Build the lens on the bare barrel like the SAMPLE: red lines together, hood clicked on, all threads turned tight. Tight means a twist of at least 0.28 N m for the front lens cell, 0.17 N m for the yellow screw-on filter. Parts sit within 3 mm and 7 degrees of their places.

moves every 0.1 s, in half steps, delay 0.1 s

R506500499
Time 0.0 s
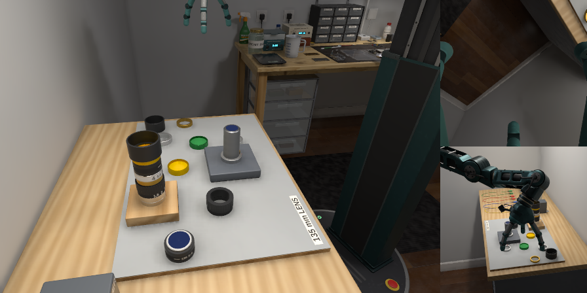C534 R487546506500600500411500454148t500416653i573542653m427542653e532484469

R507506495500494500500t500506500i495497500m505497500
R504514490500484500500t500512500i490494500m510494500
R505528481500472500500t500511500i490494500m510494500
R507538469500460502500t500508500i491495500m509495500
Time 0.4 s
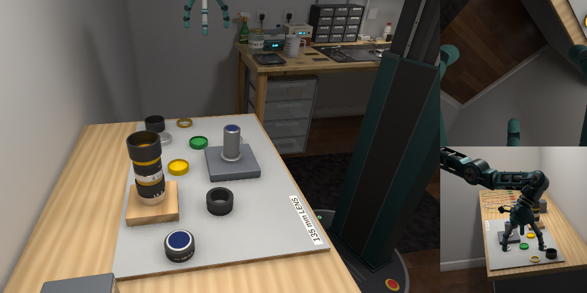C534 R487549504500600500417500445129t500427653i563537653m437537653e533490467

R518548450500448502500t500506500i491495500m509495500
R527548438500440500500t500505500i491495500m509495500
R535548427500436500500t500506500i491495500m509495500
R540546419500434500500t500507500i491495500m509495500
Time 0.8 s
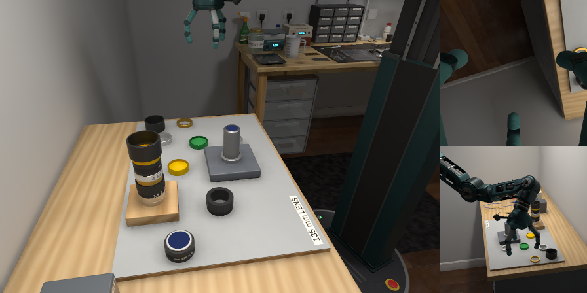C534 R491558492500600500446500416108t500434653i553530653m447530653e543515456

R546546416500434500500t500508500i490494500m510494500
R549544415500436500500t500508500i490494500m510494500
R546540418500442502500t500508500i490494500m510494500
R543536426500446502500t500508500i495497500m505497500
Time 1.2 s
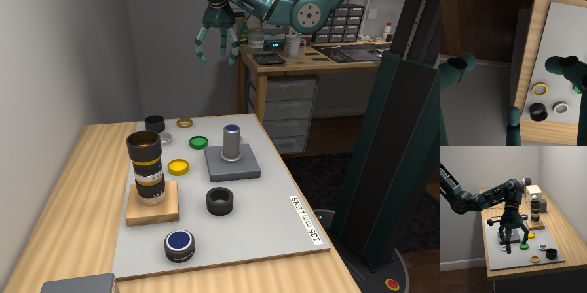C534 R500567474500600500488500401083t500445653i541524653m459524653e560532443

R537530437500454500500t500508500i495497500m505497500
R529524450498466500500t500510500
R520516467498478500500t500505499i492495498m508496498
R511510484498486500500t500521495i472484490m528484490
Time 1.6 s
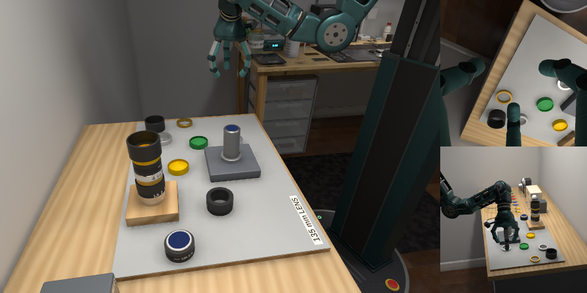C534 R506572463500600500515500401067t500455653i535520652m465520652e571539437

R505506493t500504500i501500500m499500500
R504504499500498500500m492505502
Ri514508504
hold
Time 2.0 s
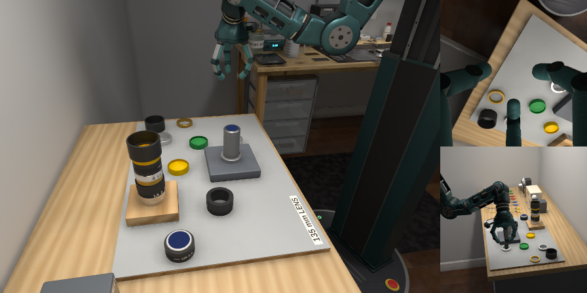C534 R507573462500600500518500402061t500460653i534519652m467519652e572539437

hold
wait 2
R501502504
R503502505
hold
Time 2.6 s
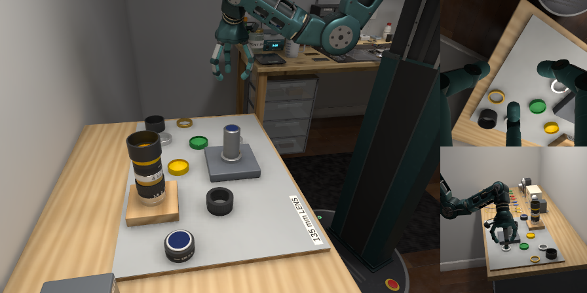C534 R507573462500600500518500402064t500459653i535520653m465520652e572539437

hold
hold
B502500499
B511500495
B526500488
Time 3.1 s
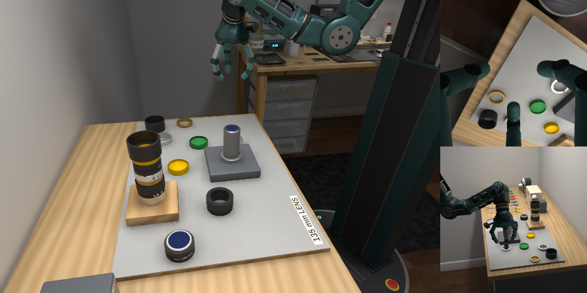C534 R506573462500600500517500402064t500459653i535520653m465520652e571539437

B537499482
B538499481
B527500487
hold
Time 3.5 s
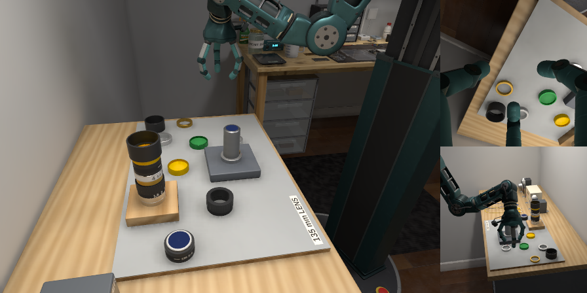C534 R494573460500600501513501401064t500459653i535520653m465520652e557539433

hold
hold
hold
hold
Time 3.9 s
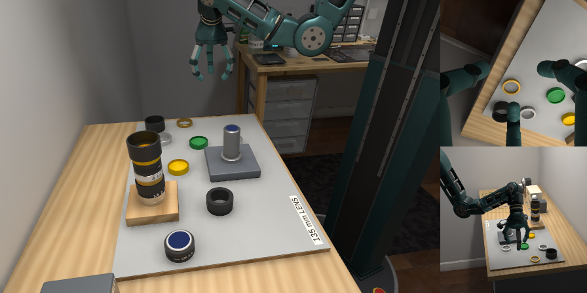C534 R495573462500600500513500401064t500459653i535520653m465520652e558539433

R500500490
hold
hold
hold
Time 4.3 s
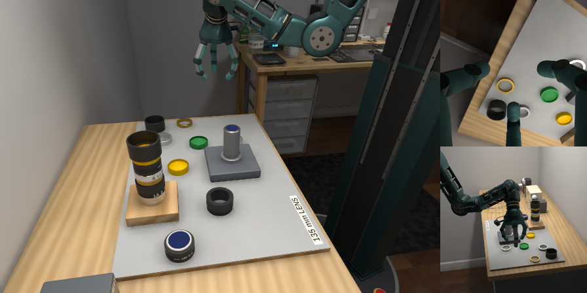C534 R495572460500600501513501401064t500459653i535520653m465520652e557539433

hold
R502512490
R511518469
R525526447
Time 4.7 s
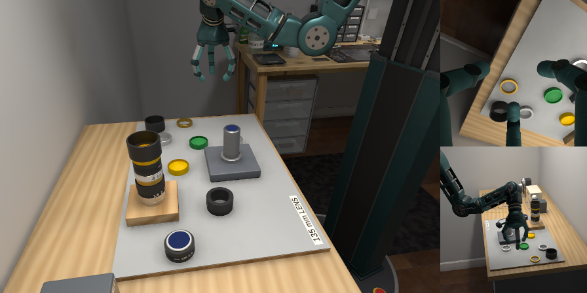C534 R494575459500600500513500401064t500459653i535520653m465520652e559540432

R533532435
R537542425
R531548422498500500500
R525554421
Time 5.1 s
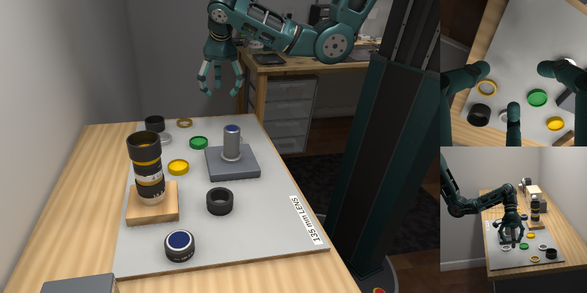C534 R501583444500600500513501401064t500459653i535520653m465520652e567543427

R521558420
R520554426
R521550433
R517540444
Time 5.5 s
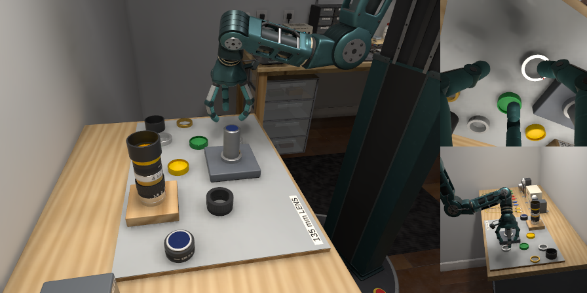C534 R505594427500600500513500401064t500459653i535520653m465520652e572544423

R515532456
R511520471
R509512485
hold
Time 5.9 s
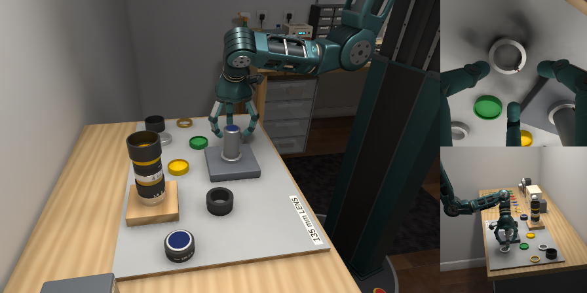C534 R507598420500600500513500401064t500459653i535520653m465520652e573544422

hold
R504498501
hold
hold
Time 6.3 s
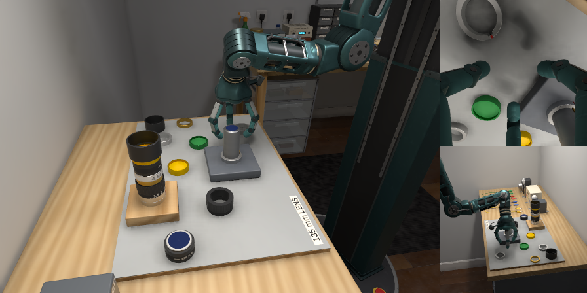C534 R507598420500600500513500401064t500459653i535520653m465520652e574544422

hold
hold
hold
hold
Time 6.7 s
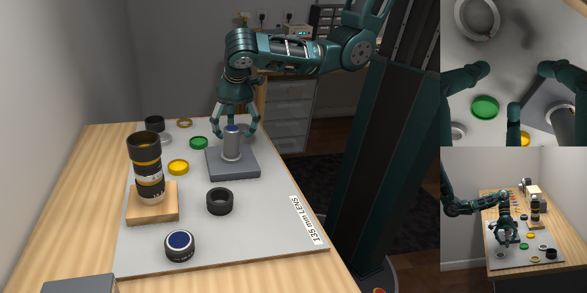C534 R508598420500600500513500401064t500459653i535520653m465520652e574544422

R506498515500506500500
R512496526500512500500
R518494539500520500500
R522496548500526500500
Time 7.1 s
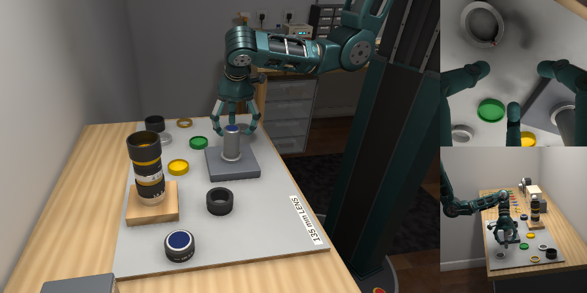C534 R509597424500600500505500400064t500459653i535520653m465520652e575545423

R526498553500530500500
R526500553500530500500
R522504550500528500500
R517506541500524500500
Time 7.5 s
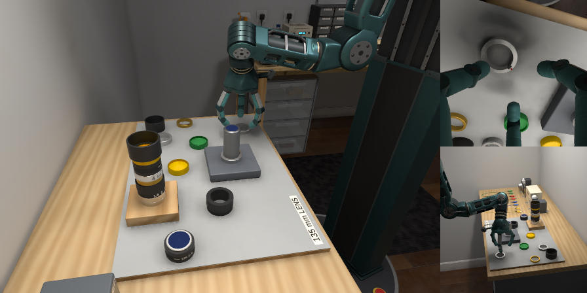C534 R514597435500600499484499401064t500459653i535520653m465520652e578545425

R512506528500516500500
R508506515502508500500
hold
hold
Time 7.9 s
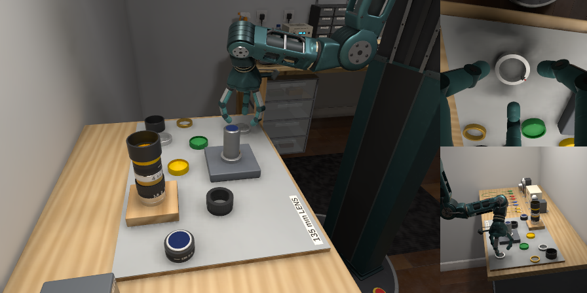C534 R516598439500600500476500403064t500459653i535520653m465520652e579545426

hold
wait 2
R500502502
hold
hold
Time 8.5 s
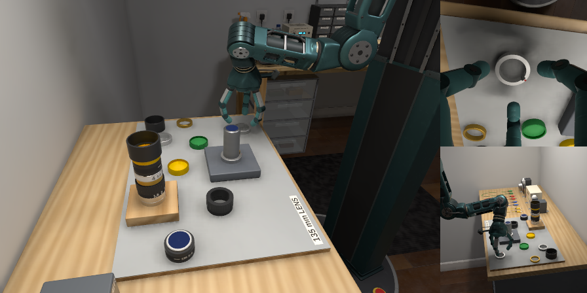C534 R515598439500600500476500403064t500459653i535520653m465520652e578545426

hold
R504510503
R505520505
R505530505
R503534505t500503500i497498500m502499500
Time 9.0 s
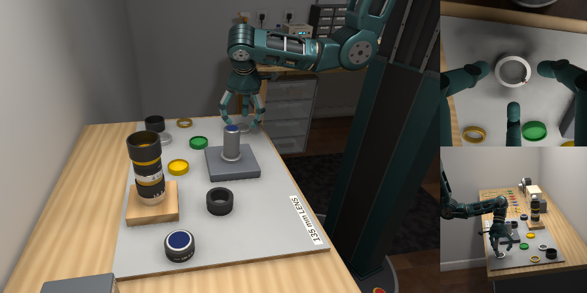C534 R516601439500600500476500403064t500459653i535520653m465520652e579545426

R504530503498500500500t500509500i492496500m507496500
R502522500t500512500i489494500m510494500
R502512500t500512500i489494500m510494500
Rt500506500
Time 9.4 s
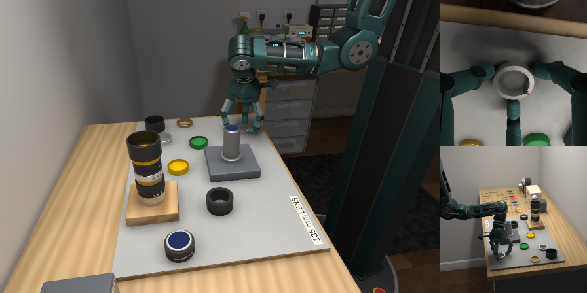C534 R516606439500600499476499403048t500468653i528516653m471517653e579545426

Rt500505498i493496497m506496498
Rt500511495i486492493m513492494
Rt500515493i481489491m519489491
hold
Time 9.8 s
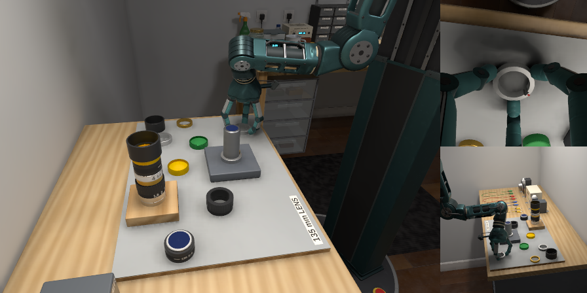C534 R516606439500600499476499403046t500469653i527515652m472516652e579545426

Ri483490492m518490492
hold
hold
R499492496500492500500
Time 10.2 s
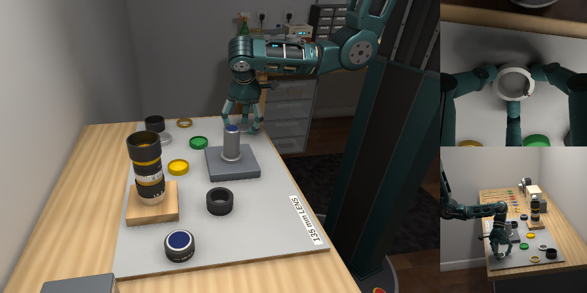C534 R516606439500600499476499403045t500469652i526515652m472516652e579545426

R498478488502482500500
R496460475502470500500
R494446463500460500500
R492434452500450500500
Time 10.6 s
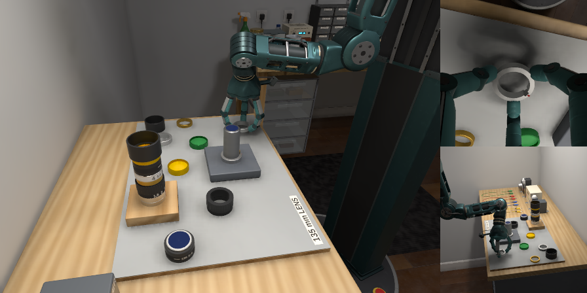C534 R515600435500600500491500400045t500469652i526515652m472516652e581546425

R489426443500440500500
R487422435500434500500
R485422431500430500500
R484428426498428500500
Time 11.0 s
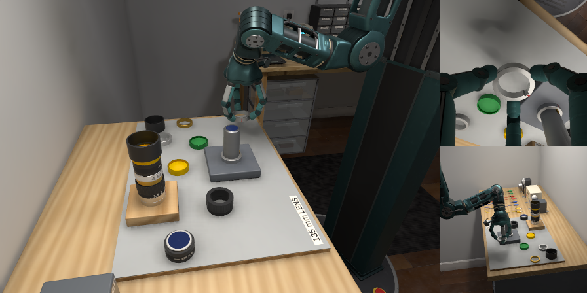C534 R512585423500600501534501406045t500469652i526515652m472516652e580546423

R484438424498426498500
R484454424498428500500
R484470424498432500500
R486492429498438500500
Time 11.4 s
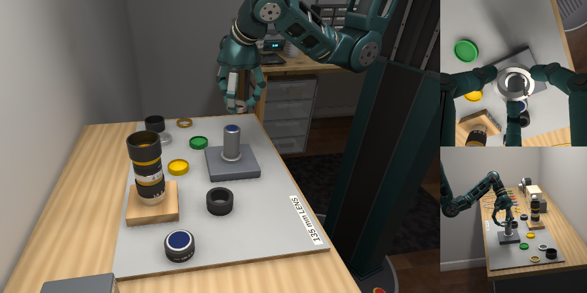C534 R509573407500600501576500436045t500469652i526515652m472516652e577545420

R487510435500446500500
R490522450500460500500
R492522464498472500500
R497516481498486500500
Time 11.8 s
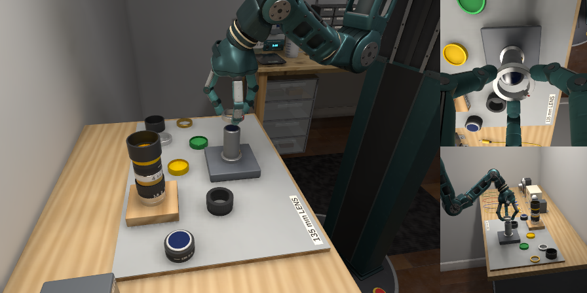C534 R506575394501600501594500466045t500469652i526515652m472516652e576544418

R499508494498494502500
hold
hold
hold
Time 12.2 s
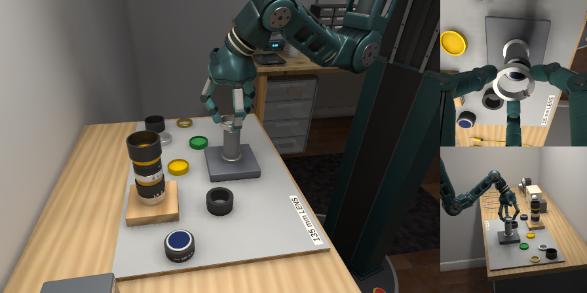C534 R505576392500600500596500470045t500469652i526515652m472516652e576544418

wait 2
R503502505
R505504509
R506506511
R506508511
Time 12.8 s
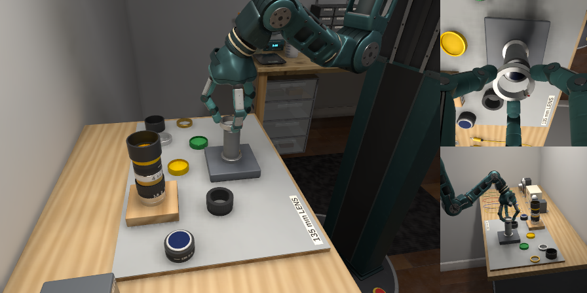C534 R506577393500600500595500470045t500469652i526515652m472516652e577545418

R505514509
R503518507
R501522504
R502526502
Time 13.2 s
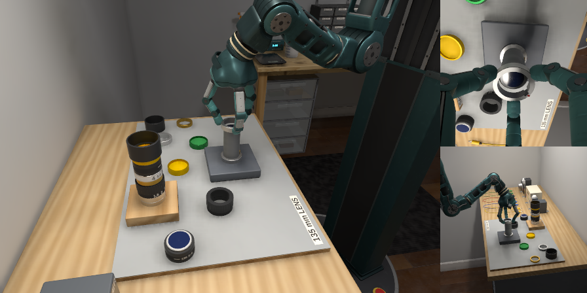C534 R506580394500600500595500470045t500469652i526515652m472516652e578545419

R502532502
R502538502
R504542503
R504542501
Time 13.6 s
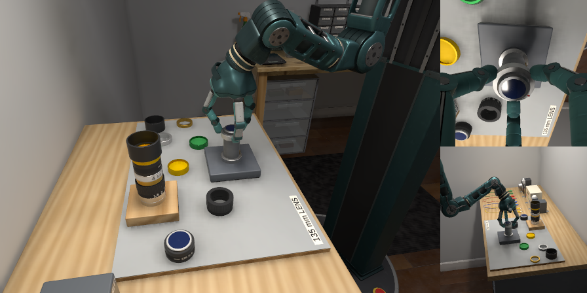C534 R506588394500600500595500470045t500469652i526515652m472516652e580545421

R502538500t500514495i483490493m517488492
R502532500t500511497i487493496m513491495
R502524502t500504499i495497499m505497499
R502516502t500499500i501500500m499500500
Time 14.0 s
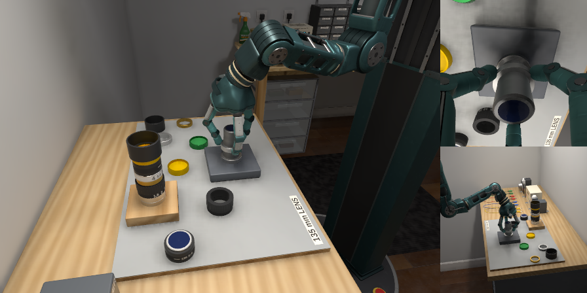C534 R506594394500600500595500470046t500469652i527515652m472516652e581546421

Rt500499500
R502504502t500498500i501501500m499501500
Rt500498500i502501500m498501500
Rt500495500i505503500m496502500
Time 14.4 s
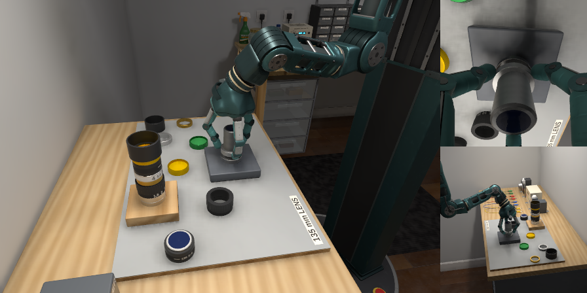C534 R506595394500600500595500470051t500466653i529517653m470517652e581546421

hold
Rm498501500
R502500500500502500500
R502500500500516500500
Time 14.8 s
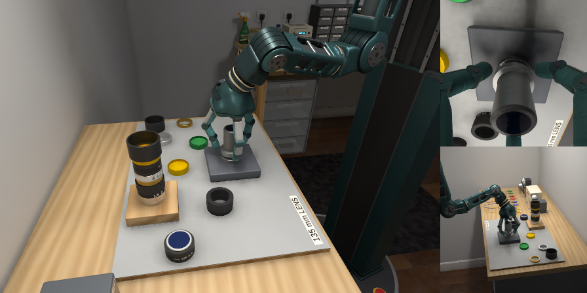C534 R506595394500600500595500470060t500462653i533519653m467519652e581546421

R502500500500528500500
R502500502500522500500
hold
hold
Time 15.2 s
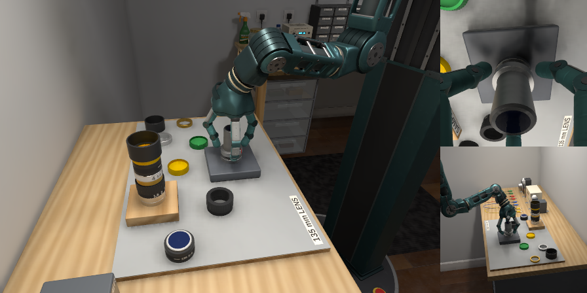C534 R506595394500600500590500457060t500462653i533519653m467519652e580545420

Rt500503500i497498500m502499500
Rt500505500i495497500m504498500
Rt500505500m504498500
Rt500505500i495497500m504498500
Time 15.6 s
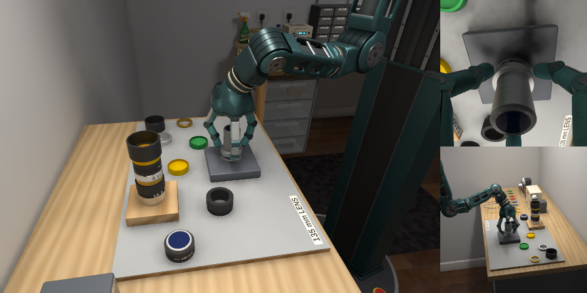C534 R506595394500600500590500457051t500466653i529517653m470517652e580545420

Rt500505500i495497500m504498500
Rt500500499i499499500m501500500
Rt500506498i493496498m507496498
Rt500511496i486492494m514492495
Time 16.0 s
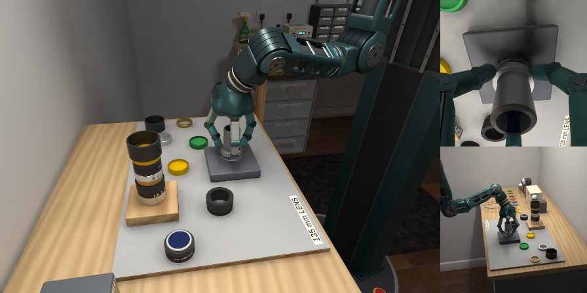C534 R506595394500600500590500457048t500467652i527516653m471517653e580545420

R502502502500496500500t500516495i481489492m519489492
R502502502498466500500
R502502502498434500500t500514495
R504500503500416500500
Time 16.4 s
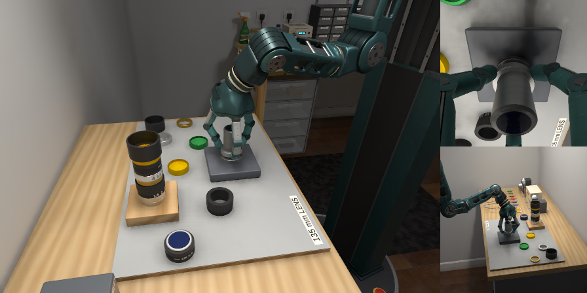C534 R506595394501600500598499479046t500469652i527515652m472516652e582546422

R504502503500418502500
R502504500500446502500
R502508502500478500500
R504510503
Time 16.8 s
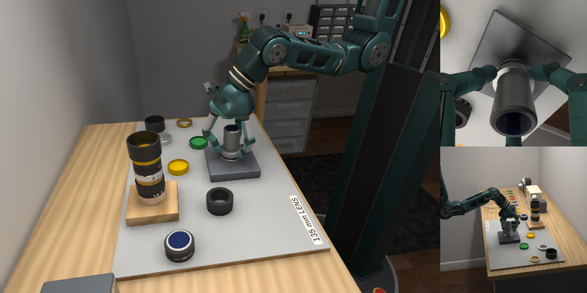C534 R506596394500600501598500518046t500469652i526515652m472516652e585546424

R504512503t500510497i486492495m513492495
R502510502t500504499i495497499m505497499
R502508502t500499500i501500500m499500500
R504506501
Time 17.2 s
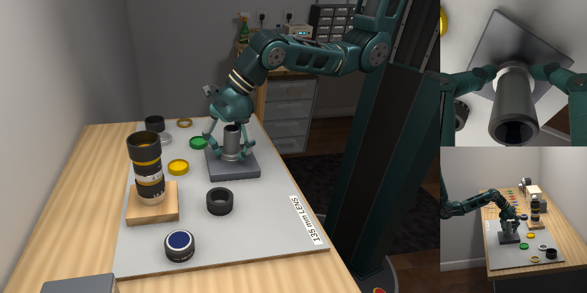C534 R506598394500600500598500518048t500468652i528516653m471517652e585546424

R502506500t500498500i501501500m499501500
Rt500498500i502501500m498501500
Rt500495500i506503500m495503500
R502500502t500491500i509505499m492504500
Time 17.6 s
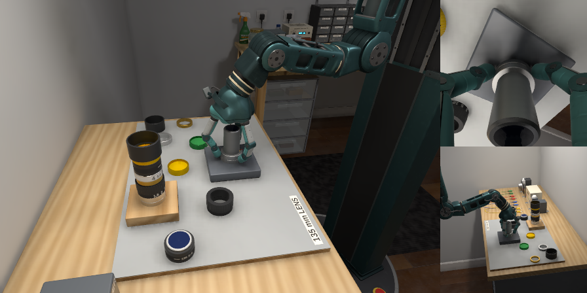C534 R506598394501600500598499518054t500465652i530518653m469518652e585546424

hold
hold
hold
R501484504t500499500
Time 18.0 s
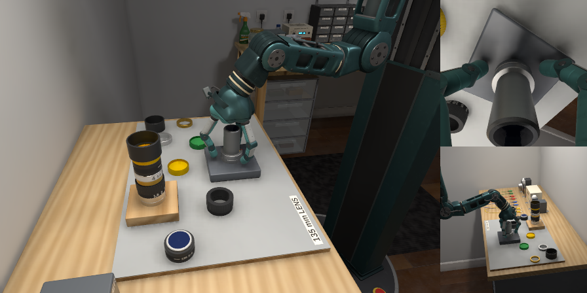C534 R506598394500600500598500518069t500457652i538522652m463521652e585546424

R501464506498504500500
R501438506498506502500
R504422503500508500500
R505416493500510500500
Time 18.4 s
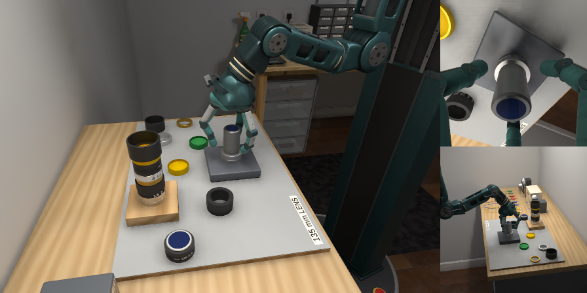C534 R506587395500600500599500515070t500457652i538522652m463522652e584546423

R505424483500512500500
R504442466500512500500
R498460451500510500500
R493482434500510500500
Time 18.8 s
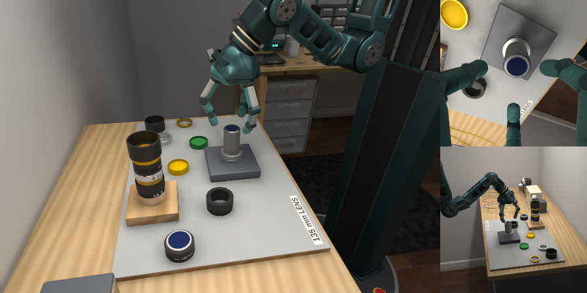C534 R506574388499600499600501506070t500457652i538522652m463522652e578545419

R490504425500510498500
R485532418500510498500
R481552418500508500500
R480568424500506500500
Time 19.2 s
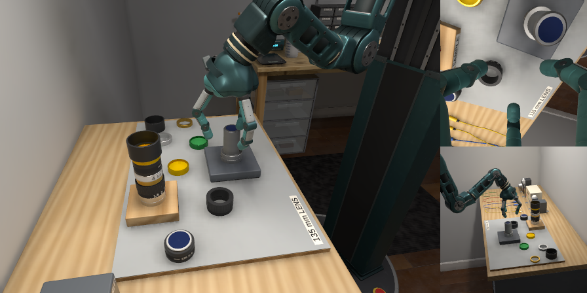C534 R503579371500600500600500500070t500457652i538522652m463522652e571542411

R483574434498506502500
R486568449498504502500
R490556464
R493536479498502502500
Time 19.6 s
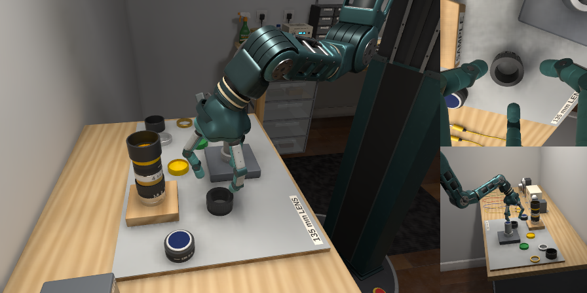C534 R500593360500600500600500497070t500457652i538522652m463522652e567540404

R497522491
R498508498
hold
hold
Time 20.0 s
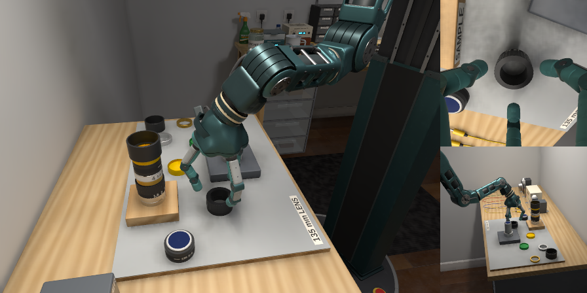C534 R499595358500600500600500496070t500457652i538522652m463522652e566539403

hold
hold
hold
R501500506
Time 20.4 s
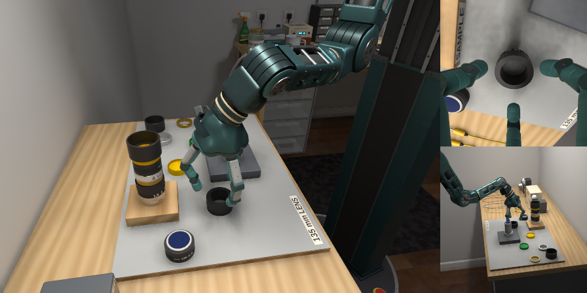C534 R499595358500600499600500496070t500457652i538522652m463522652e566539403

hold
hold
hold
R500510502
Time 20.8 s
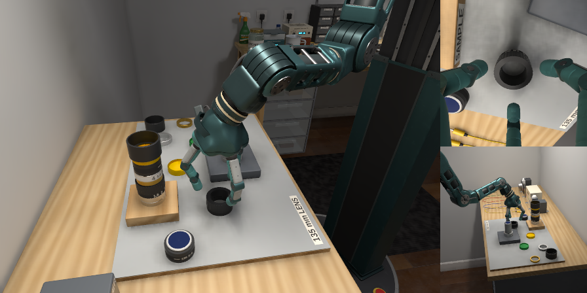C534 R499595358500600499600500496070t500457652i538522652m463522652e566539404

R500520502500500498500
R499530504
R499534504t500503500i498499500m502499500
R499530504t500508500i493496500m507496500
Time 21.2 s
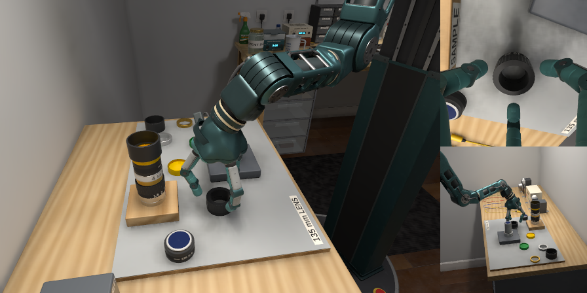C534 R499602358501600500600499496068t500458652i537521652m464521652e565539403

R499520504t500512500i490494500m510494500
R501510504t500512500i490494500m510494500
R501504504t500512500i490494500m510494500
R501502504502500500500t500503499i497498499m504497499
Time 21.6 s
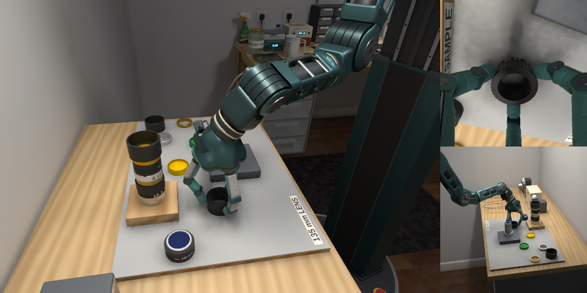C534 R499603358500600499600500496051t500467653i530517653m470517653e565539403

Rt500508496i489494495m513493494
Rt500515493i481489491m520488490
Rt500517493i479488491m521488490
Ri480489492m521488491
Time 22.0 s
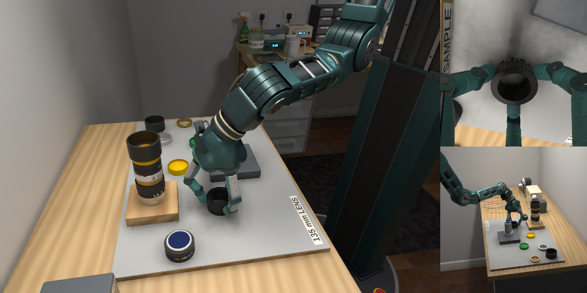C534 R499603358500600501600500496049t500468652i529517652m471517652e565539403

hold
hold
R503486509498502500500
R505466517498504500500
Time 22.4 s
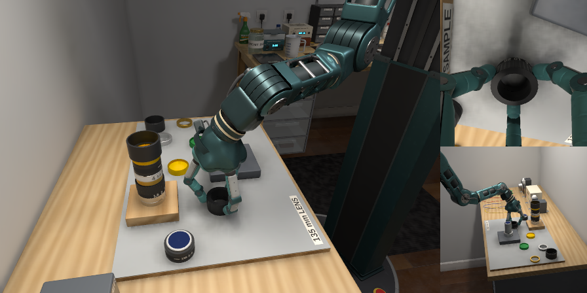C534 R499603359500600500600500495049t500468652i529517652m471517652e565539403

R507442530500506500500
R509426542500510500500
R513412555500514500500
R515408565500516500500
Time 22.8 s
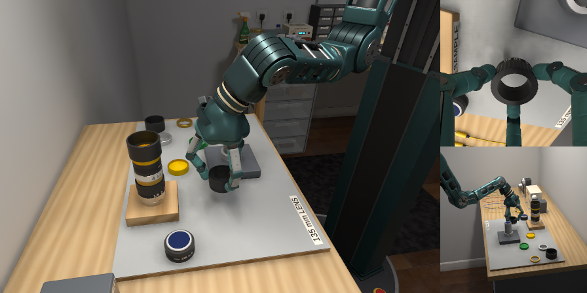C534 R501586368500600500599500487049t500468652i529517652m471517652e568541408

R516414576500516500500
R515426582500516500500
R514448587500514498500
R514470587502512498500
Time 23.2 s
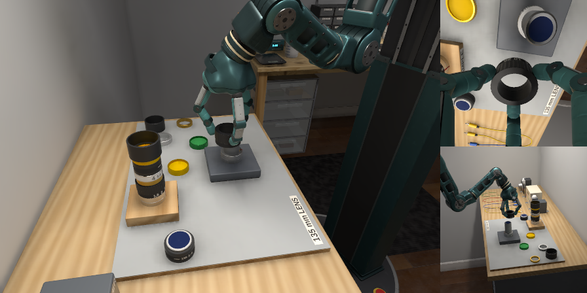C534 R504573382500600499597500478049t500468652i529517652m471517652e571543413

R512494575502508498500
R509508556500506500500
R507512534500504500500
R505508517
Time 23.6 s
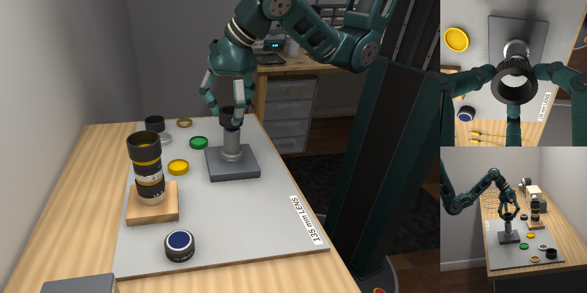C534 R505573394500600499596499473049t500468652i529517652m471517652e575544418

hold
hold
hold
hold
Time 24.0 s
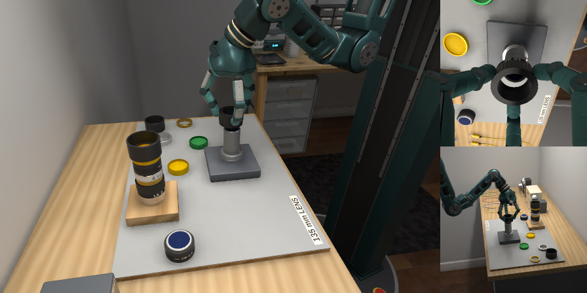C534 R505573394500600500596500473049t500468652i529517652m471517652e576544418

hold
hold
R499506504
R499510504
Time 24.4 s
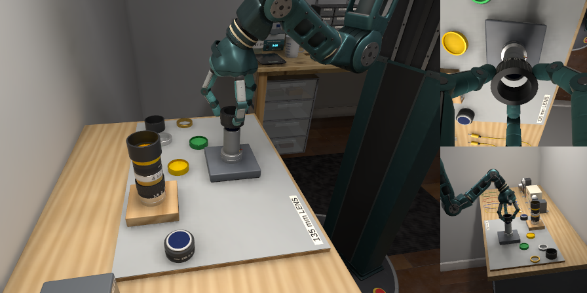C534 R506574394500600500596500473049t500468652i529517652m471517652e576544418

R499516504
R502518502
R502522502
R502526502
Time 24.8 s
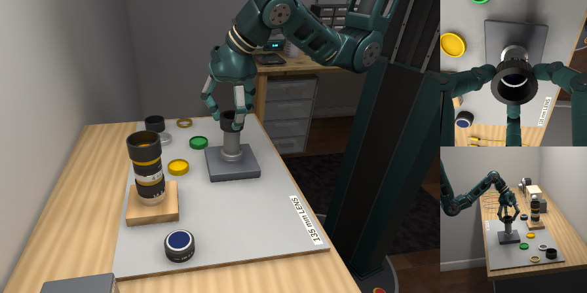C534 R506577394500600500596500473049t500468652i529517652m471517652e577545419

R501532504
R502536502502500502500
R502540502
R502540502
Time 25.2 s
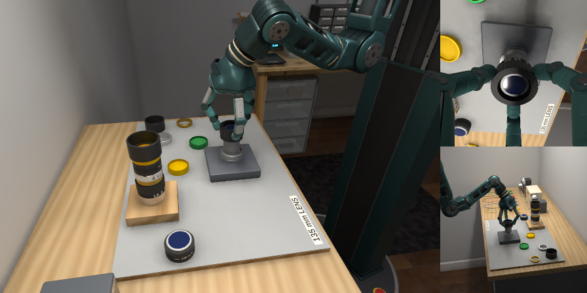C534 R506585394500600501596500473049t500468652i529517652m471517652e579545420

R501538504
R501532504t500512496i485491494m516491494
R501524504t500504499i495497499m505497499
R499516504t500499500i501500500m499500500
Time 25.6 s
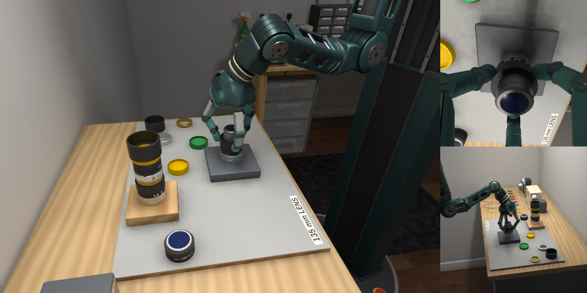C534 R506591394500600501596500473050t500467652i529517652m471517652e581545421

R499508504t500499500
R500504502t500499500i501501500m499501500
Rt500498500i502501500m499501500
Rt500494500i505503500m496502500
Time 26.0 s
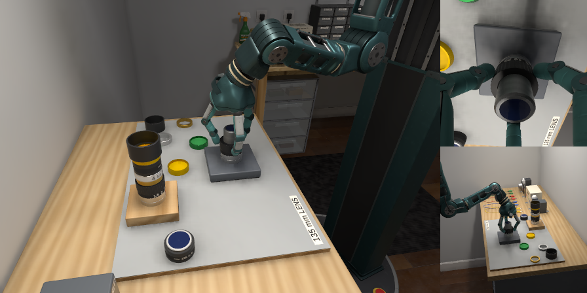C534 R506592394499600501596501473056t500464652i532518652m468518652e581545421

Rt500493500i506503500m495503500
Ri504502500
hold
R502494502t500499500
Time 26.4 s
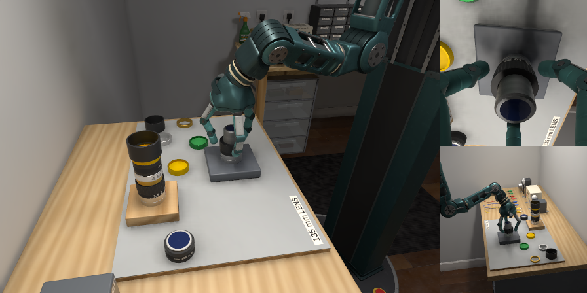C534 R505592394500600501596501473067t500458652i536521652m464521652e581545421

R504478501498502500500
R504460501498504500500
R504444503498506498500
R497438508500506498500
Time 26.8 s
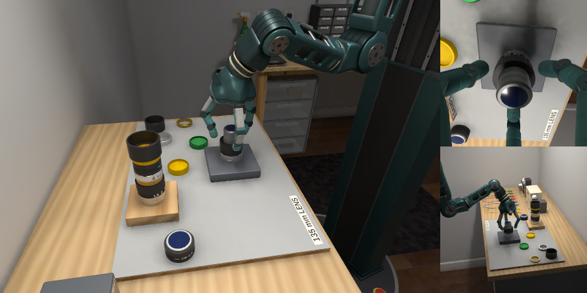C534 R506585394500600500595500470067t500458652i536521652m464521652e579545420

R485442520500508500500
R473454538500508500500
R464468555500508500500
R456484572500508498500
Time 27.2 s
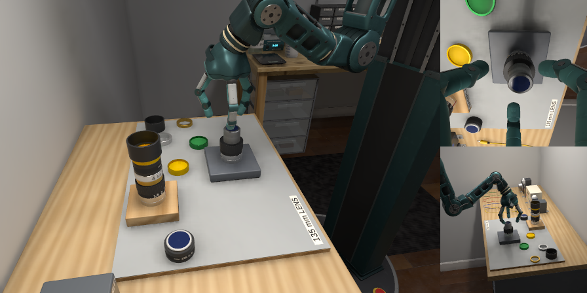C534 R501575401500600499594500465067t500458652i536521652m464521652e574544419

R449500585500510500500
R444512592500508500500
R443520596500508500500
R443524598502508500500
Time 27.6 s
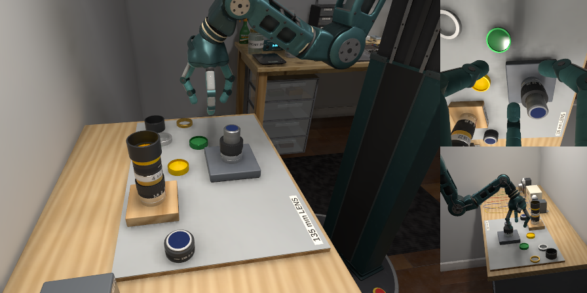C534 R488577421501600499591498459067t500458652i536521652m464521652e566542423

R445528598502508502500
R445530596502506502500
R448530591500506502500
R457528578500506502500
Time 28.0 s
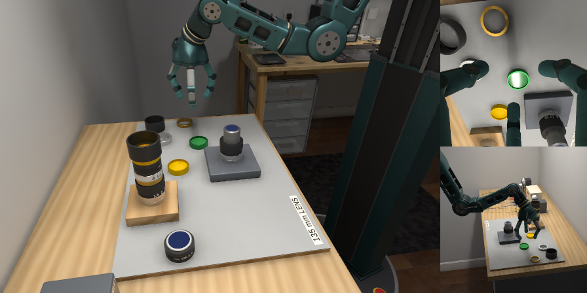C534 R477582438501600499589499455067t500458652i536521652m464521652e558540428

R465524563
R476518547502502502500
R485510528502502500500
R494504513
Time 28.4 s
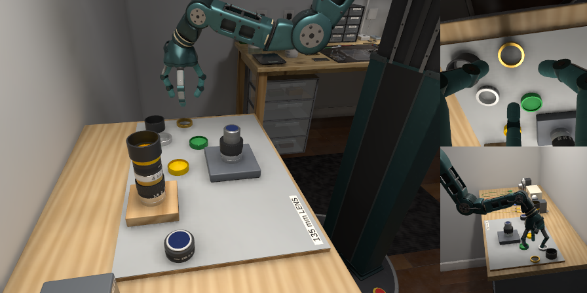C534 R472586448501600499588499453067t500458652i536521652m464521652e553537432

hold
R504502503
hold
hold
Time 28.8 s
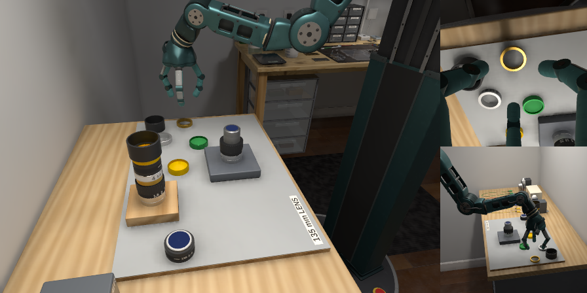C534 R471586449501600500588499453067t500458652i536521652m464521652e552537432

hold
hold
R502502498
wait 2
R504500501
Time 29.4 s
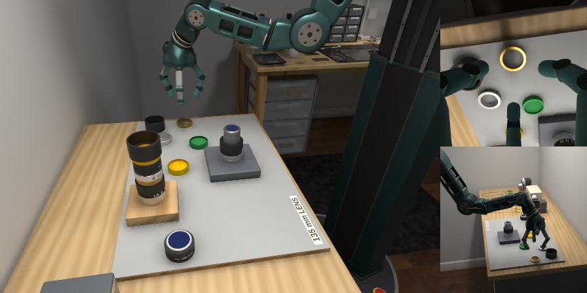C534 R471586449501600500588499453067t500458652i536521652m464521652e552537432

hold
hold
R502508502e492506499
R502524502e492522499
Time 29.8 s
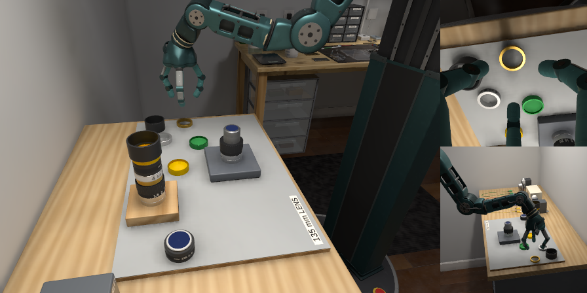C534 R471587448501600500588499453067t500458652i536521652m464521652e553537432

R502542502e494536499
R500552500e494540499
R502554500e494540499
R502548500e494540499
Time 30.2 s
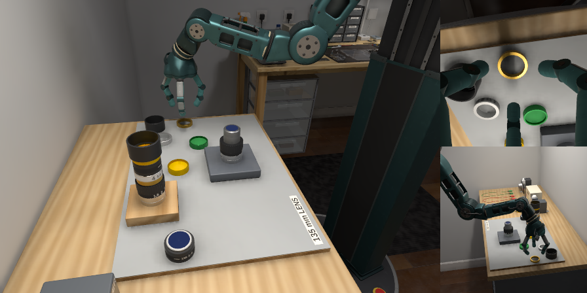C534 R471597448501600500588499453067t500458652i536521652m464521652e553546432

R502534502e494540499
R502518502e492526499
R502504502
hold
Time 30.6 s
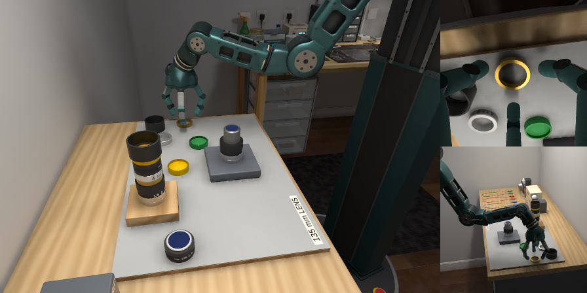C534 R471601448501600500588499453067t500458652i536521652m464521652e553552432

hold
hold
R502508500
R502516500500500502500
R502524498
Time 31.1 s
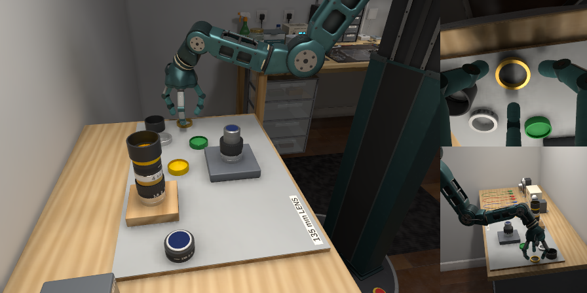C534 R471602448501600500588499453067t500458652i536521652m464521652e553552432

R502526500t500502500i498499500m502499500
R500520500t500508500i493496500m507496500
R500516502t500512500i490494500m510494500
Rt500512500i490494500m510494500
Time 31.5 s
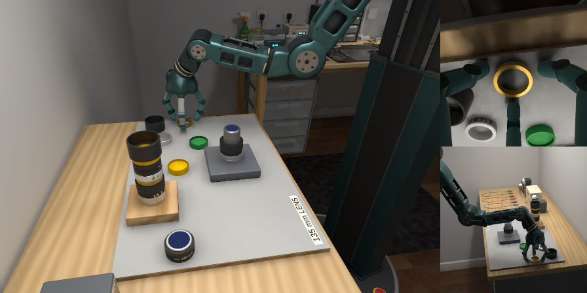C534 R471606448500600500588500453058t500463652i532519652m467519652e553552432

Rt500512500i490494500m511494500
Rt500499500i501500500m505497500
Rt500502499i496498499m504498499
Rt500508497i489494496m511494496
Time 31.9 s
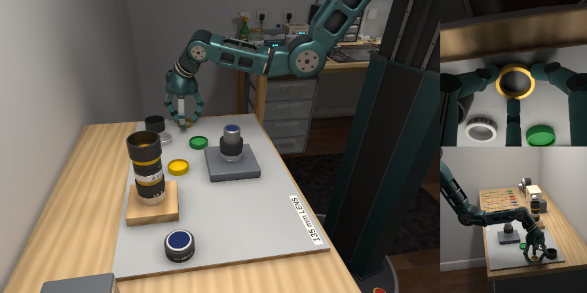C534 R471606448500600499588500453046t500471652i528516653m472516653e553552432

Rt500514495i483490493m518490493
Rt500515494i481489491m520488491
Ri481489492
Rm519489492
hold
Ri482490493
R506500499
R512488490
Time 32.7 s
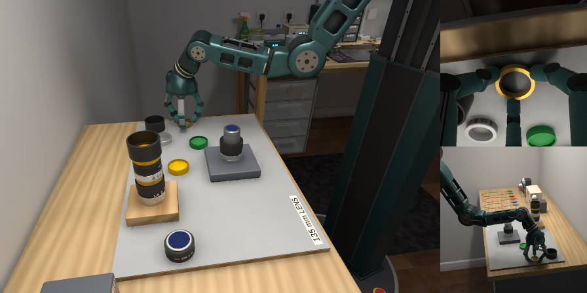C534 R471606448500600500588500453043t500473652i526515652m473516652e553552432

R520470475502498500500
R529454458
R542444442500496500500
R548440433500496500500
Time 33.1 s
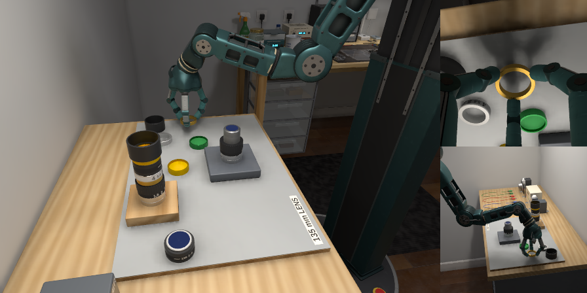C534 R478596438499600500589501455043t500473652i526515652m473516652e558555428

R551440425500496500500
R554442422500496498500
R554444418498494498500
R557446414498494498500i481490492m519490492
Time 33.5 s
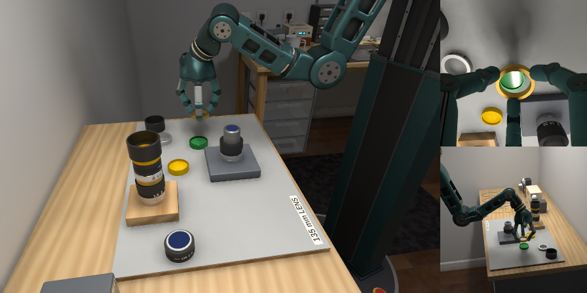C534 R489584421499600501591501458043t500473652i526515652m473516652e564557423

R557452414498494500500
R557460416
R552470419500496498500
R549480427500494498500i481491492m519490492
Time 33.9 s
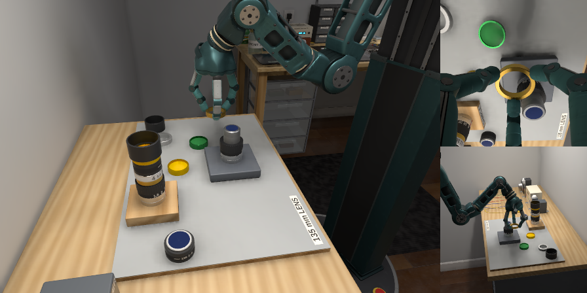C534 R499577406499600501592501460043t500473652i526515652m473516652e567557418

R541492438i481491492m519490492
R534504453498496498500i481491492m519490492
R523510469i481491492m519490492
R512508486i481491492m519490492
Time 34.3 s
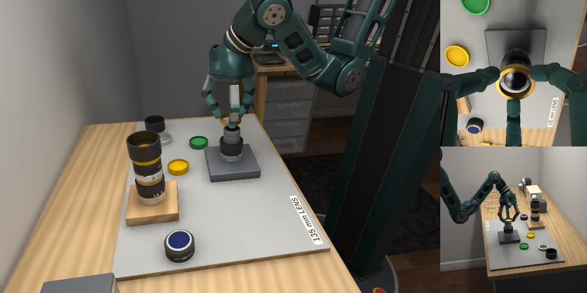C534 R506577395500600501593500463043t500473652i526515652m473516652e570558415

Ri481491492m519490492
R502502502i481491492m519490492
Ri481491492m519490492
Ri481491492m519490492
Ri481491492m519490492
R502502502i481491492m519490492
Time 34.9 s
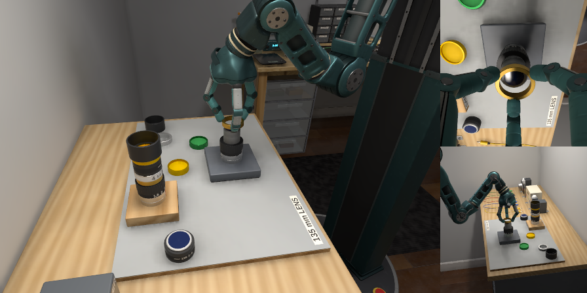C534 R506577395500600500593500463043t500473652i526515652m473516652e570558415

R500508502i481491492m519491492
R500514502i481491492m519491492
R500518502i480491492m519491492
R500520502i480491492m519491492
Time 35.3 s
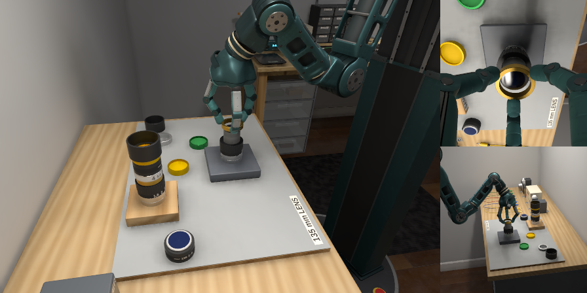C534 R505579394500600500593500463043t500473652i526515652m473516652e571558415

R502524502i480491492m519491492
R502526502498500502500i480491492m519491493
R502528502i480491492m519491493
R502526502t500507498i490496497m510495497
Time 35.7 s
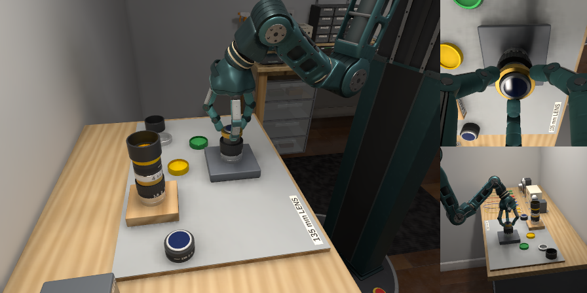C534 R505585395500600500593500463043t500473652i526515652m473516652e574559417

R502520502t500499500i499500500m501500500
R502512502i501500500m499500500
R502506502t500499500i501501500m499501500
R502504502t500498500i501501500m499501500
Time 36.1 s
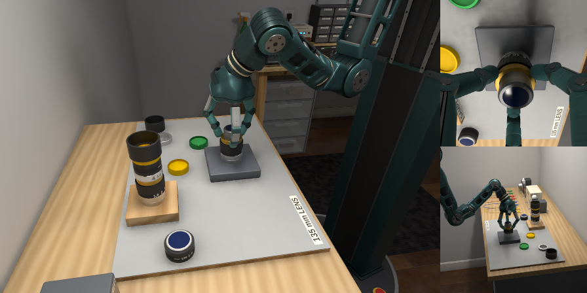C534 R505587395500600500593500463047t500471652i528516652m471517653e575559417

Rt500497500i502501500m498501500
Rt500490500i507504500m493504500
Rt500489500i507504500m492504500
Rm495503500
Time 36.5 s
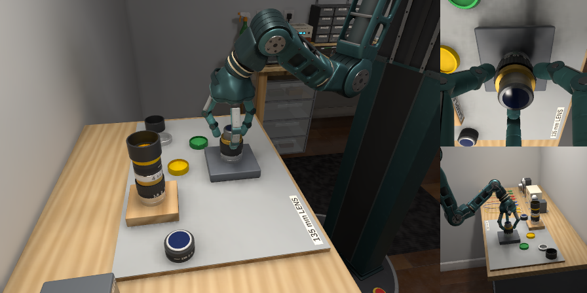C534 R505588395500600500593500463061t500462652i534519653m465520653e575559418

hold
R504494501
R506480501
R502464500
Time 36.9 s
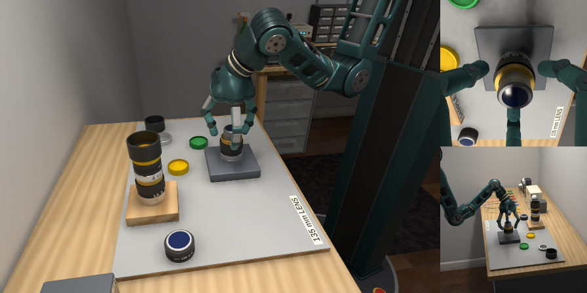C534 R506586394500600500593500463067t500458652i536521653m464521653e575559417

R493452505502502500500
R478450511
R461462518500502498500
R443480527500502498500
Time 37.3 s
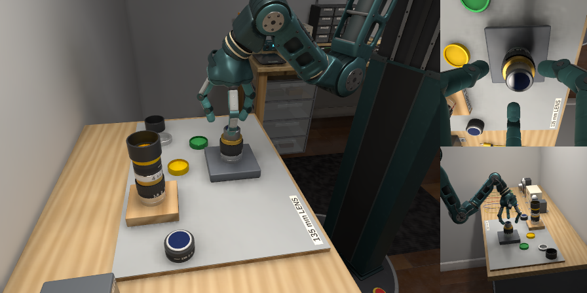C534 R500576397500600500592500462067t500458652i536521653m464521653e567557414

R429500537
R419520545
R416538553
R415550557500498502500
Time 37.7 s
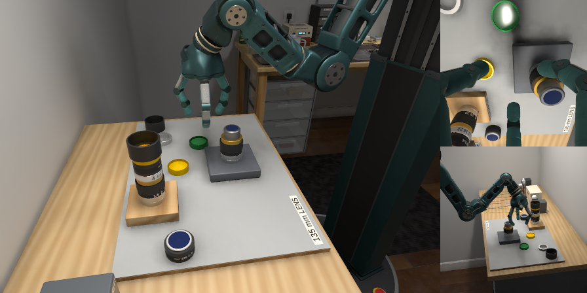C534 R483581406501600501592499461067t500458652i536521653m464521653e557553416

R417556559500496502500
R421558558500494502500
R424560554
R431556549499496504500
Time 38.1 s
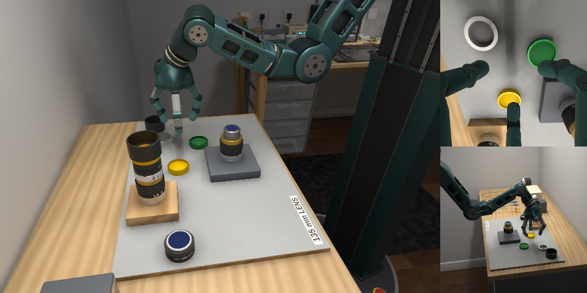C534 R468591416501600501593499464067t500458652i536521653m464521653e548549420

R444548541499496504500
R460536532
R477524518500498502500
R490512511
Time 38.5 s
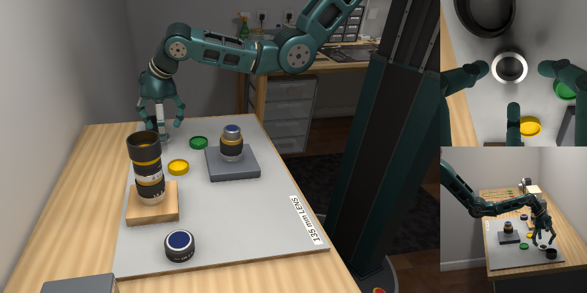C534 R459599423501600500594499466067t500458652i536521653m464521653e542546423

hold
hold
R502508500
R500518500
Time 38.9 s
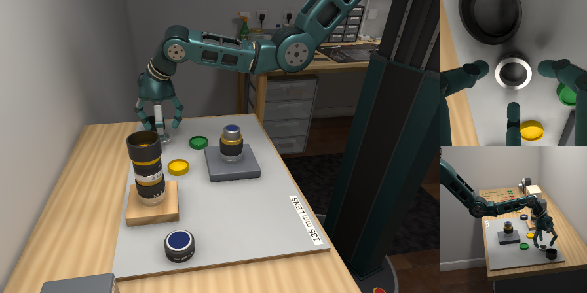C534 R458600423500600500594500466067t500458652i536521653m464521653e542545423

R502526500
R502528500t500503500i497498500m503498500
R504524501t500508500i493496500m508495500
R502516500t500512500i489494500m511494500
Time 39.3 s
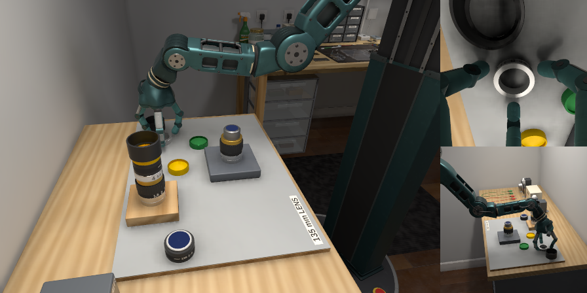C534 R458606423500600500594500466056t500464652i531518653m468518653e542545423

R502508500t500512500i489494500m511494500
Rt500512500i489494500m511493500
Rt500503499i495497498m505497498
Rt500508496i488493494m512493494
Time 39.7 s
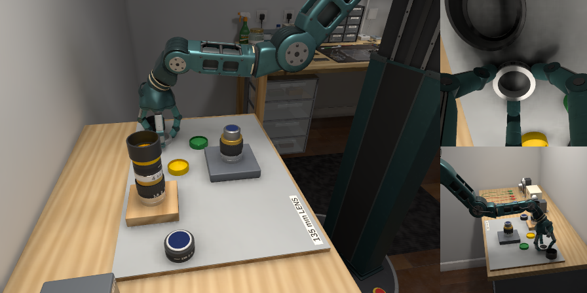C534 R458606423500600500594500466047t500469654i528516654m472516654e542545423

Rt500513493i482489490m519489490
Rt500514494i481489491
hold
hold
hold
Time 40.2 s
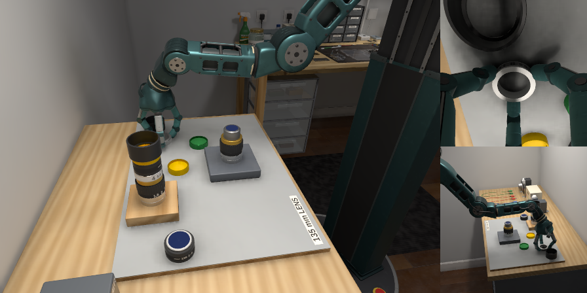C534 R458606423500600500594500466045t500469652i527516652m473516652e542545423

R512488498500498500500
R524474490500496500500
R538454478500494502500
R554442468500492502500
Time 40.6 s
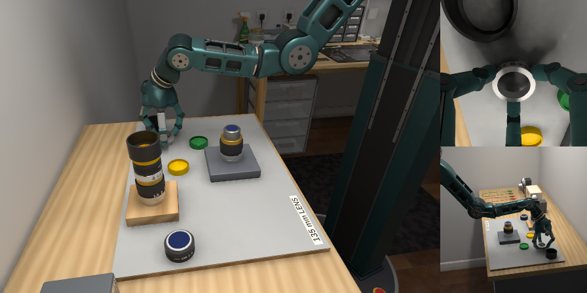C534 R462601420500600500595500468045t500469652i527516652m473516652e546548422

R569432461500490500500
R576430456500486498500
R581430455500486498500
R583434453500484498500
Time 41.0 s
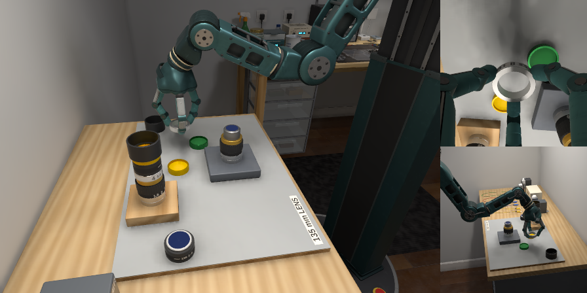C534 R477587411499600500597501477045t500469652i527516652m473516652e556553420

R587440452500484498500
R589448450498484498500
R587462452498486498500
R583478453500488498500
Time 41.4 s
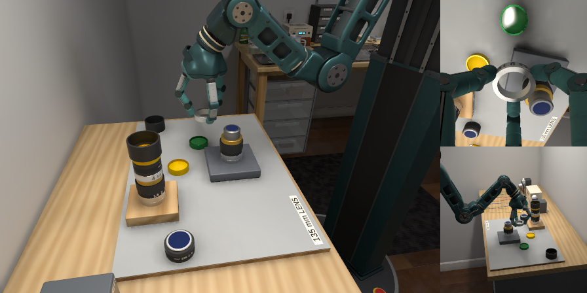C534 R494576401499600500599501487045t500469652i527516652m473516652e565557417

R569496463500492498500
R553508472498494498500
R531510487
R515508494
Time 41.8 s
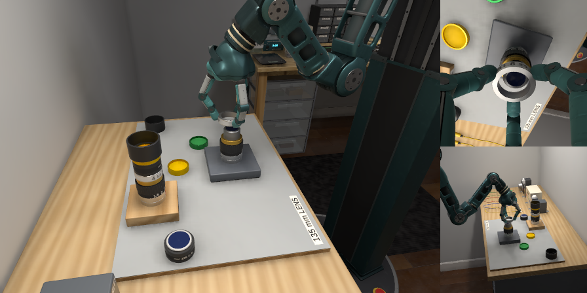C534 R506576395499600500600501492045t500469652i527516652m473516652e572558417

hold
hold
hold
hold
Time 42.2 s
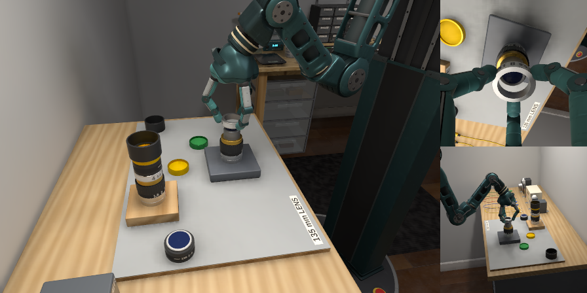C534 R506576394500600500600500492045t500469652i527516652m473516652e572559417

hold
hold
hold
R504500503
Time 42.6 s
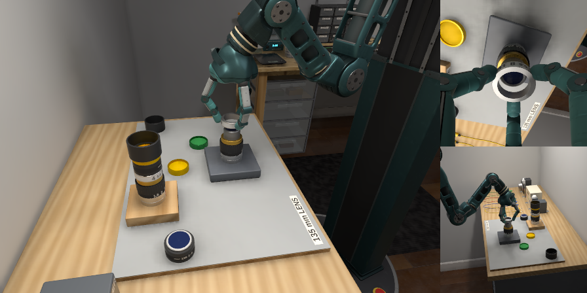C534 R506576395500600500600500492045t500469652i527516652m473516652e572559417

hold
R501500504
hold
hold
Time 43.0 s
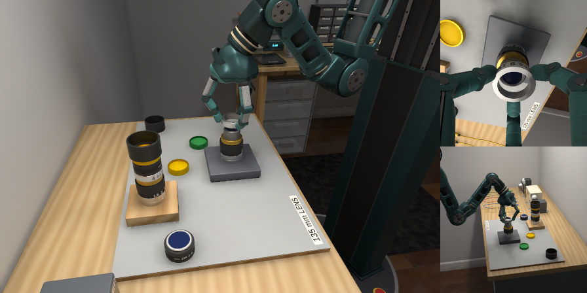C534 R506576395500600500600500492045t500469652i527516652m473516652e572559417

R500504500
R500510498
R500516498
R502520500
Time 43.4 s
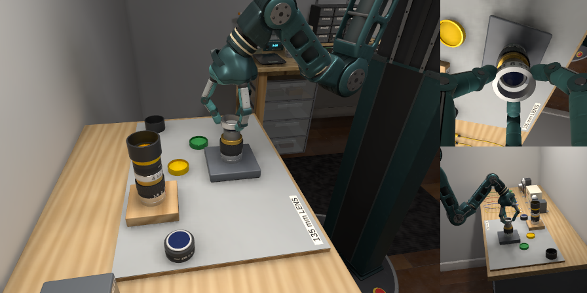C534 R506578394500600500600500492045t500469652i527516652m473516652e573559417

R502520502
R502520502
R502520502
R502520502t500510497i486492495m514492495
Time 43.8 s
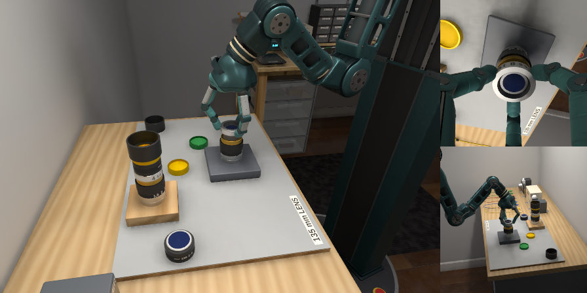C534 R506582394500600500600500492045t500469652i527516652m473516652e575559418

R502516502t500504499i495497499m505497499
R502512502t500499500i501500500m499500500
R500508502t500499500
Rt500498500i501501500m499501500
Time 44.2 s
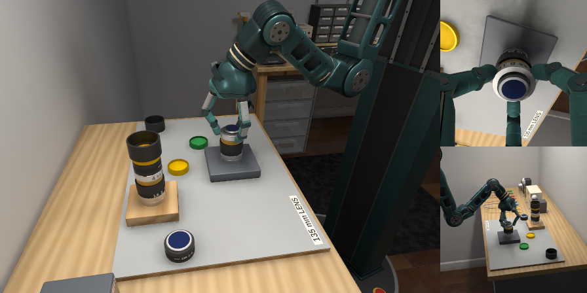C534 R506585394500600500600500492050t500467652i529517653m471517653e576560419

R502502502t500498500i502501500m498501500
Rt500494500i505503500m495503500
Rt500493500i507504500m493504500
Ri505503500m495503500
Rt500497500
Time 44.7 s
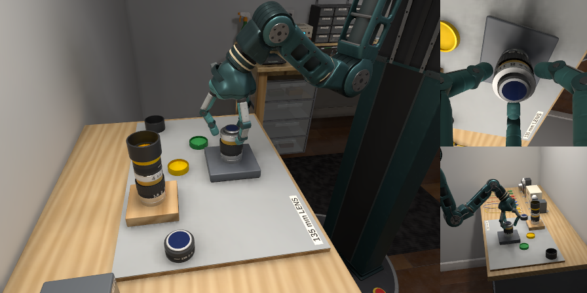C534 R506585394500600500600500492062t500461652i534520653m466520653e576560419

hold
R504490503502498500500
R506476503502494500500
R503462492500490500500
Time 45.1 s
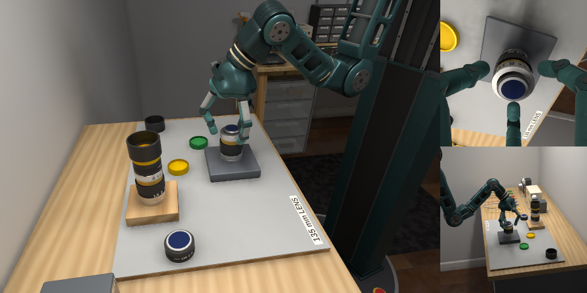C534 R506582394500600501600500495066t500459652i536521653m464521653e575559419

R497456479498486500500
R489462460500482500500
R482474440500480500500
R475492421500478500500
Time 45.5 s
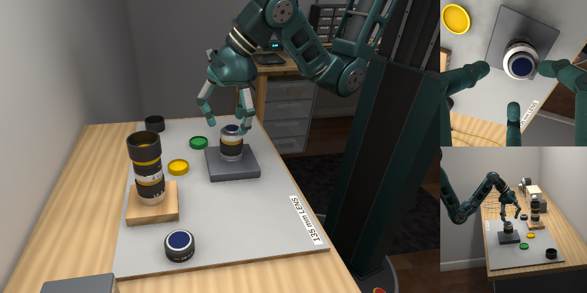C534 R503575384500600501600500507066t500459652i536521653m464521653e569557414

R469504408500476500500
R468516401500476500500
R466520397498476500500
R465526397498476500500
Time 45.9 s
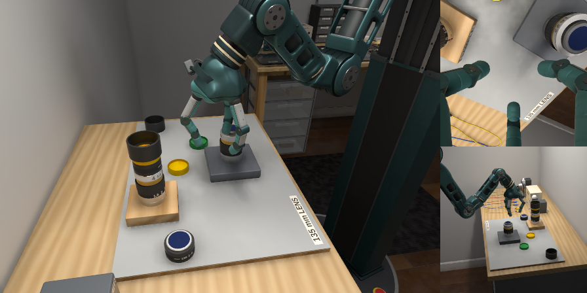C534 R497577366500600501597499523066t500459652i536521653m464521653e561553404

R465530397498476502500
R464534399498478502500
R466538401498482502500
R466542411498486502500
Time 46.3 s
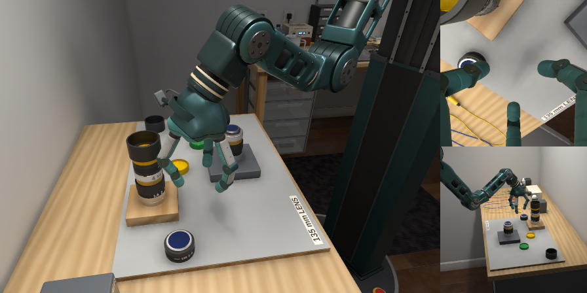C534 R489584345500600501593499538066t500459652i536521653m464521653e554545393

R468544424498488502500
R473544443
R478544464
R485536483498502502500
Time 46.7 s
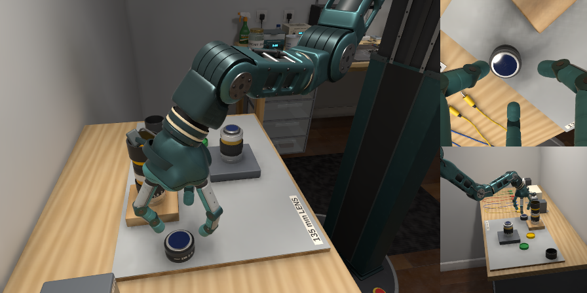C534 R483593331500600501590499543066t500459652i536521653m464521653e548537385

R492524499
R499512506498502502500
R501506506
hold
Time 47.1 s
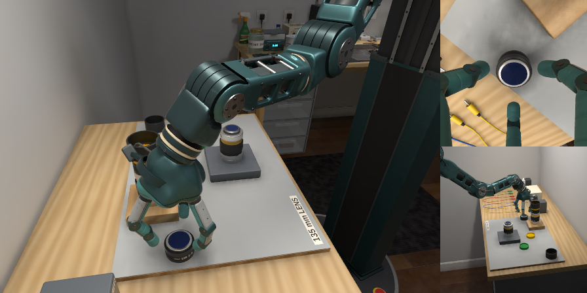C534 R482597331500600500591500542066t500459652i536521653m464521653e547536384

hold
R503508505
R503520505
R503532505
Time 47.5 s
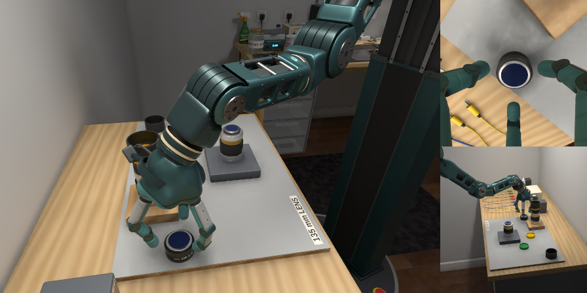C534 R482599331500600500591500542066t500459652i536521653m464521653e547536384

R501534504t500503500i497498500m503498500
R501528504t500508500i492496500m508495500
R501520504t500512500i489494500m511494500
R502510502t500512500i489494499m511493499
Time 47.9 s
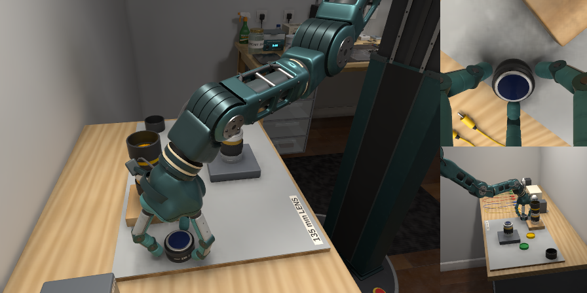C534 R482605331500600500591500542048t500468653i528516653m472516653e546535384

Rt500509500i489494499
Rt500507498i489494496m511494496
Rt500515493i479488490m521488490
Rt500522490i472484484m529483484
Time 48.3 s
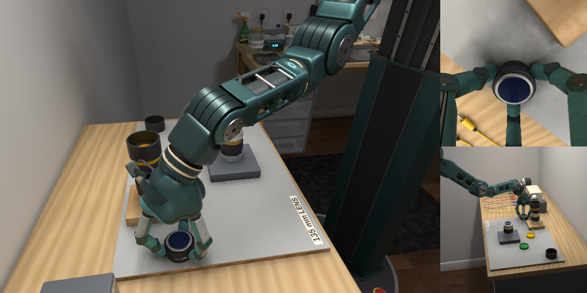C534 R482605331500600500591500542046t500469653i527516653m473516653e546534384

hold
Rt500521491
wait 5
R503498505
hold
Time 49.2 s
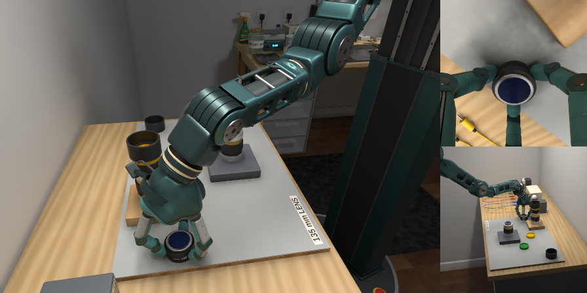C534 R482605331500600500591500542045t500470652i527516653m473516653e546534384

hold
R504498503
hold
R504488503e491478494
R504470503e491462494
R504456503e491448494
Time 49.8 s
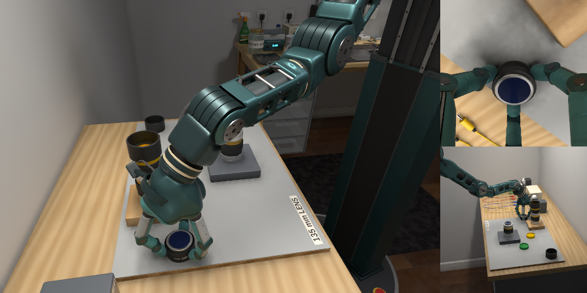C534 R482604331500600500591500542045t500470652i527516653m473516653e546532384

R503452505e491444494
R503460505e491450494
R503474505e491466494
hold
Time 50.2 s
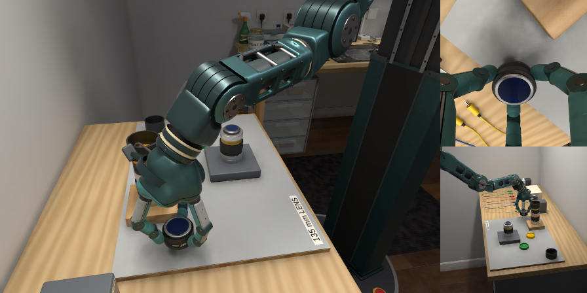C534 R482595331500600500591500542045t500470652i527516653m473516653e546524384

hold
R503496505
R509484510
R513472518
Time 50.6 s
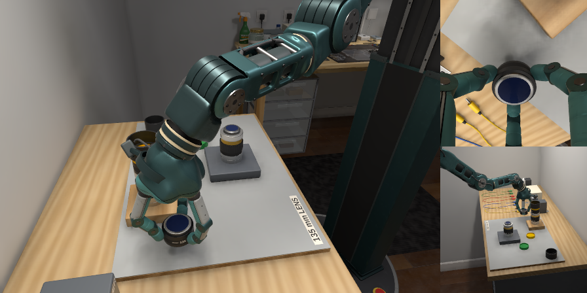C534 R482594331500600500591500542045t500470652i527516653m473516653e547525385

R520462538500502500500
R527458557500504500500
R534458577500508498500
R538460589500510498500
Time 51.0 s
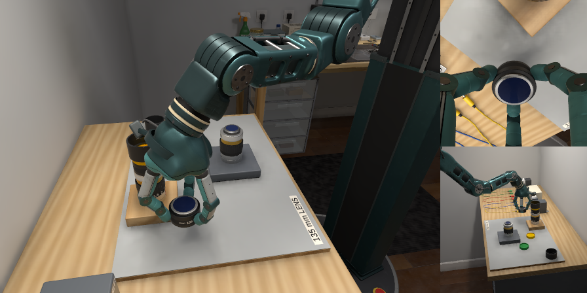C534 R487586342500600500592500539045t500470652i527516653m473516653e554535393

R538462600500512500500
R539466604500514500500
R541468608500516498500
R541472606502516498500
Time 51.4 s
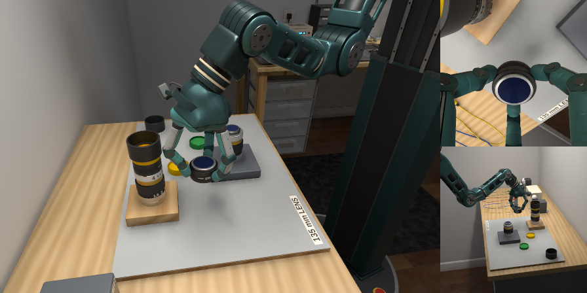C534 R494579359499600499595501531045t500470652i527516653m473516653e563543405

R539476606502516498500
R535482603502516498500
R534488597500516498500
R532494588500514500500
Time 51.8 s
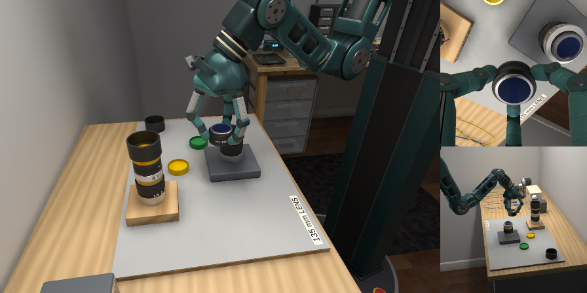C534 R502574383500600499598500519045t500470652i527516653m473516653e571548415

R525500571502510500500
R518506552502508500500
R510508528
hold
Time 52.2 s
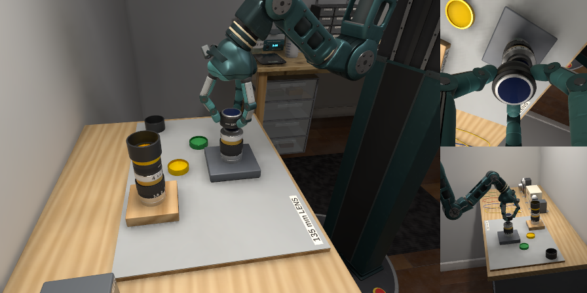C534 R506575394500600500599500513045t500470652i527516653m473516653e577550420

R502502502
hold
hold
hold
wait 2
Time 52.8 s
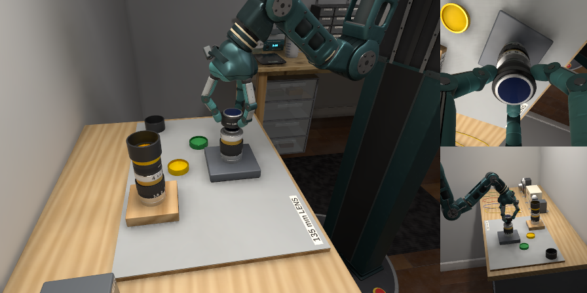C534 R506575394500600500599500513045t500470652i527516653m473516653e577550420

hold
Ri472485486m528485486
Ri472485486m528485486
Ri472485486m528485486
Ri472485486m528485486
R500502502i472485486m528485486
R500506502i472485486m528485486
R502512502i472485486m528485486
R504516503i472486486m528485486
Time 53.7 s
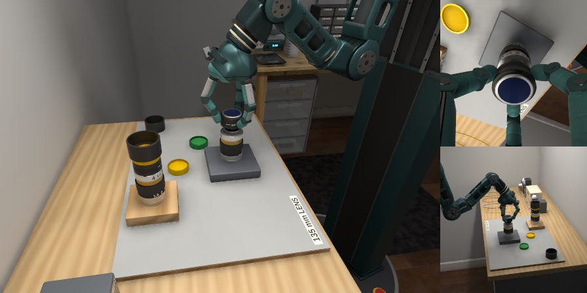C534 R506576394500600500599500513045t500470652i527516653m473516653e578550421

R502518502i472486486m528485486
R502518502i472486486m528485486
R502514502i472486486m528485486
R502508502i472486486m528485486
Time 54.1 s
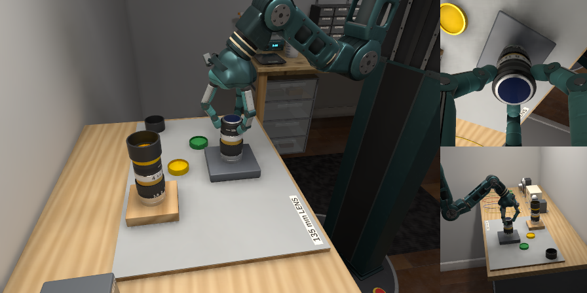C534 R506579394500600500599500513045t500470652i527516653m473516653e579550421

Ri472486486m528485486
Ri472486486m528485486
Rt500521491i472486486m528485486
R500500502i472486486m528485486
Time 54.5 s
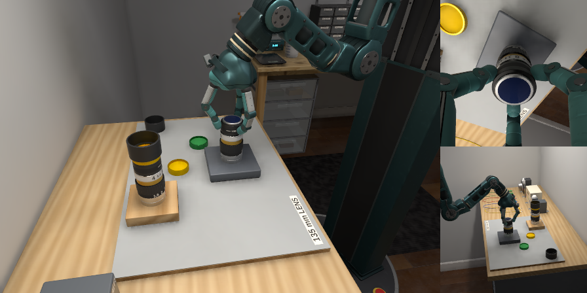C534 R506579394500600500599500513045t500470652i527516653m473516653e579550421

Ri472486486m528485486
Ri472486486m528485486
Ri472486486m528485486
Ri472486486m528485486
Ri472486486m528485486
Ri472486486m528485486
Ri472486486m528485486
Rt500520491i473487486m527486486
R502502502500526500500t500510497i486493495m514493495
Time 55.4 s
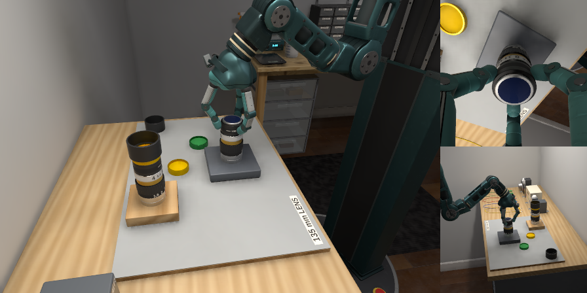C534 R506579394500600500599500513045t500470652i527516653m473516653e579550421

R502504502500568498500t500499500i500500501m500500501
R502504502500600498500i501500500m499500500
R502504502500614500500
R502504502500614500500
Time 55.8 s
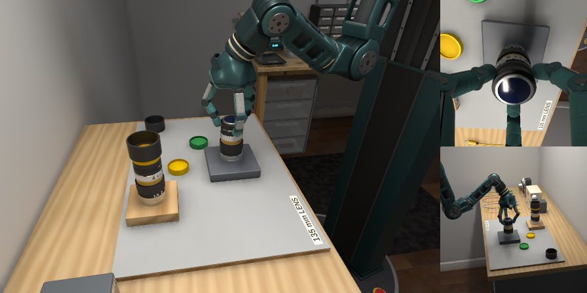C534 R506580394501600500583499445049t500467652i529517653m471517653e574549417

R500502502500610500500t500499500i501501500m499500500
R500502502502574500500t500495500i504503500m495503500
R502504502502516500500t500494500i505503499
R504506501500462500500t500497500i503502499m497501499
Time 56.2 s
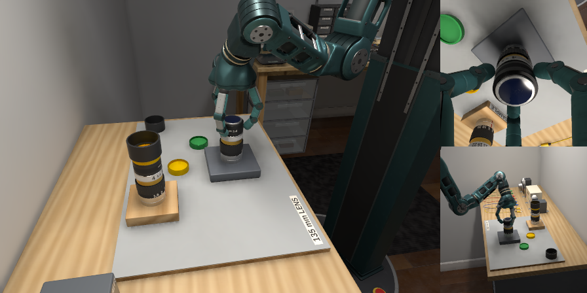C534 R505581394500600500559500419059t500462652i533519653m467519653e569547413

R504504503500430500500i500500499
R504500503500408500500
R502500502498394500500i500500501
R502502502498394502500t500505500i496498500m504498500
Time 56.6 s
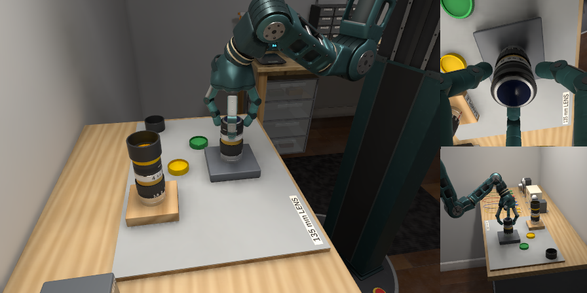C534 R506581394501600500593499464059t500463652i533519652m467519652e576549418

R499502504498402502500i496498500
R501500504500458502500t500504500i495497500m504498500
R501500504500536500500t500503499i496498499m503498499
R502502502500592500500t500511497i487492496m513492496
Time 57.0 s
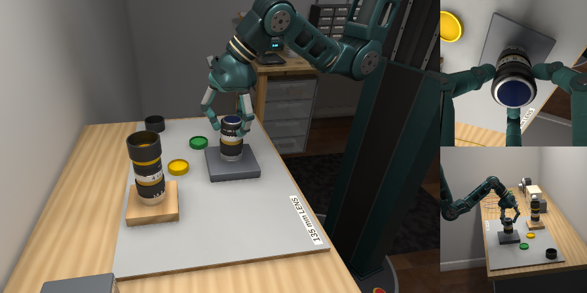C534 R506581394501600500600499492050t500467652i529516652m471517652e578550420

R500502502500612500500t500517494i480488491m521488491
R500500502500614500500t500507498i491495497m509495497
R502500502500612500500t500498500i502501500m499501500
R500500502502556500500t500497500m498501500
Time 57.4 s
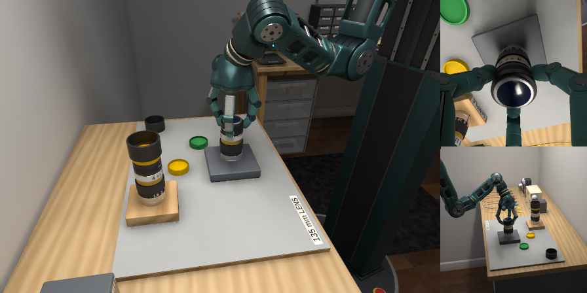C534 R506581394500600499564499423048t500468652i528516652m472516652e571547414

R500500502502472500500t500497500i503502500m497502500
R502500502500412500500t500497500i502501500m497502500
R503500505500388500500t500500501m499500500
R503500505500386500500t500501500i499500500
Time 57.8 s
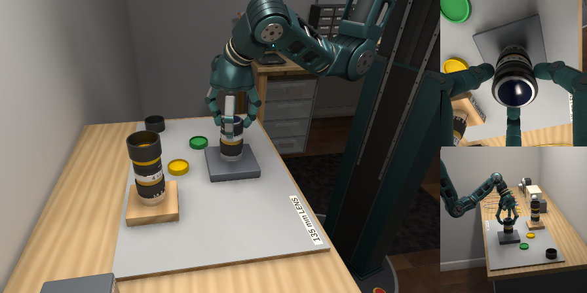C534 R506581394501600500590499457055t500465652i531518652m469518652e575549417

R502500502498390500500t500507498i492495498m509495498
R502502502498444502500t500503500i498499501m501499501
R502502502500528502500t500502500i498499500m502499500
R502502502500590500500t500510497i487493495m513492495
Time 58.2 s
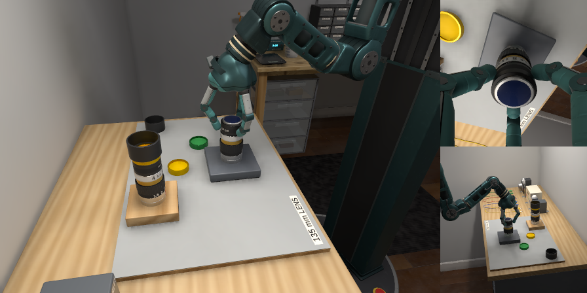C534 R506581394500600500600500492050t500467652i529516652m470517652e579550420

R502502500500612500500t500518493i479488490m522487490
R500500500500614500500t500508498i491495497m510494497
R500498502502612500500t500498501i502501501m498501501
R500498502502556500500t500497501i503501501m497502501
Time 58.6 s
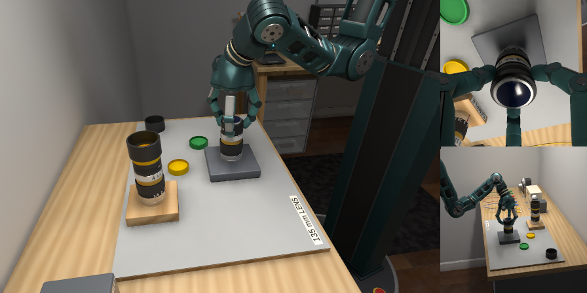C534 R506581394500600499564499423048t500468652i528516652m472516652e571547414

R500500502500472500500t500497500i503502500m497502500
R502502502500412498500t500497500i502501500m497502500
R503500505500388500500t500501500i499500500m500500501
R504500503500386500500t500501500m501499500
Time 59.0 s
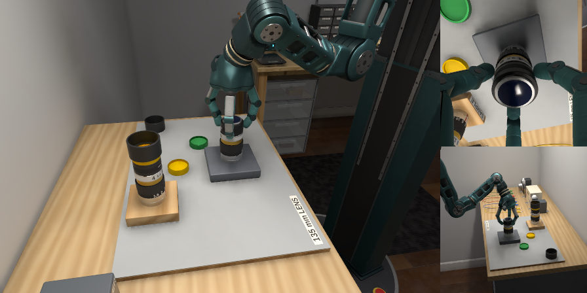C534 R506581394501600500590499457055t500465653i531518652m468518652e575549417

R504500503498390502500t500508498i491495498m509495498
R502500502498446502500t500502500i498499500m503498500
R500500502500528502500t500506498i494497498m506496498
R500502502500588500500t500513496i485491494m516491494
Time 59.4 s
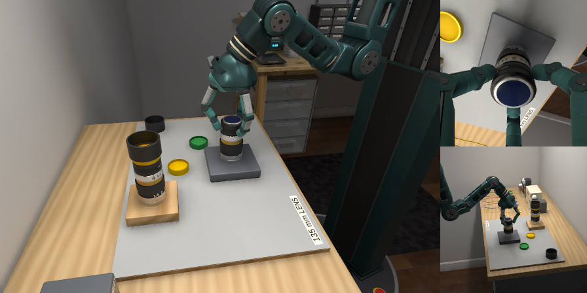C534 R506581394500600500599500483048t500468652i528516652m472516652e579550420

R502502502500612500500t500519493i478487490m523487489
R502500502500616500500t500508498i490494497m511494497
R500500502502612500500t500499501i501501501m499501501
R500500502502556500500t500498500i502501500m498501500
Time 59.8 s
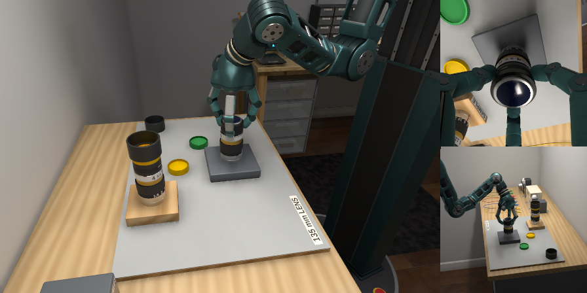C534 R506581394500600500564500423048t500468652i528516652m472516652e571547414

R500500502500472498500t500497500i502501500m498501500
R502502502498412498500t500497500i502501500m497502500
R501502504498388500500t500500501i501500500m500500501
R503500505500386502500t500505499i495497499m506497499
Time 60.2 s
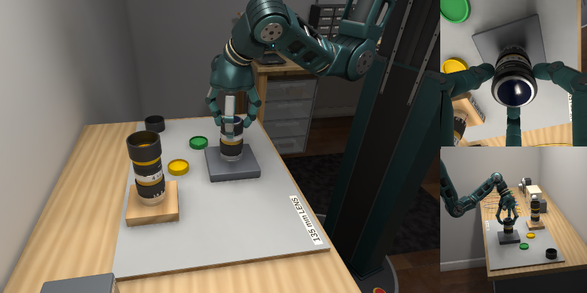C534 R506581394501600500594499467053t500466653i530517652m470518653e575549417

R502500502500390502500t500514495i483490494m518490493
R502500502500446502500t500501500i499499501m501500500
R502500502500528502500t500506498i494497498m508495497
R502500502500588500500t500514496i484491494m518490493
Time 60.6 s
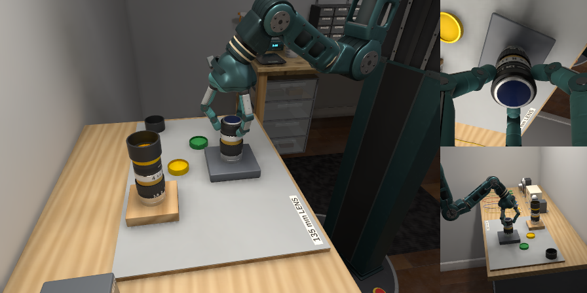C534 R506581394500600500600500491048t500468652i528516652m471517652e578550420

R502502500500612500500t500518493i480488491m523487490
R500500500500614500500t500508498i491495497m510494497
R500500502500612500500t500499500i501501500m499501500
R500500502500556500500t500498500i502501500m498501500
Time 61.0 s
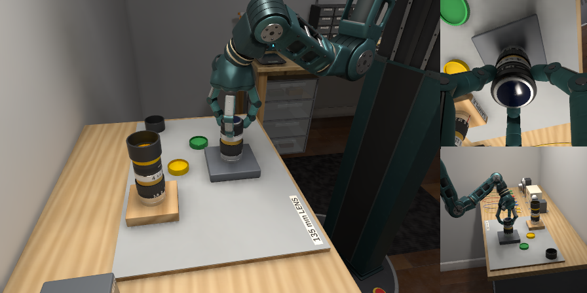C534 R506581394500600499564499423047t500469652i528516652m471516652e570547414

R500500500500472500500t500497500i502501500m498501500
R502502500500410500500t500497500i501501500m498501500
R503502505500390500500t500499500m500500501
R503500505500386500500t500504499i495497499m506497499
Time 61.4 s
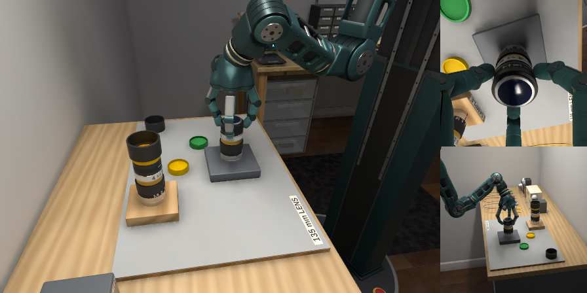C534 R506581394501600500594499467053t500466652i530517652m470517653e575549417

R502500502500390502500t500514496i484491494m517490494
R502500502500446502500t500521492i475485488m526485487
R501502504500528500500t500521491i474485487m527485486
R501500504500590500500t500520492i476486488m525485487
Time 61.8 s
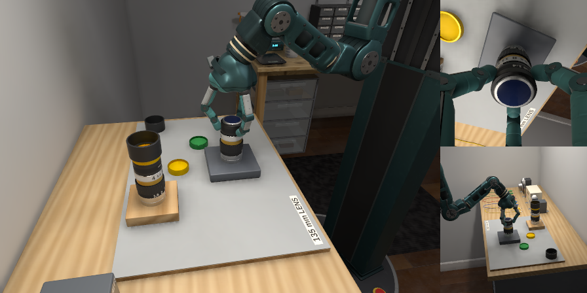C534 R506581394501600500600499492045t500469651i527516651m473516652e578550420

R502500502500612500500t500517493i478487490m523487489
R502500502500614500500t500508497i489494496m511493496
R502500502500610500500t500499500i499500500m500500501
R502500502500556500500i501500500m499500500
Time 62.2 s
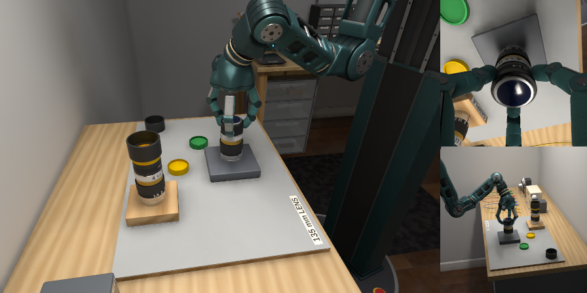C534 R506581394500600500558500419048t500468651i528516651m472516652e570547414

R502500502500472500500t500499500i501501500m499501500
R502500502500410500500t500498500i501501500m499501499
R502500502500388500500t500498501i502501501m500500501
R502500502500386502500t500503500i496497500m506497499
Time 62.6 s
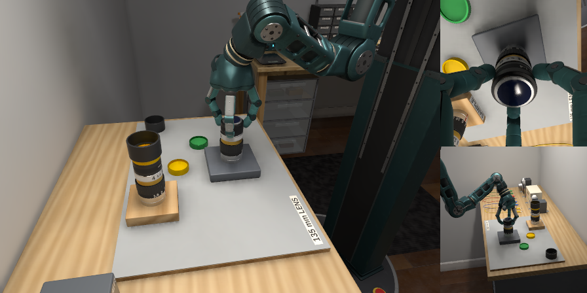C534 R506581394501600500590499457052t500466652i530517652m471517652e575549417

R502502502498390502500t500513497i484491495m517490494
R502502502498418502500t500520492i474485488m526485487
R499500504498460502500t500521492i475485487m527485486
Rt500517493i478487489m524486488
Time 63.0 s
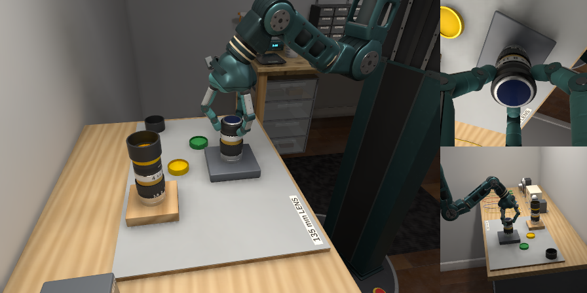C534 R506581394500600500599500512045t500469651i527516651m473516652e579550421

Rt500516494i480488491m522487490
Rt500514495i481489492m520488491
R502500502500528500500i482490492
R502500502500570500500m520489491
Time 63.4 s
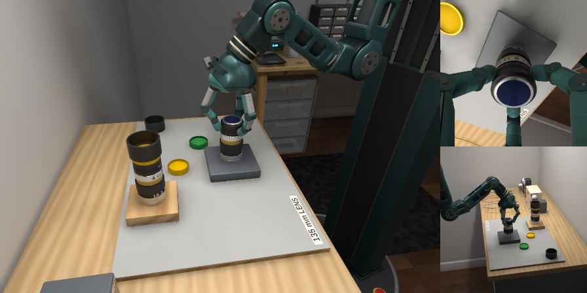C534 R506581394500600500600500506046t500469651i527516651m473516652e579550421

R502500502500600500500t500514495
R502500502500614500500t500513495i483491493m518489492
R500500502500614500500t500506498i492495497m509495497
R500500502500612500500t500499500i500500501m500500501
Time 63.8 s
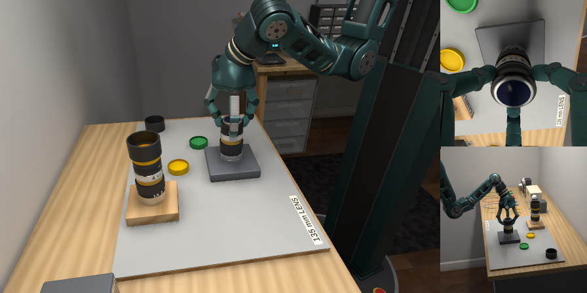C534 R506581394500600499570500429047t500468651i528516652m473516652e573548415

R500498502502574500500i501500500m499500500
R500498502502518500500t500499500i501501500m499501500
R502498502500462498500t500498500i501501499m499501499
R503500505498428498500t500497500m498501499
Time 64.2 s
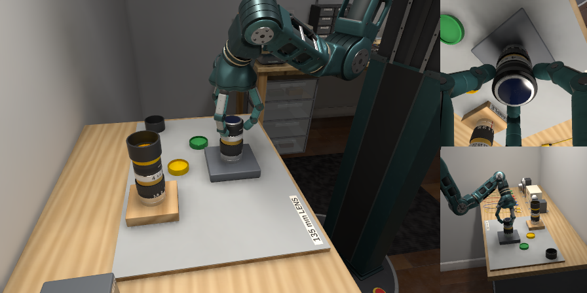C534 R506580394500600500562500422051t500467652i530517652m471517652e570547413

R503500505498408500500t500498500
R504500503500394502500t500499501i501501501m499500501
R502500502500392502500t500503501i498499501m503499501
R502502502500400500500t500499501i500500501m500500501
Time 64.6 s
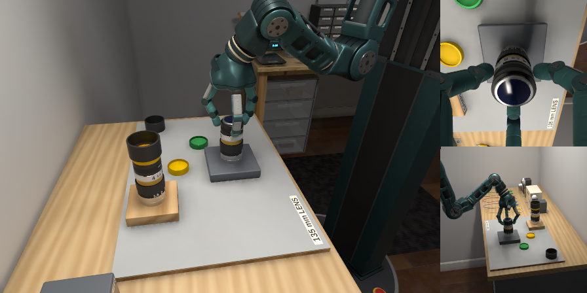C534 R506580394501600500599500490052t500466653i530517652m470517653e577549419

R500502502498458500500t500507498i491495497m508495497
R502502502498536500500t500515495i481489493m519489493
R502500502500592500500t500523491i473484487m528484486
R500500502502612500500
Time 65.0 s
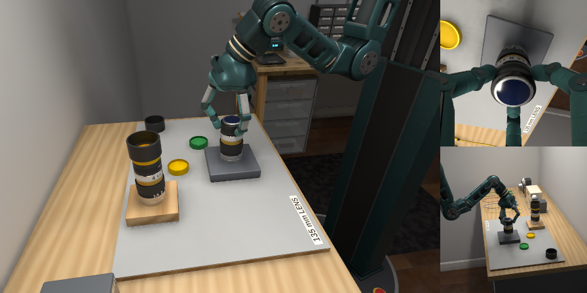C534 R506580394501600500596499472045t500469652i526515651m473516652e577549419

R500500502502616502500t500510497i488493495m513492495
R500498502502614502500t500499500i501500500m499500500
R500498502500558500500t500498500i501501500m499501500
R500500502500472498500t500498500i502501500m498501500
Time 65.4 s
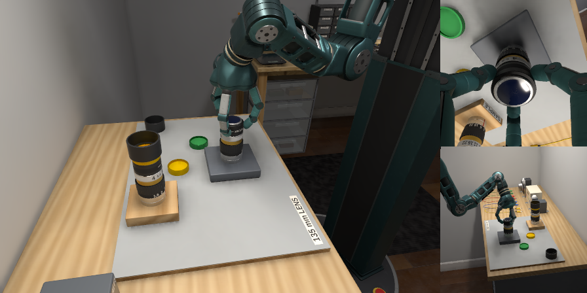C534 R506580394500600500557500418049t500467652i529516652m471517652e569547413

R500500502500408498500t500498500i501501500m498501500
R501500504500386500500t500499501i501501501m499500501
R503500505498386502500i499500500m501499500
R503502505498390502500t500510497i488493496m513493496
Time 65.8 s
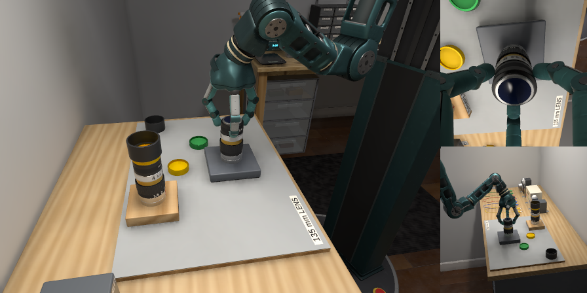C534 R506580394501600500597499476053t500465653i530517652m470517652e577549419

R501502504500444502500t500519493i477487490m524486490
R499500504500528500500t500523491i473484487m528484486
R500500502500590500500
R500500502500614500500t500519493i477487489m525486488
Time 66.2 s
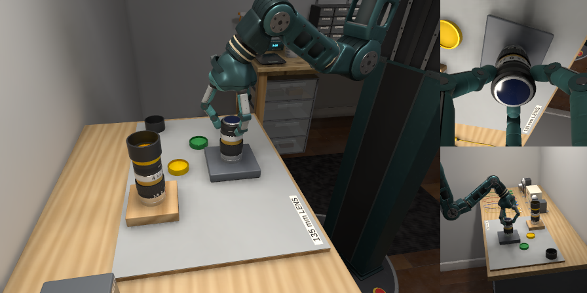C534 R506580394501600500596499472045t500469651i527515651m473516652e577549419

R500500502502616500500t500509497i488493496m513493496
R500500502502614500500t500499500i499500500m500500501
R500500502502558500500t500499500i501500500m499500500
R500500502500472500500t500499500i501501500m499501500
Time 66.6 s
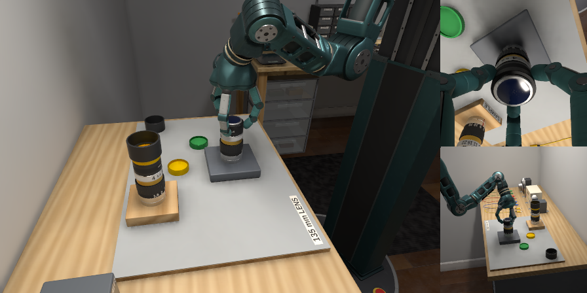C534 R506580394500600500557500418049t500467652i529516652m472516652e569547413

R499502504500410500500t500498500i501501500m498501500
R501500506500388500500i501501501m500500501
R503500505500386500500t500504499i494497499m506496498
R502500502498388500500t500514496i483490494m518490493
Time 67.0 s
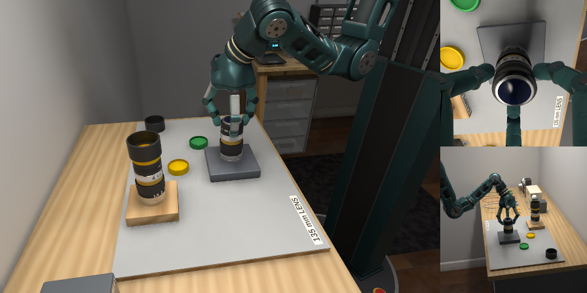C534 R506580394501600500597499475050t500466652i529517652m471517653e577549419

R501502504500444502500t500521492i474485487m527484486
R501502504500530502500t500521492i473485487m527484486
R501500504500590500500t500519493i475486488m526485487
R501500504500612500500t500517494i477487490m523487489
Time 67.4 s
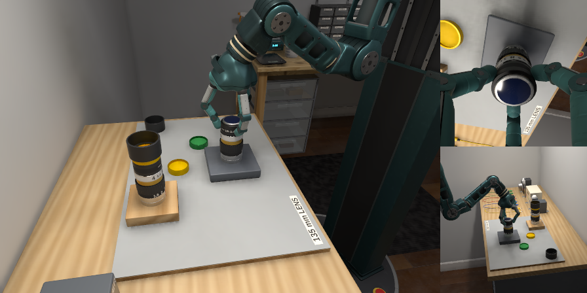C534 R506580394500600500596500473045t500469651i527516651m473515652e577549419

R501500504500616500500t500508497i489494496m512493496
R501500504500614500500t500499500i499500500m500500501
R501500504500558500500i501500500m499500500
R502502502500472500500t500499500i501501500m499501500
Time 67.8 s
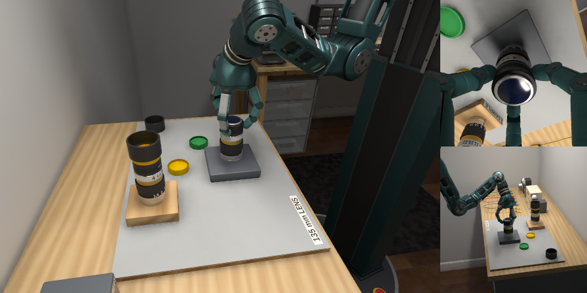C534 R506580394500600500557500418049t500468651i529517652m472516653e569547413

R502502502500408498500t500498500i501501500m499501499
R503500505500386500500t500498501m499500500
R501500504498384502500t500507498i489494497m511493496
R502500502498388502500t500517495i479488492m523487491
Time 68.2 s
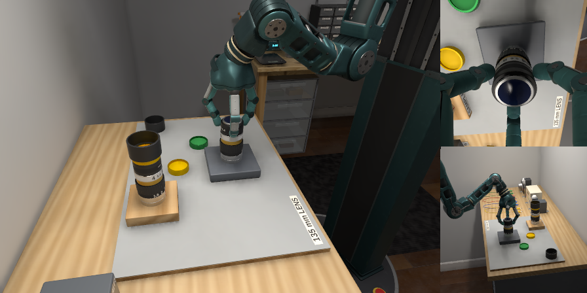C534 R506580394501600500599499485047t500469651i528516651m472516652e577549419

R502500502500444502500t500522492i473484487m529483486
R502500502500528502500t500520492
R502500502500590500500i475486488m527484487
R502500502500612500500t500516494i479488490m523486489
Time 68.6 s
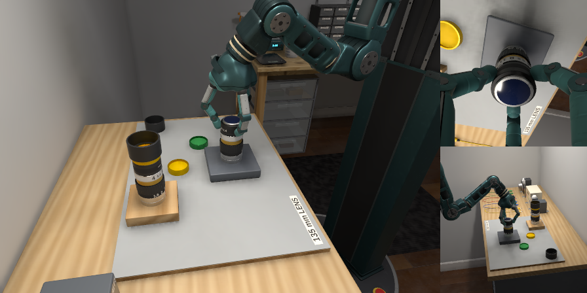C534 R506580394501600500593499462045t500469651i527515651m473516652e577549419

R500500502500614500500t500508497i489494496m512493496
R500500502500612500500t500499500i499500500m501500500
R500498502500556500500i501500500m499500500
R500500502500472500500t500499500i501500500m499501500
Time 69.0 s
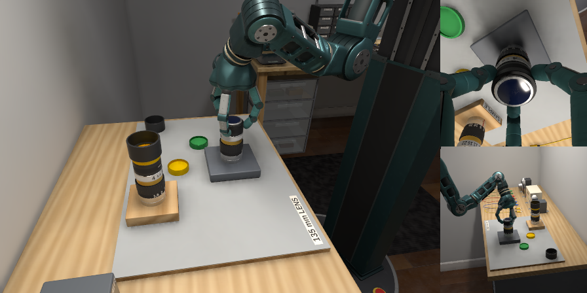C534 R506580394500600500560500420050t500468652i529517652m471517652e569547413

R502500502500410500500t500498500i501500500m499501500
R504500503500388500500t500498501i501501501m500500501
R504500503498386502500t500503500i495497499m505497499
R502502502498388502500t500513497i484491495m517490494
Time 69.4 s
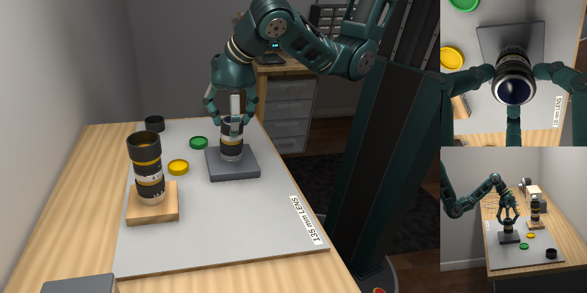C534 R506580394501600500597499475050t500467652i529517652m471517653e577549419

R500502502500444502500t500521492i475485488m526485487
R500502502500528500500t500521491i475486487m527485486
R502500502500590500500t500516493i479488490m522487489
R502500502500612500500t500513495i483490493m518489492
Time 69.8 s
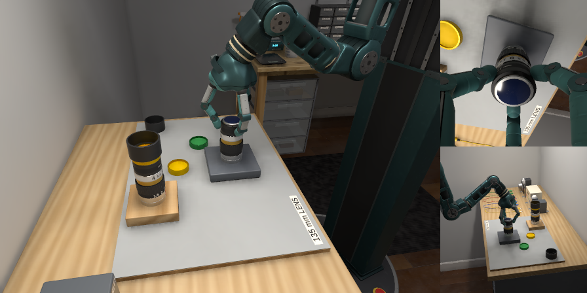C534 R506580394501600500596499472045t500469651i527515651m473516652e577549419

R500500502500616500500t500506498i492495497m509495497
R500500502500612500500t500501500i499500500m500500501
R500500502502556500500t500499500i501500500m499500500
R500500502502472500500t500499500i501500500m499501500
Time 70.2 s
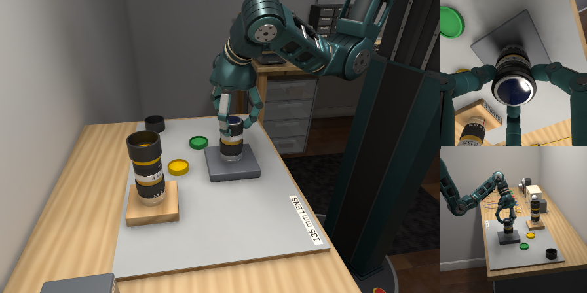C534 R506580394500600500560500420050t500467652i529517652m471517652e569547413

R502502502500410500500t500498500i501501500m499501500
R503502505498388500500m500500501
R503500505498384500500t500503500i495497499m506497499
R501500504500388500500t500513496i484491494m517490493
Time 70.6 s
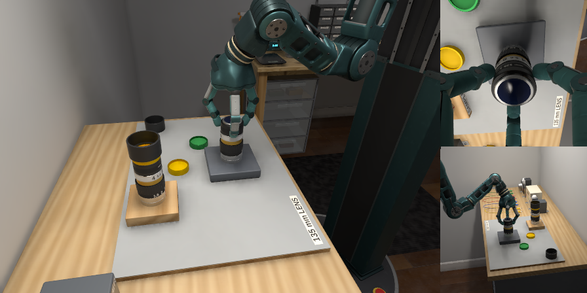C534 R506580394501600500599499485048t500468652i528516652m472516653e577549419

R500500502500418502500t500521493i475485489m526485487
R500500502500460502500t500521492i475485488m528484486
Rt500518493i477487489m525485487
Rt500516494i479488491m522487490
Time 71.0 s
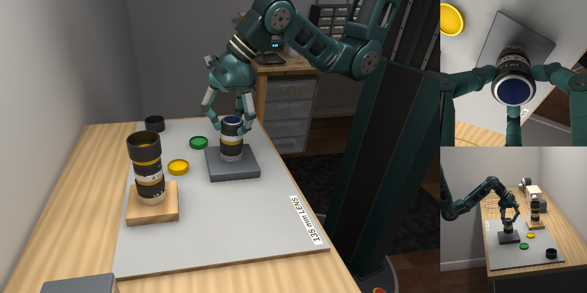C534 R506580394500600501599500513045t500469652i527515651m473516652e579550421

R499500504498500500500t500514495i482490492m520489491
Rt500513495i483490493m518489492
R500500502498510500500t500512496i484491494m517490493
R500500502500548500500i485492494
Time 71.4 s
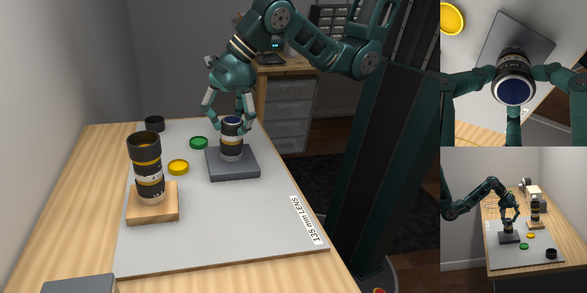C534 R506580394500600500599500511046t500469652i527516651m473516652e579550421

R502500502500588500500
R500500502500610500500t500512496
R500500502500614500500t500508497i489494496m512493495
R500500502500614500500t500502499i497498499m504498499
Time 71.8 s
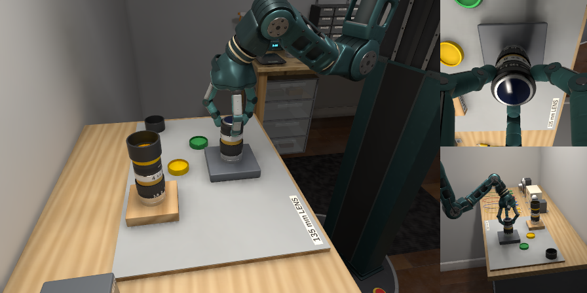C534 R506580394500600500583500444046t500469652i527516651m473516652e574548416

R499500504500592500500t500499500i501500500m499500500
R499500504500516500500t500499500m499501500
R500502502500436498500t500498500i501501500m499501500
R503502505500394498500t500497500i501500500m498501500
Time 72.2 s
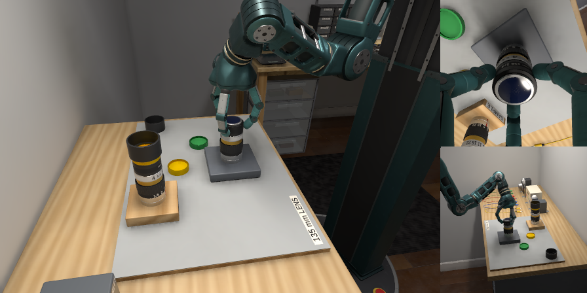C534 R506580394501600500572499431051t500467652i530517652m471517652e571548415

R503500505500386500500t500499501m501500500
R503500505498386502500t500509498i489493497m512493496
R502502502498408502500t500519494i478487491m523487490
R501502504500486502500t500522491i473484487m528484485
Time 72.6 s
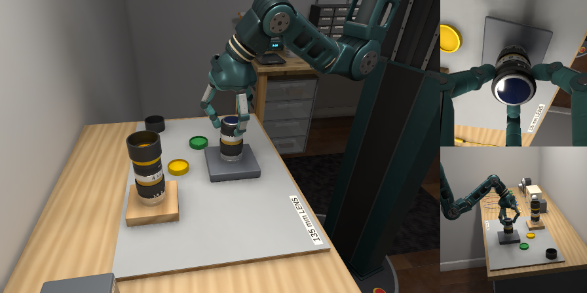C534 R506580394501600500600499503046t500469651i527516651m473516652e578550421

R501502504500564500500t500520492i475485487m527484486
R502500502500606500500t500518493i477487489m525485488
R502500502500614500500t500512496i484491494m518490493
R502500502500614500500t500504499i495497499m505497499
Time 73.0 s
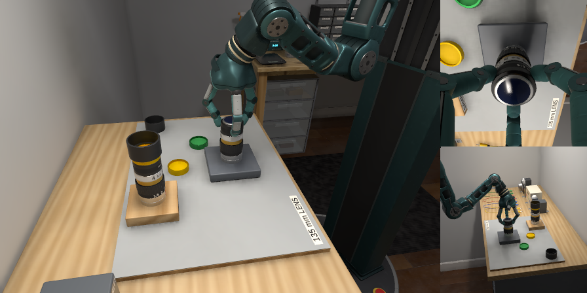C534 R506580394500600500583499444045t500469651i527516651m473516652e574548416

R500500502500592500500t500499500i501500500m499500500
R500500502500516500500t500499500
R502502502500436500500t500498500i501500500m499501500
R504502503500394500500t500498500i501500500m498501500
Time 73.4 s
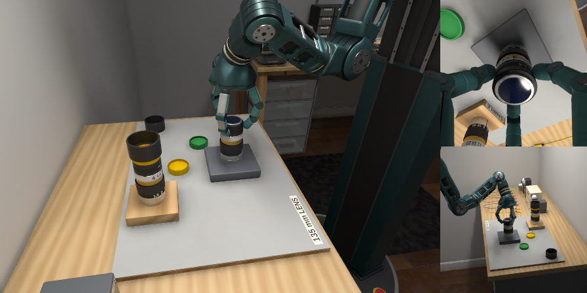C534 R506580394501600500572499431050t500467652i530517652m471517652e571548415

R503500505500384500500t500501501m499501501
R501500504500386502500t500508498i490494497m511494497
R500500502500410502500t500517495i479488492m522487491
R502502502500486502500t500522491i473485487m529483485
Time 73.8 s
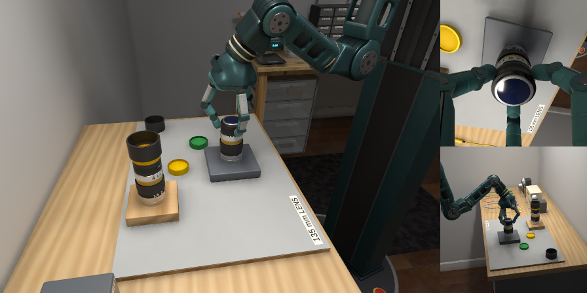C534 R506580394501600501600499500046t500469652i527516651m472516652e578550420

R502500502498564500500t500520492i476486489m526485487
R502500502498606500500t500517493i479488490m523487489
R500500502500614500500t500511496i486492495m515491494
R500500502502614500500t500503499i496498499m505497499
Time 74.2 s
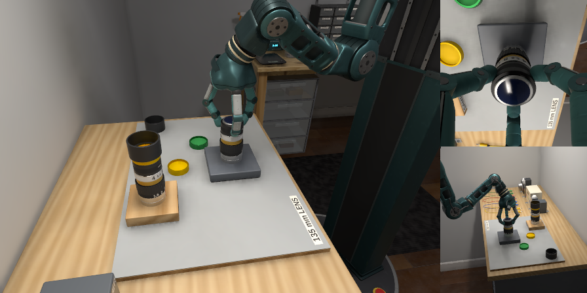C534 R506580394501600499583499444046t500469652i527515651m472516652e574548416

R500500502502592500500t500499500i501500500m499500500
R500500502500516500500t500499500
R500500502500438500500t500498500i501500500m499501500
R501502504500394500500t500498500i501500500m498501500
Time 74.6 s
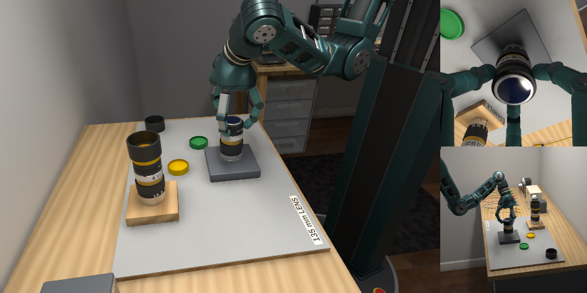C534 R506580394500600500573500431050t500467652i529517652m471517652e571548415

R503502505500386500500m500500501
R501500504498388500500t500509498i489494497m512493496
R499500504498408502500t500518494i479488491m523487490
R499500504500484502500t500523491i473485487m528484485
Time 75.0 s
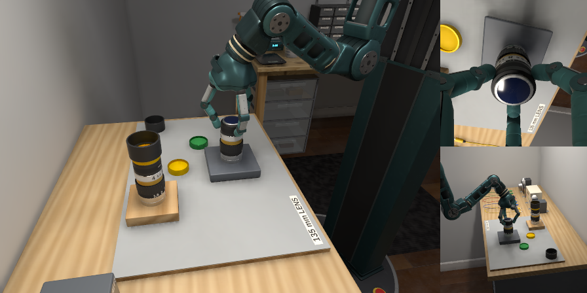C534 R506580394501600500600499500046t500469652i528516651m473516652e578550421

R501500504500564500500t500520492
R501500504500608500500i475486488m526485487
R501500504500616500500t500514495i483490493m518490492
R501500504502614500500t500504499i495497499m506497499
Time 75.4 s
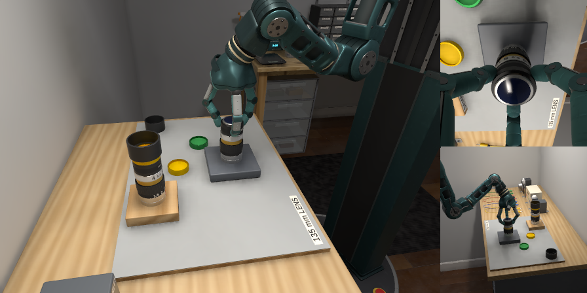C534 R506580394500600499583499444045t500469651i527516651m473515652e574548416

R501500504502594500500t500499500i501500500m499500500
R502500502500514500500t500499500
R502500502500436500500t500498500i501501500m499501500
R501500504500394500500t500498500i501501500m498501500
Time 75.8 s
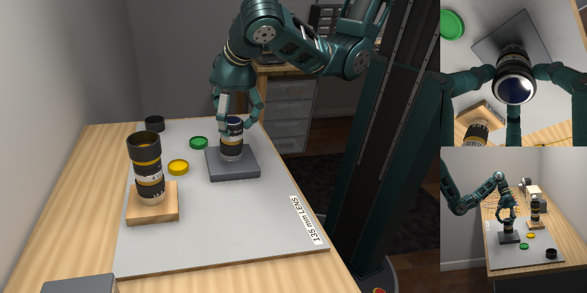C534 R506580394500600500573500431050t500467652i530517652m472516652e572548415

R501500504498386500500t500503500i496498500m505497499
R502500502498386500500t500513497i485491495m517490494
R502500502500406502500t500521493i475486489m527484488
R502500502500484502500t500520492i474485487m528484486
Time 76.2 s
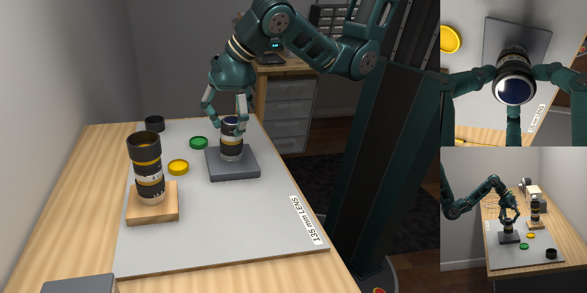C534 R506580394501600501600499500046t500470652i527516651m473516652e578550420

R501500504498564502500t500517493i477487489m525486488
R502500502498606500500t500514494i481489491m521488490
R502500502500614500500t500509497i487493496m514492495
R502500502502614500500t500503499i496498499m504497499
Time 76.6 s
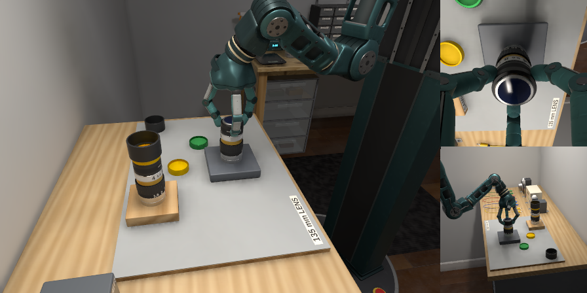C534 R506580394501600499583499445046t500469651i527516651m473516652e574548416

R502500502502594500500t500499500i501500500m499500500
R502500502500516500500t500499500
R502500502500436500500t500498500i501501500m499501500
R502502502500394500500t500498500i501501500m498501500
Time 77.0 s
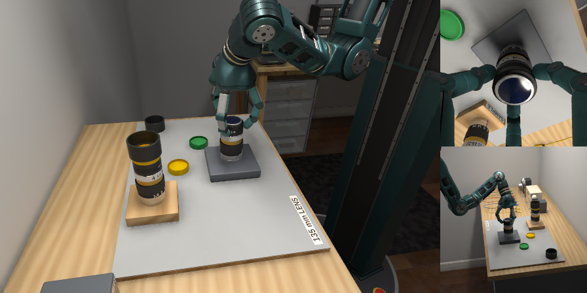C534 R506580394501600500572500431050t500467652i530517652m471517652e572548415

R504500503500384500500t500503499i495497499m506497498
R502500502498384500500t500513497i484491495m517490494
R500500502498408502500t500521493i475485489m527485488
R500502502498486502500t500522491i474485487m528484486
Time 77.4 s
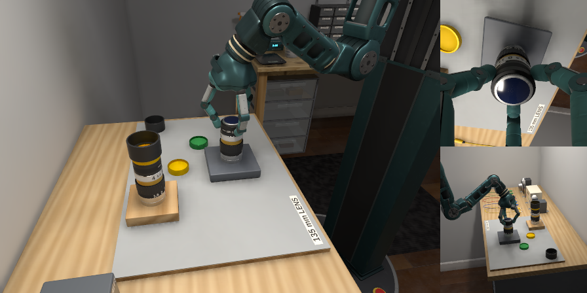C534 R506580394501600500600499503045t500469652i527515651m473516652e578550420

R502502502500564502500t500520492i476486488m526485487
R500502502500606500500t500518493i479488490m523486489
R500502502500614500500t500512496i486492495m516491494
R500500502500616500500t500504499i496497499m505497499
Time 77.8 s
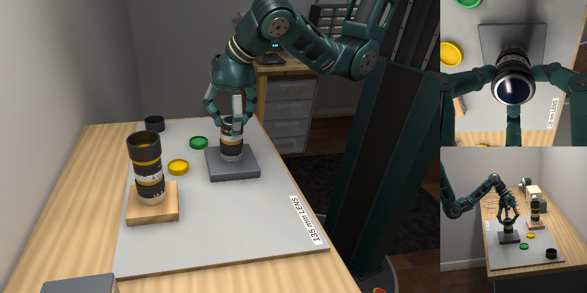C534 R506580394501600500583499445046t500469652i527515651m473516652e574548416

R500500502500594500500t500499500i501500500m499500500
R499502504500516500500t500499500
R499502504500436500500t500499500i501501500m499501500
R501502504500394500500t500498500i501500500m498501500
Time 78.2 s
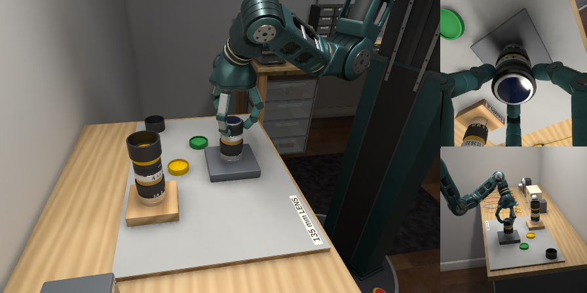C534 R506580394500600500573500431050t500467652i529517652m471517652e572548415

R501500504500386500500t500504499i495497499m505497499
R501500504500386500500t500513496i484491494m516491494
R501500504500400502500t500521493i475485489m526485488
R502500502498438502500t500521492i473485487m528484486
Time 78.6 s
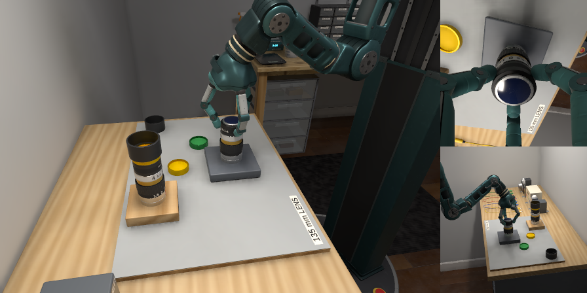C534 R506580394501600501600499502046t500469651i527516651m473516652e579550421

Rt500519492i475485487m527485486
Rt500517494i477487490m524486489
R502500502500500500500t500515495i480489492m521488491
Rt500513495i482490492m520489491
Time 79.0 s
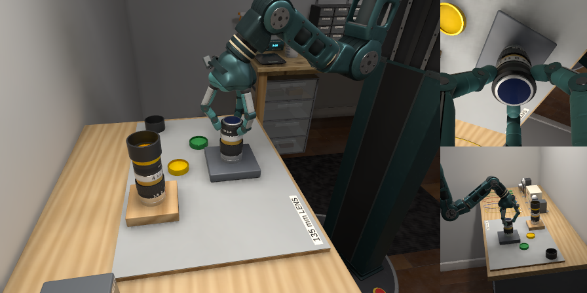C534 R506580394500600500599500513045t500470652i527516651m473516652e579550421

Rt500512495i483490493m518490492
R502500502500510500500t500511496i485491494m517491493
R502500502500548500500
R502500502500586500500t500513495i483491493m519489492
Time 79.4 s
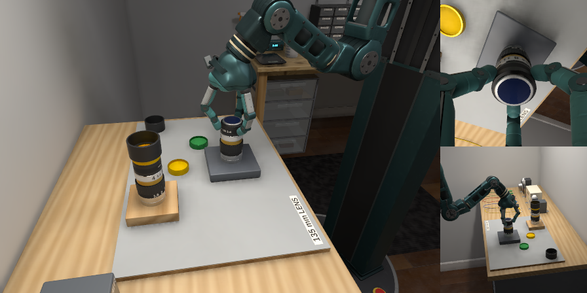C534 R506580394501600500600499500046t500469651i527516651m473516652e579550421

R502500502500610500500i482490493
R502500502500614500500t500510497i487493496m514492495
R502500502500614500500t500503499i496498499m504498499
R502500502500592500500t500499500i501500500m499500500
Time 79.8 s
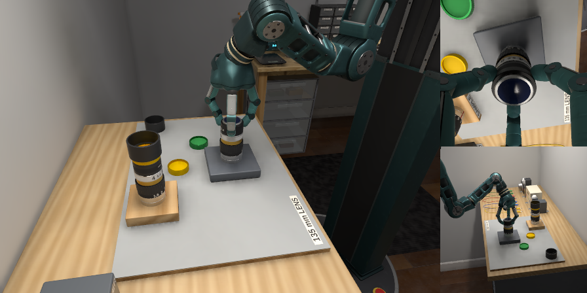C534 R506580394500600499570499429047t500469652i528516652m472516652e571548414

R500500502500514500500t500499500m499501500
R500502502500438500500t500498500i501501500m499501500
R502502502500394500500t500498500i501501500m498501500
R504500503500386500500t500501500m502499500
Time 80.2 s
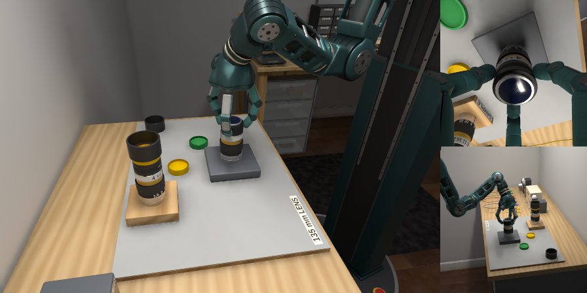C534 R506580394501600500590499456052t500466652i530517652m470517652e574548416

R504500503500386502500t500508498i489494497m511493496
R502500502500408502500t500517495i479488492m522487491
R501502504500486502500t500522492i473484487m528484486
R501502504498564500500
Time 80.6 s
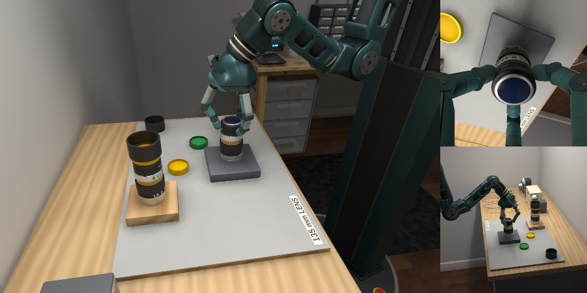C534 R506580394500600500600500498045t500469652i527516651m473516652e579550420

R501500504500606500500t500519493i476486489m525486488
R502500502500616500500t500512495i484491493m517490493
R502500502500614500500t500504499i495497499m505497499
R501500504500592500500t500499500i501500500m499500500
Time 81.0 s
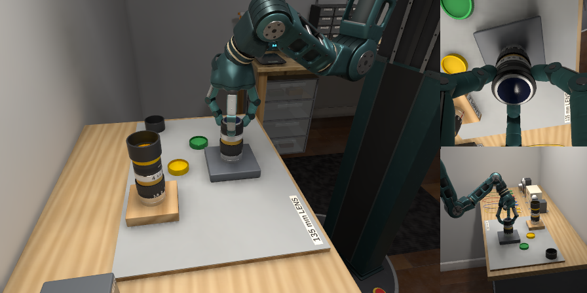C534 R506580394500600500570500429046t500469652i527516652m473516652e571548414

R500500502500516500500t500499500m499501500
R502502502500436500500t500498500i501501500m499501500
R504502503500394500500t500498500i501501500m498501500
R503500505500384500500m499500500
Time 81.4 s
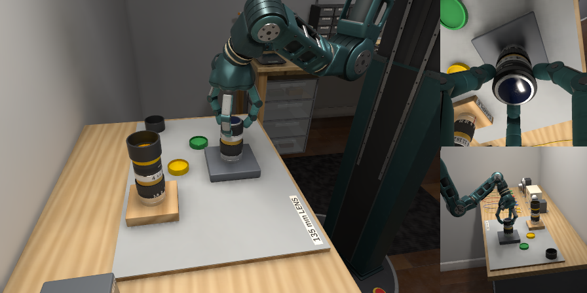C534 R506580394501600500590499456052t500466652i530517652m470517652e574549416

R502500502498386502500t500509498i489494497m512493497
R500500502498408502500t500518494i478488491m523487490
R500500502500486502500t500523491i473485487m528484486
R500500502500564500500
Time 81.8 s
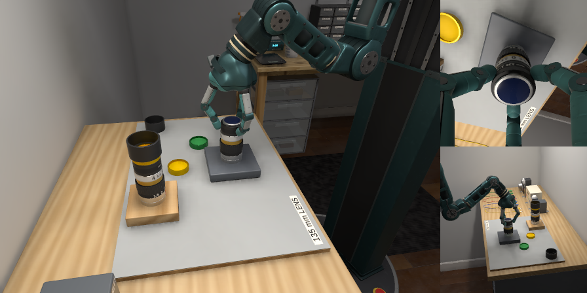C534 R506580394501600500600499498045t500469651i527515651m473516652e579550420

R500500502500606500500t500520492i477487488m525485487
R500500502500614500500t500513495i484491493m518490492
R500500502500616500500t500504499i495497499m505497499
R500500502502594500500t500499500i501500500m499500500
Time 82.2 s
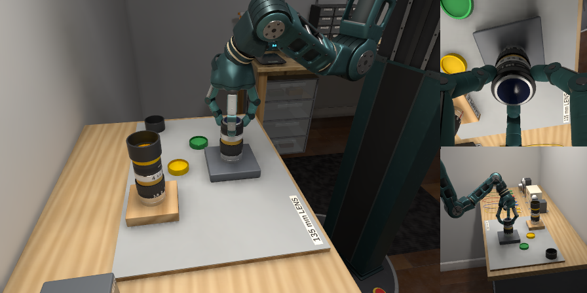C534 R506580394501600499571499429046t500468651i527516651m472516652e571548415

R500500502502518500500t500499500
R500500502500438500500t500498500i501501500m499501500
R501502504500394500500t500498500i501501500m498501500
R503500507500386500500t500499501i501501501m499500501
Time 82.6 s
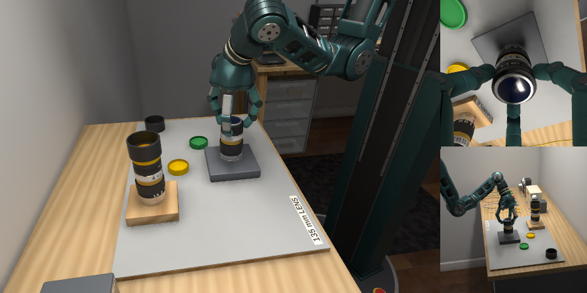C534 R506580394501600500585499448051t500466652i530517652m471517652e574548416

R501500504498388502500t500508498i489494497m511494497
R500500502498408502500t500518494i478487491m522487490
R501502504500486502500t500522491i473484486m528484485
R501500504500564500500t500520492i474485487m527485486
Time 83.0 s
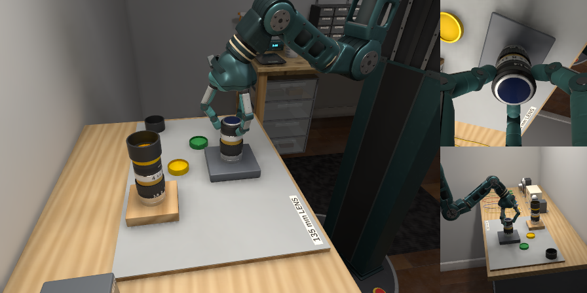C534 R506580394500600500600500499045t500469651i527516651m473516651e579550421

R501500504500606500500t500519493i475486488m526485487
R499500504500616500500t500513495i482490492m518489492
R499500504500614500500t500504499i495497499m506497499
R499500504502592500500t500499500i501500500m499500500
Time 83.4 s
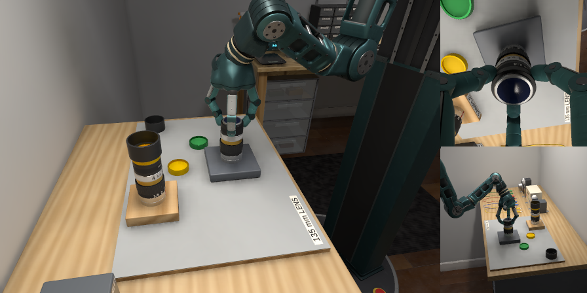C534 R506580394500600499570500429046t500469651i527516651m473516652e571548414

R499500504500514500500t500499500m499501500
R502502502500436498500t500498500i501501500m499501500
R501502504500394498500t500498500m499501500
R501500504500386500500t500498501i501500501
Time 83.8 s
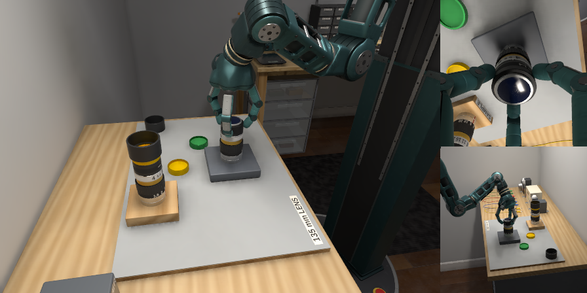C534 R506580394501600501590499456052t500466652i530517652m471517652e573548416

R501500504498386502500t500508499i489494497m511494497
R502500502498408502500t500517495i479488491m522487491
R501500504500486502500t500522491i473484486m528484486
R501500504500564500500t500519492i475485487m526485487
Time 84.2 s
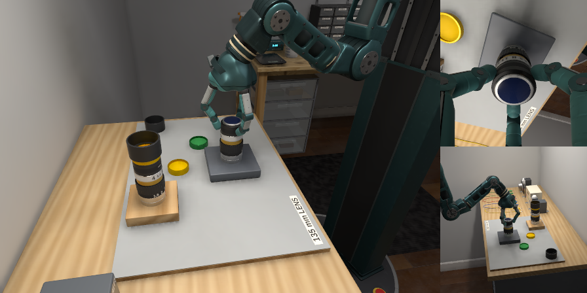C534 R506580394501600500600499498046t500469652i527516651m473516652e578550420

R502500502500606500500t500517494i478487490m523487489
R502500502500614500500t500511496i485491494m516491494
R502500502500614500500t500503499i495497499m505497499
R502500502500592500500t500499500i501500500m499500500
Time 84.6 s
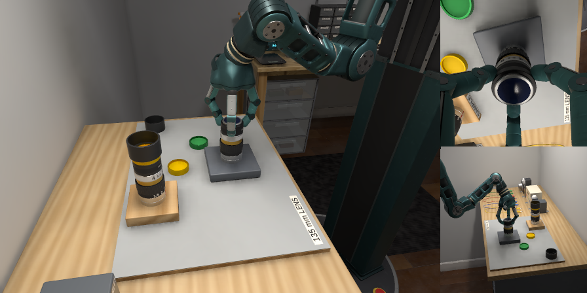C534 R506580394501600499570499429047t500468652i527516652m473516652e571548414

R500500502502514500500t500499500
R502500502500436500500t500498500i501501500m499501500
R504500503500394500500t500498500i501500500m498501500
R503500505500392502500t500501501m501499501
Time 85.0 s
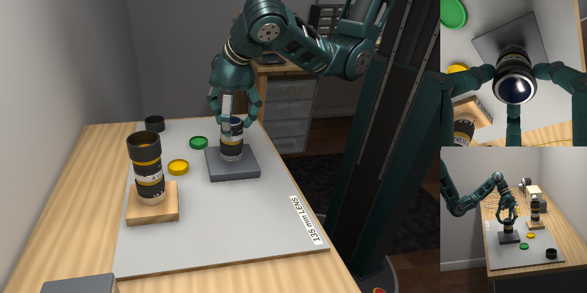C534 R506580394501600500585499447051t500466652i530517652m471517652e574548416

R501500504500418502500t500508498i489494497m511494497
R500500502498446502500t500517495i479488492m522487491
R500502502500460500500t500522491i473485487m529483485
R500502502500464500500t500519493i476486489m526485487
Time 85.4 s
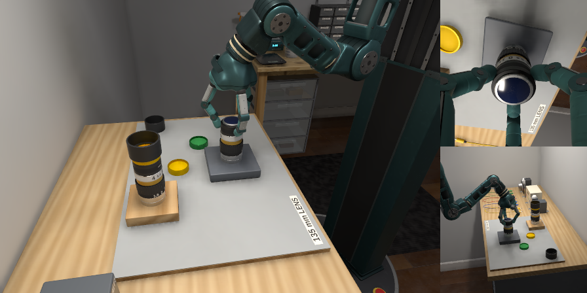C534 R506580394500600500600500491046t500469652i527516651m473516652e578550420

R502500502498464500500t500516494i479488491m522487490
R501500504498478500500t500513495i482490492m519489491
R501502504500528500500t500512496i484491494m517490493
R502502502500580500500t500510496i486492494m516491493
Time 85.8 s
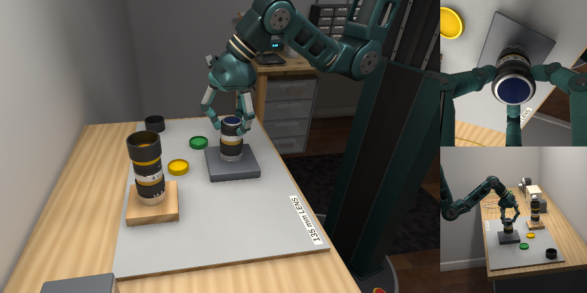C534 R506580394501600500600499499046t500469652i527516651m472516652e578550421

R502502502500608500500i486492495
R502502502500616500500t500507498i490494497m511493496
R500502502500614500500t500502499i497498499m503498499
R500500502500592500500t500499500i501500500m499500500
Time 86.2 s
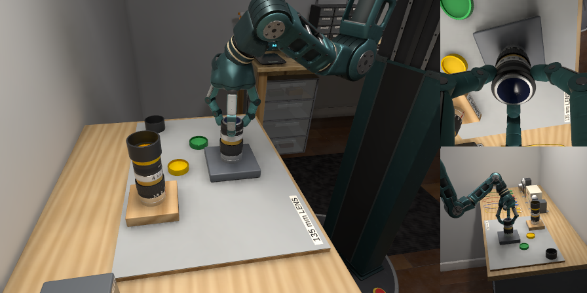C534 R506580394500600500564499423048t500468651i528516652m472516652e571548414

R500500502500516500500t500499500m499501500
R500502502500436500500t500499500i501501500m499501500
R501502504500392500500t500498500i501501500m498501500
R503500505500384500500t500498501m500500501
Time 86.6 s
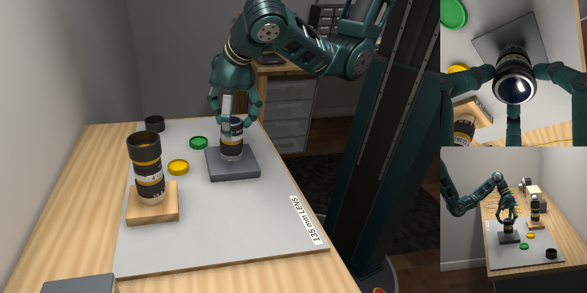C534 R506580394501600500585499447052t500466652i530517652m470517652e574548416

R504500503498386502500t500508498i489494497m512493496
R502500502498398502500t500517494i478487491m523487490
R500500502500438502500t500522491i473484487m528484485
Rt500521492i475485487
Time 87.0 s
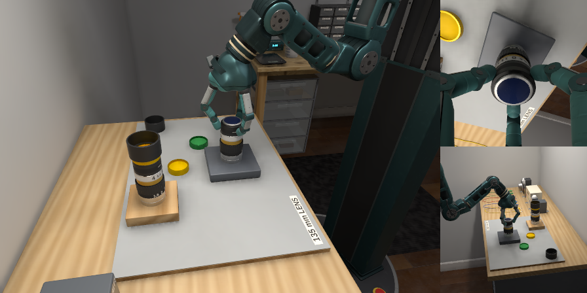C534 R506580394501600500599499512045t500469651i527515651m473516652e579550421

hold
Rt500519493i475486488m526485487
R500498502498510502500i476486488
R502500502500548500500
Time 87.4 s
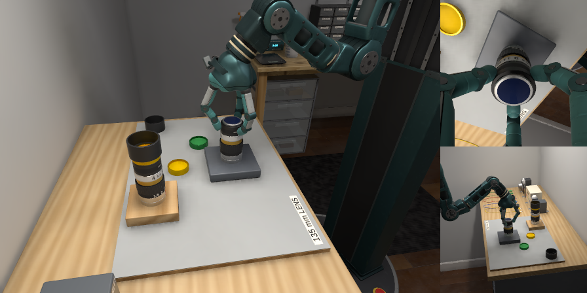C534 R506580394500600500600500507045t500469651i526515651m473516652e579550421

R502500502500588500500t500518493i477487489m525485488
R500500502500610500500
R500500502500616500500t500513496i484491494m518490493
R500500502500614500500t500504499i495497499m505497499
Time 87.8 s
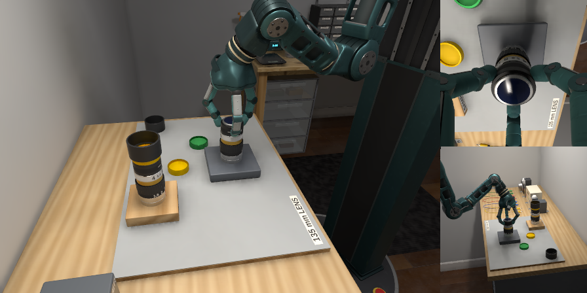C534 R506580394501600500583499444046t500469651i527515651m473516652e574548416

R500500502502592500500t500499500i501500500m499500500
R500500502500514500500t500499500
R500500502500436498500t500498500i501500500m499501500
R501502504500394498500t500498500i500500499m498501500
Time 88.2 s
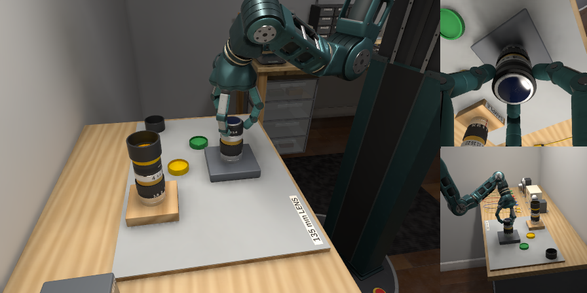C534 R506580394501600500573500431050t500467652i529517652m471516652e571548415

R503502507500386500500t500499501i501500501m499500501
R503500505498388502500t500509498i489494497m511493497
R502500502498406502500t500514496i483490494m518490493
R499500504500476502500t500519492i476486488m526485487
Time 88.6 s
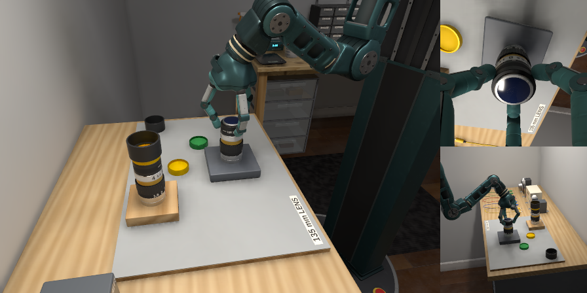C534 R506580394501600500600499501047t500468652i528516652m473516652e579550421

R499500504500548500500t500521492i474485487m527484486
R500500502500594500500t500520492
R500500502500610500500
R499500504500606500500
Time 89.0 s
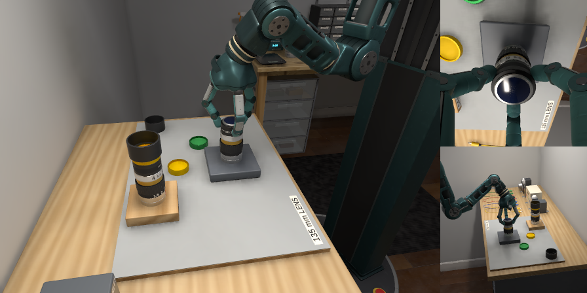C534 R506580394501600500588499452045t500469651i527515651m473515652e574549417

R499500504500592500500
R499500504502572500500
R499500504502552500500
R499500504500530500500
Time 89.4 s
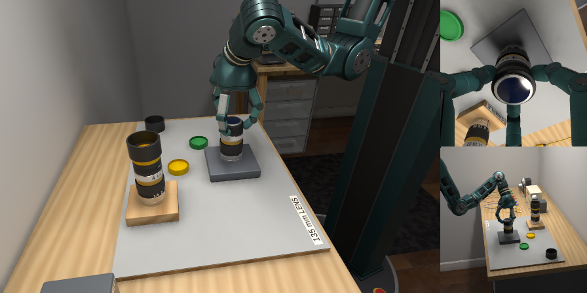C534 R506580394500600500550500413045t500469651i527516651m473515652e568547412

hold
hold
R499500504500500500500t500519492i476486488m525485487
R499500504500496500500t500509497i488493495m513493495
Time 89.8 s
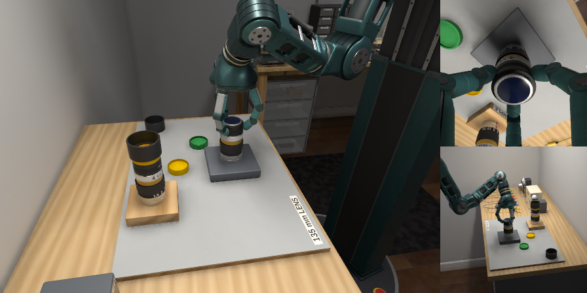C534 R506580394500600500549500413045t500469651i527516651m473515652e567546412

R499498504500484500500t500499500i500500501m500500501
R499500504500454500500i501500500m499500500
R501500504500420500500t500499500i501500500m499501500
R501502506500396500500t500498500i500500499m498501499
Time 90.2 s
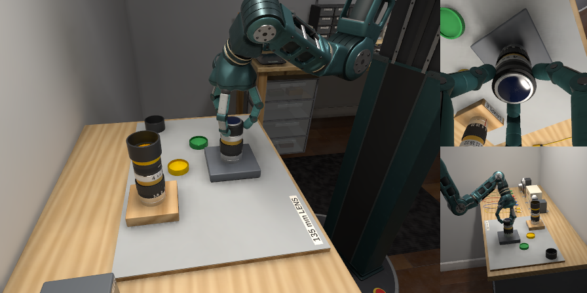C534 R506580394500600500573500432050t500467652i529517652m472516652e571548415

R501502506498388500500t500502500i496498499m505497499
R501502504498390500500t500511497i485491495m516491494
R501500504500408502500t500514496i482490494m519489493
R501500504500474502500t500518493i476486489m526485488
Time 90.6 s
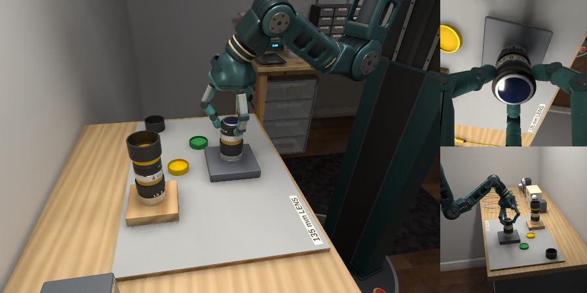C534 R506580394501600500600499500046t500469651i527516651m473516652e578550420

R499500504500544500500t500520492i474485487m528484486
R500502502500590500500t500520492
R499500504500608500500
R499500504500608500500
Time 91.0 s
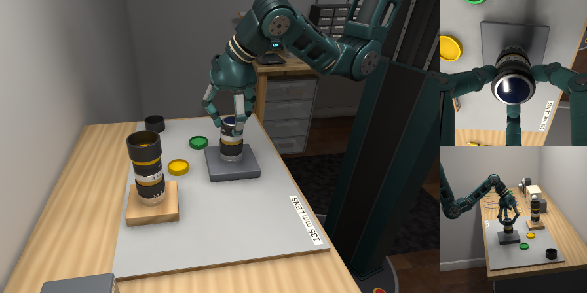C534 R506580394500600500584499445045t500469651i527515651m473516652e574549417

R499500504500596500500
R499500504500576500500
R499500504500556500500
R499500506500534500500
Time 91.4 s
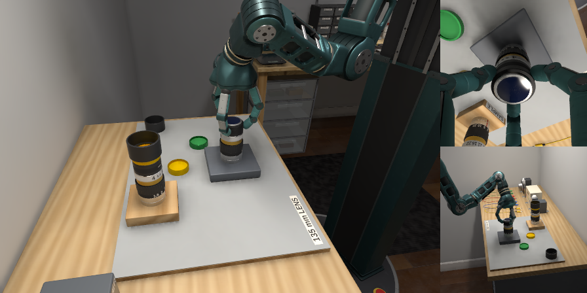C534 R506580394500600500550500413045t500469651i527516651m474515652e568546412

hold
hold
R501500504t500515495i479488491m521488491
R501498504t500505499i493496498m507496498
R501496504t500499500i500500501m499500500
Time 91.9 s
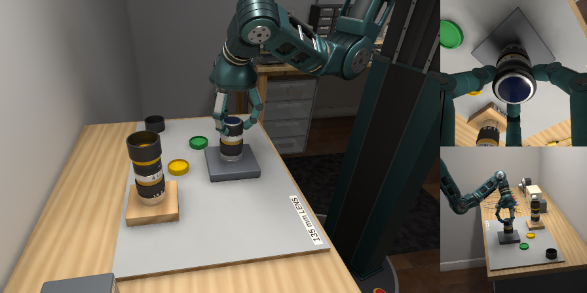C534 R506580394500600500548500412046t500469652i528516652m473516652e567546412

R501490504t500499500i501500500
R501480504500496498500t500498499i501501499m499500499
R499470506500484498500t500498500i501501499m499500500
R488462512500472500500t500494500i504502499m495503499
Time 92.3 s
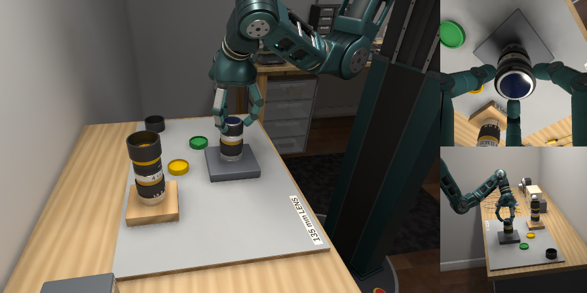C534 R505575395501600500553500415051t500466651i530517652m471517652e566546412

R473458518500462500500t500493500i505503500m494504500
R454468521500452500500t500494501i505503501
R440484518500448500500
R431510511500446502500
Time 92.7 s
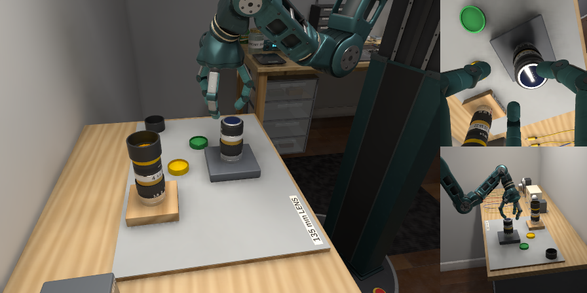C534 R496570398501600500576499435064t500459652i535520652m465520652e562544412

R431532503500448502500
R434556493498450502500
R440576486498456502500
R449590477498462502500
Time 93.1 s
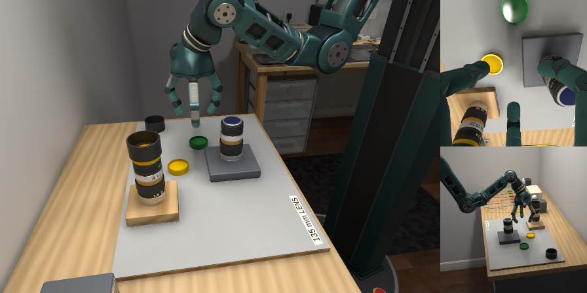C534 R482580397501600500594499465065t500459653i535520653m465520652e557543414

R458594473500468502500
R470584475500476502500
R481566479498484502500
R490544484498492502500
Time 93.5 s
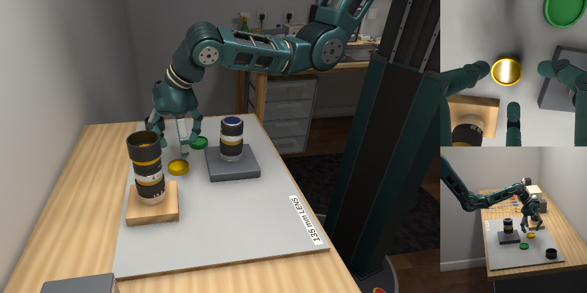C534 R474598392502600500599498484065t500459653i535520653m465520652e554541413

R497526493500496502500
R500510498
hold
hold
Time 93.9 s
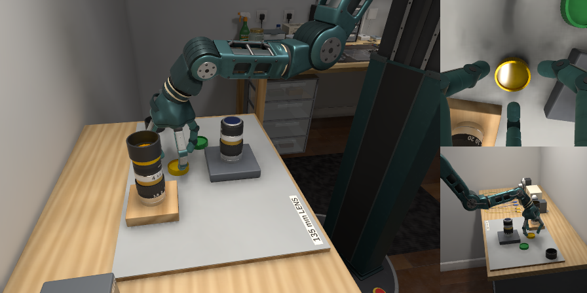C534 R474600391501600501599499485065t500459653i535520653m465520652e553541412

hold
R502508500
R503516496498500502500
R503524496
R502528498t500503500i497499500m502499501
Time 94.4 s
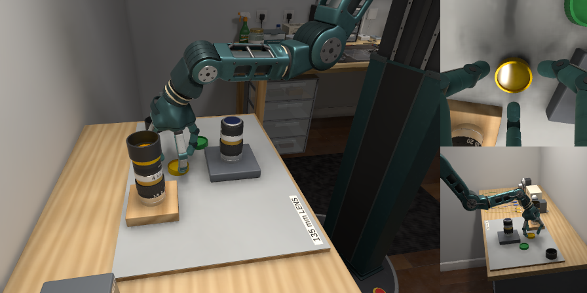C534 R474604390500600500599500485065t500459653i535520653m465520652e554541412

R502524500t500508500i493496500m506496501
R502516500t500512500i489494500m510494500
Rt500512500i489494500m511494500
Rt500512500i489494500m511494500
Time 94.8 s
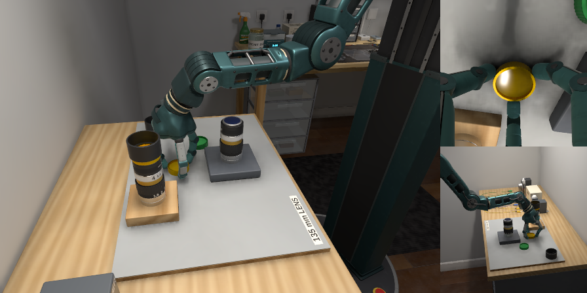C534 R474606390500600500599500485048t500469653i529517654m472516654e553540412

Rt500503498i495497498m504498498
Rt500508496i488493495m511494495
Rt500514494i481489491m518490491
Rt500515494i481489491m519489491
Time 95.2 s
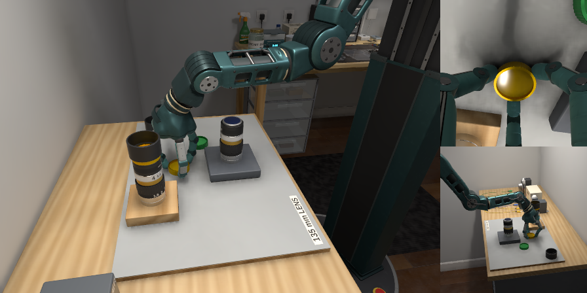C534 R474606390500600500599500485046t500470653i528516653m473516653e553541412

Ri481489492m518490492
hold
hold
R506486501
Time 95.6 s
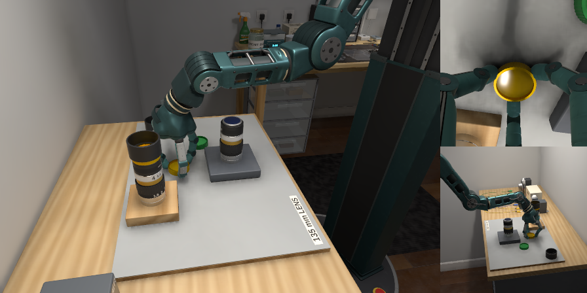C534 R474606390500600500599500485046t500470652i528516652m473516652e553541412

R512468502500496502500
R518444501500492502500
R526426502500490500500
R532410503500490500500
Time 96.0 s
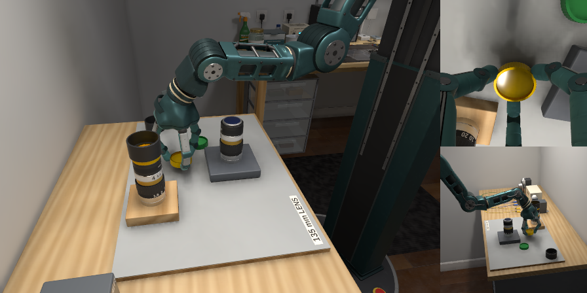C534 R477596390499600500599501489046t500470652i528516652m473516652e557543413

R540406505500488500500
R546408506500486500500
R552414507500486498500
R560428508500486498500
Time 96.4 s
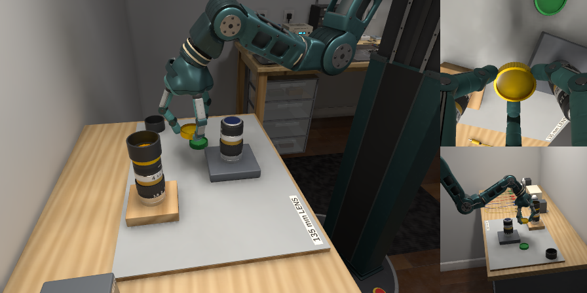C534 R485577390499600500600501498046t500470652i528516652m473516652e561545414

R567446511500486498500
R571472514500486498500
R570492516500488498500
R560508514500490498500
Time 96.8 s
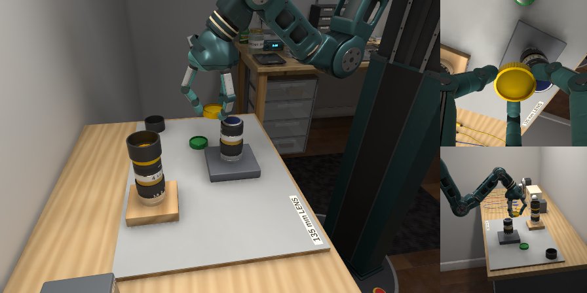C534 R499569393499600500600501508046t500470652i528516652m473516652e570548417

R549514512500492498500
R529512507
R513508504
hold
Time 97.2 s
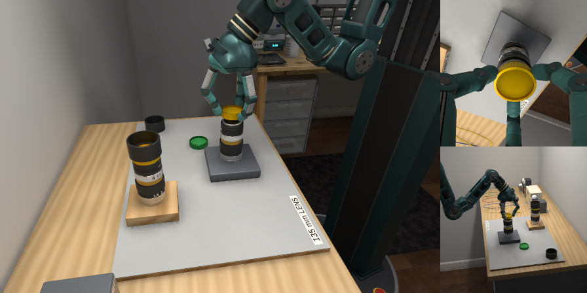C534 R506571394499600500599501511046t500470652i528516652m473516652e576549420

hold
hold
hold
R500504502
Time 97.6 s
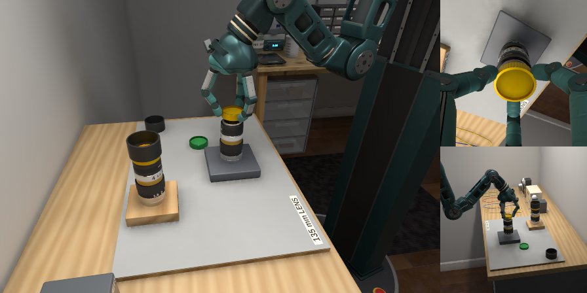C534 R506571394500600500599500511046t500470652i528516652m473516652e576549420

R500508502
R500514502
R502516502
R502516502
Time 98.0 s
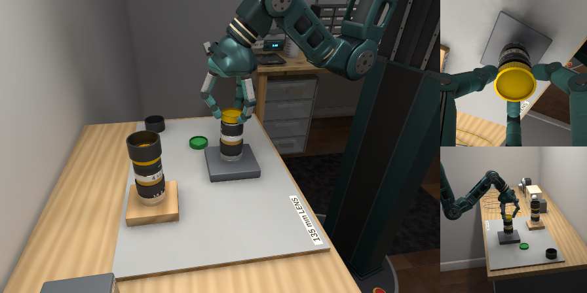C534 R505574394500600500599500511046t500470652i528516652m473516652e576549420

R502512502
hold
hold
R501504504500536500500t500510497i486492495m514492495
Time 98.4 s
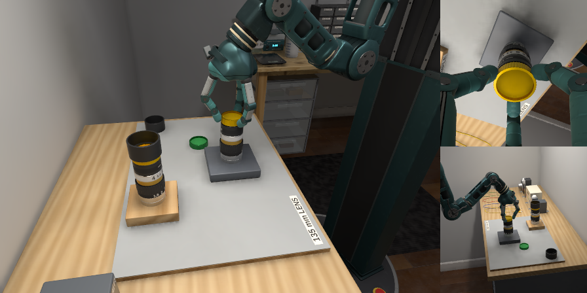C534 R506575394500600500599500511046t500470652i528516652m473516652e577549420

R501504504498574500500t500504499i495497499m505497499
R502504502500602500500t500499500i501500500m499500500
R502504502500610498500
R500504502500608500500i501500500
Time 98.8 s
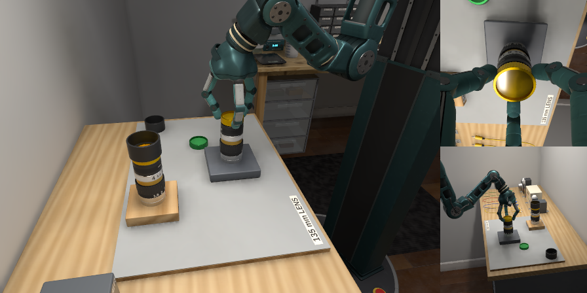C534 R506575394500600499587500451049t500468653i529517653m471517653e573548416

R500502502500592500500t500500499i501501500m499501500
R501502504500542500500t500496500i504502500m496502500
R503502505500492500500t500494500
R506502503500452500500i503502500
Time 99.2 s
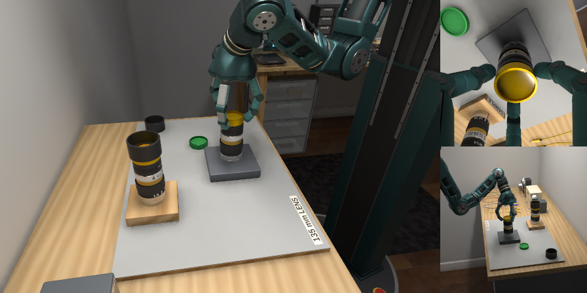C534 R505576394500600499565500424056t500464652i533519653m469518653e569547413

R506502503500432500500t500498500i500500499
R504502503500410500500i499499500
R502500502500396502500t500503500i497498500m503498500
R500500502500402502500t500505500i496498500m504497500
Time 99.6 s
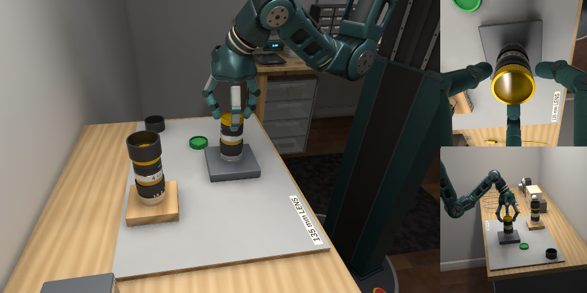C534 R506576394500600500599500484055t500464652i532518652m469518653e575549418

R499500504500428502500i496497500
R499502504500492500500i496498499m504498499
R501502504500554500500t500509497i488493496m512493496
R500502502500596500500t500516494i480489491m521488491
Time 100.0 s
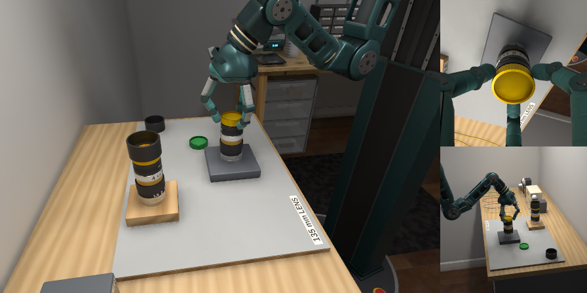C534 R506576394500600500599500487048t500468652i527516652m472516652e576549419

R500500502500610500500t500514495i483490493m519489492
R500500502500608500500t500504499i495497498m506497498
R499500504500588500500t500498501i502501501m498501501
R499500504500520500500t500497501i502501501
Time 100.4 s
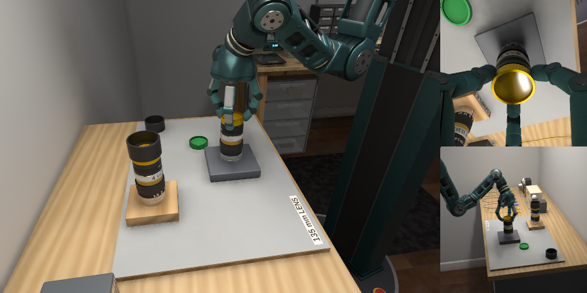C534 R506576394500600499566500424048t500468652i528516652m472516652e569547413

R502500502500450500500t500496500i502501500m498501500
R501500504500406500500t500496500i502501500m497502500
R503500505500390500500t500503500i500500501m502499500
R501500504500394502500t500506499i493496499m508496498
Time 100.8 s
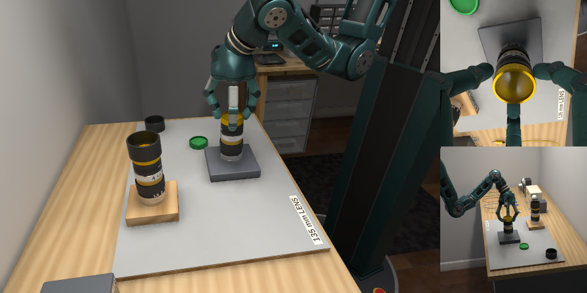C534 R506576394501600500595499468054t500465652i530518652m470518653e574549417

R502500502500414502500t500513496i484491494m517490494
R502500502500480502500t500517493i477487489m524486489
R502500502500550500500t500515494i479488490
R504500503500594500500t500513496i481489492m521488491
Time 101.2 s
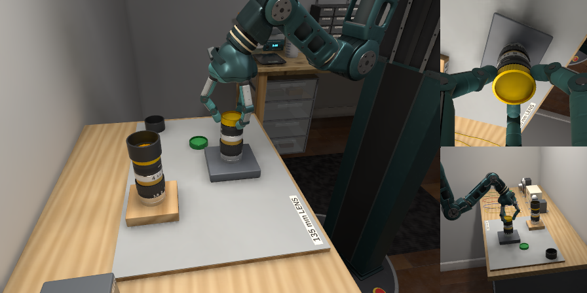C534 R506576394500600500599500487045t500470651i527516652m473516652e576549419

R504500503500610500500t500509497i486492495m515491494
R502500502500608500500t500503499i495497498m505497498
R502500502500588500500t500500499i501500500m499500500
R502500502500520500500t500499500
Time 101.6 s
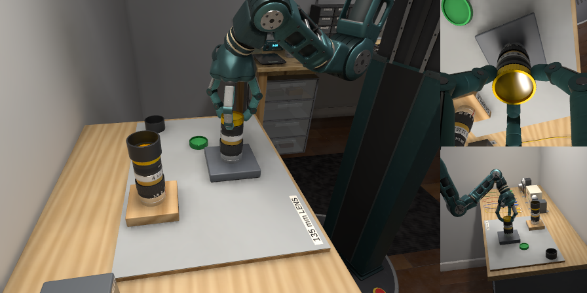C534 R506576394500600499565500424048t500469651i528516652m471517652e569547413

R502500502500450500500t500498500i501501500m499501500
R502500502500404500500t500498500i501501500m498501500
R504500503500390500500t500500501i497498499m504498499
R502500502500394502500t500509498i487492495m514492495
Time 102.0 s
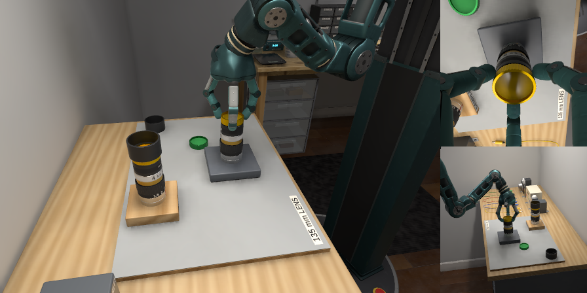C534 R506576394501600500595499468051t500467651i529517652m470517652e575549417

R502500502500414502500t500517495i478487491m523487491
R499502504500480502500t500519493i477487490m524486489
R499502504500550500500
R502500502500594500500t500517494i479488491m522487490
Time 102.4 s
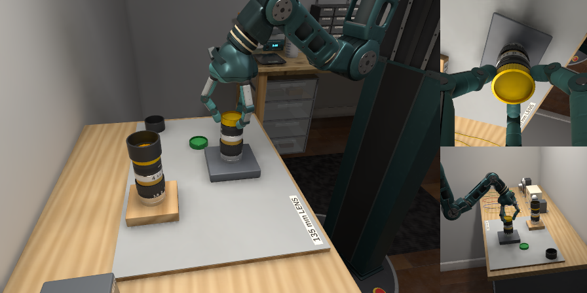C534 R506576394500600500599500486045t500469652i526515651m473516652e576549419

R500500502500610500500t500513496i484491494m516490494
R499500504500608500500t500505498i494497498m506497498
R499500504500588500500t500499500i501500500m499500500
R499500504500522500500t500499500m499501500
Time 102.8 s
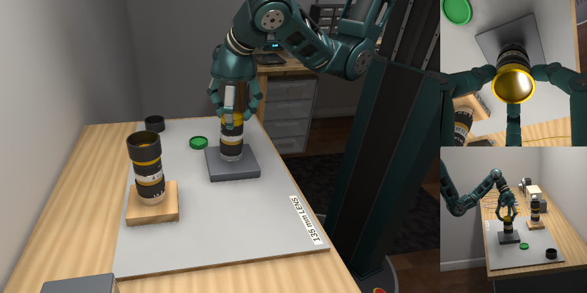C534 R506576394500600500566500425048t500468652i528516652m472516652e569547413

R499502504500450500500t500498500i501501500m499501500
R501502504500404500500t500498500i501501500m498501500
R503500505500392500500t500501501i501501501m501499501
R501500504500394502500t500506499i492496498m508495498
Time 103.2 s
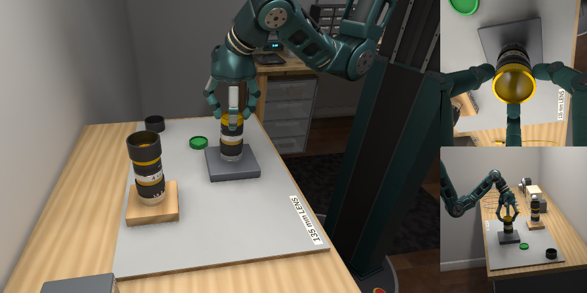C534 R506576394500600500597500477051t500467652i530517652m471517653e574549417

R499500504500414502500t500514496i483490494m518490493
R501502504500480502500t500519492i476486489m525486488
R501502504498548500500t500516494i479488491m523487490
R502500502498594500500t500515495i482490492m521488491
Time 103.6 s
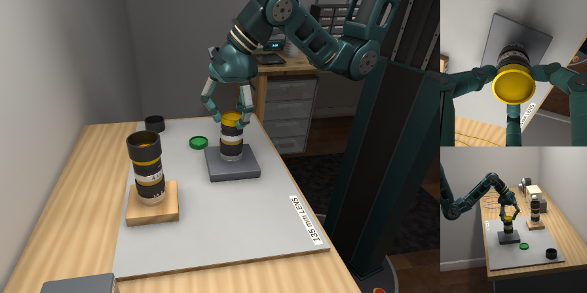C534 R506576394500600500599500487045t500469651i526515651m473516652e576549419

R502500502500610500500t500511497i487492495m515491494
R502500502500608500500t500504499i495497499m505497499
R500500502500588500500t500499500i501500500m499500500
R500500502500520500500
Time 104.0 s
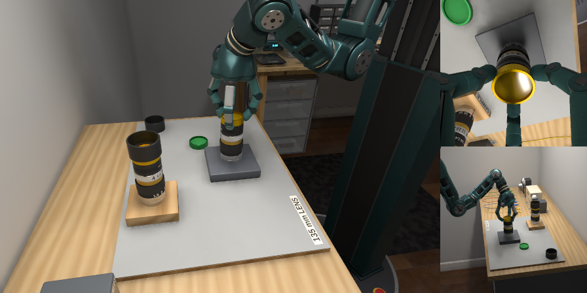C534 R506576394499600499566500425048t500468652i528516652m472516652e569547413

R500502502500450500500t500498500i501501500m499501500
R501502504500406500500t500498500i501500500m498501500
R503500505500390500500t500501500m501499500
R503500505500394502500t500507499i492495498m509495498
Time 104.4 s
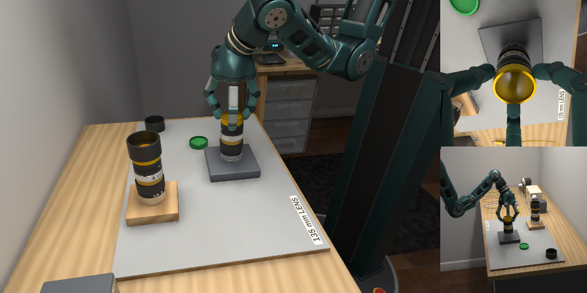C534 R506576394500600500595500468051t500466652i530517652m470517652e575549418

R502500502500414502500t500514496i482490494m519489493
R502500502500480502500t500519493i477487489m525485488
R502500502500548500500t500517494i480488491m524486489
R502500502500594500500t500514495i483490493m520488491
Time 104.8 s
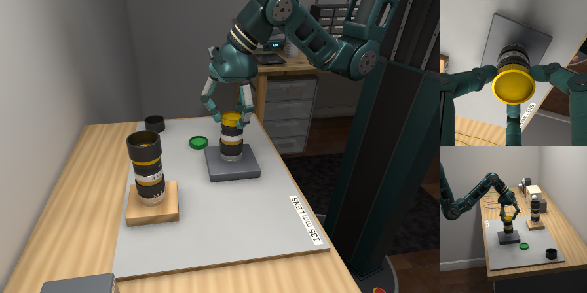C534 R506576394500600500599500487045t500469652i526515651m472516652e577549419

R502500502500610500500t500510497i489493496m514492495
R500500502500608500500t500503499i496498499m505497499
R500500502500588500500t500499500i500500499m499500500
R500500502500520500500t500499500i501500500
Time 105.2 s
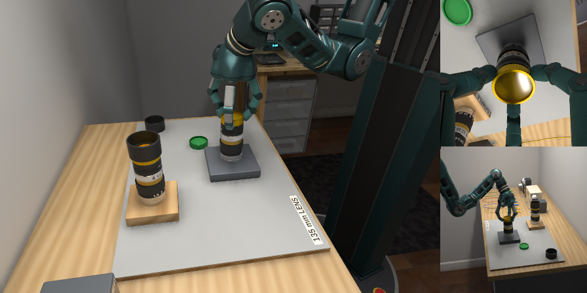C534 R506576394499600500565500424048t500468652i528516652m471517653e569547413

R500502502500450500500t500498500i501500500m499501500
R501502504500404500500t500498500i501501500m498501500
R501500504500390500500t500499500i501501500m502499500
R501500504500394500500t500507498i492495498m510494497
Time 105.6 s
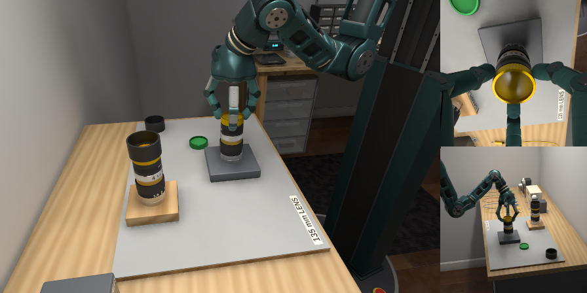C534 R506576394500600500595500468052t500466652i529517652m470517652e575549418

R502502502500408502500t500515496i482490494m519489493
R501502504500444502500t500519493i476486489m525486488
hold
R501500504498496500500t500516494i480489491m522487490
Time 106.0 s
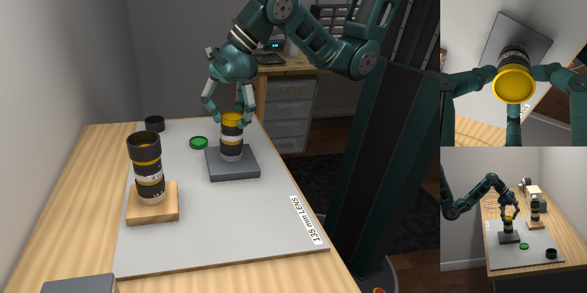C534 R506576394499600500599501511045t500469651i526515651m473516652e578550421

Rt500515495i482490492m520488491
Rt500514495i483490493m519489492
Rt500513495i484491493
Rt500513496i484491494m518490493
hold
R501500506
Rt500512496i485492494m517490493
Rt500511496i486493495m516490494
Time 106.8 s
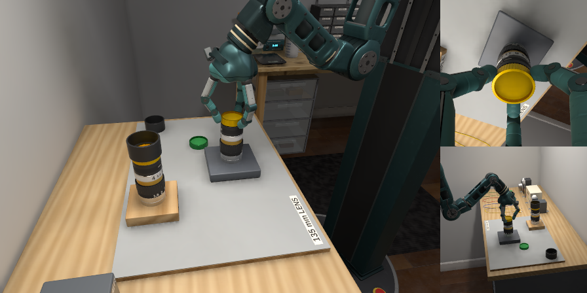C534 R506576394500600499599501512046t500469652i526515651m472516652e578550421

Ri487493495m515491494
Rt500510497i488494496
R501502506500520500500i488494496
R501502506500558500500
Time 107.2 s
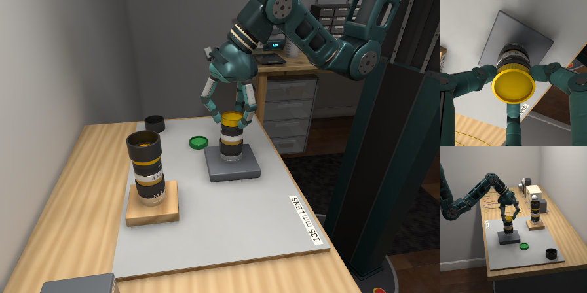C534 R506576394499600499600501507046t500469652i527515651m472516652e578550421

R501502504500590498500i488494496m514491495
R499502504500608498500
R499502506500610500500t500505498i494497498m507496497
R499502506500606500500t500499500i499500500m501500500
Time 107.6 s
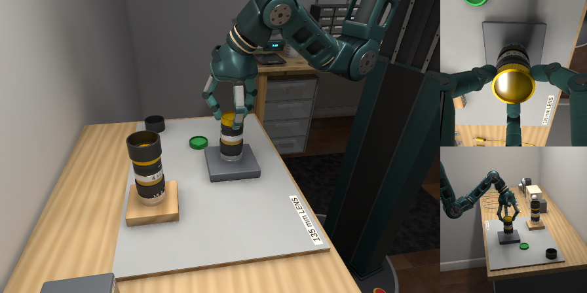C534 R506576394500600500581500441046t500469652i527516652m472516652e572548415

R499500504500558500500i501500500m499500500
R499500504500482500500t500498500i501501500m499500500
R499502506500422500500t500498500i502501500m499501500
R499502506500394500500t500497500i502501500m498501500
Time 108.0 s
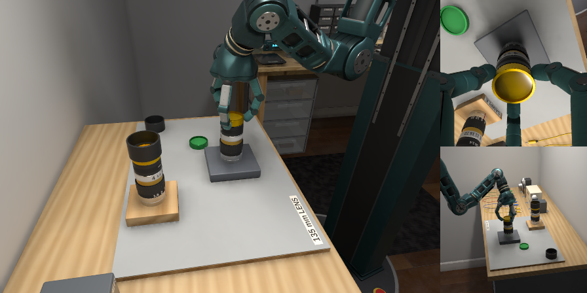C534 R506576394500600500580500440051t500466652i529517652m470517652e571548415

R501502504500388500500t500502500i497498500m505497499
R502500502500394500500t500511497i486492496m515491495
R500500502498442502500t500518494i478487491m524486490
R499500504498518502500t500519493i478487489m525486488
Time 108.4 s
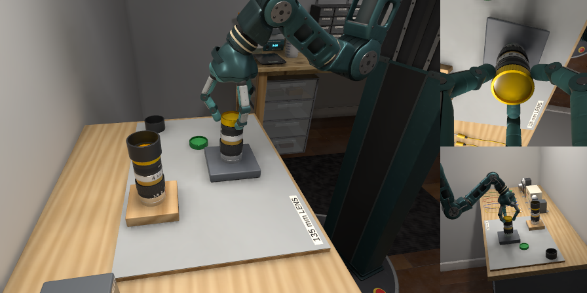C534 R506576395500600501600500500046t500468652i526515651m471517652e577549420

R500500502498578502500t500517494i480488490m524486489
R500500502500606500500t500516495i482489492m523487490
R500500502500610500500t500508498i490494497m512493496
R498500502500606500500t500500499i499500500m500500501
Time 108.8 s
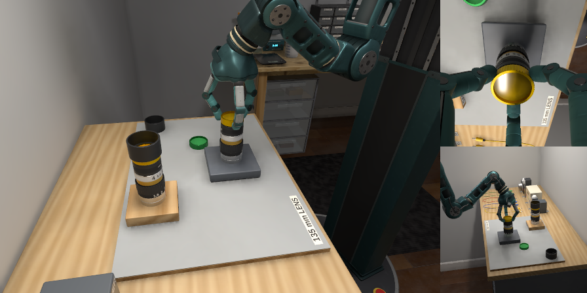C534 R506576395500600499586500450045t500469652i525515651m472516652e572548415

R497500504t500499500i501500500m499500500
R497500504500484500500t500499500i501500500m499501500
R499502506500422500500t500498500i501500499m498501499
R499502506500394500500t500498500i501501500
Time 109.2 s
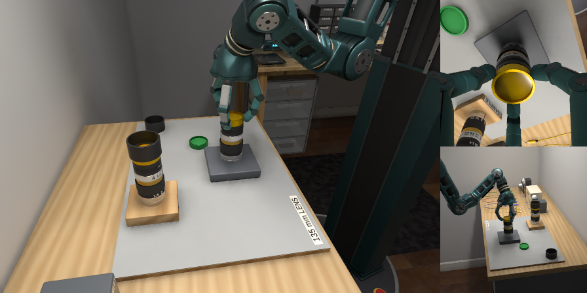C534 R506576394500600500575500433050t500467652i528516652m470517653e571548415

R499500504500390500500t500502500i496498500m505497499
R499500504500396502500t500511497i487492496m515491495
R499502504500442502500t500518494i478487490m523487490
R499502504500518500500t500518494i477486489m525486489
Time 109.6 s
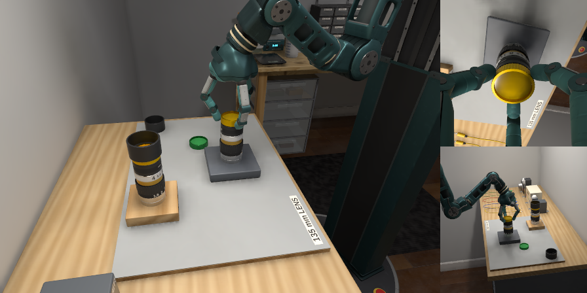C534 R506576394500600500600500502046t500469651i526515652m472516652e576549420

R501502504500580500500t500517494i477487489
R501502504500608500500t500516494
R499502504500610500500t500508498i488493496m512493496
R499500504500604500500t500499500i500500501m500500501
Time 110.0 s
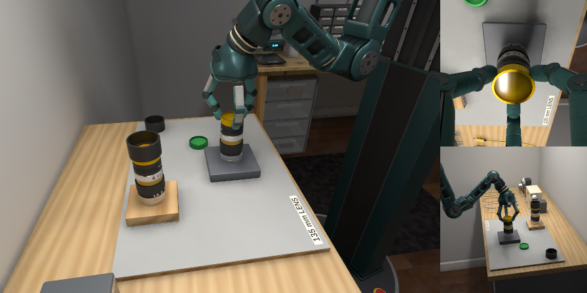C534 R506576394500600500586500449045t500469651i526515651m472516652e571548415

R499500504500558500500i501500500m499500500
R499502504500482500500t500499500i501501500m499501500
R499504504500422498500t500498500i501501499m499501499
R499502504500394500500m498501500
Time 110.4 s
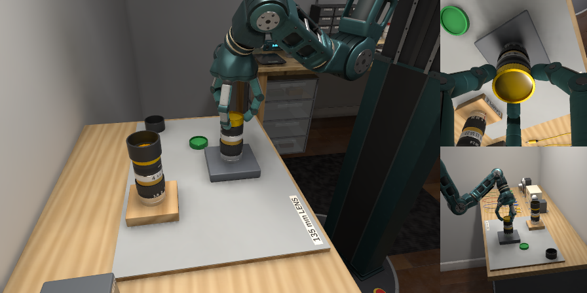C534 R506576395500600500580500440051t500467652i528516652m470517652e571548415

R499500504500390500500t500506499i491495498m509495498
R502500502500394502500t500514496i482490494m519489494
R502502502500442502500t500519493i476486489m526485489
R502502502498518502500
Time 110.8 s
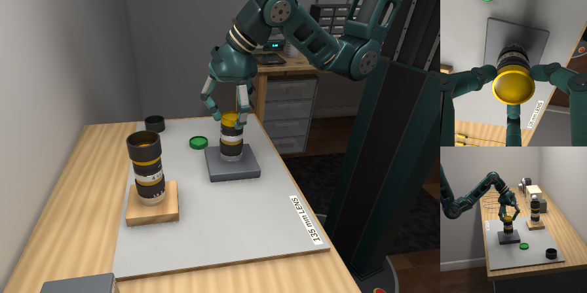C534 R506576395500600500600500502046t500469651i526515652m471517652e577549420

R502500502498578500500t500516494i479488490m523487490
R502500502500606500500t500515495i480489491m521488491
R500500500500612500500t500507497i490494496m511494496
R500500502500606500500t500500499i499500500m501500500
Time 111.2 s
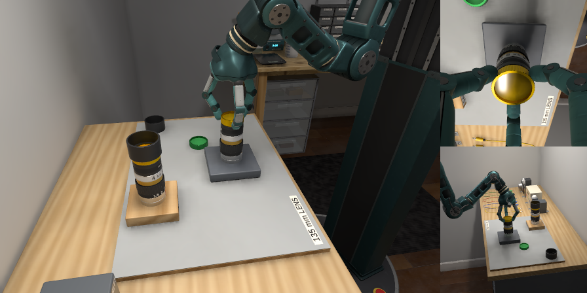C534 R506576395500600500586500449045t500470651i526515651m471517652e572548415

R500500502500560500500t500499500i501500500m499500500
R498500502500484500500t500499500i501500500m499501500
R499502504500422500500t500498500i501500500m498501500
R501502504500394500500t500498500i501500500
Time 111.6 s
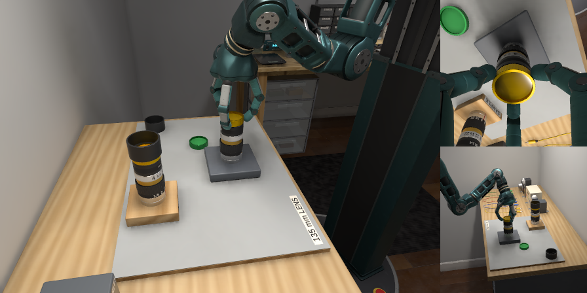C534 R506576394500600499580500440051t500467651i529517652m469518652e571548415

R501500504500390500500t500498501m501500500
R501500504500396502500t500506499i491495497m510494497
R499502504500442502500t500514496i482489493m520489493
R501502504500518502500t500498501i502501501m499501501
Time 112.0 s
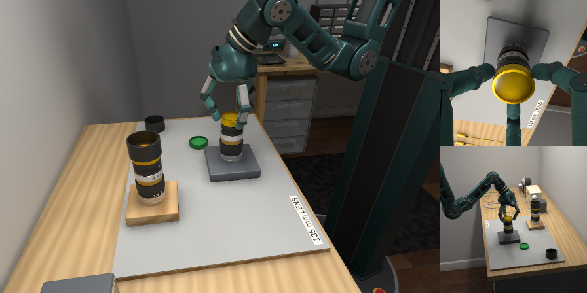C534 R506576395500600500600500500047t500468651i527515651m471517652e577549420

R502502502500578500500t500504499i493496498m508495498
R502502502500608500500t500512496i484491493m518490493
R500502502500612500500t500507498i492495497m509495497
R497500504500606500500t500499500i501501500m499500500
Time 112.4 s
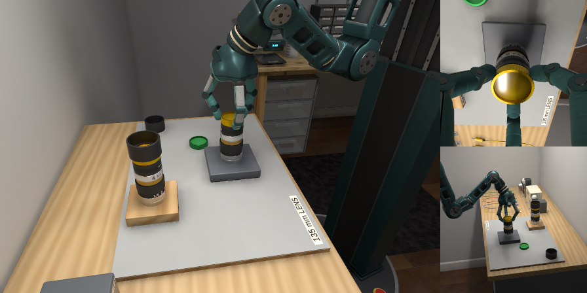C534 R506576395500600499586500449046t500468652i526515651m472516652e572548415

Ri502501500m498501500
R497500504500484500500t500498500i502501500m498501500
R499502506500422498500t500497500i502501500m498501500
R501502506500394500500t500498500
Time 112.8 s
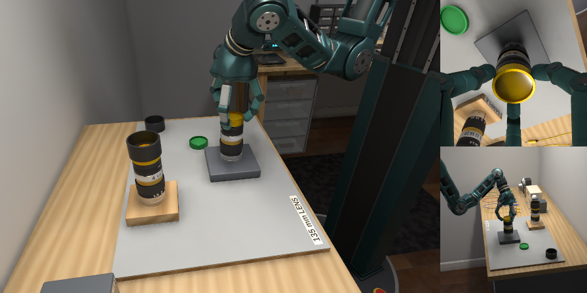C534 R506576394500600499575500433052t500466652i529517652m470518652e571548415

R501500504500390500500t500499501i501500501m500500501
R501500504500396502500t500507499i491495498m510494498
R499500504500444502500t500501500i499500500m501499500
R499502504500518502500t500501500i499499500m502499499
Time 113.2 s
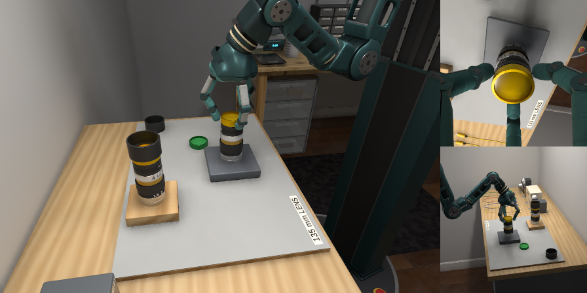C534 R506576395500600500600500502049t500467652i527516652m471517652e577549420

R502502502500578500500t500508498i490494497m512493496
R502502502500606500500t500516495i481489492m522487491
R500500502500612500500t500512496i484491493m519489493
R500500502500608500500t500505498i493496497m510494496
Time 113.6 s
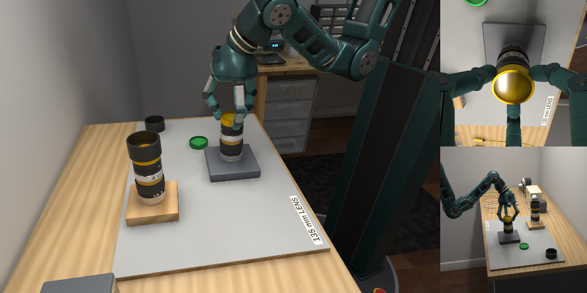C534 R506576395500600500586500450046t500469652i526515651m471517652e572548415

R497500504500560500500t500496501i503502501m500500499
R497500504500484500500t500494501i506504501m496502501
R499500504500422500500t500494501i506504501
R501502506500394500500i505503500
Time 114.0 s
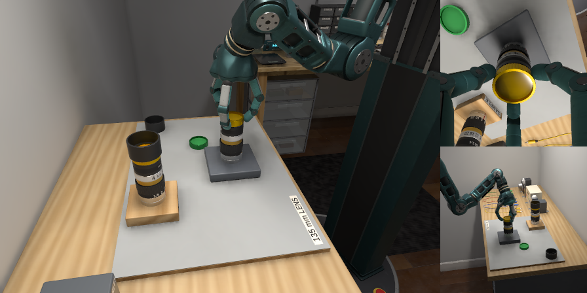C534 R506576394499600500574500433054t500465652i530517652m469518652e571548415

R501502506500390500500t500501500i499500500m501500500
R501500504500396500500t500507498i491495498m508495497
R502500502500422502500t500502500i498499500m503499500
R502500502500462502500t500501500i499500500
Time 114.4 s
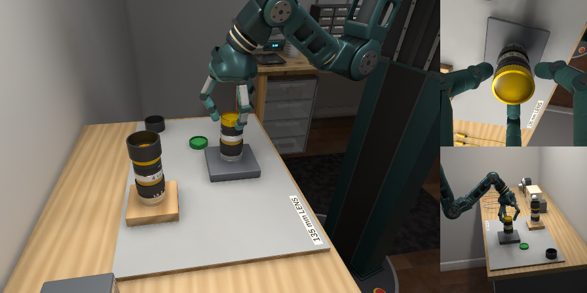C534 R506576395500600500600500502050t500467652i528516652m470517652e577549420

R501502504t500506499i492496498m509495498
Rt500515495i482490493m519489492
Rt500518493i477487489m525486488
R501500504500520500500t500516494i479488490
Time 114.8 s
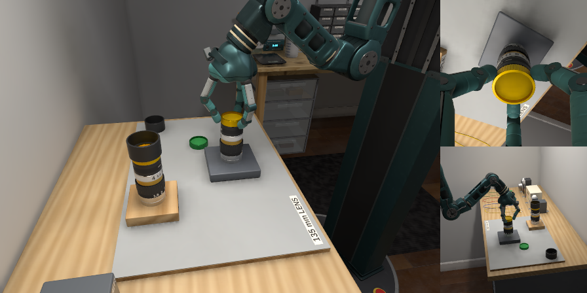C534 R506576395500600500599500511046t500469651i527515651m472516652e577550421

R501500504500558500500t500515495i480489491m523487490
R502500502500590500500t500515494
R502500502500608500500
R502500502500612500500t500508498i490494497m512493496
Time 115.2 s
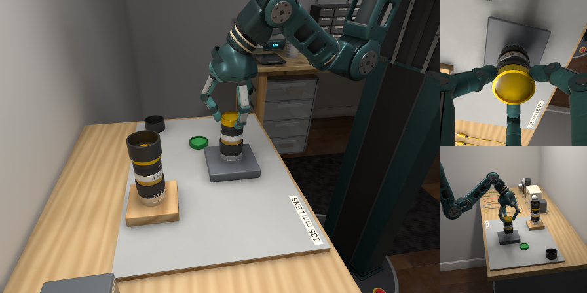C534 R506576395500600500590500457045t500470651i526515651m472516652e574549417

R501500504500606500500t500501500i499500500m500500501
R500500502500572500500t500499500i501500500m499500500
R500498502500518500500t500499500i501500500m499501500
R502498500500468500500t500498499i501500499m499501499
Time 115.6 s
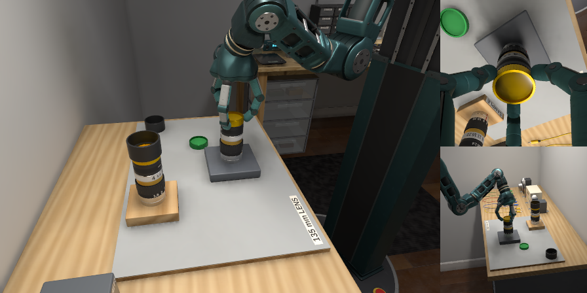C534 R506576394499600500559500420050t500468652i529517652m470517652e568547413

R504500503500438500500t500498500m498501500
R504500503500416500500
R504502503500398500500t500499500
R502500502500396500500t500499501i501501501m501500500
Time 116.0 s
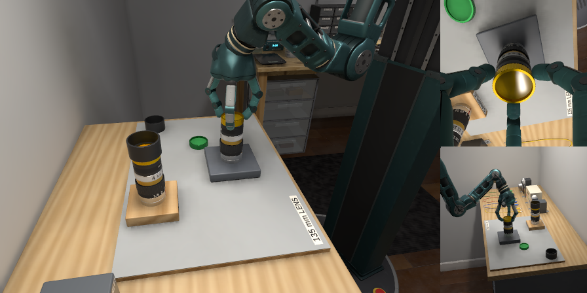C534 R506576394500600500593500464052t500466652i529517651m469518652e574549417

R502500502500408502500t500503500i496498500m507496498
R504500503498456502500t500511497i487492496m515491495
R504502503498526500500t500502500i499499501m499500500
R504500503500582500500t500504499i495497499m507496498
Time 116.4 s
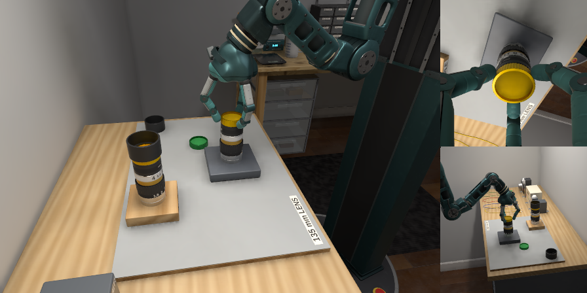C534 R506576394500600499600500500047t500468651i527516651m472516652e577549420

R504500503500608500500t500512497i486492495m516490494
R502502502500612500500t500506498i492496497m509495497
R502500502500606500500t500499500i501500500m499500500
R502500502500558500500t500498500i501501500m498501500
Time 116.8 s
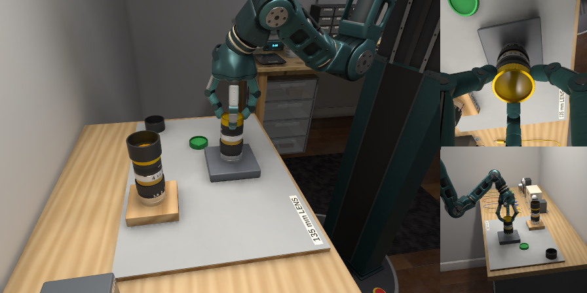C534 R506576394499600499568500426048t500468652i527516652m471517652e570547413

R500500502500482500500t500498500i502501500m498501500
R502500502500420498500t500498500i502501500m498501500
R503500505500392500500
R503500505500390502500m500500501
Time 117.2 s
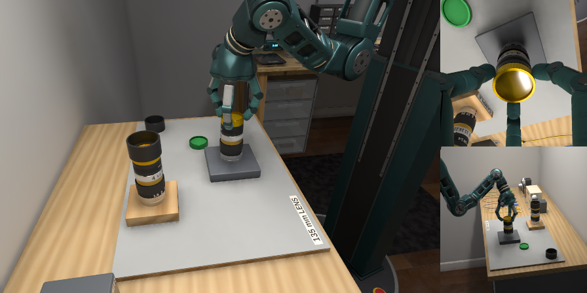C534 R506576394501600500585499448053t500466652i530517652m469518652e574548417

R502500502500396502500t500507499i491495498m509495498
R500502500500442502500t500501501i499500501m501499501
R500502502500518502500t500501500i499499500m503498499
R502502502500578500500t500508497i491495497m512493496
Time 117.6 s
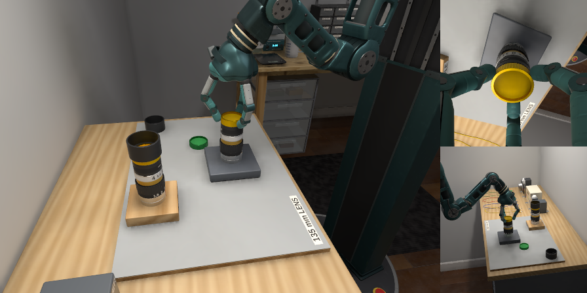C534 R506575394500600500600500499050t500467652i528516652m470517652e577549420

R502502500500606500500t500516494i481489491m522488491
R502500502500612500500t500507498i491495497m510494497
R500500502500606500500t500498501i501501501m498501501
R500500502500560500500t500497501i502501501m497502501
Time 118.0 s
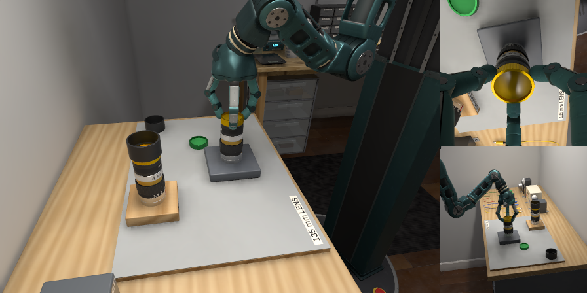C534 R506576394500600500568500427048t500467652i527516652m471517652e570547413

R500500502500482500500t500497500i503502500m497502500
R502500502500420500500t500497500i502501500m497502500
R501500504500392500500t500497500i502501500
R501500504500388500500t500501500i499500500m502499500
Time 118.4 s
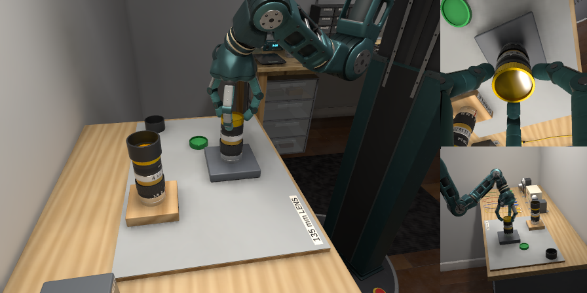C534 R506576394500600500585500448055t500464652i530517652m468518653e574548416

R501500504500394502500t500507499i493496498m509495498
R502502502500442502500t500502500i499499500m502499500
R502502502500518502500t500501500i499499500m502499500
R502502502498580500500t500507498i490494497m512493496
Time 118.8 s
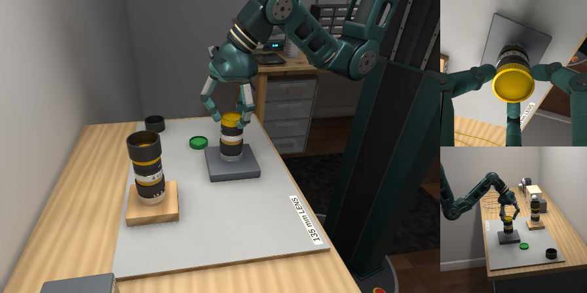C534 R506576395500600500600500494050t500466652i528516652m470517652e577549420

R502500502498608500500t500516495i480489492m521488491
R502500502500612500500t500507498i491495497m510494497
R500500502500606500500t500498500i502501500m498501500
Rt500497500i503502500m497502500
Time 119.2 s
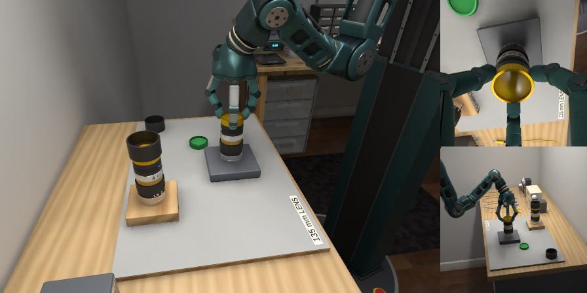C534 R506576394500600499574500433046t500468652i526515651m472516652e570547414

R499500504500482500500t500497500i504502500m497502500
R501500504500420498500t500497500m497502500
R501500504500392500500i502501500
R501500504500390502500t500501500i501500501m501499500
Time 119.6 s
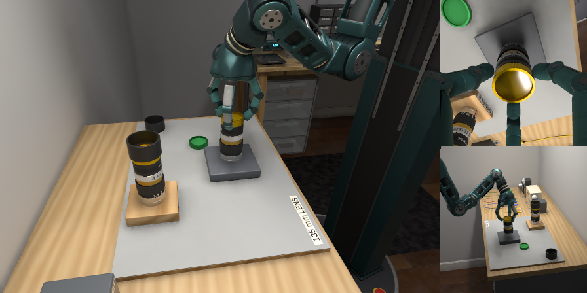C534 R506576394501600500585499448055t500464652i530517652m468518652e573548417

R504502503500394502500t500505499i494497499m507496498
R502500500500436502500t500501500i499500500m501499500
R502500500500504502500t500503501i497498501m500500501
R502500502500566500500t500502500i497498500m503498500
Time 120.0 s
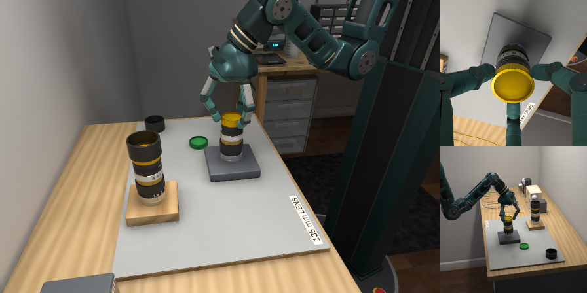C534 R506575394500600500600500502051t500466652i528516652m470517652e577549420

R502502502500600500500t500510497i486492495m514492495
R502502502500604500500t500517494i479488490m523487490
R500500502500592500500t500518493i477487489m525486489
R500500502500574500500
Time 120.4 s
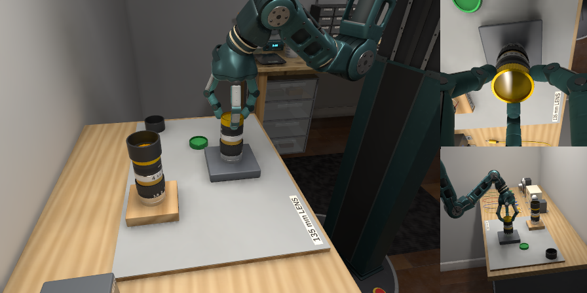C534 R506576394500600500576500435045t500469651i526515651m472516652e571548415

R500500502500558500500
R500498502500538500500
R500498502500518500500
hold
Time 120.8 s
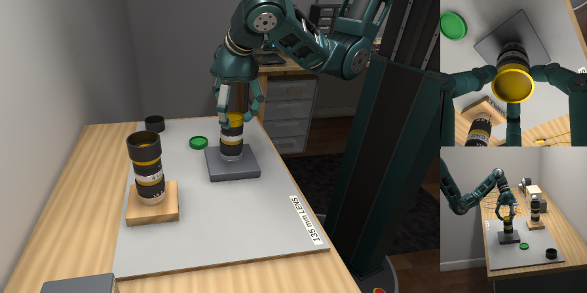C534 R506576394500600500554500416045t500469651i526515651m472516652e568546412

hold
R499498504500494500500t500513496i483490493m518490493
R497498504500484500500t500504499i494497498m506496498
R498498502500456500500t500499500i501500500m499500500
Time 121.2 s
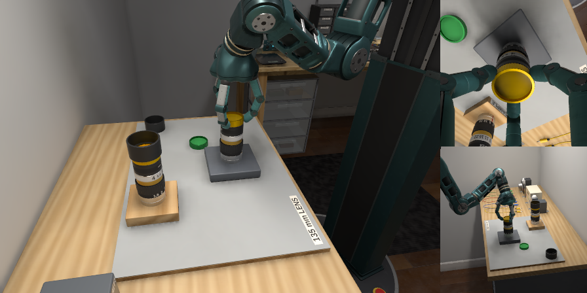C534 R506576394500600500558500419046t500469652i527515652m472516652e568546412

R500498502500426500500t500499500
R501500504498402500500t500498500i500500499m498501500
R501502506498392502500i501500500m501499500
R499502504500396502500t500507499i492495498m509495498
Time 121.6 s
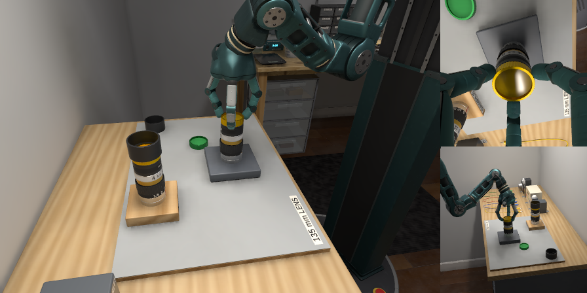C534 R506575394500600500595500469051t500466652i529517652m471517652e574549418

R499500504500414502500t500514495i482490493m518490493
R499500504500472502500t500519493i475486489m524486489
R499502504500536500500
R499502504500582500500
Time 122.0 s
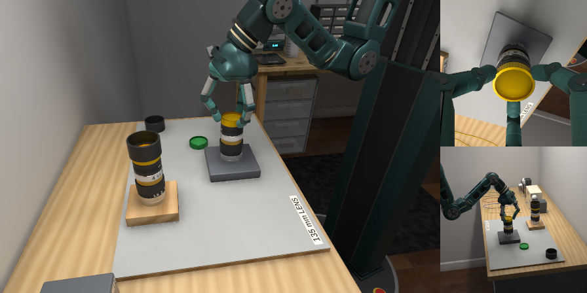C534 R506575394499600500600501498045t500469651i527515652m473516652e576549419

R499500504498604500500
R499500504500600500500
R498500502500584500500i478487489
R499502504500568500500
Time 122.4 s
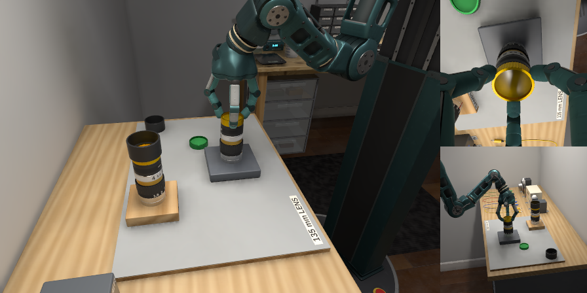C534 R506575394500600500579500438045t500469652i526515652m473516652e570547414

R497500504500552500500
R499500504500532498500
hold
R501502504500506500500
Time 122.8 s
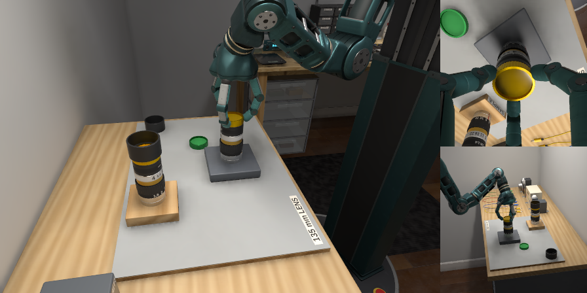C534 R506575394500600500558500419045t500469651i527516652m474515652e567546412

hold
R501500504
Rt500513495i481489492m516490493
Rt500505499i493496498m506497498
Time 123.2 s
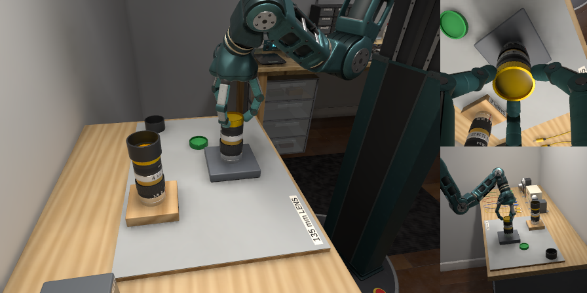C534 R506575394500600500558500418045t500469651i527516652m474515651e567546412

R501498504t500499500i501500500m499500500
R501496504t500499500
R499492506t500498500i501501500m499501500
R498482510500498498500t500498500i501501500m499501500
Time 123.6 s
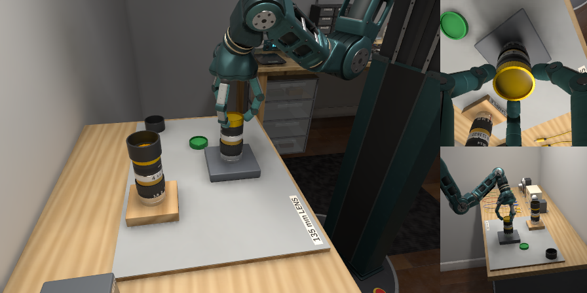C534 R506575394500600500557500418050t500467652i529517652m472516652e567546412

R493474515500494498500t500494500i505503500m495503500
R486470526500488500500t500490500i509505500m490506500
R476474535500486500500m491505500
R462486544500484500500
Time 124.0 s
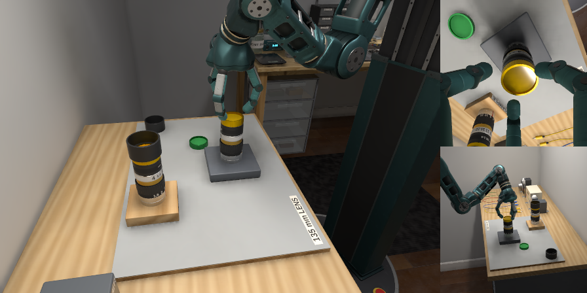C534 R503569398500600500561500421065t500459652i536521652m465520652e564545412

R449500550500482500500
R436516558500482500500
R429528561500482502500
R424536564500480502500
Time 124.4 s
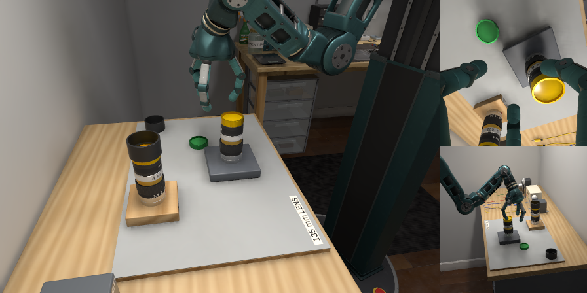C534 R491570408501600500571499429072t500456652i539522652m461522652e558544416

R422542566500480502500
R420546568500482502500
R419550570500482502500
R419552570500482502500
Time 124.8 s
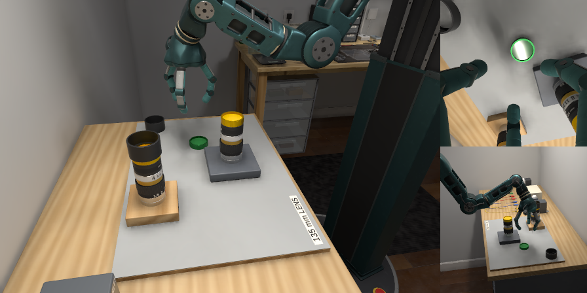C534 R475579422501600500580499440072t500456652i539522652m461522652e550540422

R422554568500482502500
R429552563500484502500
R436548558499486504500
R447540550499488504500
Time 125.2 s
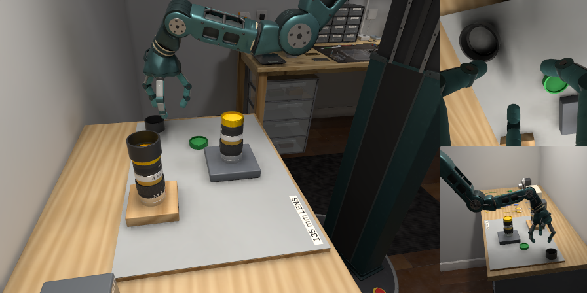C534 R457591437501600500587499451072t500456652i539522652m461522652e539533428

R461532538500492502500
R476520524500494502500
R488510514
hold
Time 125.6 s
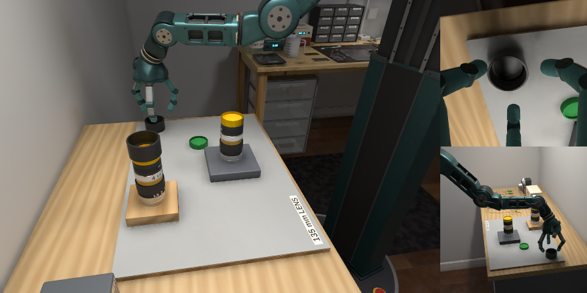C534 R450595442501600499589499455072t500456652i539522652m461522652e532527431

hold
hold
hold
R504502501
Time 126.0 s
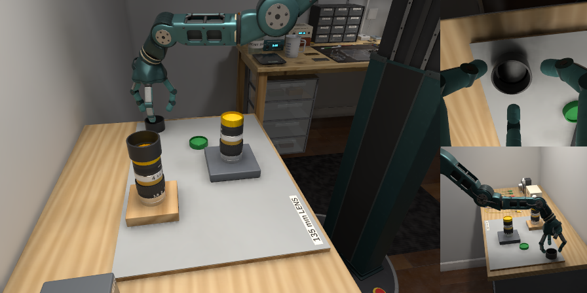C534 R450595442500600499589499455072t500456652i539522652m461522652e532527431

R504502499
hold
hold
hold
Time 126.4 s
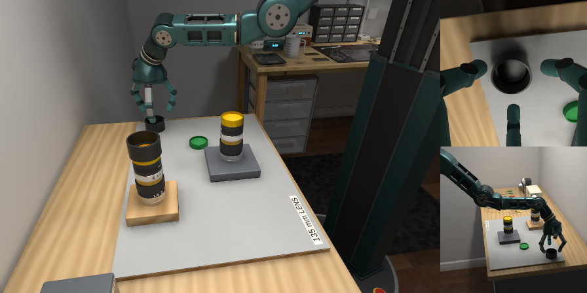C534 R450596442500600499589499455072t500456652i539522652m461522652e532527431

R504506499
R503512496
R501518496502500500500
R501520496
R500524498
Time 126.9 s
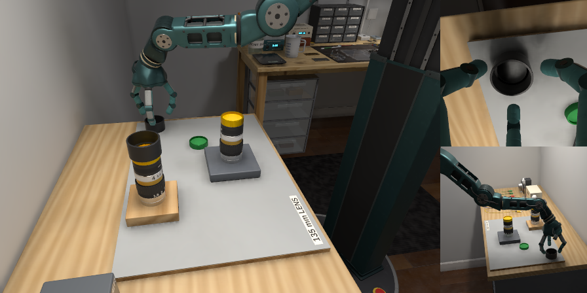C534 R450599441500600500589500455072t500456652i539522652m461522652e531526430

R500522498t500502500i498499500m502499500
R502518500t500508500i493496500m507496500
R506512501t500511500i490494500m510494500
R506506501t500511500i490494500m510494500
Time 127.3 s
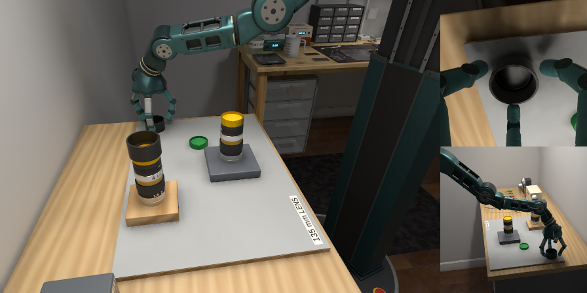C534 R449603441500600500589500455063t500461652i535520652m465520652e529524430

Rt500511500i490494500m510494500
R506500501t500504499i494496498m505497498
Rt500514495i480489492m518489493
Rt500524489i469482483m530483484
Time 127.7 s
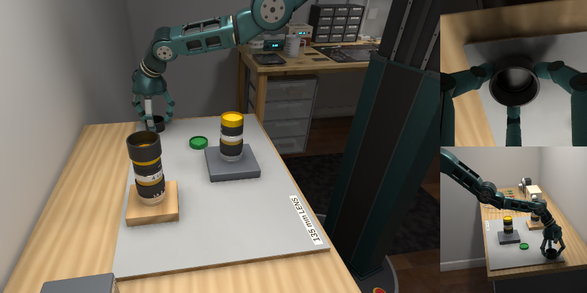C534 R450603441500600500589500455054t500465653i531518653m469518653e529524430

Rt500527488i466481481m533481482
hold
Rt500525489i467481482
hold
hold
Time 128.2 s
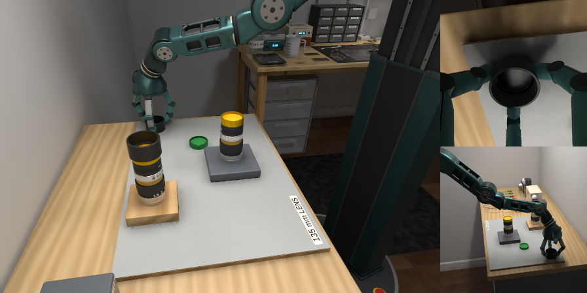C534 R450604441500600500589500455051t500467652i530517652m470517652e529524430

hold
hold
R506498503
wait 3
R513486494
R522472488
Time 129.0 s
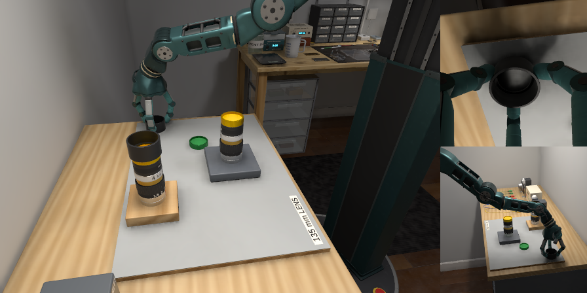C534 R450603441500600500589500455051t500467652i530517652m470517652e530525430

R537456476
R548446465
R560438455
R567434450498498500500
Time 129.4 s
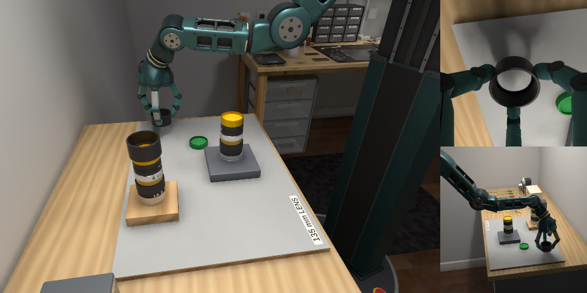C534 R459592434500600500589501455051t500467652i530517652m470517652e542536426

R572432447
R572434443
R575436441
R577438440
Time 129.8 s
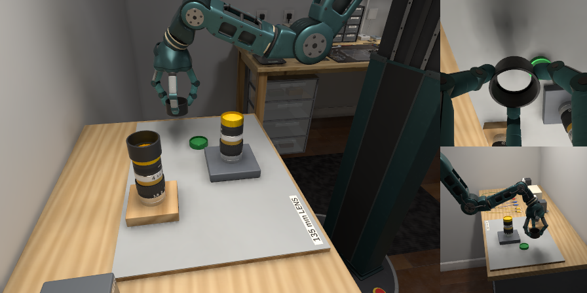C534 R474578422499600500590501456051t500467652i530517652m470517652e553542422

R579442438500500498500
R580446436
R580456436
R578466436
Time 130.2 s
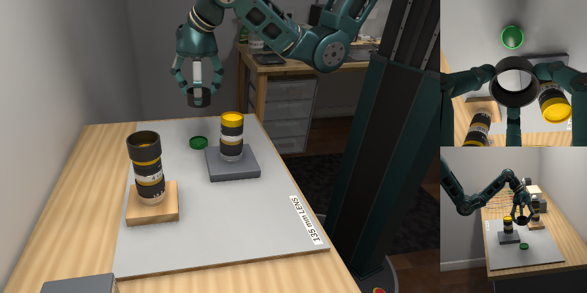C534 R490567409499600500590501456051t500467652i530517652m470517652e561545418

R573480439
R566492442
R554504454
R540510466
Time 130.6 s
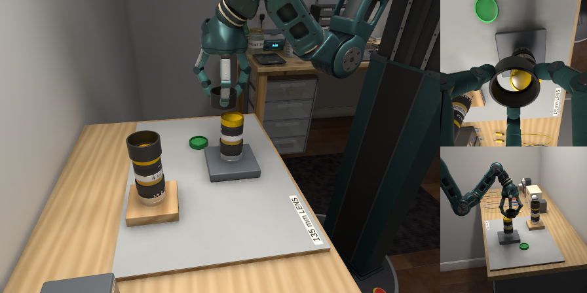C534 R503564397499600500590501456051t500467652i530517652m470517652e567547414

R523510482
R509506493
R502502500
hold
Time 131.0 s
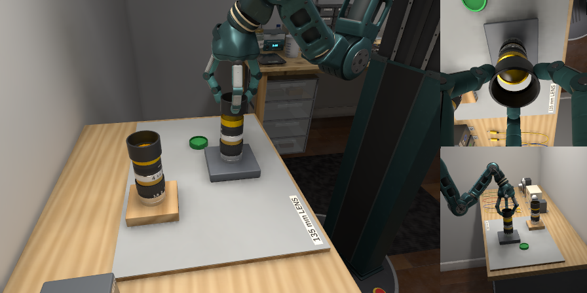C534 R506566394500600500590500456051t500467652i530517652m470517652e569547414

hold
hold
hold
R500502502
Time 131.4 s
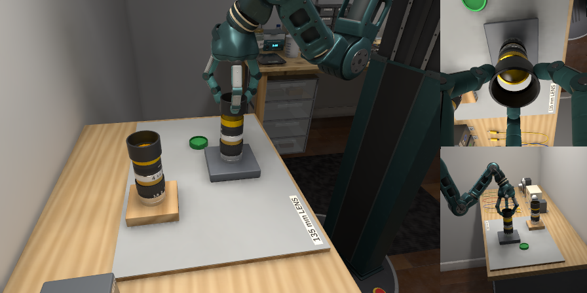C534 R506566394500600500590500456051t500467652i530517652m470517652e569547414

R500502502i466482482m533482482
Ri466482482m533483482
Ri466482482m533483483
Ri466482482m533483483
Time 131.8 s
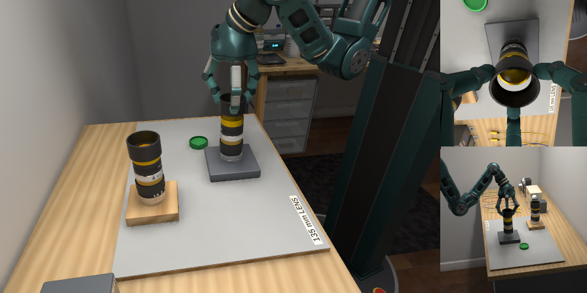C534 R506566394500600500590500456051t500467652i530517652m470517652e569547414

Ri466482482m533483483
R501504504i466481481m534482482
R501508504t500526489i465481481m534482482
R502512502i465481481m534482482
R502516502i465481481m534482482
R502518502i465481481m534482482
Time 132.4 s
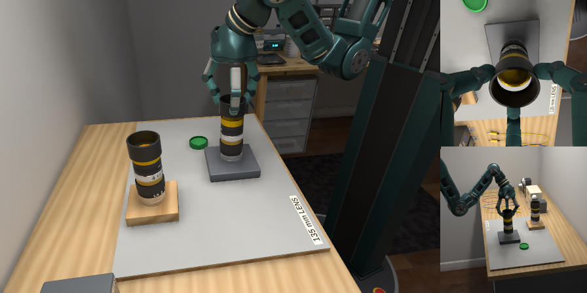C534 R506568394500600500590500456051t500467652i530517652m470517652e570547414

R502518502i465481481m534482482
R502518502i465481481m534482482
R502518502i465481481m534482482
R502522502i465481481m534482482
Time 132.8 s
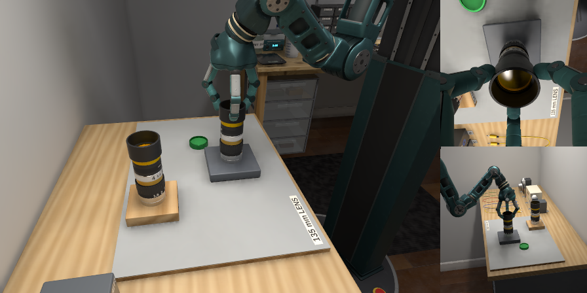C534 R506570394500600500590500456051t500467652i530517652m470517652e571548415

R502526502i465482482m534482482
R499530504i466482482m534482482
R499534504
R499536504
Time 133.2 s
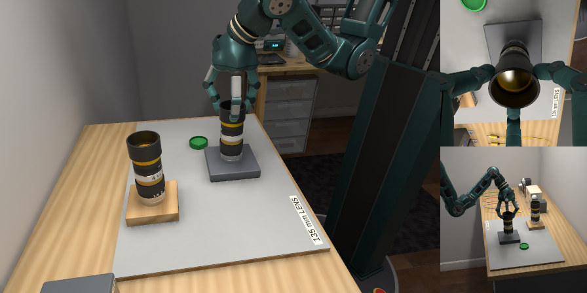C534 R506571394498600500590502456051t500467651i530517651m471517651e571548415

hold
R499532504
R499524504
R499516504
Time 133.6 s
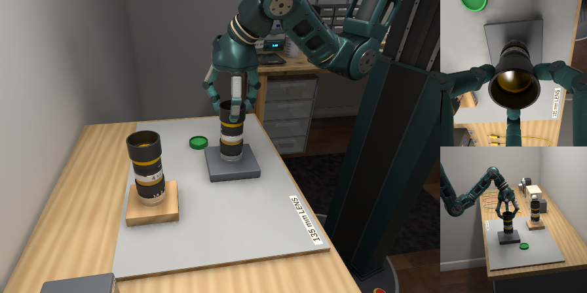C534 R506571394498600500590502456051t500467651i530517651m470517651e571548416

R499510504
R502504502
R501502504
R499502504
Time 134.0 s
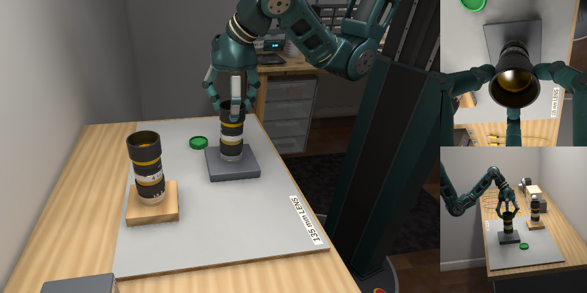C534 R506571394499600500590501456051t500467651i530517651m470517651e570548415

hold
hold
R502500502t500515495i480488492m520489492
Rt500501500i498499500m502499500
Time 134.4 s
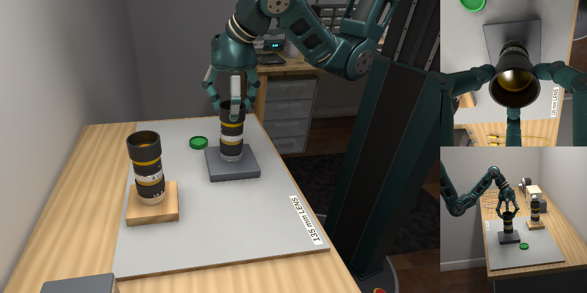C534 R506570394500600500590500456052t500467651i530517651m470517652e570548415

R499498504t500499500i501500500m499500500
R499496504t500499500i501500500m499501500
R501484506t500499500i501501500m499500500
R500470510t500498500i501501500m499501500
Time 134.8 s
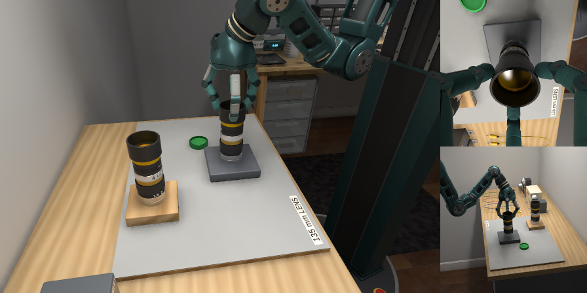C534 R505568395500600500590500456057t500465652i533519652m467519652e570547415

R498456524t500492500i507504500m494504500
R496450538500498500500t500486500i511507500m488507499
R493450552t500482501i515509501m485509500
R494454562500498500500t500485500i512507500m488507500
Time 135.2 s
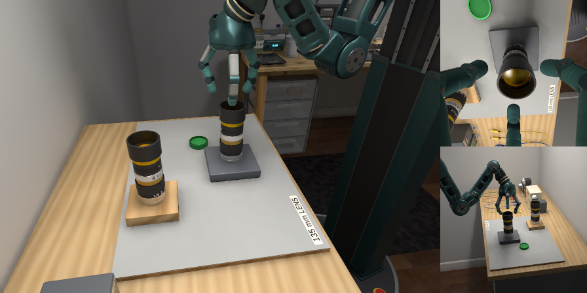C534 R504559401500600500590500457083t500451652i543525653m456525652e565546415

R493458564500498500500t500491500
R496466560
R498474548502498500500
R500482536
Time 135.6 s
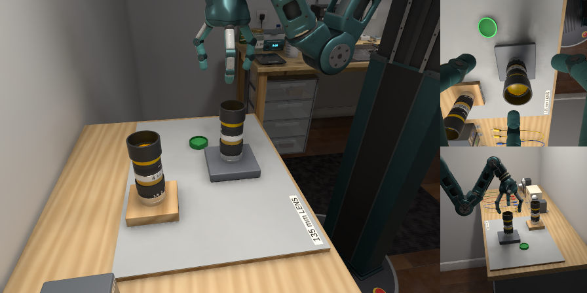C534 R502552413500600500591500458099t500442652i550529652m450529652e561545418

R503490519
hold
hold
hold
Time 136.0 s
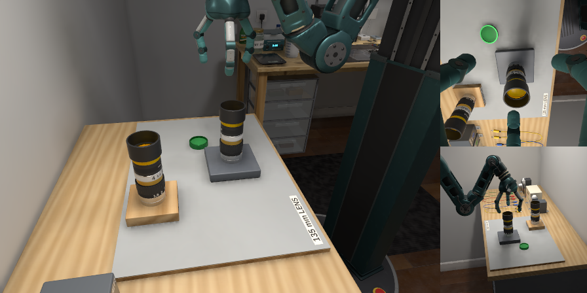C534 R502550415500600501591501458099t500442652i550529652m450529652e560544419

hold
hold
hold
hold
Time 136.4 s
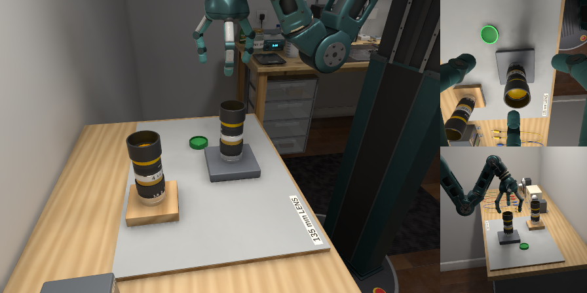C534 R502551415500600501591501458099t500442652i550529652m450529652e560544419

hold
hold
hold
hold
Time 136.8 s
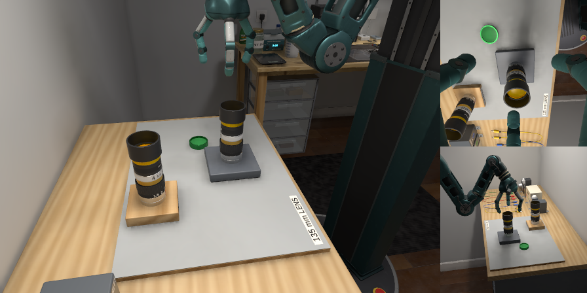C534 R502551415500600501591501458099t500442652i550529652m450529652e560544419

hold
hold
hold
hold
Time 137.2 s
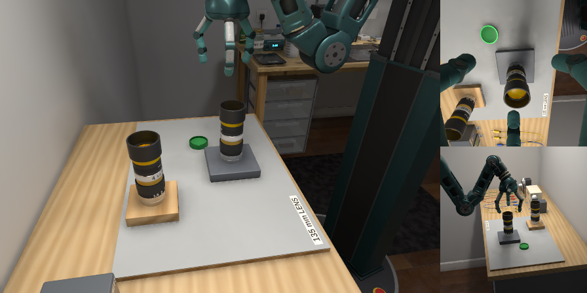C534 R502551415500600501591501458099t500442652i550529652m450529652e560544419

done
